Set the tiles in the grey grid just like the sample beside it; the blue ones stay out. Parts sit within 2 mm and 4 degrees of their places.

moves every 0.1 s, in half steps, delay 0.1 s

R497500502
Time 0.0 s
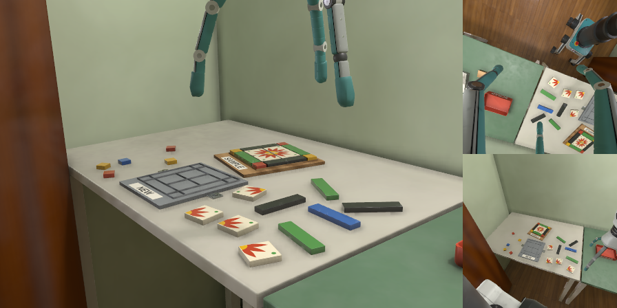C516 R514516380500600500454500589175t500404700i583548700m417548700e470429303

R498502501t500506500i495497500m505497500
R497506500t500512500i490494500m510494500
R497508500t500512500i490494500m510494500
Rt500511500i491495500m509495500
Rt500511500i490495500m510495500
Rt500511500i490495500m510495500
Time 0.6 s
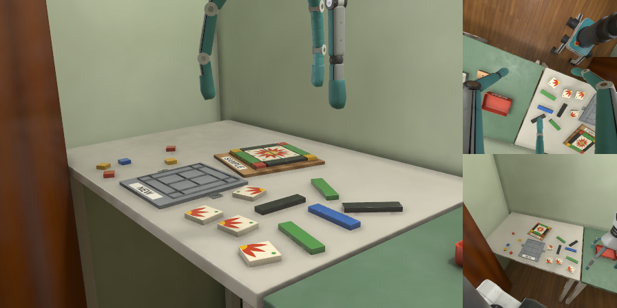C516 R514517380500600500454500589149t500420700i570540700m430540700e470429303

Rt500511500i491495500m509495500
Rt500511500i491494500m509494500
Rt500511500i491494500m509494500
Rt500511500i490494500m510494500
R495502504t500511500i490494500m510495500
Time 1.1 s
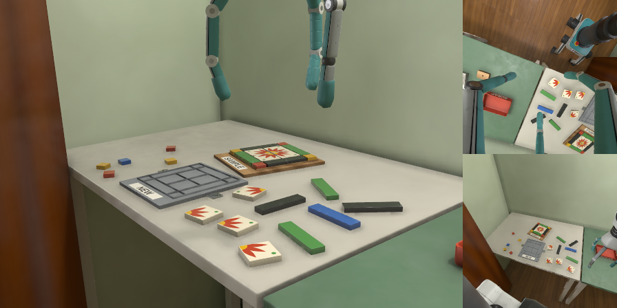C516 R514517380500600500454500589113t500438700i555531700m445531700e470429303

R494502502t500511500i490494500m510494500
Rt500511500i490494500m510494500
Rt500512500i490494500m510494500
Rt500501500i499500500m501499500
R497500502t500511498i486492498m514492498
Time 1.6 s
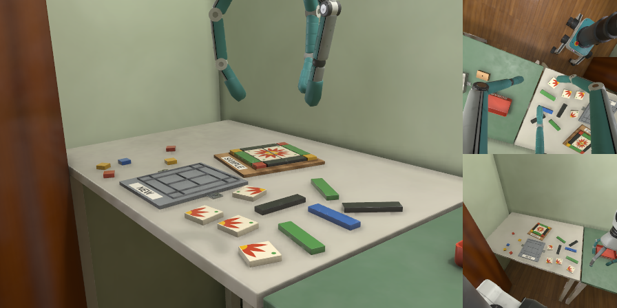C516 R514517380500600500454500589077t500457700i539522700m461523700e470429303

Rt500503500i497499500m503499500
Rt500504500i496498500m504498500
B500501502
B503505511
B507513527
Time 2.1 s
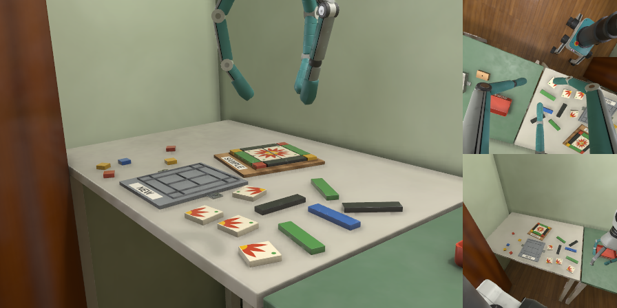C516 R514517381500600500453500588067t500460699i534520700m466520699e471429306

B510522544
B512529556
B514532562
B514531562
B513527555
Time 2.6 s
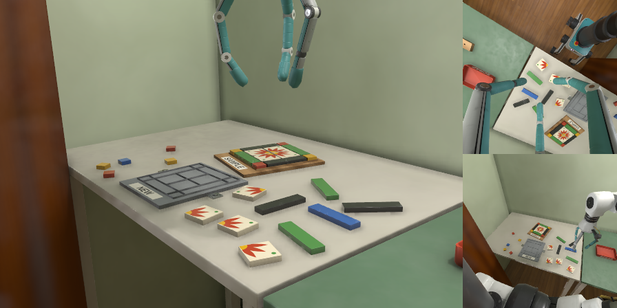C516 R511517421500600500437500578067t500460699i534520700m466520699e484428343

B510520542
B506511526
hold
hold
hold
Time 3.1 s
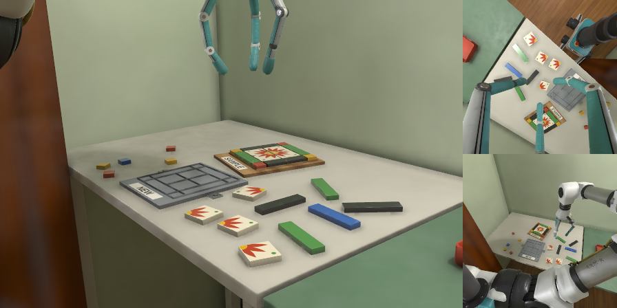C516 R506517444500600500429500571067t500460699i534520700m466520699e488430356

hold
hold
hold
hold
hold
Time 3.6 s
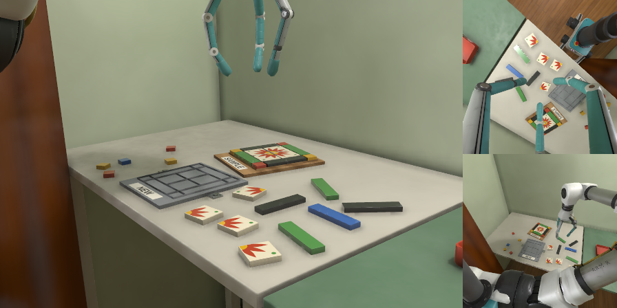C516 R507517443500600500429500571067t500460699i534520700m466520699e488429357

hold
hold
hold
hold
R501500494500498500500
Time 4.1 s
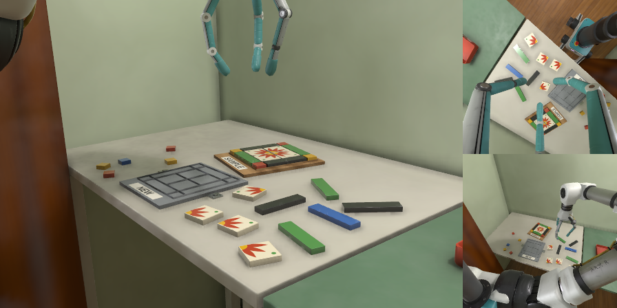C516 R506517443500600500429500571067t500460699i534520700m466520699e488429357

R505498486499496498500
R510498476500494497500e494506478
R514498465499490496500e489504468
R518498457499486496500e486506461
R523496446499484496500e485510452
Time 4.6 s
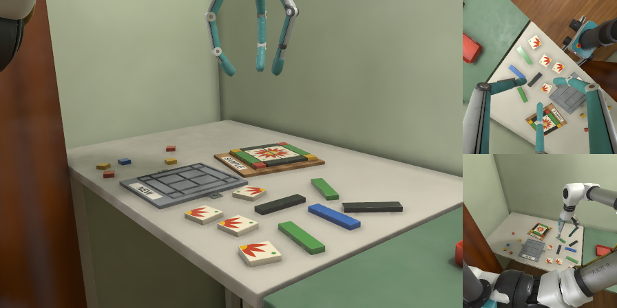C516 R509516438501600500426501567067t500460699i534520700m466520699e486430352

R526498437499480496500e482514444
R529500427499478496500e478518436
R527504421499474496500e478524432
R528508416499470496500e475528429
R522512412498466497500e475534424
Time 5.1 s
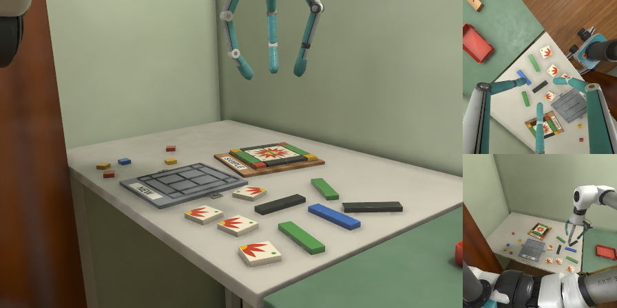C516 R516517423504600501416503554067t500460699i534520700m466520699e482433340

R520518409498462497500e475540424
R515524408499458498500e475548422
R511532410499454498500e476556423
R505538415498452501500e479564424
R500546421498448501500e483570429
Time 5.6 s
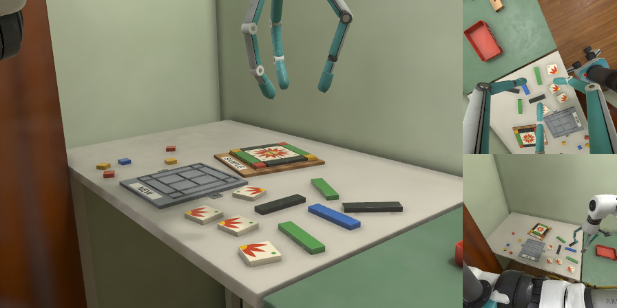C516 R519521405505600502404504528067t500460699i534520700m466520699e476443324

R495552429500442503500
R490560438501438504500e490582438
R485564449501434504500e494586445
R481568464502430503500e500590453
R478570474502426503500e506592461
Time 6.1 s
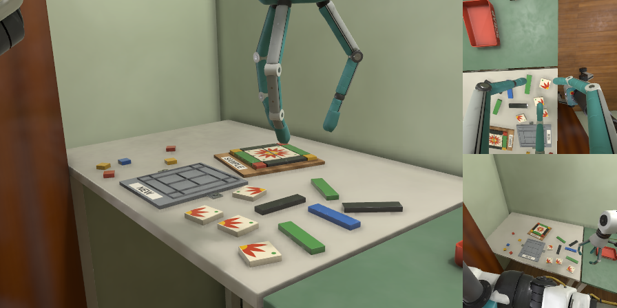C516 R518533393501600505401501485067t500460699i534520700m466520699e474459312

R477570485502424503500e510588470
R475568496504422502500e515588479
R475566506503420500500e519584486
R475562513503420500500e522578494
R474558519502418499500e527572503
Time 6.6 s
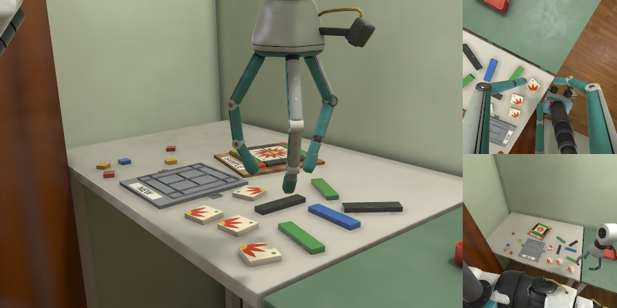C516 R513547392496600506423501436067t500460699i534520700m466520699e477477307

R475552523502420499500e528566507
R478546528502422496500e528560512
R480542530502424496500e529550516
R481536529501426494500e529546519
R482532530499430496500e529536519
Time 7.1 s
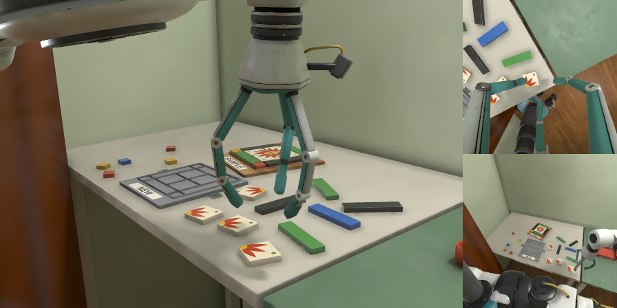C516 R509556397495600505468503405067t500460699i534520700m466520699e483489310

R484526529498434494500e527532517
R486524525498438494500e524524520
R489518523498444494500e522522516
R490516520498450494500e518516514
R491512519498458494500e515512514
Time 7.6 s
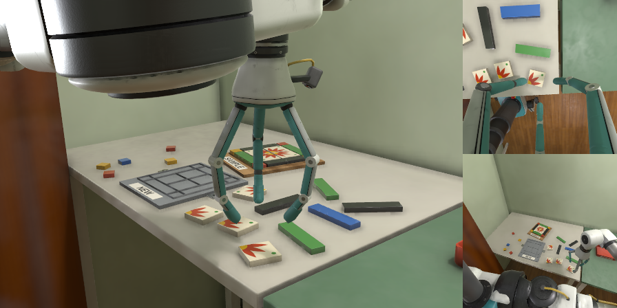C516 R507561402497600502510502400067t500460699i534520700m466520699e489494314

R493510515496464495500e515508511
R494508512498470497500e510506510
R497504510498478497500e506502505
R496504505499484498500e503502500
hold
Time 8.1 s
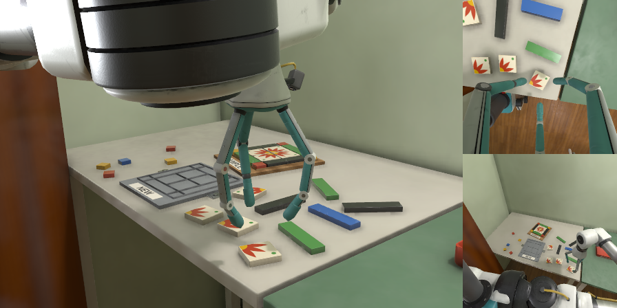C516 R507562404499600500530500404067t500460699i534520700m466520699e492495317

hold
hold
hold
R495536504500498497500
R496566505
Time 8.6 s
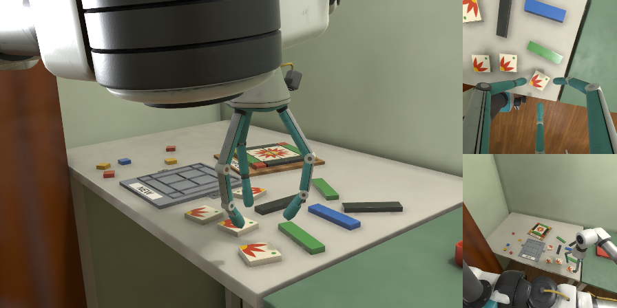C516 R507563404500600500532500405067t500460699i534520700m466520699e492495317

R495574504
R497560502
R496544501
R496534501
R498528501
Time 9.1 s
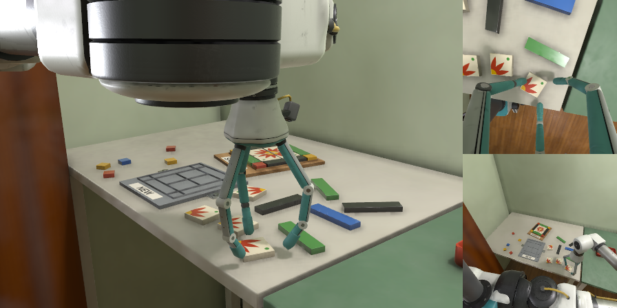C516 R507575405500600500532500405067t500460699i534520700m466520699e493496317

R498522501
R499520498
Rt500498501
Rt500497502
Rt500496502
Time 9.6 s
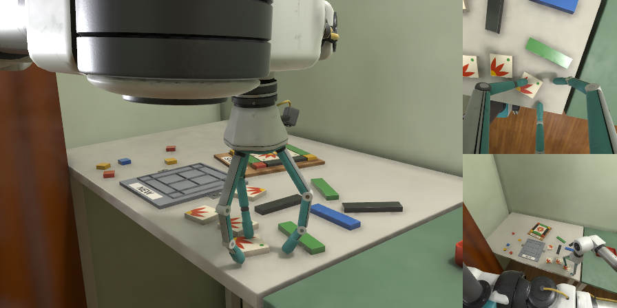C516 R506576405500600502532502405065t500463698i534520700m466520699e492496316

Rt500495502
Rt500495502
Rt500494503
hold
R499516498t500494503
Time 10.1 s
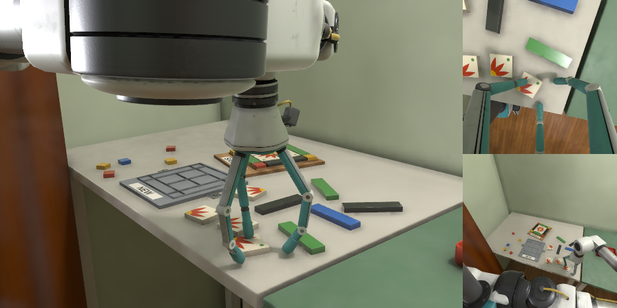C516 R506575405500600503532503405066t500462699i534520700m466520699e491496316

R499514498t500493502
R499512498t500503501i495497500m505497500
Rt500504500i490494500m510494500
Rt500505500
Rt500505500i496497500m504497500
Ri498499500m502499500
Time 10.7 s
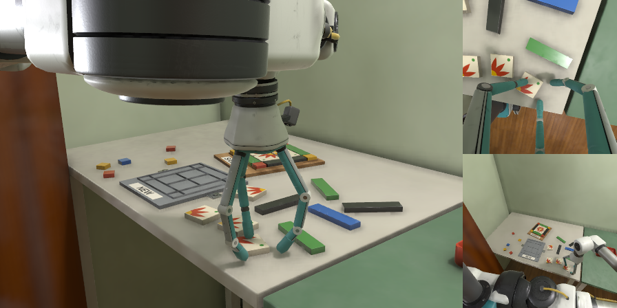C516 R506575405500600503532502405051t500464699i525515700m475515700e492496316

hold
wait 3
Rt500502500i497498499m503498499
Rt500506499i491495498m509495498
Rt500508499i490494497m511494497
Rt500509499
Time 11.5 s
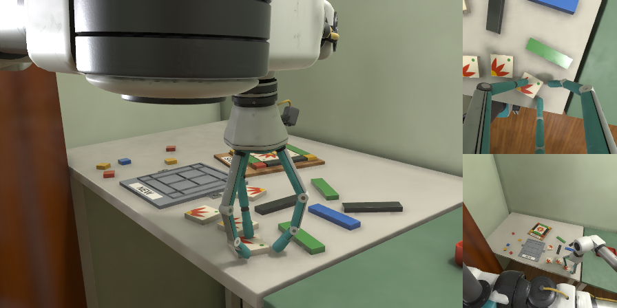C516 R506576405500600502532502405040t500465698i519511698m481511698e492496317

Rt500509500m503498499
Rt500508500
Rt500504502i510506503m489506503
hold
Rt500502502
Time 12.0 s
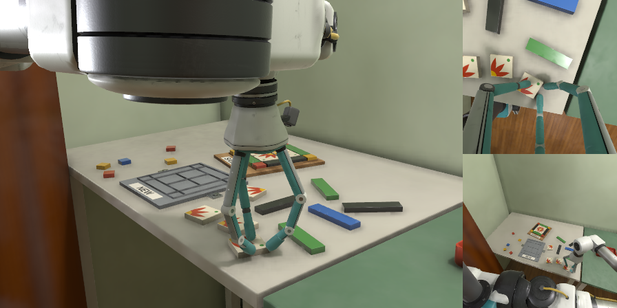C516 R506575405500600502532502405036t500471698i519511698m481511698e492496317

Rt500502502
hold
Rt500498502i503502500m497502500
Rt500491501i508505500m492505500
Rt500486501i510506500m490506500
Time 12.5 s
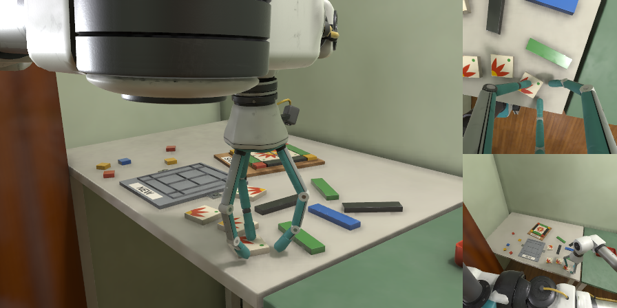C516 R506575405500600502532502405049t500471700i527516700m473516700e492496316

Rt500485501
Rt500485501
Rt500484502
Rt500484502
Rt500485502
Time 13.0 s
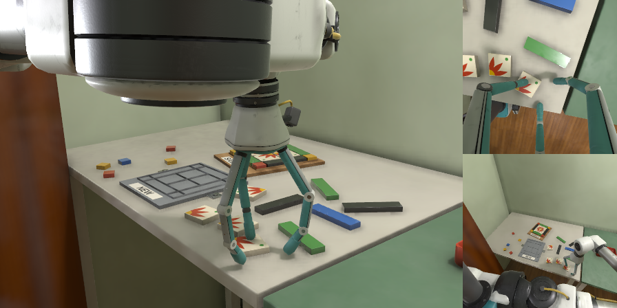C516 R507575405500600502532502405065t500463699i534520699m466520700e492496316

Rt500486502
R497502502
R496490501
R496474501
R496464501t500498500
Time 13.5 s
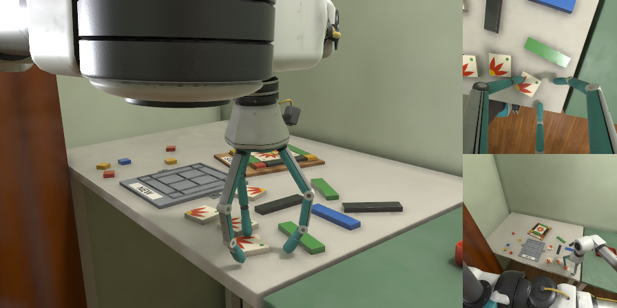C516 R507574405500600501532501405074t500449701i534520699m466520700e492496317

R496466501t500508499
Rt500510499
Rt500508499
Rt500504500
hold
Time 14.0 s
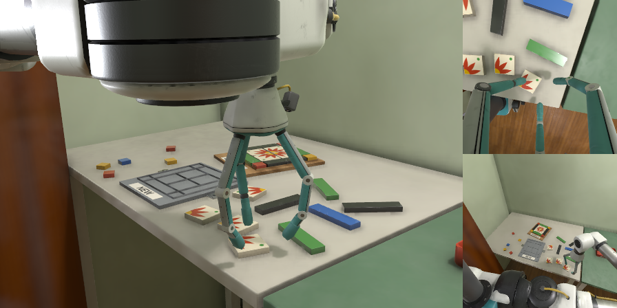C516 R507570405501600500532500405067t500460700i534520699m466520700e492495317

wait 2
R497502502500488500500
R495502504500474500500
R493502508500450500500
R490500510500430500500
R489500513500412500500
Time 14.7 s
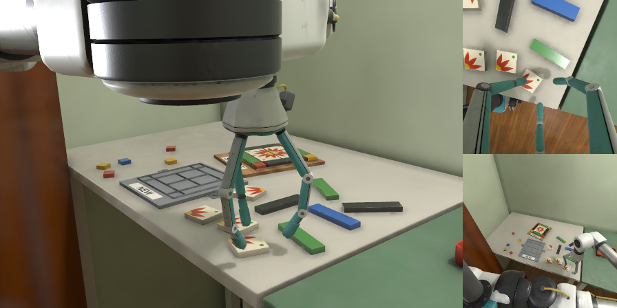C516 R506570405500600500548500412067t500460700i534520699m466520700e493495318

R488500514500402500500
R488502514500396500500
R488502514500394500500
R488502514499394498500
R489500515499394498500
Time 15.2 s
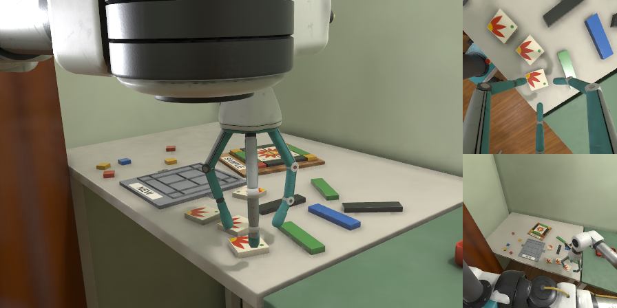C516 R504570408500600500593500462067t500460700i534520699m466520700e495496320

R491500514500402500500
R489500513500412500500
R491502509500432500500
R492502506500452500500
R495500504500472500500
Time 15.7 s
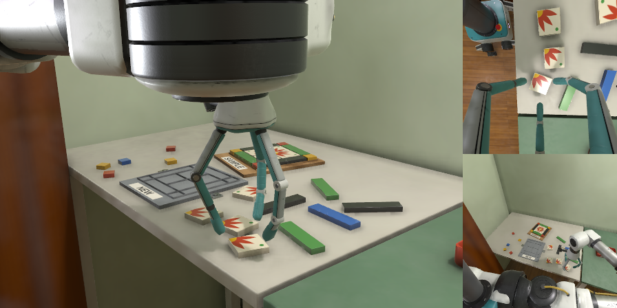C516 R503570410500600500597500523067t500460700i534520699m466520700e497496322

hold
hold
hold
hold
R497516500499498498500
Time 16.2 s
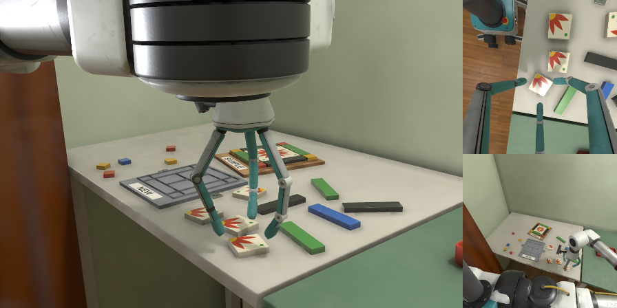C516 R503570411500600500595500531067t500460700i534520699m466520700e497496322

R497530500
R497538500
R497536500
R497530500
R498524501
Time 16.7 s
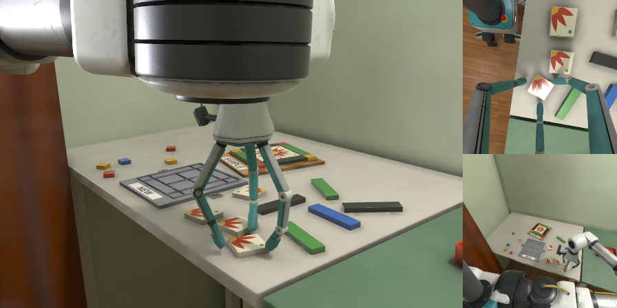C516 R503576411501600500595500532067t500460700i534520699m466520700e497497322

hold
hold
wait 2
R496500501500500500500t500503500i498498500m502498500
Rt500509500i493496500m507496500
Rt500502500i498499500m502499500
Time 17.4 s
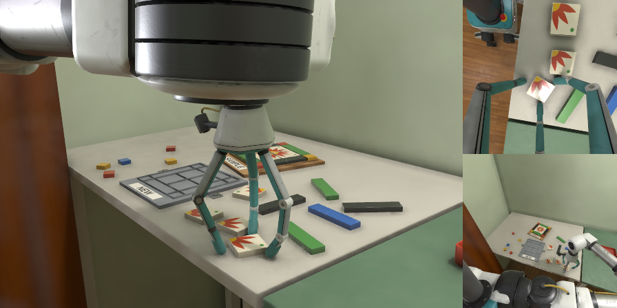C516 R503577411500600500595500532065t500462700i533519699m466519700e498497323

R498500501t500506499i492496499m508496499
Rt500510497i488493497m512493497
Rt500511498
Ri489495498m511495498
Ri489495498m511495498
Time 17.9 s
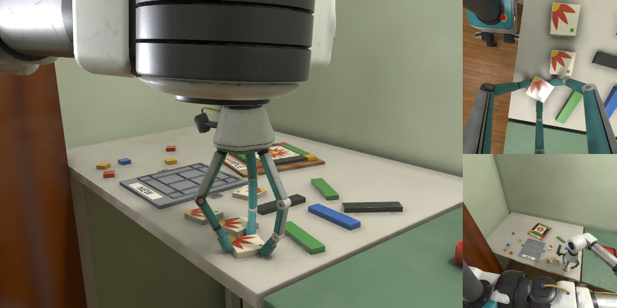C516 R503577411500600500595500532049t500471698i528515699m472515699e498497323

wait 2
R497488500
R495474504
R489458515500508500500
R480450537500520500500
R464452573500540500500
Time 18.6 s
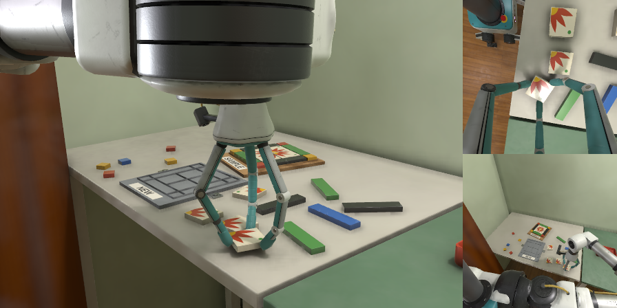C516 R502573412500600500595500530049t500471699i528515699m472515699e499497324

R449458606500558500500
R436474633500572500500e586518645
R430486648500580500500
R425494656500584500500i488496498m512496498
R424498657500586500500
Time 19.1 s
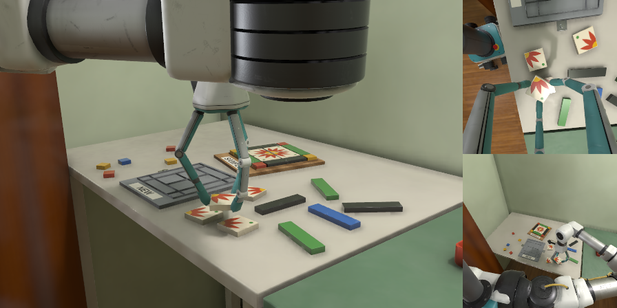C516 R492567435500600500599500487049t500471699i528515699m472515699e515501354

R422500658500586500500
R423502655502586499500e522510690
R427508645502582499500
R435512629502572499500
R450516598502556499500
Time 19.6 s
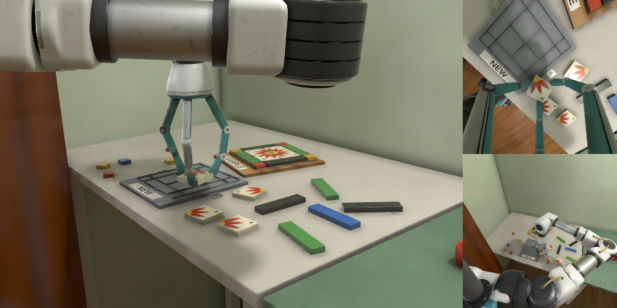C516 R478567466500600499576499435049t500472699i528515699m472515699e520504393

R463516569502540499500
R478514538
hold
hold
hold
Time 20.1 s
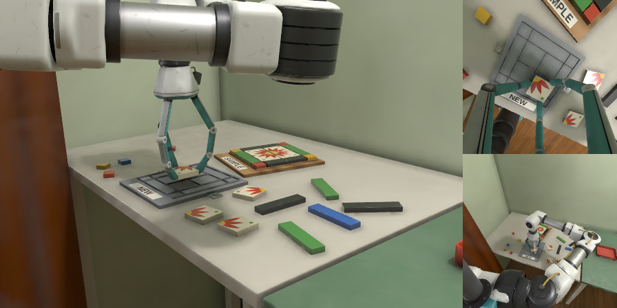C516 R472569477500600499560499420049t500472699i528515699m472515699e519505403

hold
R498514501501502502500
R498526501
R498532501t500504499i488496497m512497497
R497528500
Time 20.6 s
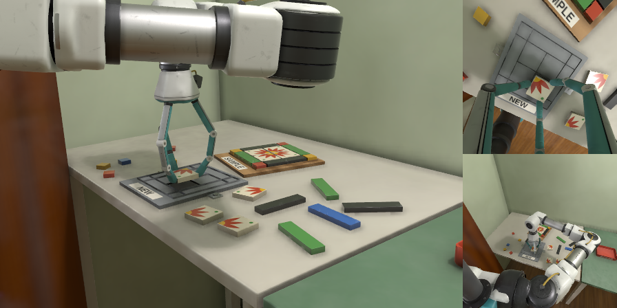C516 R472573477499600500559500419049t500472699i528515699m472515699e519507402

R497518502
R497512502
R498506504
R498504504
hold
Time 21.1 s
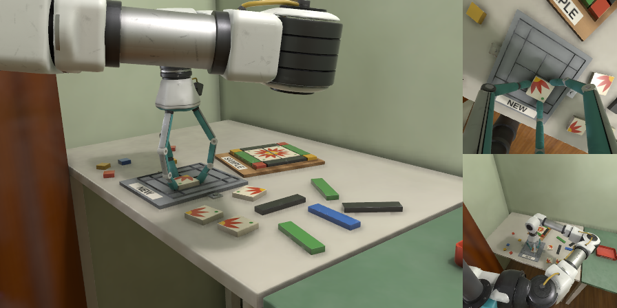C516 R472575478499600500559500419049t500472698i528515699m472516699e519508403

R497504502t500503499i490498498m509497498
Rt500501500i497499500m503499500
Rt500499500i501500500m499500500
Rt500498500i501500500m499501500
Rt500497500i502501500m499501500
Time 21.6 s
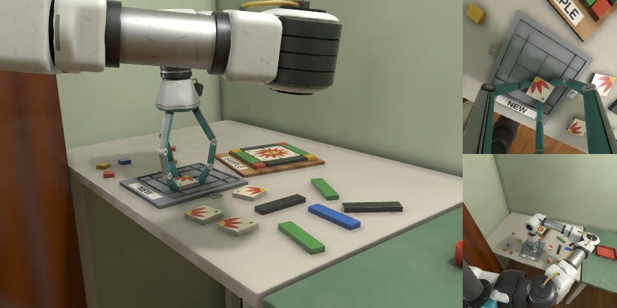C516 R472575478499600500559500419052t500471698i530516700m470517699e518508403

Rt500497500i502501500m499501500
Rt500496500i503502500m497502500
Ri502501500
Rt500497501m499501500
Rt500497501
Ri500501500
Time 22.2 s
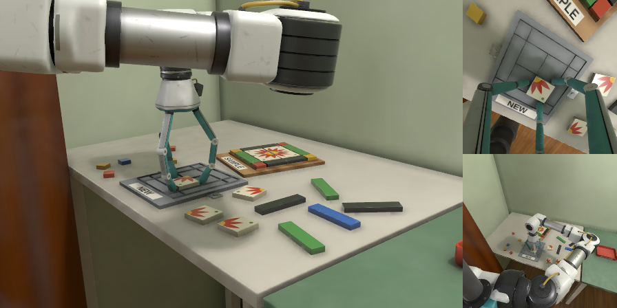C516 R472575478499600500559500419061t500464699i532518699m468519699e518508403

hold
Rt500499500
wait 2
R497490500t500497500i502501500m498501500
R500476497
R517460493500494500500i502501500
R540452483500488500500
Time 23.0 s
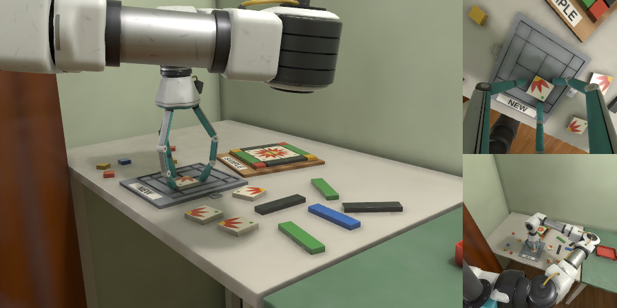C516 R473572478499600500559500420066t500460699i534519699m466519699e519507402

R581460468500476500500
R617478454500466497500
R634496447502462499500
R633508445502462499500
R607516457500468500500e498496420
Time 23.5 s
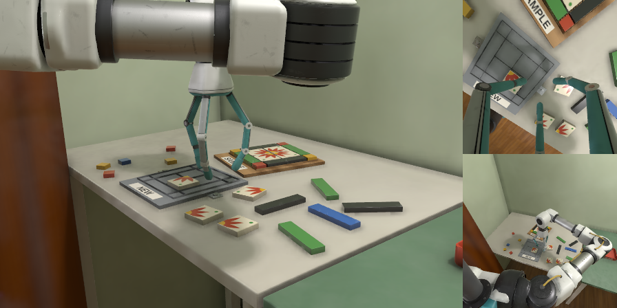C516 R495568470499600501575501434066t500460699i534520699m466519699e521504385

R576518469499476498500e498494447
R541514482
hold
hold
hold
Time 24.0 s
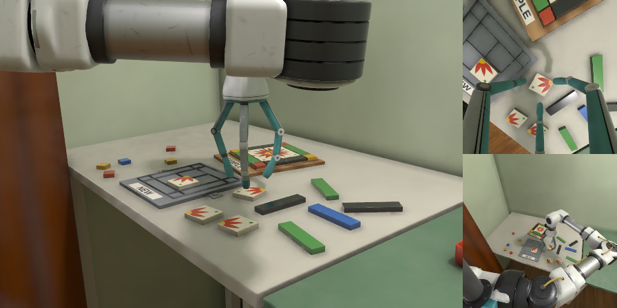C516 R505570466500600500581500442066t500460699i534520699m466519699e520503378

hold
R498516501
R498530501
R498538501
R498536501
R497528500
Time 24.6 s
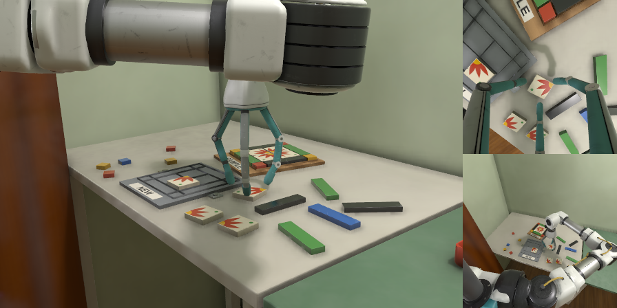C516 R505575466500600500581500442066t500460699i534520699m466519699e520505378

R497518500
hold
hold
hold
R497502500t500505500i495497500m505497500
Rt500511500i490495500m509495500
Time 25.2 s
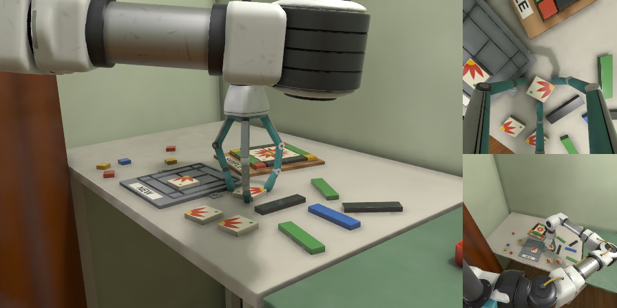C516 R505577466500600500581500442066t500460699i534520699m466519699e520506378

Rt500503499i496497499m504498499
Rt500507499i490494498m510495498
Rt500505499i490495498m511495498
Rt500507499i489495498m511494498
Ri489496498
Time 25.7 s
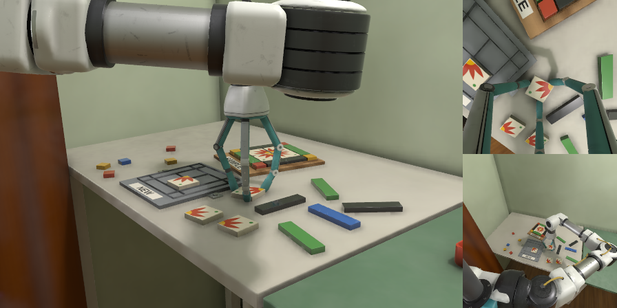C516 R505577466500600500581500442050t500470699i529514699m472515699e520506378

hold
Rm511496498
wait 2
R498488501
R494476502
R481460509500504500500
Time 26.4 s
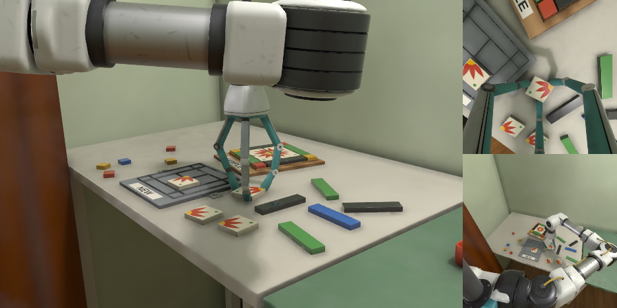C516 R505576466500600500581500442050t500470698i528514699m472515699e520505378

R460450519500508500500
R427450539500516500500
R395456557500524500500
R367472572500530500500
R354486579500534500500m512497497
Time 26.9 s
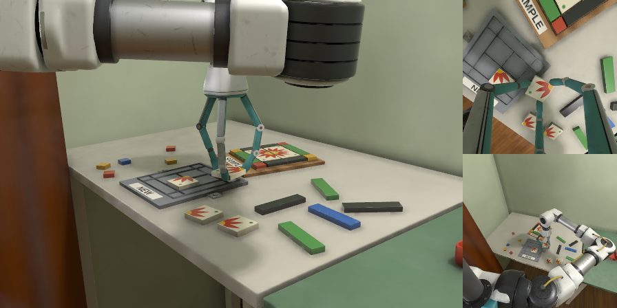C516 R490567474500600500574500433050t500470698i528514699m472515699e520504391

R358500576500534500500e481502627
R372510569500530500500
R399516551500524500500
R429518535500516500500i488497498m511496498
R460514519
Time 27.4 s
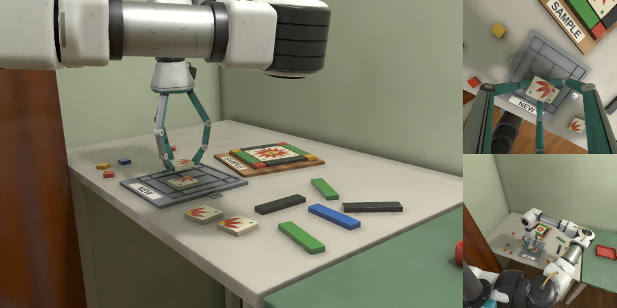C516 R467568487500600500560500420050t500470698i529514699m472515699e516505414

hold
R492504503501502502500i488497497
hold
hold
Rm512496497
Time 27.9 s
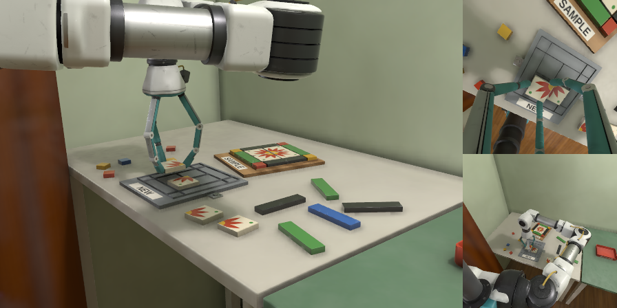C516 R465569488500600500558500419050t500471698i528515699m472515699e516506415

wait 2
R496514501502500499500
R496526501
R496532501m512497498
R497528500
R497520500
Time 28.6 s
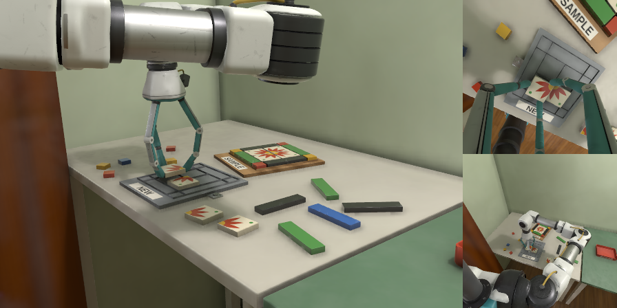C516 R465573488500600501558501419050t500471698i528515699m472516699e515508415

R500512500
R500506500
R502504499
Rt500503500
R498504501t500502500i491498498m510497498
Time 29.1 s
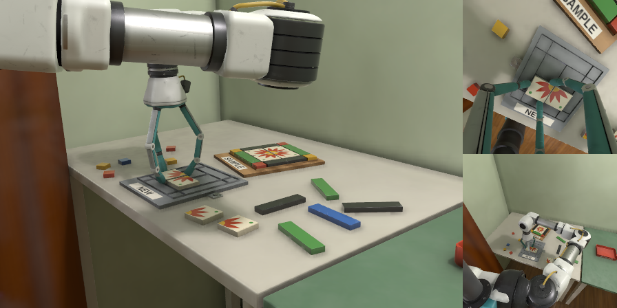C516 R465575488500600501558501419050t500471698i528515699m472516699e515508415

Rt500501500i497499500m503499500
Rt500500499i501500500m500501500
R497502500t500499500i501501500m499501500
Rt500498500i502501500m499501500
Rt500497500i502501500m498501500
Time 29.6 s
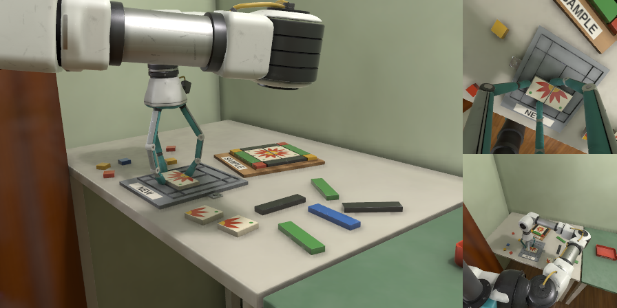C516 R465575488500600501558501419053t500470698i530516699m470516700e515508415

Rt500496500i503501500m497502500
Ri502501500m498502500
Rt500497501i501501500
Ri500501500
Rt500498501i500501500
Ri500501500
Rt500499500
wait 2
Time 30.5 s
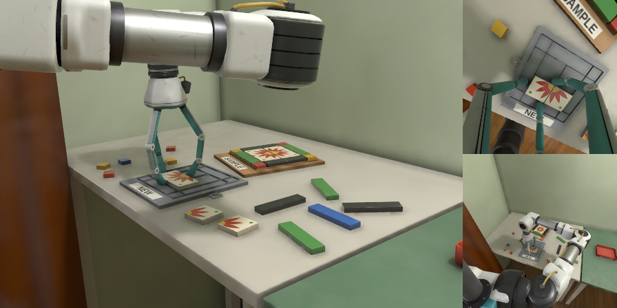C516 R465575488500600501558501419061t500463699i532518699m468518700e515508415

R497490500t500497500i503502500m498501500
R499476498499502498500
R502460486499512498500m498501500
R509452469500528500500
R524460438500554500500
R536474407500578500500
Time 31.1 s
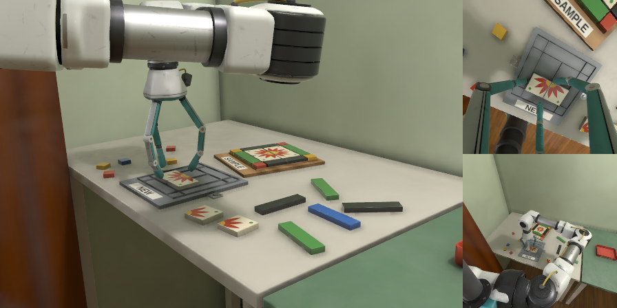C516 R466569485500600501551500414067t500460699i535520699m466519699e517505411

R547488384500598500500
R552496371500610500500
R553502365500616500500
R553506365498616501500e498490334
R550510375498610501500
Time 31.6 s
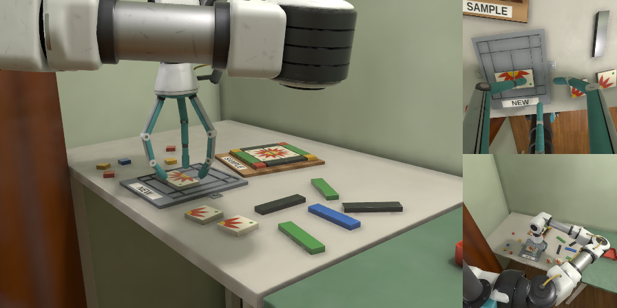C516 R477567461501600501483501401067t500460699i535520699m466520699e520505381

R542514388498598501500
R532518415498576501500
R521518440499552498500
R511514467499530498500
hold
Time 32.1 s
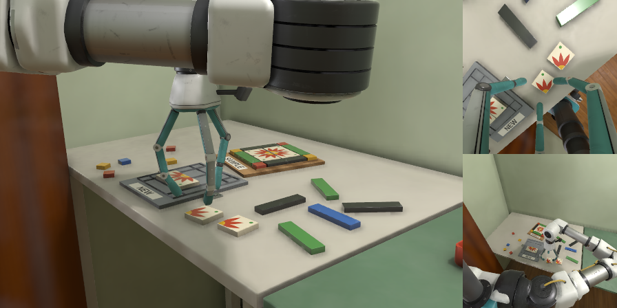C516 R484570442500600501433501426067t500460699i535520699m466520699e517504360

hold
hold
hold
R498516501
R498530501498500501500
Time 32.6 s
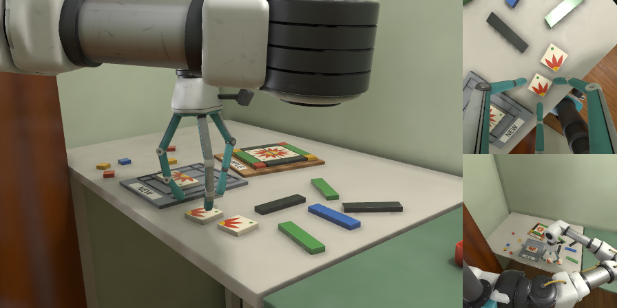C516 R485571441501600500430501429067t500460699i535520699m466520699e517504359

R498538501
R498534501
R497526500
R497518500
hold
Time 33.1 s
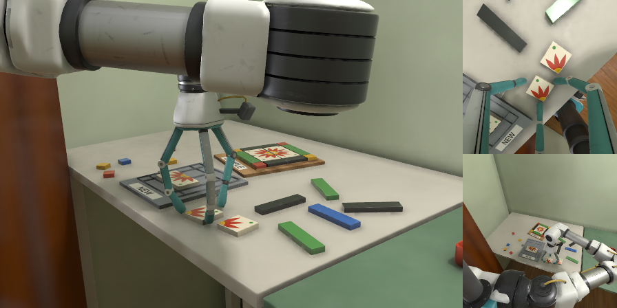C516 R485577441500600500430500429067t500460699i535520699m466520699e517506359

R498506501
hold
Rt500503500i498499500m502499500
Rt500508500i493496500m507496500
Rt500501500i498499500m502499500
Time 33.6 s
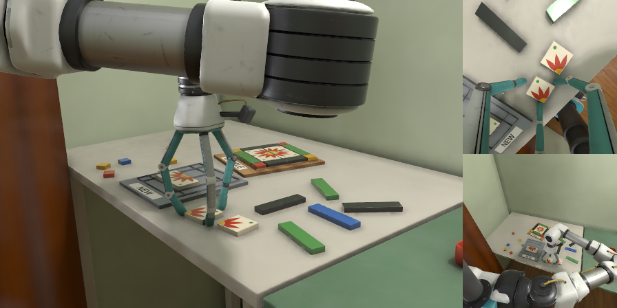C516 R485577441500600500430500429061t500463699i533519699m468518700e516506359

Rt500505499i493496499m508496499
Rt500509498i489494497m512493497
Ri489494498
Ri489495498
hold
Rm511496498
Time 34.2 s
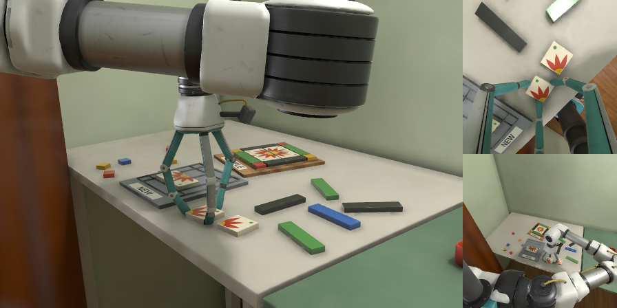C516 R485577441500600500430500429050t500470698i529515699m472514699e516506359

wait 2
R497488500
R497476502i489496498m511497498
R496460518500502500500
R495450541500504500500
R492450577500508500500e520486582
R491458613500512500500
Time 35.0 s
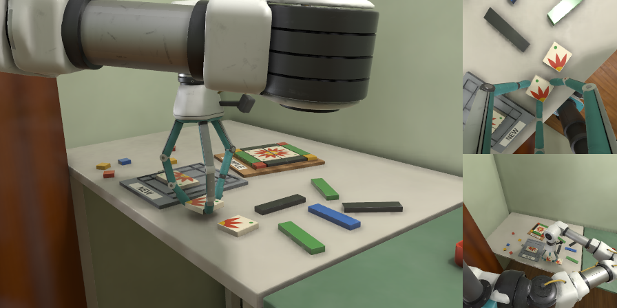C516 R485571445500600500429500430050t500470698i529515699m472515699e518505366

R489472641500514500500
R490488656500514500500
R488502650502514499500i489497498
R490510636502514499500
R491514606502512499500
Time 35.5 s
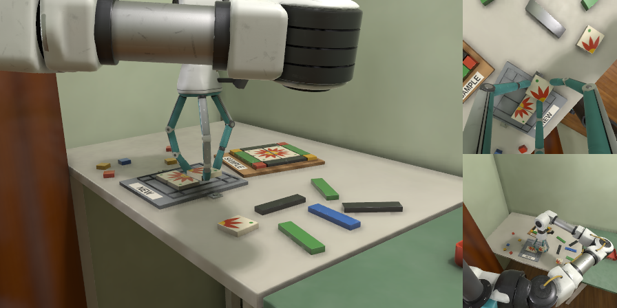C516 R483567473500600499422499437050t500470698i529515699m472515699e520505396

R493516572
R495514541502504499500
hold
hold
hold
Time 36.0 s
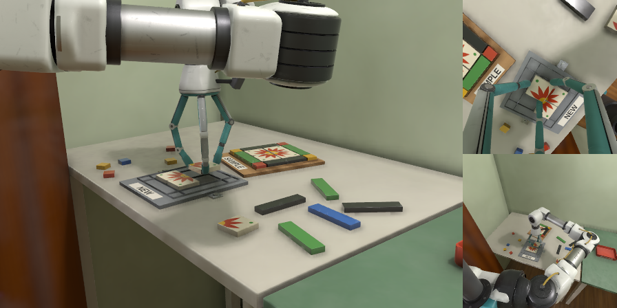C516 R483569485500600500420500440050t500471698i529515699m472515699e518507404

hold
R497512500502500499500
R497524502
R497530502i488497498
R498528501m512497498
R496520501
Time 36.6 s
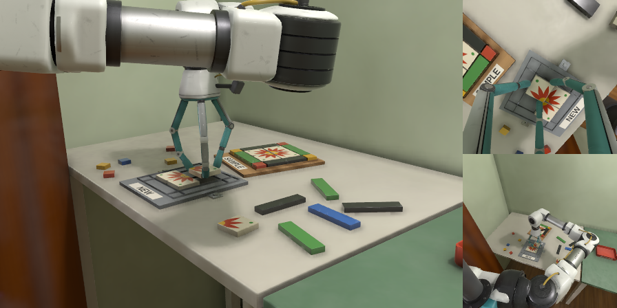C516 R483573485500600500420500440050t500471698i529516699m472515699e518508404

R494512499i489496498
R493506500
R493504500
Ri488496498
R497504500t500502500i491497498m509498498
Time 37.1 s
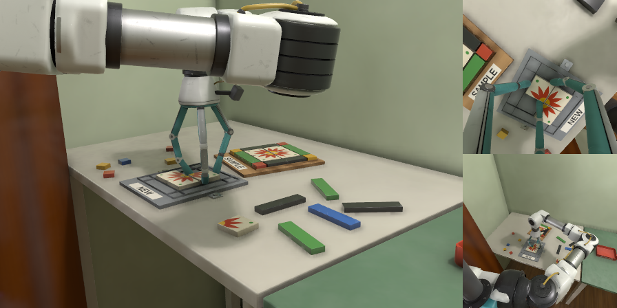C516 R482575485500600500420500440050t500471698i529515699m473515699e518509404

Rt500501500i497499500m503499500
Rt500499500i500501500m499500500
Rt500499500i501501500m499501500
Rt500498500i501501500m498501500
Rt500498500i502502500m498502500
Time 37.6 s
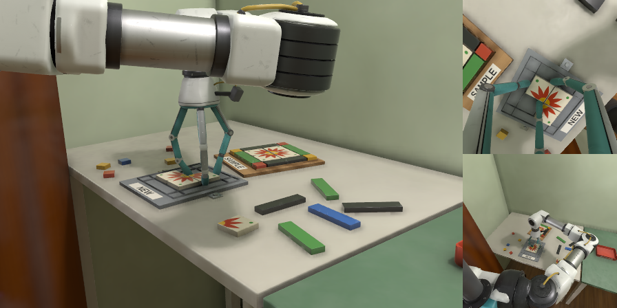C516 R482575485500600500420500440056t500468698i531517699m470516699e518509404

Rt500497500i503502500m498502500
Ri502502500m498502500
Rt500498500i500501500
Ri499500500
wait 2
R497488500t500496500i502501500m497502500
R498476497t500496501
R503460483t500496501i502502500
R507452462499498498500m499501500
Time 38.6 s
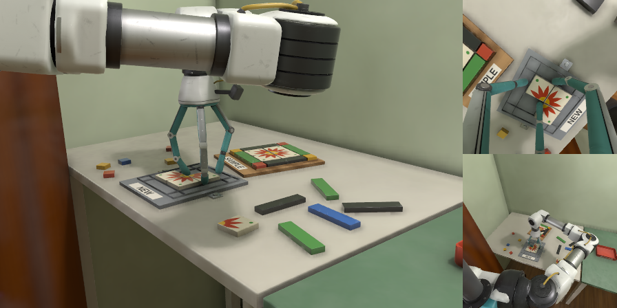C516 R482573485500600501420501440064t500462699i533519699m466519699e518508404

R519460424500496500500t500499500
R530474389500494500500e513478379
R539486360500492500500
R546494345498492501500
R545502338497490500500
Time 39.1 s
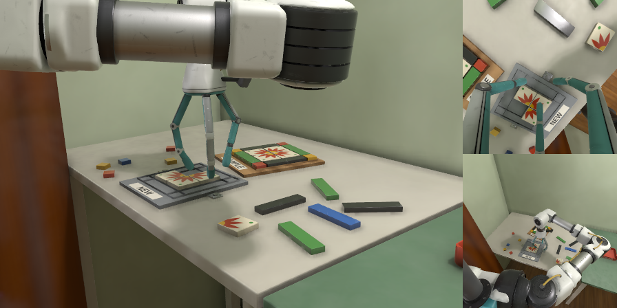C516 R488567467501600501422501438066t500460699i534520699m466520699e520504380

R545506338497490500500
R543512348497490500500
R537514364498492501500
R528518396
R517518428
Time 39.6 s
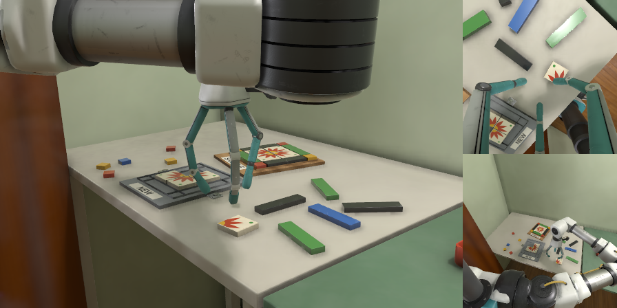C516 R497568436500600501426501433066t500460699i534520699m466520699e513502347

R509514461499498498500
hold
hold
hold
hold
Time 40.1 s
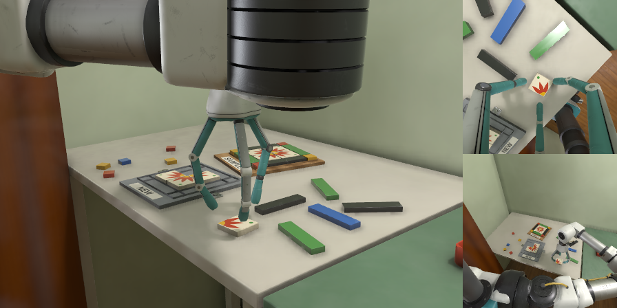C516 R499570429501600500427501432066t500460699i534520699m466520699e510501341

R497516500
R497530500
R497536500498500501500
R497534500
R497526500
R497518500
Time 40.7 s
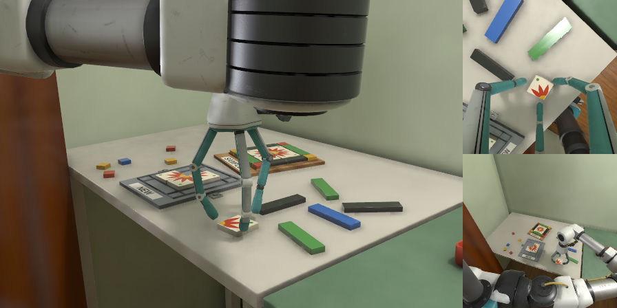C516 R499575429500600499427500432066t500460699i534520699m466520699e510503342

R497510500
hold
hold
Rt500502500i498499500m502499500
Rt500508500i493496500m507496500
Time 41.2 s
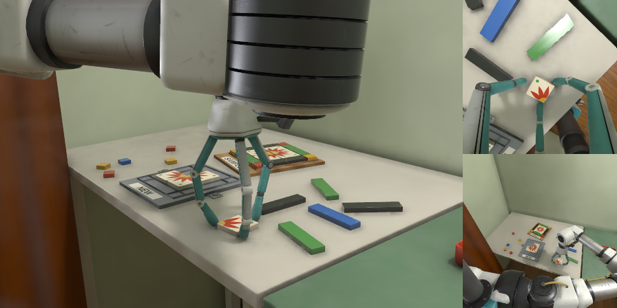C516 R499577429500600500427500432066t500461699i534520699m466520699e510503341

Rt500501500i499499500m502499500
Rt500505499i493496499m507496499
Rt500508499i489494498m511494498
Rt500510499i489493498
Rt500507499i490495498m511495498
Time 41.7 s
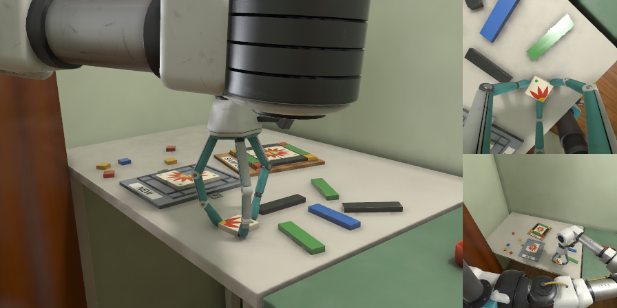C516 R499577429500600500427500432050t500470699i528515699m472515699e510503341

Rt500505499i490495498
Ri489495498
hold
Ri489496498
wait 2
R498490501
R497476502500498500500
R493460518500490500500
R485450538501476502500e517488537
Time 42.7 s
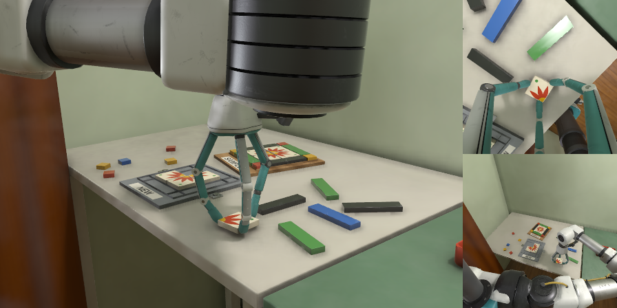C516 R499574429500600500428500431050t500470699i528515699m472515699e510502342

R473452574501454504500
R460460608501434504500
R449474634500418507500
R445486649499408508500
R443494656499404508500
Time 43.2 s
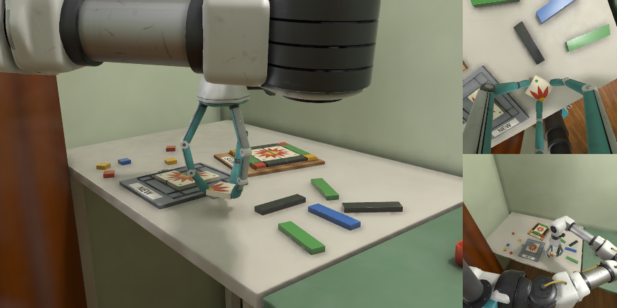C516 R492567450496600499464497407050t500470699i528515699m472515699e519504367

R441498660498402507500m511497498e513510691
R439500661496402508500e497504693
R439500658495402506500
R444502647496408505500
R448504629497418502500
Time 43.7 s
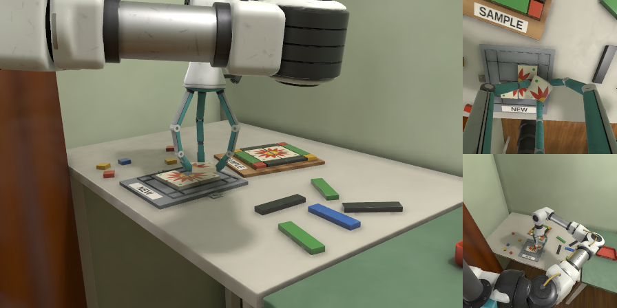C516 R481567481493599491531494405050t500470699i528515699m472515699e518505406

R459508599497438502500
R472510570498456501500
R484510539
hold
Ri488497498
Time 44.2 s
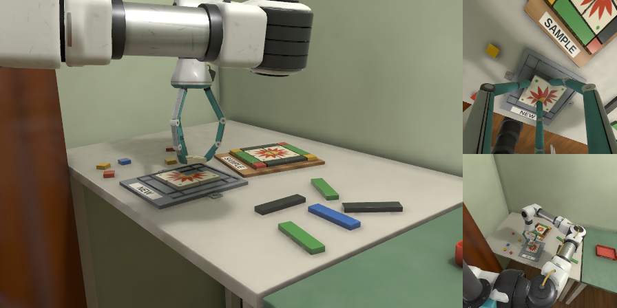C516 R476568495495599488558493419050t500470699i528515699m472515699e513505423

R496502501
hold
hold
Rm512496497
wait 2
R498512501500498500500
R498522501
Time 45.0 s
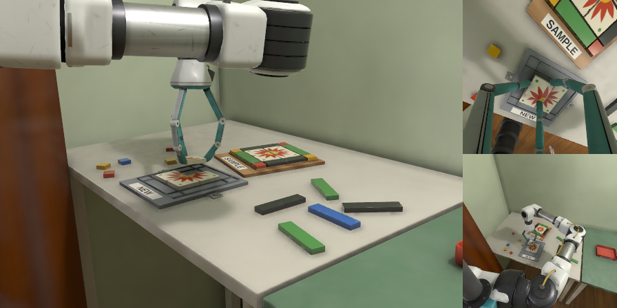C516 R476568496495599488558493419050t500470699i528516699m472515699e513505423

R497530500
R497528500
R497522500
R497516500
R497510502
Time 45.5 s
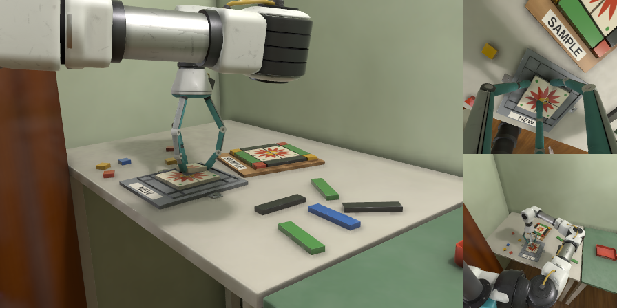C516 R476573496495599488559493420050t500470699i528516699m472515699e513507422

R498506504t500503499i491497498m509497498
Rt500501500i497499500m503499500
Rt500499500i501500500m499500500
Rt500499500i501501500m499501500
Rt500498500i502501500m499501500
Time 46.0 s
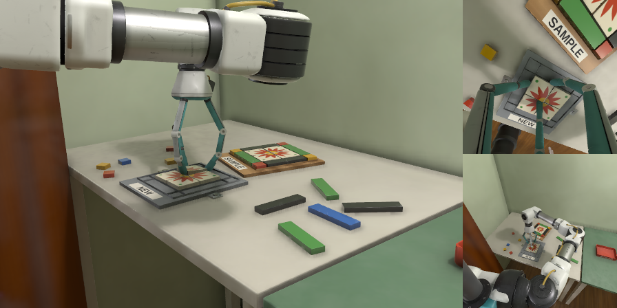C516 R476574496495599488559493420053t500469699i529517700m470516699e512508423

Rt500497500i502501500m498501500
Rt500495500i502502500m498501500
Rm498502500
Rt500497501i501501500
hold
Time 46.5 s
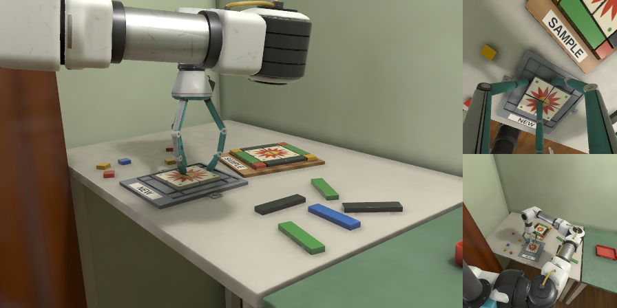C516 R476574496495599488559493420061t500463700i532518699m468518699e512508423

Ri501500500
hold
R497502500
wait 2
R497490500t500494500i505503500m495503500
R499476498t500489500i510506500m490506500
R513460491503504500500t500484500i514508500m487508500
R536456479504508499500t500483500i515509500m485509500
R573464457508518501500t500483500i515509500m485509500
R607480437510526500500t500483500i515509500m485509500
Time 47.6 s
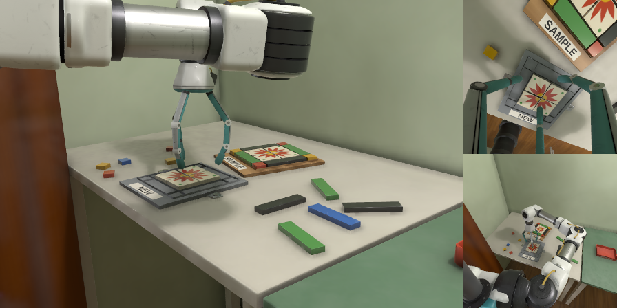C516 R479568494495599490557494418100t500443700i549528700m452528700e515505417

R637492420511532502500t500489500
R650498411513534501500i505503500
R658500407514536499500
R659500406514538499500
R659500406516538498500
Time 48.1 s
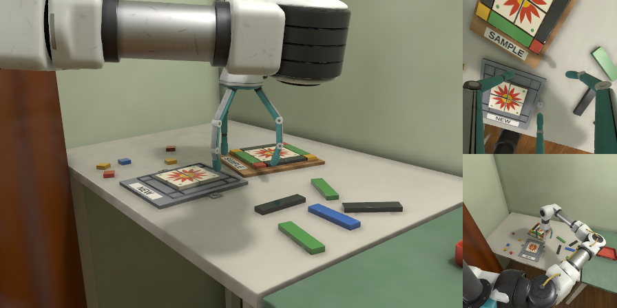C516 R507567479493600500537503407128t500430700i561535700m440535700e520505388

R659500406515538497500
R658500405514538495500e489490387
R657500406514538495500e486490399
R647502413514536495500e485492415
R629506423511532495500
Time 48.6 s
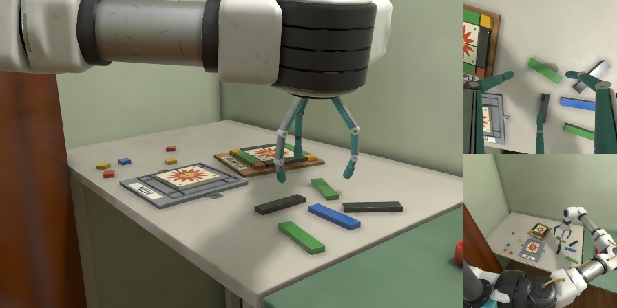C516 R540566461496599512512512401128t500430700i561535700m440535700e518503365

R600512440508524494500
R569514459506516495500
R538512477
hold
hold
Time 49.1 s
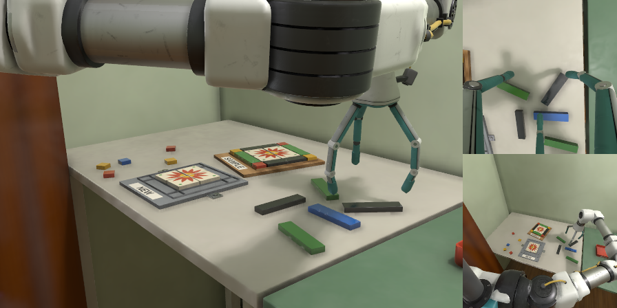C516 R557569452500598518498518402128t500430700i561535700m440535700e517504359

hold
R497500500
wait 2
R497514500500502500500
R496528498
R496538498
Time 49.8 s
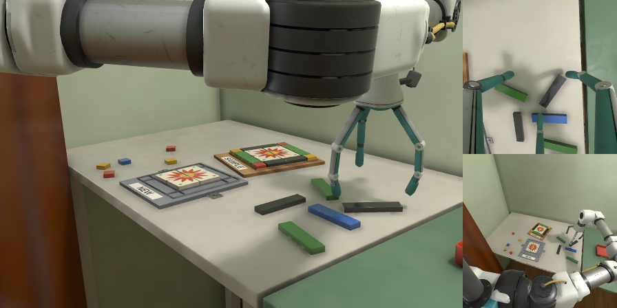C516 R558570451500598518498518402128t500430700i561535700m440535700e517504359

R496534498
R497526500
R497518500
hold
hold
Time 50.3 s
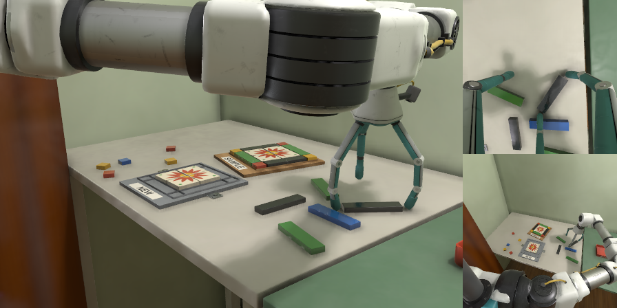C516 R558576451500598518497518402128t500430700i561535700m440535700e516506359

hold
Rt500505500i496497500m504497500
Rt500510500i491495500m509494500
Rt500503500i496498500m505497500
Rt500504500i494497500m506497500
Rt500504500i494496500m506497500
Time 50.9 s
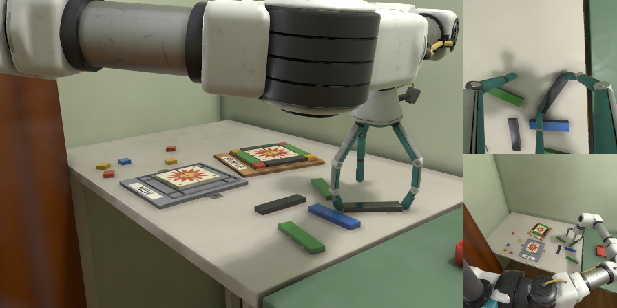C516 R558576451500598518497518402115t500436700i555532700m445531700e516506359

hold
hold
Rm506498500
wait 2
R497488500i494499500
R494476502
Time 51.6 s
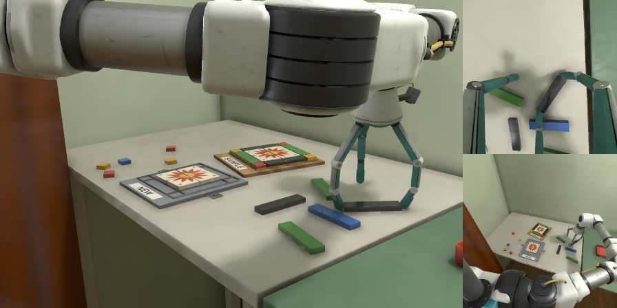C516 R558576451500598518497518402109t500441700i555529700m446529699e516506359

R479458508499496498500
R455450516499490498500
R414456531500480500500
R374470545500470500500
R342482555500462500500
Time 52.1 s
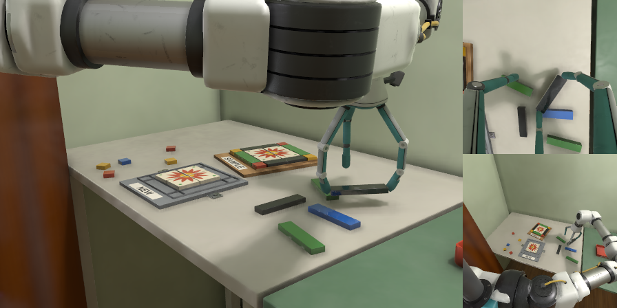C516 R547568455499598518506518402109t500441700i554529699m446529699e517504359

R325492563500458500500e507500527
R317498564498456501500
R313500567500456503500
R312502565500454503500
R315500565500456503500
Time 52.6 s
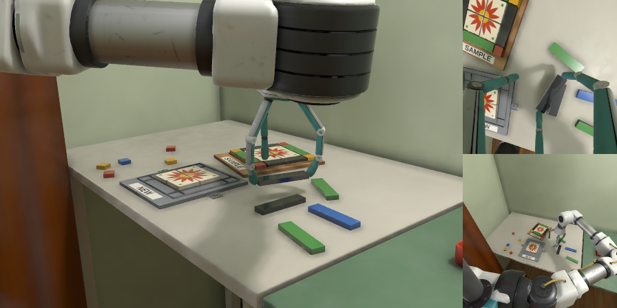C516 R511567468494598516535517408109t500441700i554529699m446529699e519505368

R326500560500458500500
R346502553500462500500e505510592
R381506540500470500500e503506572
R417510528500480503500
R452510515
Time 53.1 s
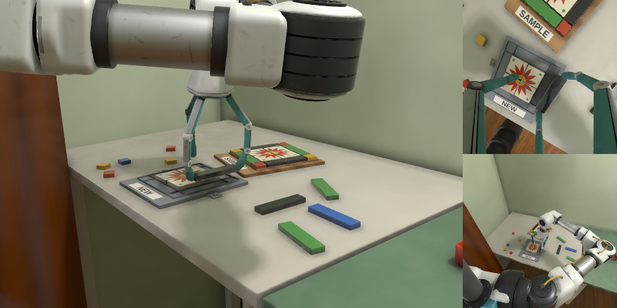C516 R482567478491599514556517419109t500441700i554529699m446529699e520507386

hold
R490504503500498500500
hold
hold
hold
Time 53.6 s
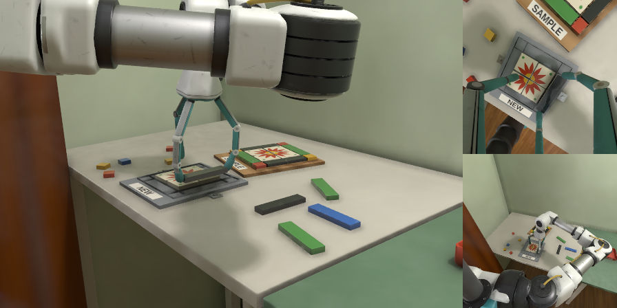C516 R479568479490599514558517420109t500441700i554529699m446529699e520508388

R499510498
R499522496
R499528496
R499528498
R497520500
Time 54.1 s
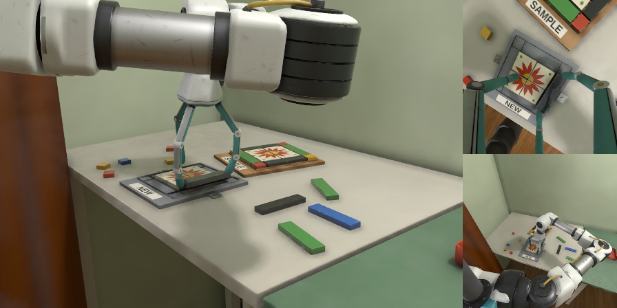C516 R480572479490599514558517420109t500441700i554529699m446529699e520509387

R496514501
R494508502
R491506501i495499500
R491504501t500496500i499502501m501501501
R492502503t500488500i506506500m494506500
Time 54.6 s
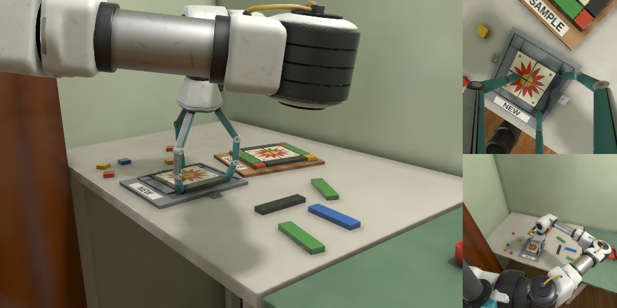C516 R479574479490599514558517420110t500440700i555529700m446529699e520510387

R494500505t500484500i511508500m489508500
R494500505t500488500i510507500m489507500
Ri506504500m493504500
hold
hold
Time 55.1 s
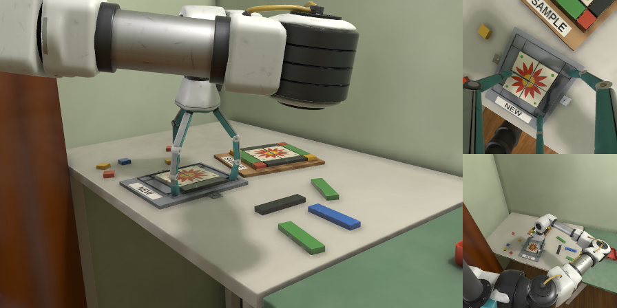C516 R478573480490599514558517420139t500424700i566538700m434538700e520510388

R496488501
R499476498t500502500i499499500m502499500
R511464492t500504500i497498500m504498500
R529460479
R562470460500502500500t500503500i497498500m503498500
R591482441500504500500m502499500
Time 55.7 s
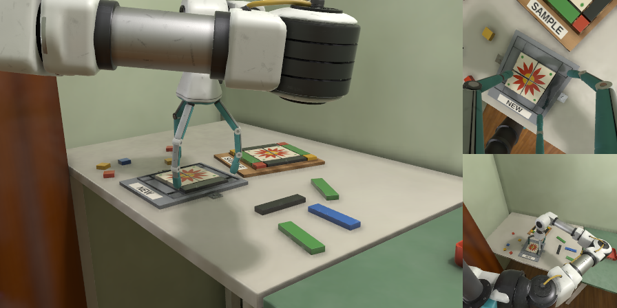C516 R481568478490599514558517420132t500428700i563537700m438536700e520507384

R615494424t500504500i495497500m506497500
R626500415500506500500t500500499i499500500m501500500
R623504418t500504500i495497500m505497500
R610506427t500499500i501501500m498501500e482484411
R585512443499504498500m498501500
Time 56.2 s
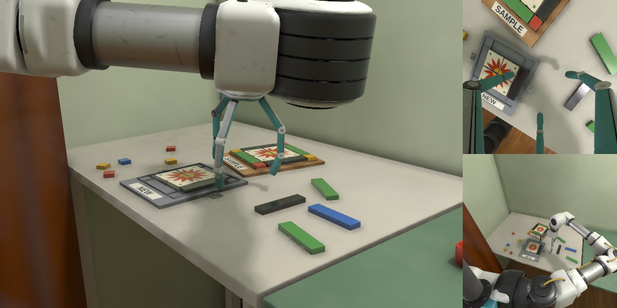C516 R504567463490598515555518419123t500432699i559534700m442534700e518505363

R558514460
R532512479
R513508491
hold
hold
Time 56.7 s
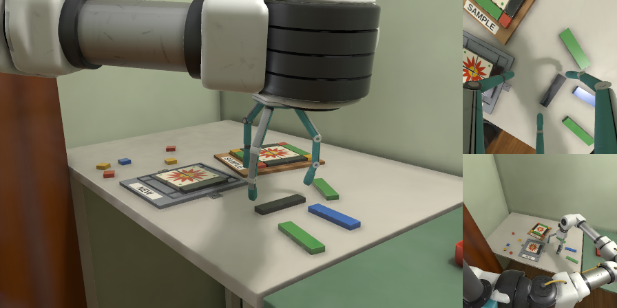C516 R514569457490598514554517418127t500430700i561535700m440535700e516504358

R497500500
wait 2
R497514500502500499500
R497528500
R497536500
R497536500
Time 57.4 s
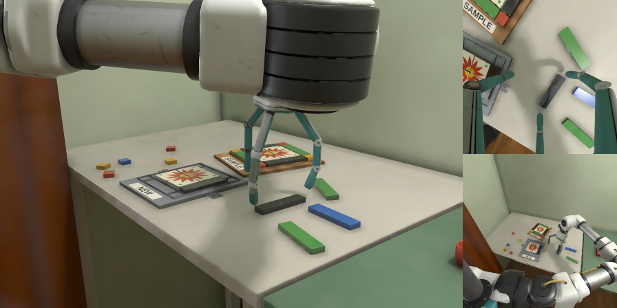C516 R515572456491598515554517418127t500430700i561535700m440535700e516505357

R497528502
R496518501
R496510501
hold
hold
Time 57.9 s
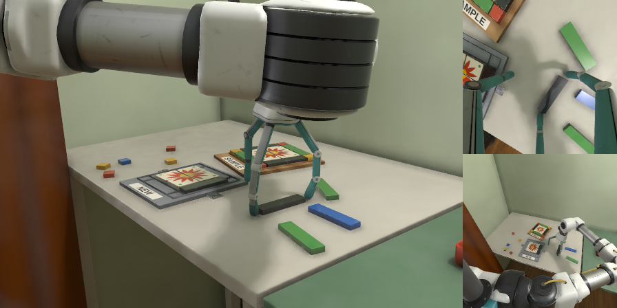C516 R514576457491598515554517418127t500430700i561535700m440535700e516506357

Rt500502500i499499500m502499500
Rt500508500i494496500m506496500
Rt500501500i499499500m501499500
Rt500504500i494497500m506497500
Ri499500500m501499500
Rt500504500i497498500m504498500
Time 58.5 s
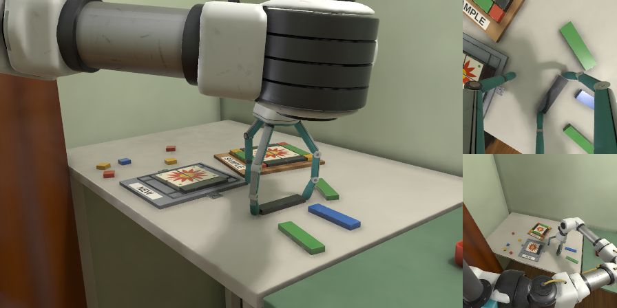C516 R514576457491598515554517418115t500436700i556532700m445532700e516507357

Rt500505500i496498500m504498500
hold
Rt500501500i498499500m502499500
Rt500502500i495498500m505497500
hold
Ri495498500
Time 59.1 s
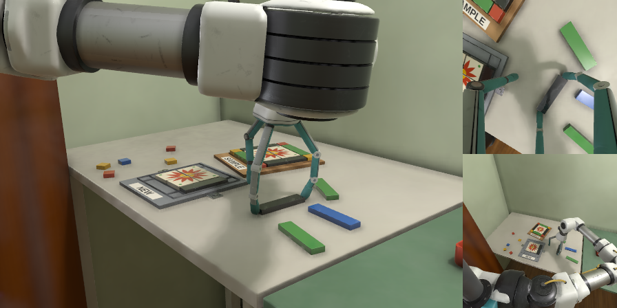C516 R514576457491598515554518418110t500441700i555531700m446530700e516507357

hold
hold
R497488500t500499500i496499500m503500500
R497476502i495499500m504501500
R484460512
R467452526500498500500i494499500m505500500
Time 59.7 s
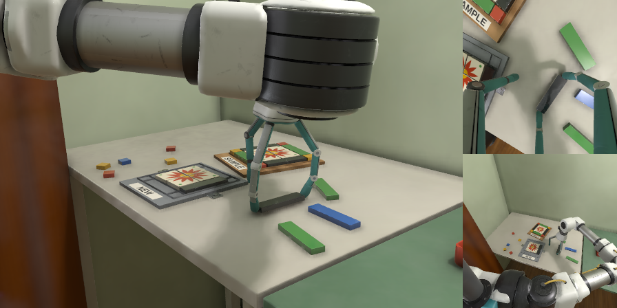C516 R514574457491598515554518418110t500441700i555530699m446530699e516506358

R437456553
R412468579500498500500i493499500m506499500
R389482598500498500500m507499500
R377492609500496500500i492498500e516506627
R369496613m508499500e510504639
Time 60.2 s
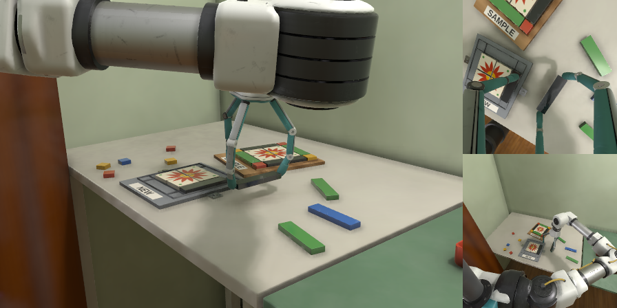C516 R500567470490598515555518418109t500441700i554530699m446530699e520506375

R368498614500496500500i491498500
R366500615m509498500
R369500615500496500500i490498500
R377500607m510498500
R391502594i489498500
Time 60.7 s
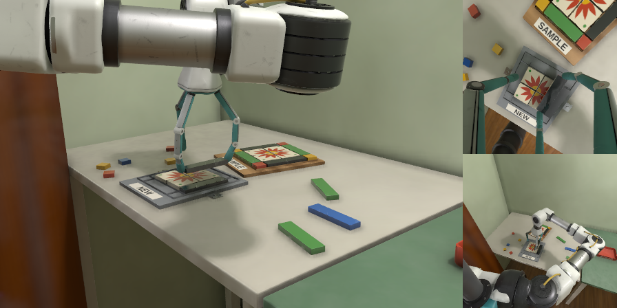C516 R474566493490599514557517420109t500441700i554530699m446530699e518507407

R413506571m511498500
R439510549
R466510528i488498500m512498500
hold
Ri487498500m512497500
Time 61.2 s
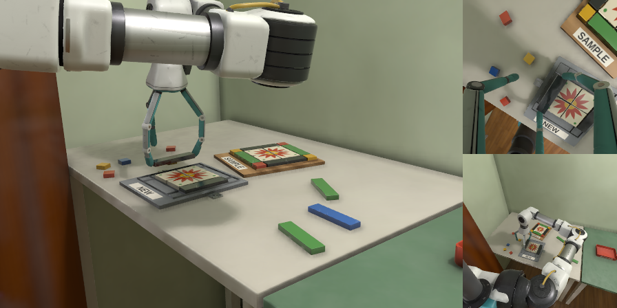C516 R460568505490599514558517420109t500441700i554530699m446530699e513508420

R496502501502498499500m513497500
hold
Ri486497500m514497500
R497500500500500500500
Ri485497500m515497500
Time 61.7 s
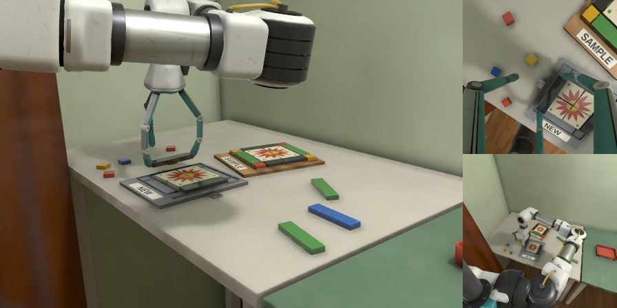C516 R460568506490598515558518421109t500441700i553530699m446530699e513509420

hold
Rm516497500
R499508498i484497500
R499520498m517496500
R499528498
R497530500i483497500
R497524500m518496500
R497518500i482497500
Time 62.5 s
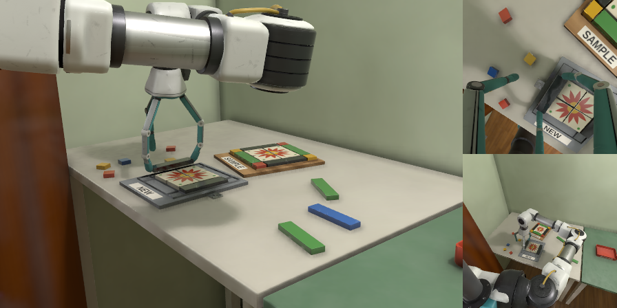C516 R460572505490598514558518421108t500441700i553530699m447530699e513511420

hold
R496508495
Rt500493500i487500500m513500500
R496502498t500487500i493504501m507504501
R494500502t500484500i499507502m500508502
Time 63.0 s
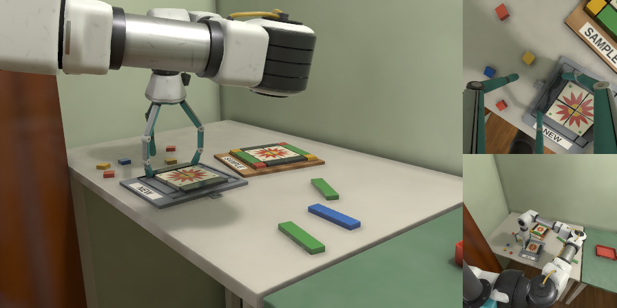C516 R460574505490598515558518421112t500437700i554531700m447530700e513511419

R494500505i501508502m498508502
Ri503507501m496507501
Ri504504500m494504500
R496502501i505502499m492503499
Ri507499499m492502499
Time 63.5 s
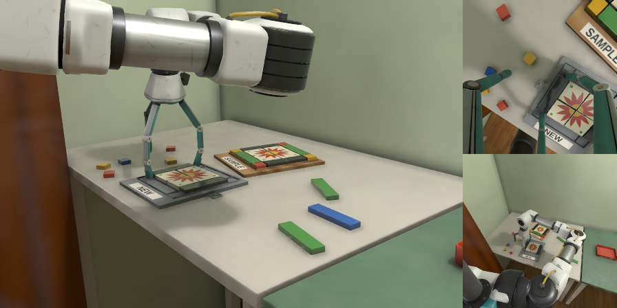C516 R459573505490598514558517421132t500424700i558540701m442539701e513511420

Ri507498499m493501498
Ri505498499m494500498
Rm497499499
Rm499498500
R497498500
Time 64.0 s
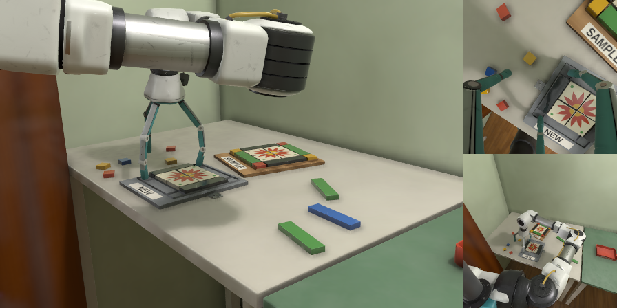C516 R459573506490598514558518421141t500424700i566538700m433539699e513511420

R497490500m501499500
R500478497t500502500i498499500m502498500
R516466491500492500500t500504500i496498500m504497500
R539460479500482500500t500504500m504497500
R581470461500466500500t500499500i499500500m501500500
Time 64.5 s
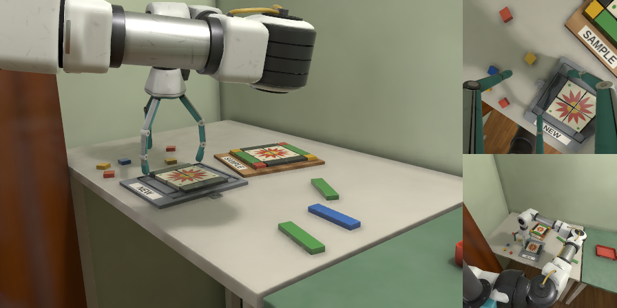C516 R462569504490598514561518423133t500427700i563536700m437536699e514509418

R618482441500452500500t500504501i494497501m507497501
R649494426500438500500t500502500i499499500m502499500
R665498417500432500500t500503500i497498500m504498500
R671500412499428498500t500503500i496498500m504497500e518486393
R676500412499426498500t500500499i499500500m501500500e512484407
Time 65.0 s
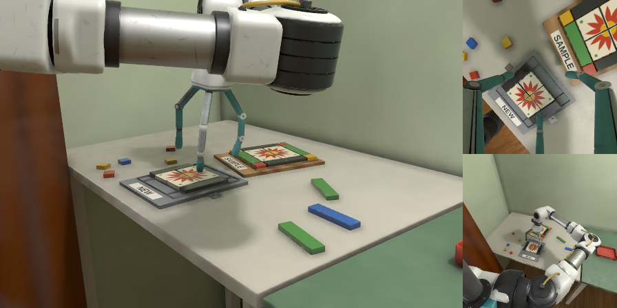C516 R490567490485598509586518453124t500430700i559534700m442534700e519508397

R676500412499424498500i502501500m497501500e507482425
R671500412499424498500
R660504418499430498500
R642508426499438498500m499501500
R608512444499452498500
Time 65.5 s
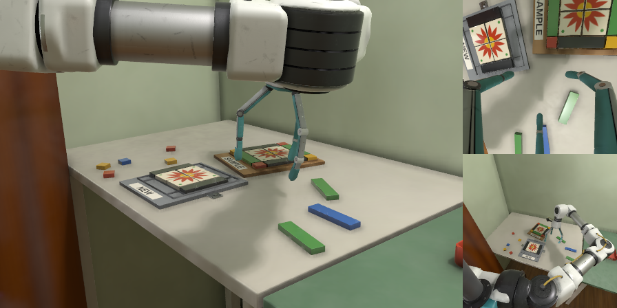C516 R524567473482598501598518499128t500430699i561535700m439535700e520505385

R575514460499466498500
R541510478499480498500
R517506490
hold
hold
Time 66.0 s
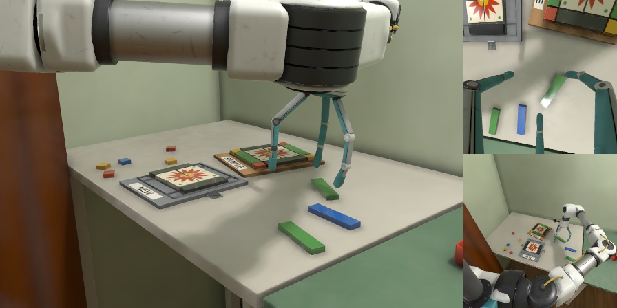C516 R534569467483598497597518514128t500430699i561535700m439535700e520504384

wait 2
R498516501
R498530501502500499500
R498538501
R497536500
R497526500
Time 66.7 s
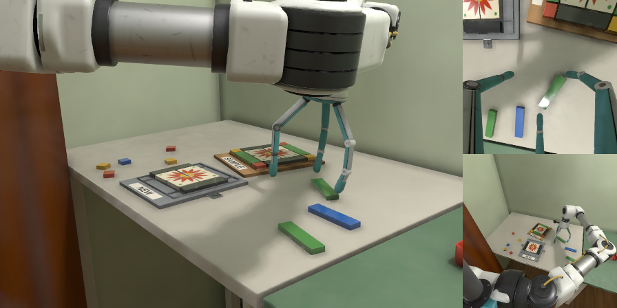C516 R534573468483599498597517514128t500430699i561535700m439535700e520506384

R497518500
hold
hold
hold
Rt500504501i499499500m502499500
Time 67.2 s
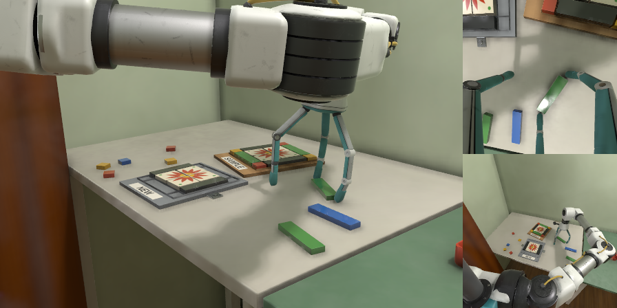C516 R534576468483599498598517514128t500430699i561535700m439535700e520507384

Rt500506501i494497500m507496500
Ri491495500m509495500
Rt500504500m504498500
Rt500504500i497498500m504498500
Ri501501500m500501500
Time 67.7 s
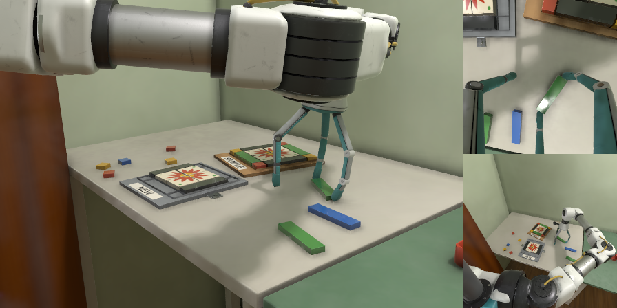C516 R534576468483599498598517514113t500438700i555531700m445531700e520507384

Rt500499500i500501500
Rt500503500i494497500m506497500
hold
hold
Ri494498500
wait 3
R497488500
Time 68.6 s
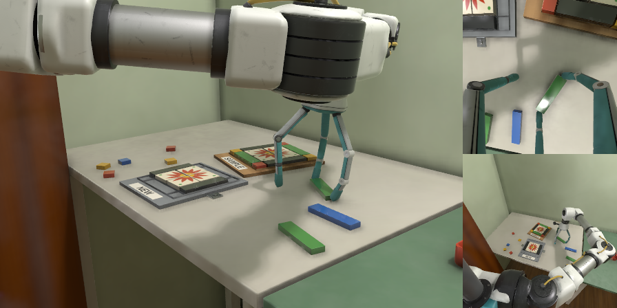C516 R534576468483599498598517514109t500441700i554529700m445530699e520507384

R494476502
R481458509500496500500
R460450517500490500500
R426456534500482500500
R392468549500474500500
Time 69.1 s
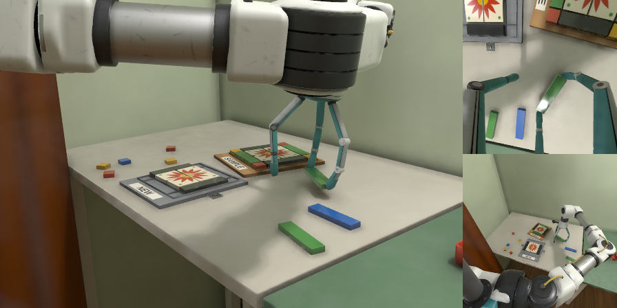C516 R529569470483599497597517519109t500441700i554529700m445530699e520505385

R366482561500466500500
R352490568500462500500e496500572
R344496571500460500500e492498585
R344500571500460500500e487502591
R353500567500462500500
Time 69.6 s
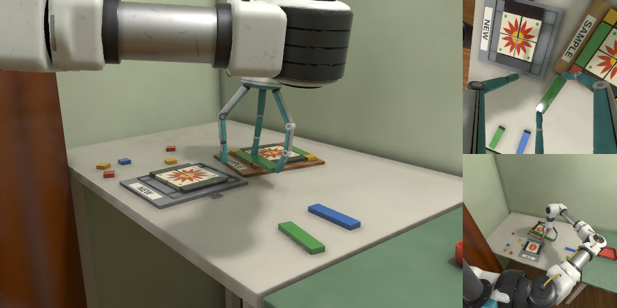C516 R504566482485599493590517540109t500441700i554529700m445530699e520505396

R369502558500468500500
R399508544500476500500
R428512530500482500500
R460510517
R480506507
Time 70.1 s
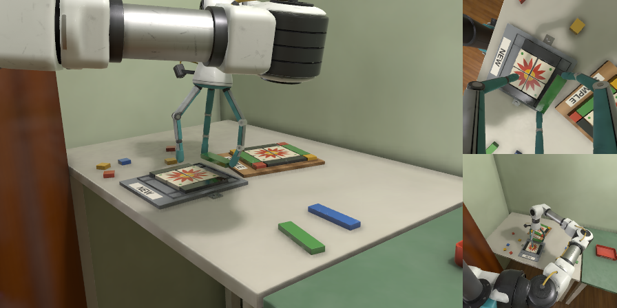C516 R482568492487599490581517557109t500441700i554529700m445530699e516506414

hold
R496502501
hold
hold
R497512500
R498522501
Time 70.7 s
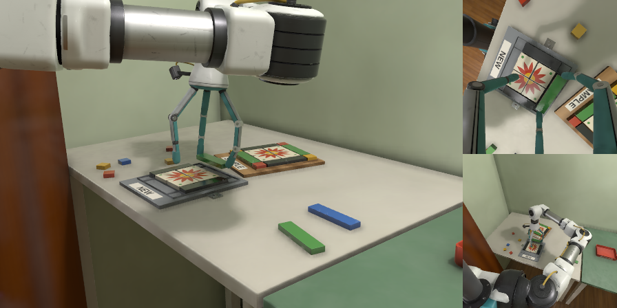C516 R481568492486599490580517557109t500441700i554529700m445530699e516507414

R498530501
R498526501
R497520500
R497514500
R496510501
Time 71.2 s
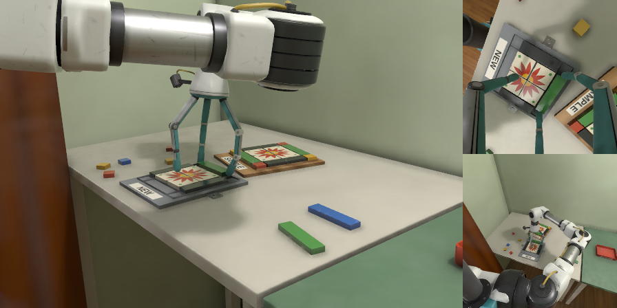C516 R481573492486599490580517557109t500441700i554529700m445530699e515509414

R493506500501500502500
R490504500t500496500i499501501m501501501
R490500497t500488500i506506500m494505500
R490500497t500484500i511508500m489508500
R492498496t500487499i511507499m490507499
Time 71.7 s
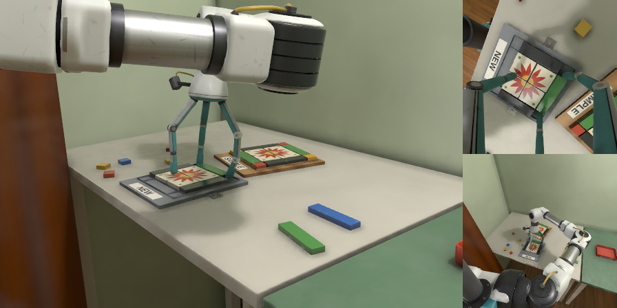C516 R480574492486599491580517557126t500430700i559534700m440534700e515509414

R493500498m494504500
Rt500498500m498501500
hold
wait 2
R497488500
R499476496t500502500i497498500m502499500
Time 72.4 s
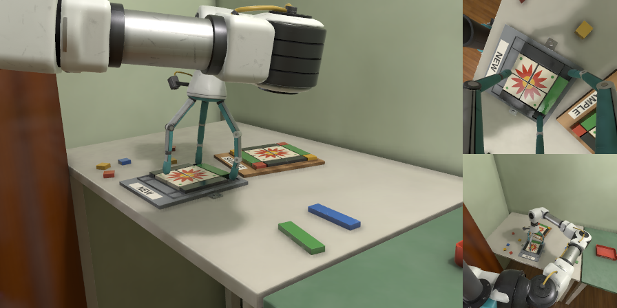C516 R480573492486599491580517557140t500423700i566538699m434538700e516509414

R506464481t500504500i495497500m504498500
R518460457499502498500t500504500
R538470416499506498500t500504500m504498500
R555484376500510500500t500503500i495497501m505497501
R572494344500514500500t500504500i494496501m506496501
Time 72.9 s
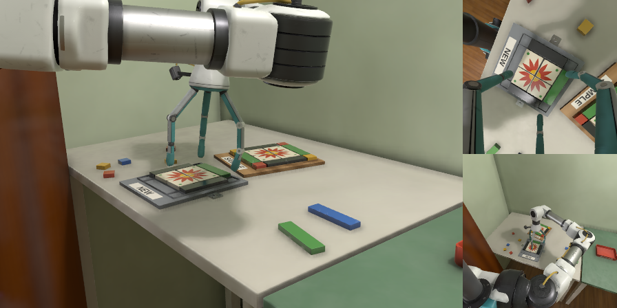C516 R484567484486599491581517556130t500428700i561535699m438536700e519506402

R579500326500514500500t500501500i499499500m501499500
R582502317498514501500i503502500m498501500
R581502315498514501500m497502499
R582500314497516500500
R580502318497514500500
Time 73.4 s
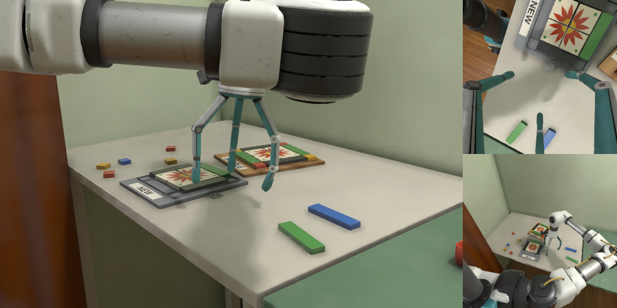C516 R500567449485599493586517548127t500430700i560535700m440535700e517505362

R576504329497514500500
R567508347497512500500
R551512384497510500500
R534514418
R519510454
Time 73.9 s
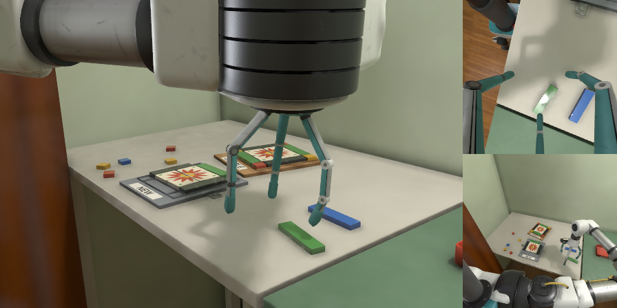C516 R514568418484599494590517540127t500430700i560535700m439535699e506500335

hold
hold
hold
hold
R498516501
R498528501
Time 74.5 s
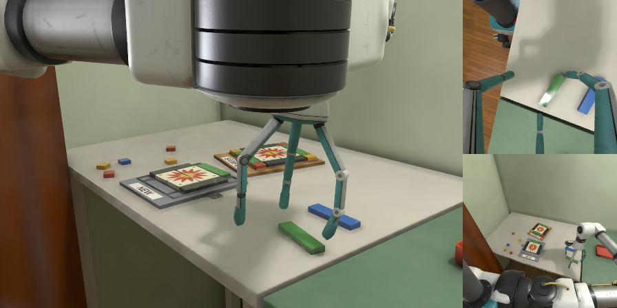C516 R516569414484598493590517539127t500430700i560535700m439535699e505500333

R497536500
R497534500
R496526501
R496518501
hold
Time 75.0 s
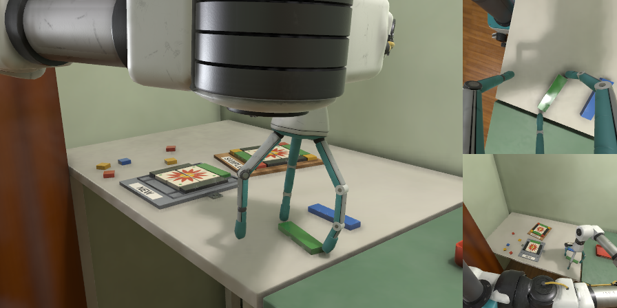C516 R516575414484598493590517539127t500430700i560535700m439535699e505501333

hold
R497502500
Rt500502500i499499500m503498500
Rt500508500i494497500m507496500
Rt500501500i499500500m502499500
Rt500504500i494497500m506496501
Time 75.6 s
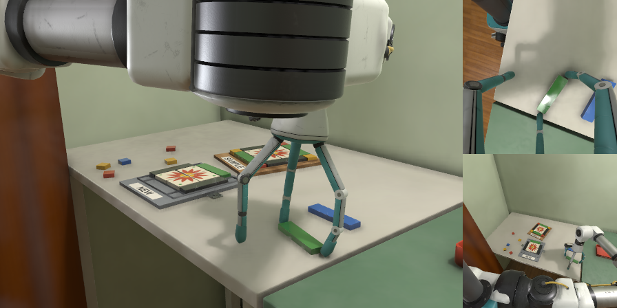C516 R516576414484599493590517539118t500435700i557533700m444533699e505501333

Rt500504500i494496500m506496500
hold
Rt500504500i495497500m505497500
Rm505499500
hold
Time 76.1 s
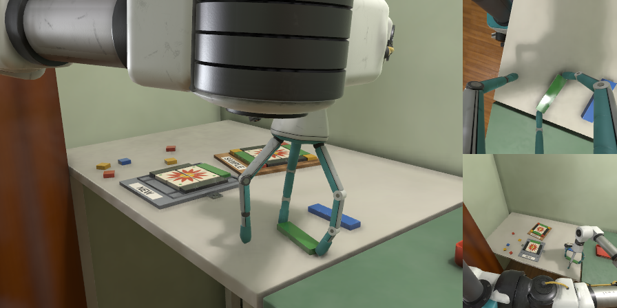C516 R516576414484598493590517539110t500440700i555530700m447529699e505501333

Ri495499500
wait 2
R498488501
R495476504
R482460516
R462452533500498500500
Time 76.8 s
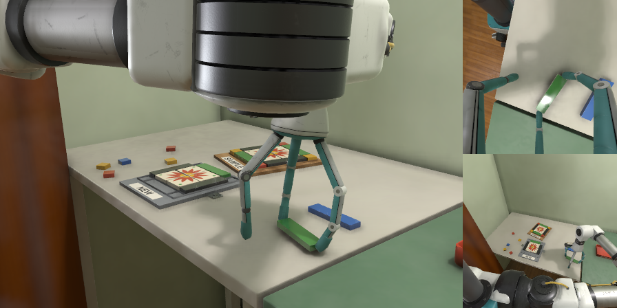C516 R516573414484599493590517539110t500440700i555530700m446529699e505500333

R431456565500494500500e529500546
R402468593500490500500e543506580
R377482619500486500500e554514612
R363492632500486500500e557522639
R355496638500484500500e553524662
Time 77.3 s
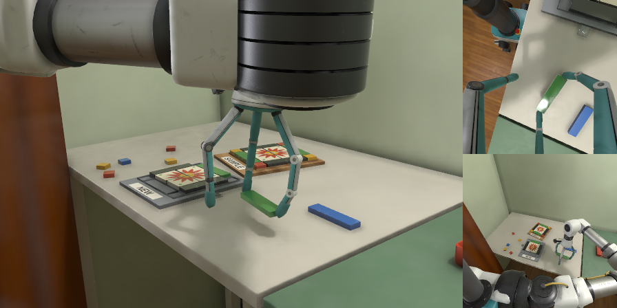C516 R497567433485599492588517545110t500440700i555530700m446529699e514502350

R351498638500484500500e545526677
R351500638501484502500e530524691
R352500637501486502500e513522698
R361500628501486502500e499516686
R376500615503488500500
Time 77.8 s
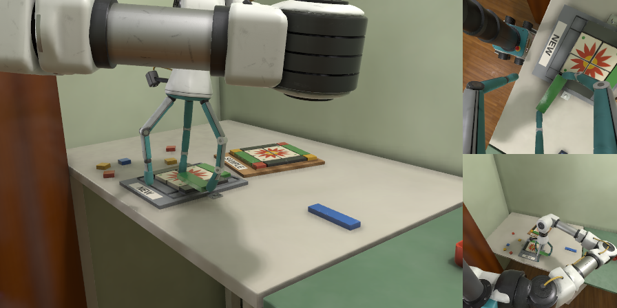C516 R469567460485598490582518554110t500440700i555530700m446529699e520507390

R403506588503490500500
R432512559
R462512533
hold
R492504506500500500500
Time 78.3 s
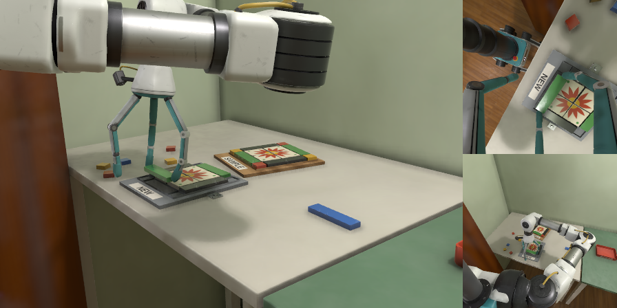C516 R456568473486598490580517558110t500440700i555530700m446529699e517509409

R496502501
hold
hold
R497512500
R497522500
R497528500
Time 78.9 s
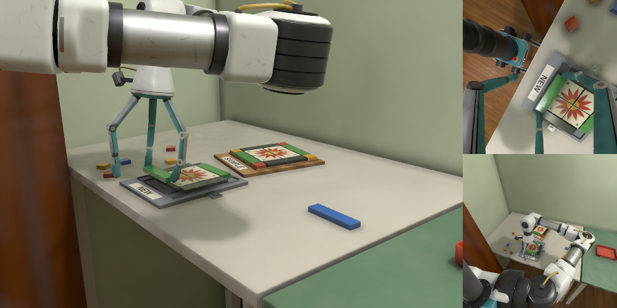C516 R455569473486598490580517558110t500440700i555530700m446529699e517510409

R497526500
R497520500
R497516500
R497510502
R498506504
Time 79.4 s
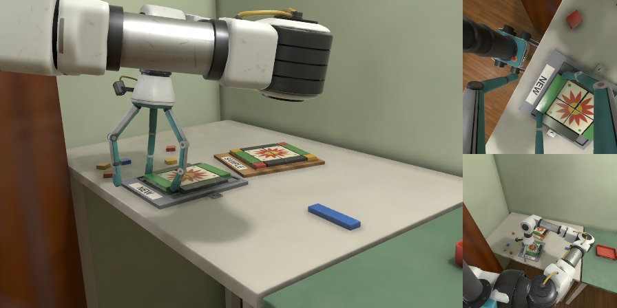C516 R455573473486598490580517558110t500440700i555530700m446529699e517512408

Rt500496500i499501500m501501500
R496502501t500489500i506505500m493506500
R493500498t500485500i510508500m488509500
Rt500488500i510507500m489508500
R493500498
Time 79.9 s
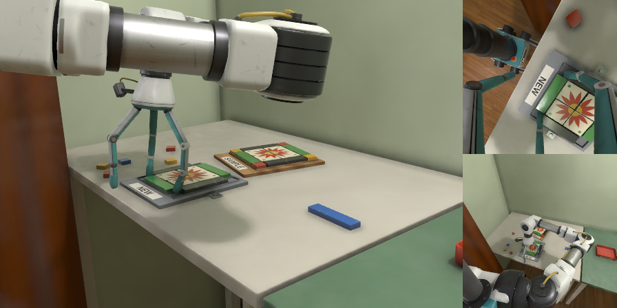C516 R455574473486598490580517558132t500427700i562536700m438536700e517512409

Rm498501500
hold
hold
R497490500
R496478501t500502500i498499500m502499500
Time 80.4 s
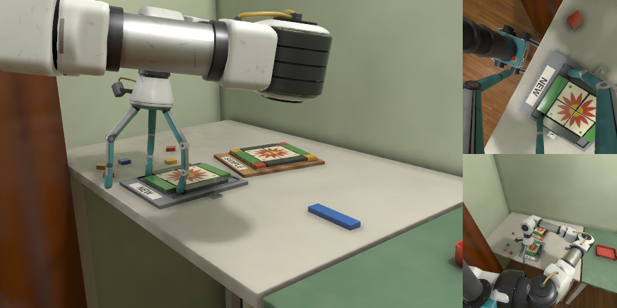C516 R455573473486598490580517558140t500424700i566538700m434538700e517512409

R490464507502502499500t500507500i493496500m507496500
R482460516502506496500t500511500i490494500m510494500
R466468532504514495500t500511500i490494500m510494500
R453482547504520492500t500511500i490494500m510494500
R442494560504526492500t500511500i490494500m510494500
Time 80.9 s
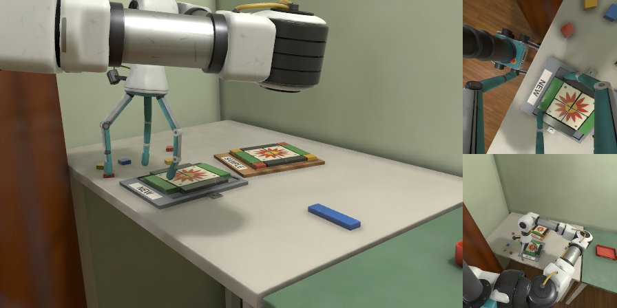C516 R451567477487599492583515553112t500438700i554531700m446531700e515508415

R435498564506528491500t500511500i490494500m510494500
R432500567506530491500t500511500i490494500m510494500
R431500568506532488500t500511500i490494500m510494500
R430504571505532489500t500512500i490494500m510494500
R432506569505532489500t500512500i489494500m510494500
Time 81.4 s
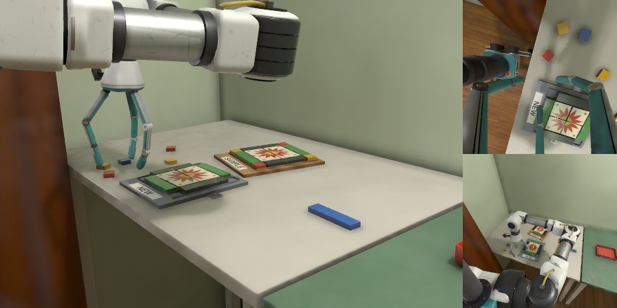C516 R439566491493600497593507535075t500456700i538521700m462522700e507507433

R435510564505528489500t500512500i489494500m511494500
R442514557505526489500t500513500i489494500m511494500
R455518543504520492500t500504499i496498499m504498499
R467518529502514496500t500506499i494496499m506496499
R482514516t500501500i499500500m501500500
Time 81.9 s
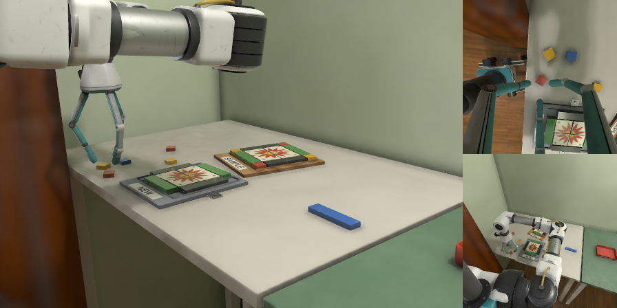C516 R429569502500600500598500519046t500470699i525514699m474515699e498506447

R490508507502504499500t500506499i494497499m505497499
Rt500501500i500500501m500500501
Rt500503499i496498499m504497499
Rt500498501i502501501m499501501
hold
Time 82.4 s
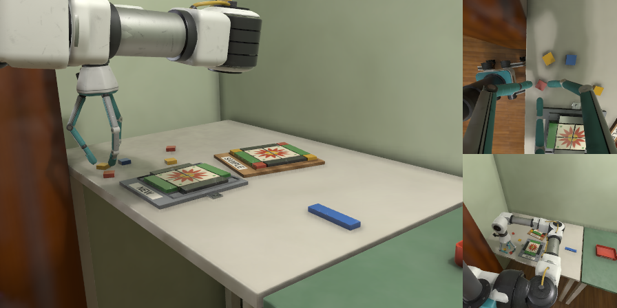C516 R428570503500600500599500517039t500474699i522513699m478513699e497506448

Rm498501501
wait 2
R498518501
R498532501
R498540501
R497536500
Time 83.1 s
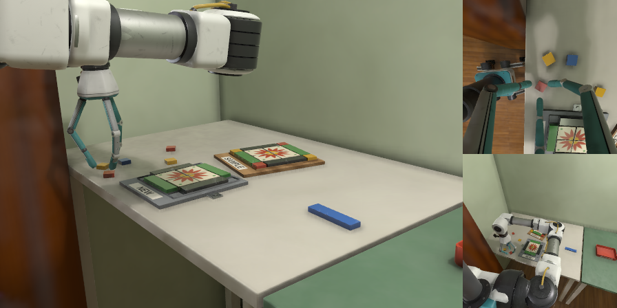C516 R428573503500600501599500517041t500473700i523514700m477513700e497508448

R497528500
R497520500
hold
hold
hold
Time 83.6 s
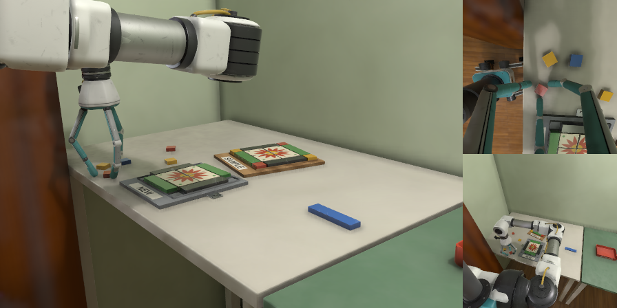C516 R428577503500600500599500517041t500473700i523514700m477513700e497510447

Rt500503500i497498500m503499500
Rt500509500i492496500m508496500
Rt500502499i497498499m503499499
Rt500506498i492495497m508495497
Rt500504500i497498500m503498500
Rt500503501i501501501m498501501
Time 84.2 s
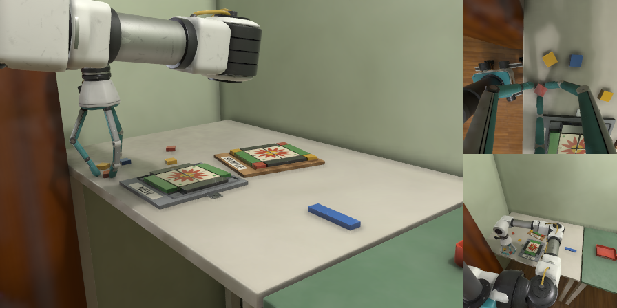C516 R428577503500600501599500517026t500481698i517509698m483509698e497510447

Rt500502501m498502501
Ri497499499m503499499
Rt500506498i490494497m510494497
Rt500507497i488493496m513493496
Rt500507498
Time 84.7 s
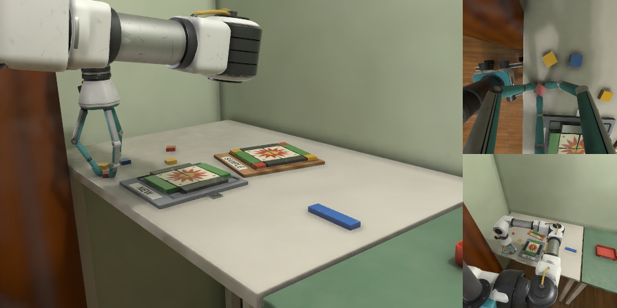C516 R428577503500600501599500517022t500484699i516508699m483508699e497510447

Ri489495497
hold
hold
R497490500
R500476497
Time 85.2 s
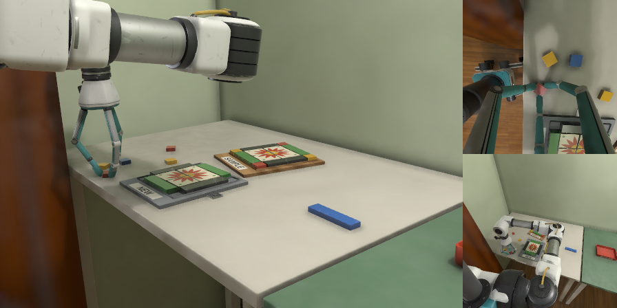C516 R428577503500600500599500517022t500485699i516508699m484508699e497510447

R511460487502496499500
R526452471503490498500
R553454444508482497500
R580462420512474496500
R602474399515468497500
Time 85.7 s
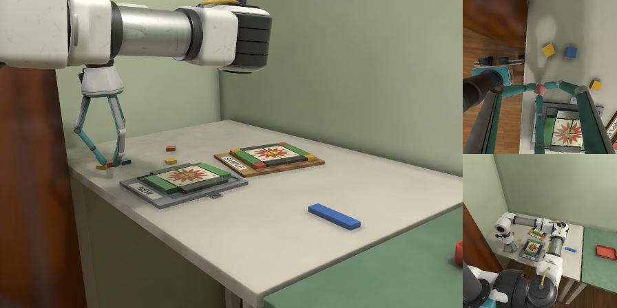C516 R435568496501600505597498525022t500485699i516508699m484508699e504505439

R614488385516464495500
R621496380518462497500
R619500381518462497500
R611502387516466498500e539496269
R599504401513470498500e518494284
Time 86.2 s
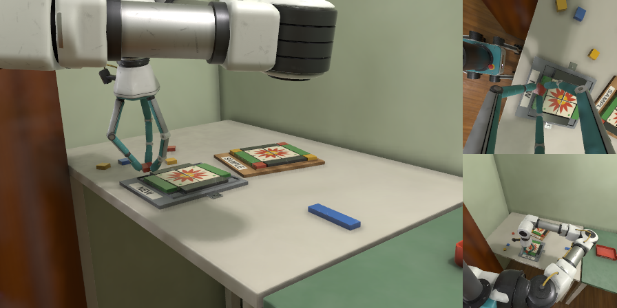C516 R459566474500598518587492548022t500485699i516508699m484508699e520504397

R575510423509476499500e503496324
R551514448506482498500t500505498i488496496
R526512471
hold
Rm512496497
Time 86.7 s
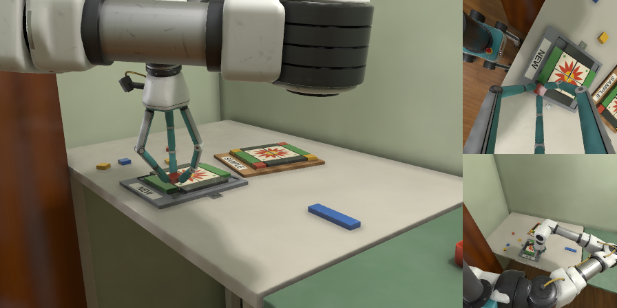C516 R470568464498597523581488558022t500485698i516509699m483508699e520504374

hold
hold
R499514498
R499526498501500502500
R499532498
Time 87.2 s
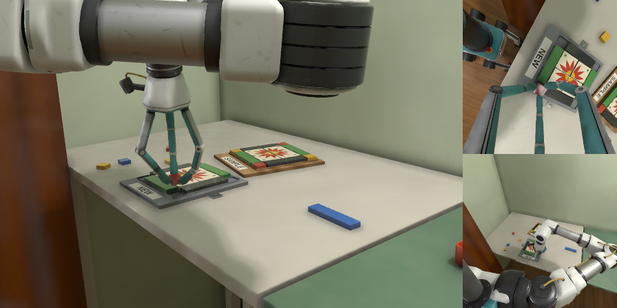C516 R470570463498597522581489558022t500485698i516509699m483509699e520505373

R497530500
R497522500
R496516501
R497510500t500504499m513496496
R498506497t500503499i491496497m510497497
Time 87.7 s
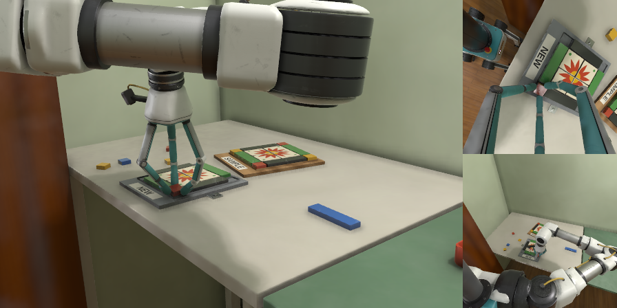C516 R470574463497597523581489558022t500485698i516509699m483509699e519507372

Rt500501500i497499499m503499499
Rt500499500i500501500m499500500
Rt500499500i501501500
Rt500498500i501501500m498501500
Rt500497500i502501500m498501500
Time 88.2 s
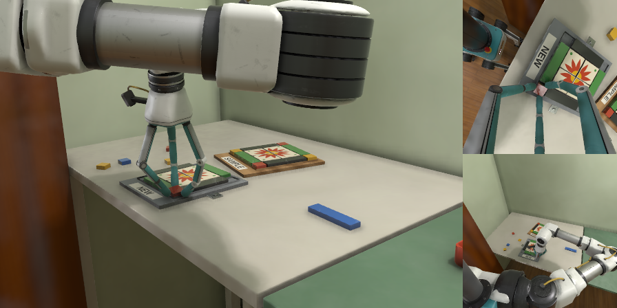C516 R470574463497597523581489558026t500483698i518510699m482509699e519507372

Rt500497500i502501500m497502500
Ri502501500m499501500
Rt500498500
Rt500497501m500501500
Rt500497501
hold
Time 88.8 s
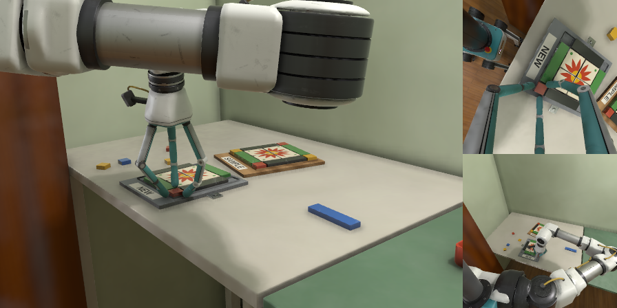C516 R470574463497597523581489558033t500478699i520511699m479512700e519507372

Rt500499500
Rt500499500
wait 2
R496490501t500496500i503502500m497502500
R495476504
R494462519497504500500i503502500
R490454544497510500500
R485464585493518500500
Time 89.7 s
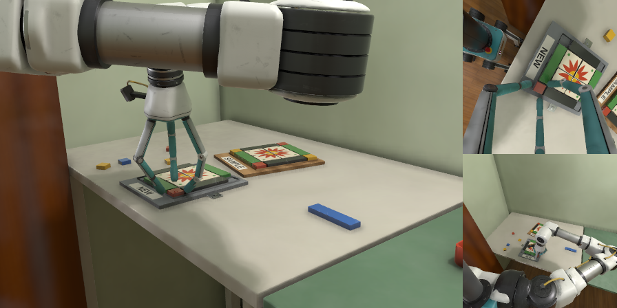C516 R470570464497597522582489557041t500473699i523513699m477513700e520505376

R476480624492524499500e501488658
R471492654490530500500
R469498671487532499500
R467498680487534499500
R467500682488534501500
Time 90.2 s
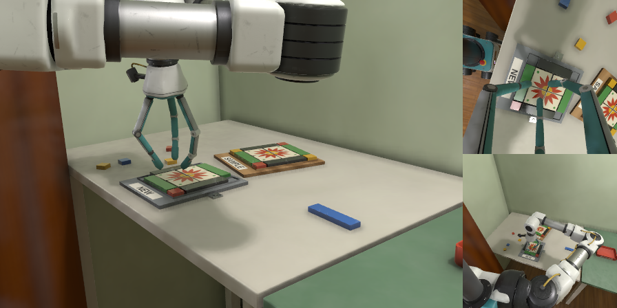C516 R466567491500599515591493542042t500473699i523513699m476513700e517503413

R467500682488536501500
R467500682490536503500
R470502683490536503500
R470506680491536501500
R472510669491532501500
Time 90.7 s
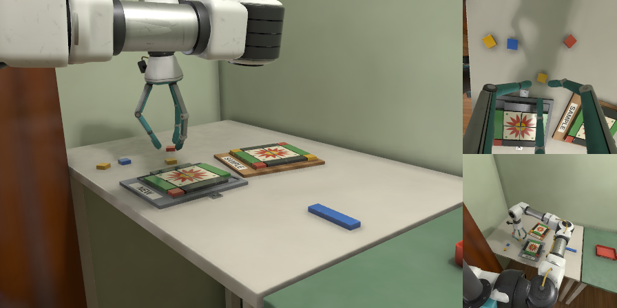C516 R460567527501600505598498519042t500473699i523514699m476514700e498502448

R475514649494530502500
R481518613497522502500
R488518578498516501500
R495514544
hold
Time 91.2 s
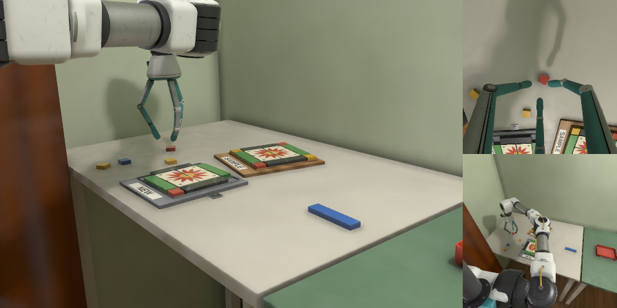C516 R456569552499600499600501502042t500473699i523514699m477514700e477501466

hold
hold
hold
hold
R497516500
R496532501500498500500
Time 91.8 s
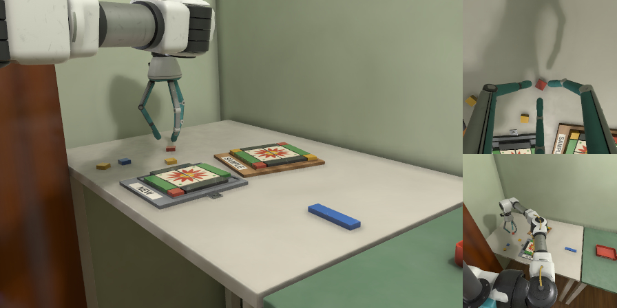C516 R456570554500600500600500501042t500473699i523514699m476514700e477501466

R496540501
R497536500
R497528500
R497518500
hold
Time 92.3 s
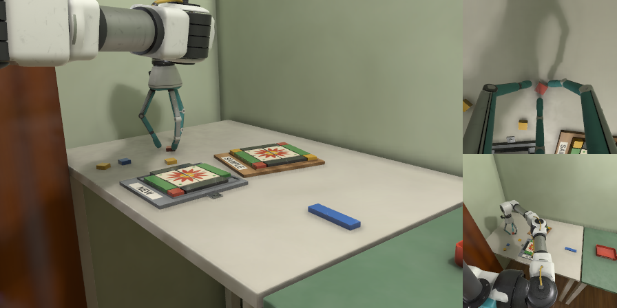C516 R456576554500600500600500502042t500473699i523514699m476514700e476504466

R497506500
hold
Rt500505500i495497500m505497500
Rt500511500i490494500m510494500
Rt500503499i496498499m504498499
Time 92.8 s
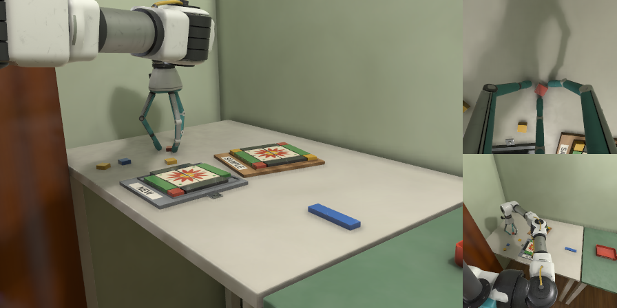C516 R456577554500600500600500502036t500476699i521512699m479512700e476505466

Rt500507498i491495497m509495497
Rt500506498i490495496m510495496
hold
hold
hold
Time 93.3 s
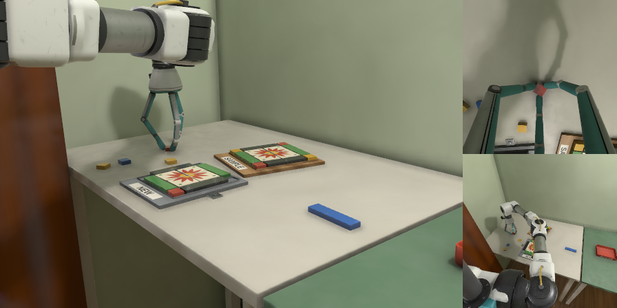C516 R456577554500600500600500502022t500484698i516508698m484508698e476505466

Rm510496497
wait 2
R497488500
R499476496499502498500
R507460482499512498500
R516452461495524496500
R536452424489548495500i490497498
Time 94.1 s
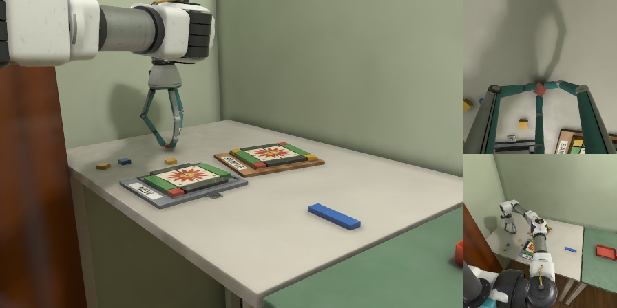C516 R457573553500600500600500498022t500484698i516508698m484508698e479502465

R553460390484570495500m509497498
R569474363480590497500
R577488347476598498500
R577500350476596500500m510497497e591508401
R569506363477588502500e579502405
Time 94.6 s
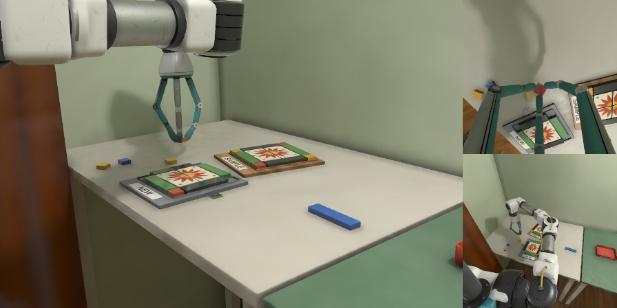C516 R469567528499599488586495449022t500484698i516508699m484508699e497501449

R552510395482570503500e560502422
R533512426488548504500i490497497
R517512458492528503500
hold
hold
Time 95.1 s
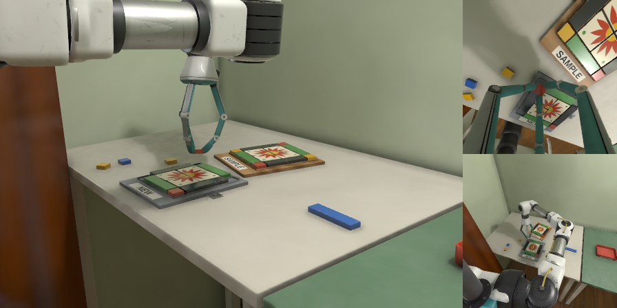C516 R477568511491598481560490421022t500484698i516508699m484508699e505502438

hold
hold
R497512500499500498500
R498524501
R498530501
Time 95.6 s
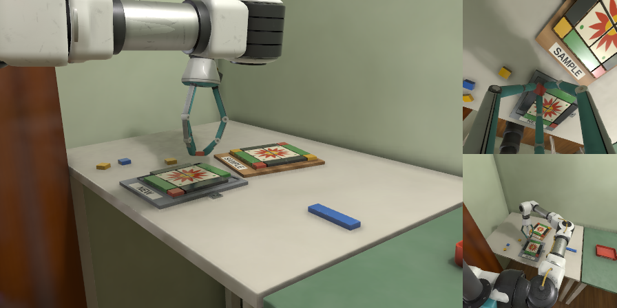C516 R478570510491598480559489420022t500484698i516508699m484508699e505503438

R498528501
R497522500
R497516500
R498510501
Rt500502500i492498498m508498498
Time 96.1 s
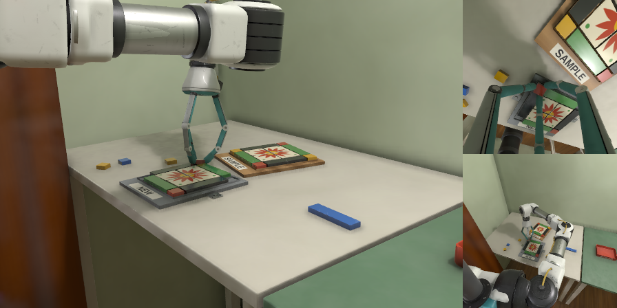C516 R478574510491598480559489420022t500484698i516508699m484508699e505505438

R497504502t500501500i497499499m503499499
Rt500499500i501500500m499500500
Rt500499500i501501500m499501500
Rt500498500i502501500m498501500
Rt500497500i502501500m498501500
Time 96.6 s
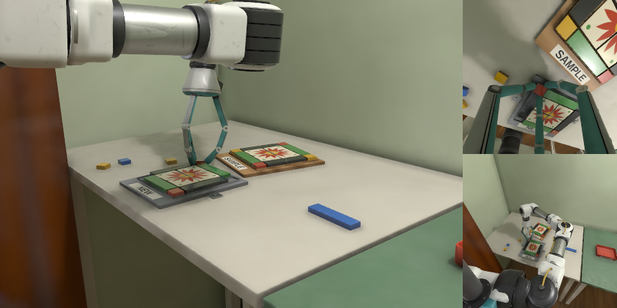C516 R478574510491598480559489420026t500483698i518509699m482509699e505505438

Rt500498500i501501500
hold
hold
Rm499501501
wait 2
R497490500t500495500i504503500m495503500
R496478501502502499500t500494501m494504501
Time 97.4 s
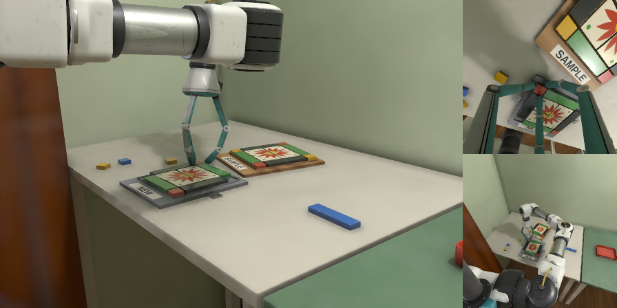C516 R478574510491598480559489420031t500479698i520510699m480511699e505505438

R479462513505506496500t500494501
R458456528512510493500m499501500
R426470551522518489500i501501500m501500500
R402492569528524484500
R405508564528524484500
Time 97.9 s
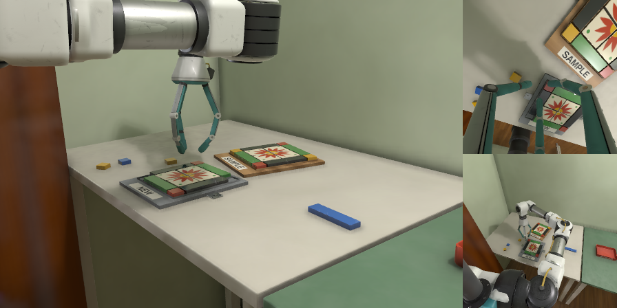C516 R469568518495599490551494414041t500474699i524513699m476513700e503501441

R425514550522520486500
R454512529
hold
hold
hold
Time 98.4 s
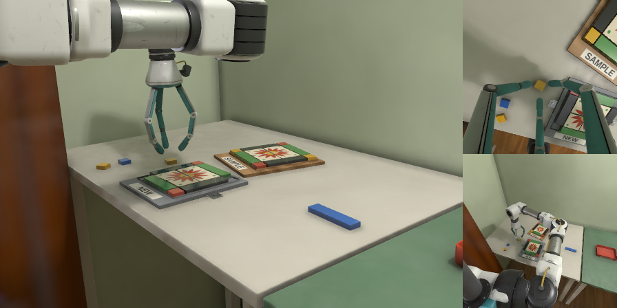C516 R460570525500600500543500410041t500474699i524513699m476513700e500502446

hold
R498516501
R498530501
R498538501
R497536500
R497526500
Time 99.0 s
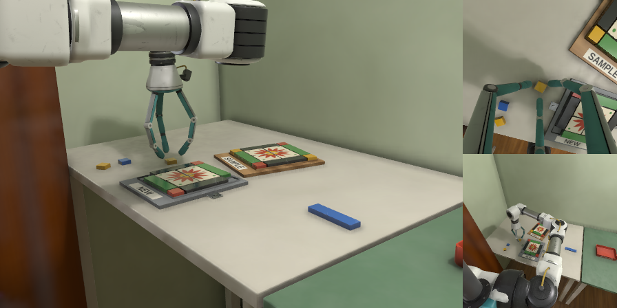C516 R460574525500600500543500410041t500474699i524513699m476513700e499504445

R497518500
hold
hold
R497504500
Rt500505500i495498500m505497500
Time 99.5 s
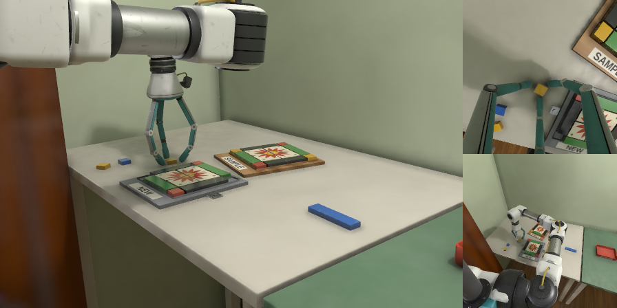C516 R460577525500600500543500410041t500474699i524513699m476513700e499505445

Rt500511500i491495500m510495500
Rt500502500i499499500m502500500
Rt500505499i494496499m507496498
Rt500506498i490495497m510494496
Rt500509498i488494497m512493497
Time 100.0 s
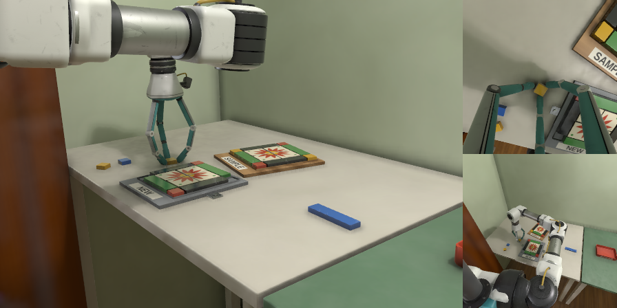C516 R460577525500600500543500410024t500483698i517509699m484508699e499505445

Rm510495497
Rm510496497
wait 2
R497490500m511496497
R496476498
R490460480500498497500
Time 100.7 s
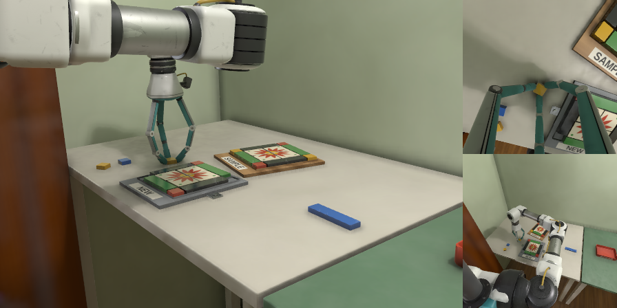C516 R460576525500600500543500410022t500484698i517508699m484508699e499505445

R484450455500494493500
R470452411500486483500
R459460372500480476500
R452478352499476471500
R454492353499476471500
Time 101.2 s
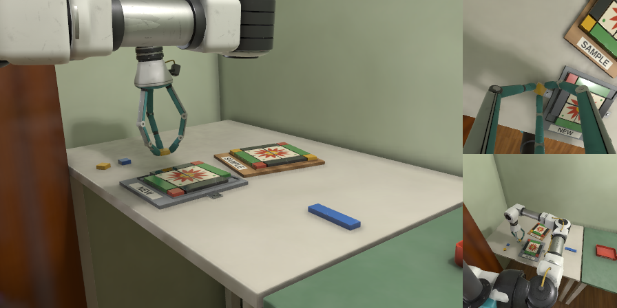C516 R456568510510600501550496413022t500484698i517508699m484508699e504498439

R462508379499480478500
R472514414498486484500
R484514450
hold
R494504492
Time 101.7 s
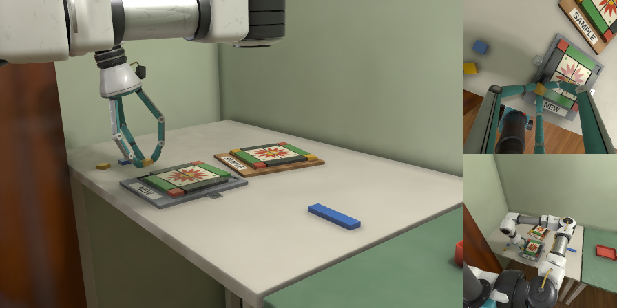C516 R451568491522597503558489419022t500484698i517508699m484508699e506496437

hold
hold
hold
hold
R497512500
R496524501
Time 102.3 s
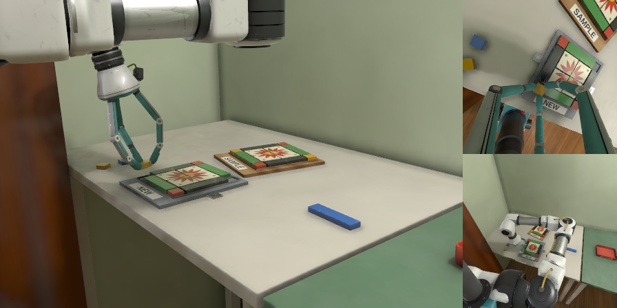C516 R450569490522597502558489420022t500484698i517508699m484508699e506496437

R497530500
R497528500i489496497m511497497
R497522500
R497516500
R496510501
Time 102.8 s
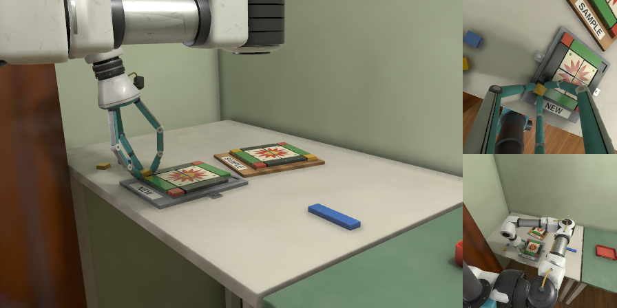C516 R450574490522597502558489419022t500484698i517509699m485508699e506499437

R494506502t500503499i492497497m509497497
Rt500501500i497499499m503499499
Rt500499500i501500500m499500500
R497502500t500498500i501501500m499501500
Rt500498500i501501500m498501500
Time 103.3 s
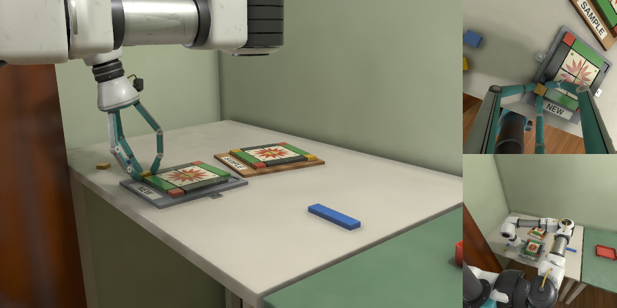C516 R450574490522597502558489419025t500483698i519509699m483509699e506499437

Rt500497500i502501500m498501500
Ri502502500m498501500
Rt500498500i502501500
Rt500498500i500501500m498501500
Rt500497501m499501500
hold
Rt500498501
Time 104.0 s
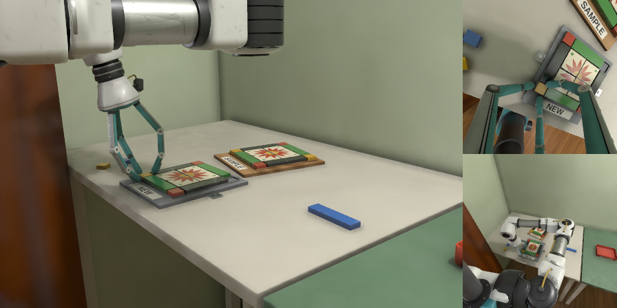C516 R450574490522597502558489420034t500477700i520511699m480511699e506499437

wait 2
R497490500t500496500i503502500m497502500
R496478501500502500500
R487462512500512503500m497502500
R473454527499526506500e481460529
R448462555500550510500e465458550
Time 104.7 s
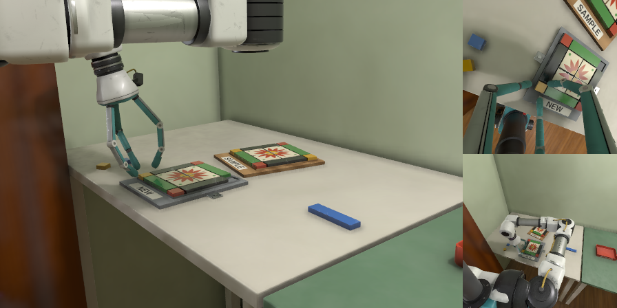C516 R449569492521598501554489416041t500473700i523513699m477513699e505497439

R426478579502572516500e447476570
R409494596505590521500
R401504605508598521500
R403510601511596519500
R410514590513588518500
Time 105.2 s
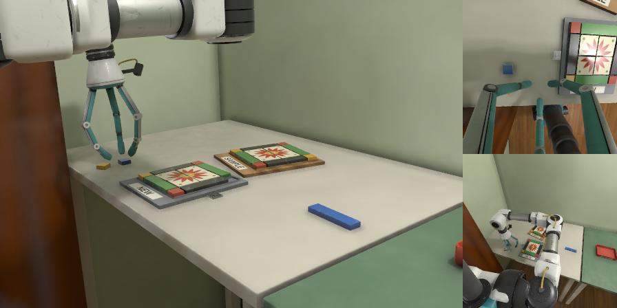C516 R431567509507600496500496400041t500473700i523513699m477513699e492496454

R429518569512570513500
R453518547509550509500
R473514527506528505500
hold
hold
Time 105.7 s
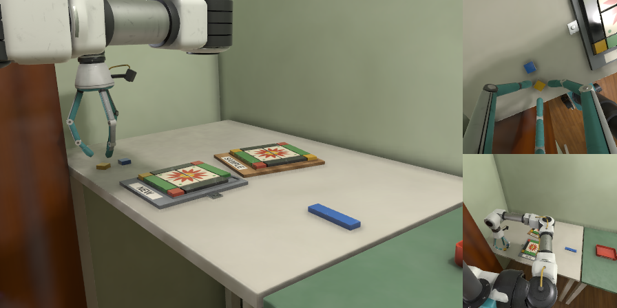C516 R421570519500600500467500406041t500473700i523513699m477513699e486500459

hold
R497502500
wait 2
R497516500
R497530500
R497538500
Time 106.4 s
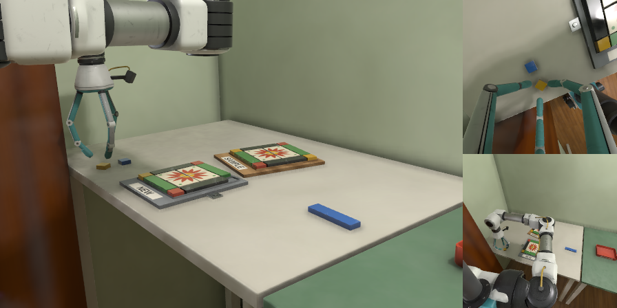C516 R421572520500600500466500406041t500473700i523513699m477513699e487501459

R497536500
R497528500
R497520500
hold
hold
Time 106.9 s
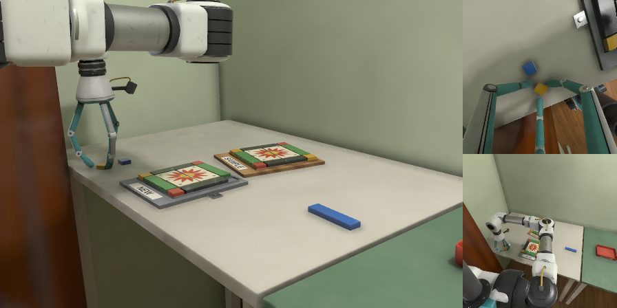C516 R421577520500600500466500406041t500473700i523513699m477513699e486504459

hold
Rt500503500i498499500m502499500
Rt500509500i493496500m507496500
Rt500502500i499500500m502499500
Rt500505498i493496498m507496498
Rt500503500i498499500m502499500
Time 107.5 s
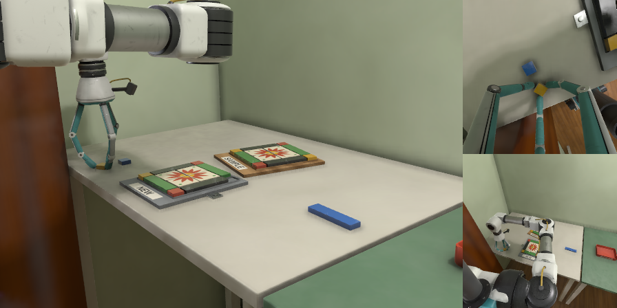C516 R421577519500600500466500406031t500478699i519511699m481511699e486504459

Ri497498500m504498500
Rt500502501i502502501m498501501
Rt500501500i498500500m502499500
Rt500504498i493496498m507496498
Rt500508497i488493496m512494496
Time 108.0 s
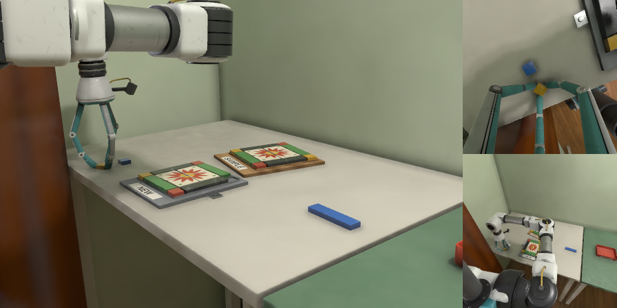C516 R421577519500600500466500406025t500483699i517510699m483509699e486504459

Ri489494497
hold
Rm510495497
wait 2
R497490500
R499478498
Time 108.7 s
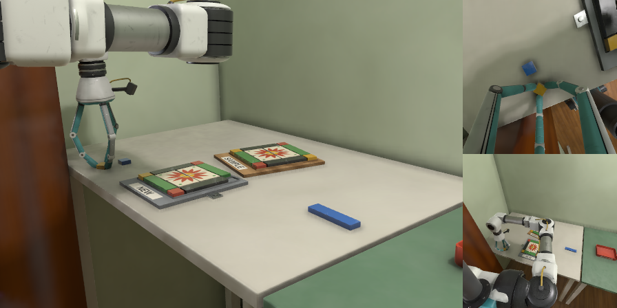C516 R421577519500600500466500406022t500485698i517509699m484508699e486504459

R516460491498504501500
R540452481498510504500
R582452460498520507500
R622460441499528508500i489496497
R653474425499536513500
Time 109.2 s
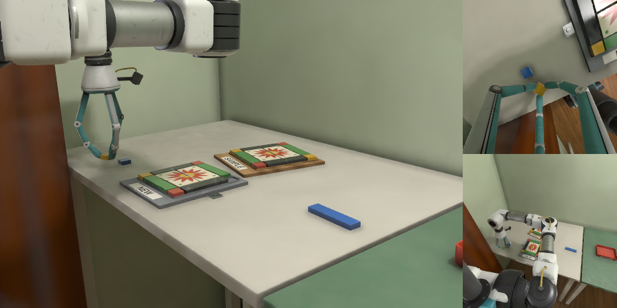C516 R429569516498600500460499408022t500485698i516509699m484508699e496500450

R669488416501540514500
R677496410499542516500
R679500409501542514500
R680500411501542514500
R676502412502542513500
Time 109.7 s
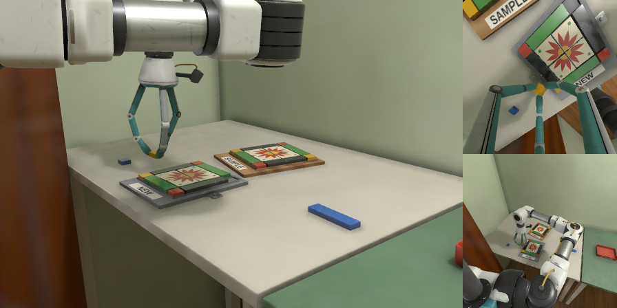C516 R463566499488599502437494423022t500485698i516509699m484508699e516503416

R665502417502538513500t500505499i489495496m511496497
R648504424503534510500
R612508440503526508500
R577512459501518504500
R541512478501510502500
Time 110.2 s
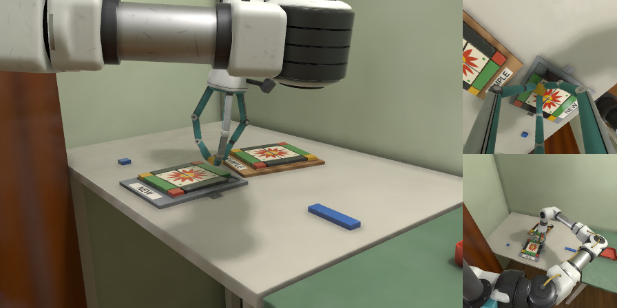C516 R493567484480598509421489440022t500485698i516509699m484508699e520506390

hold
hold
hold
hold
R498512501
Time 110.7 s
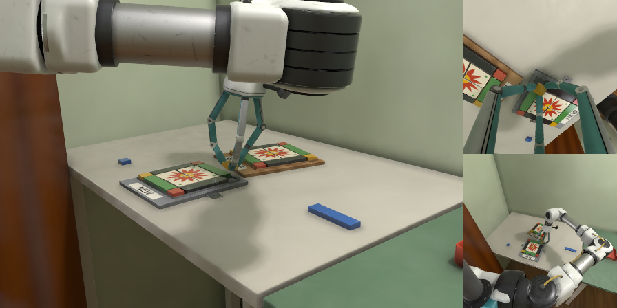C516 R497568483480598509419489442022t500485698i516509699m484508699e520506388

R501524502
R501530502
R498528501m512497497
R498522501
R498516501500500500500e499500498
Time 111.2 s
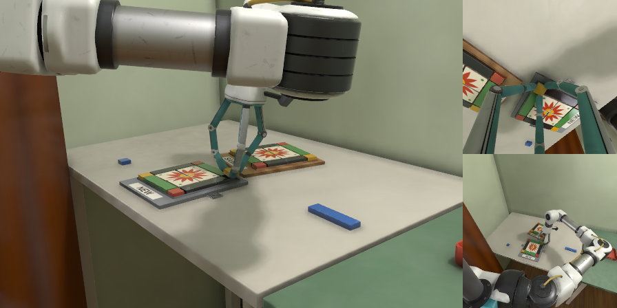C516 R497573483480598509419489442022t500485698i516509699m484509699e520508388

R500510500
R500506500t500503499i491497497m509497497
Rt500501500i497499499m503499499
Rt500499500i501500500m499500500
Rt500499500i501500500m499501500
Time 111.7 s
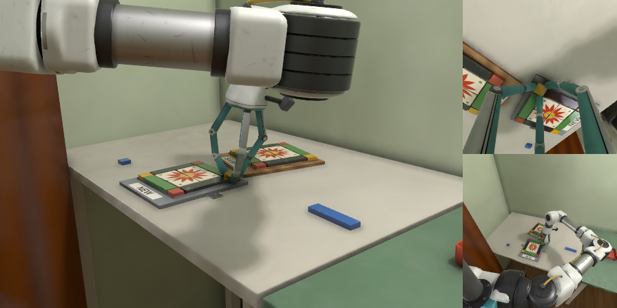C516 R498574483480597509419489442024t500484699i517510699m483509699e520507388

Rt500498500i501501500m499501500
Rt500497500i502501500m498501500
Rt500497500i502502500m498501500
Rt500497500m498501500
Rt500497500
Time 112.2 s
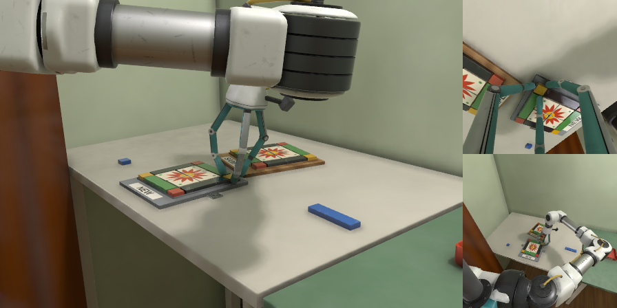C516 R498574483480598509419489442031t500480699i520511699m480511700e520508388

Rt500497501
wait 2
R497488500t500494500i505503500m495503500
R497476500t500488500i510506500m490506500
R491460501498500497500t500484500i514508500m486508500
R480448503497500492500t500485500i513508500m487508500
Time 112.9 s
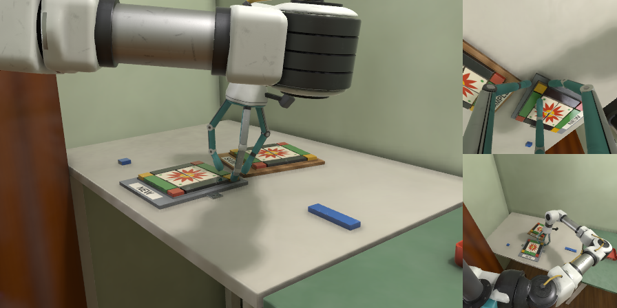C516 R498571483480598509419489442055t500466700i529517699m471517700e520506388

R461440508494500485500
R448432510489500478500
R439420512488500474500
R441412511488500474500
R451422508490500480500
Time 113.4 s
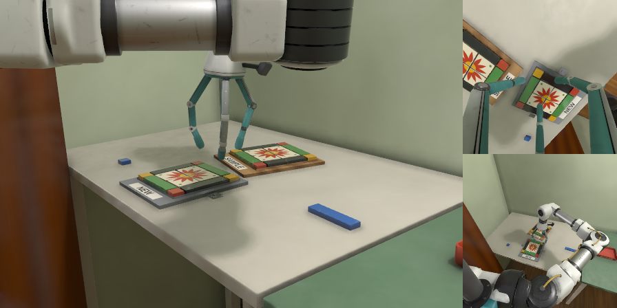C516 R490557484494600503418497443074t500457700i537522699m463522700e520497398

R465442506492500486500
R480468503
hold
R494496499499500498500
R497498500
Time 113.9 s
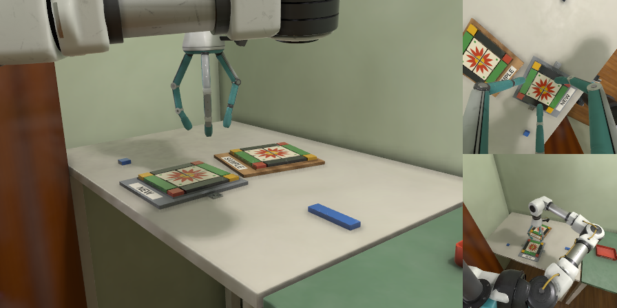C516 R486549485500600500418500443074t500457700i537522699m463522700e519492404

hold
hold
hold
hold
hold
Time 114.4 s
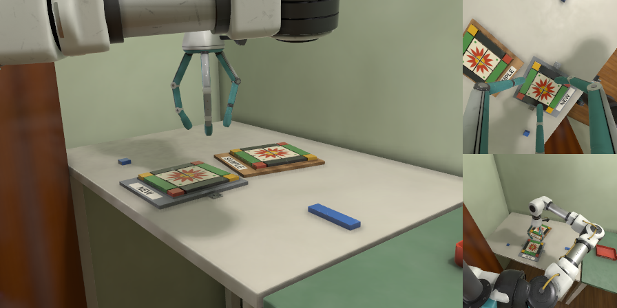C516 R486549485500600500418500443074t500457700i537522699m463522700e519492404

hold
hold
hold
hold
hold
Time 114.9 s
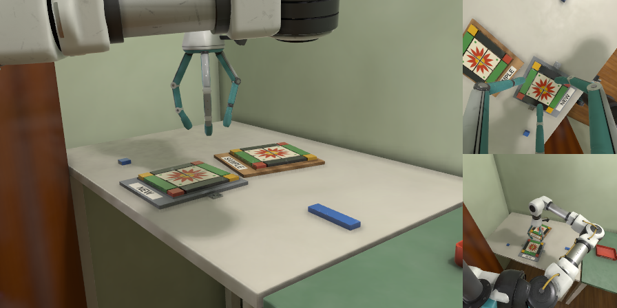C516 R486549485500600500418500443074t500457700i537522699m463522700e519492404

done
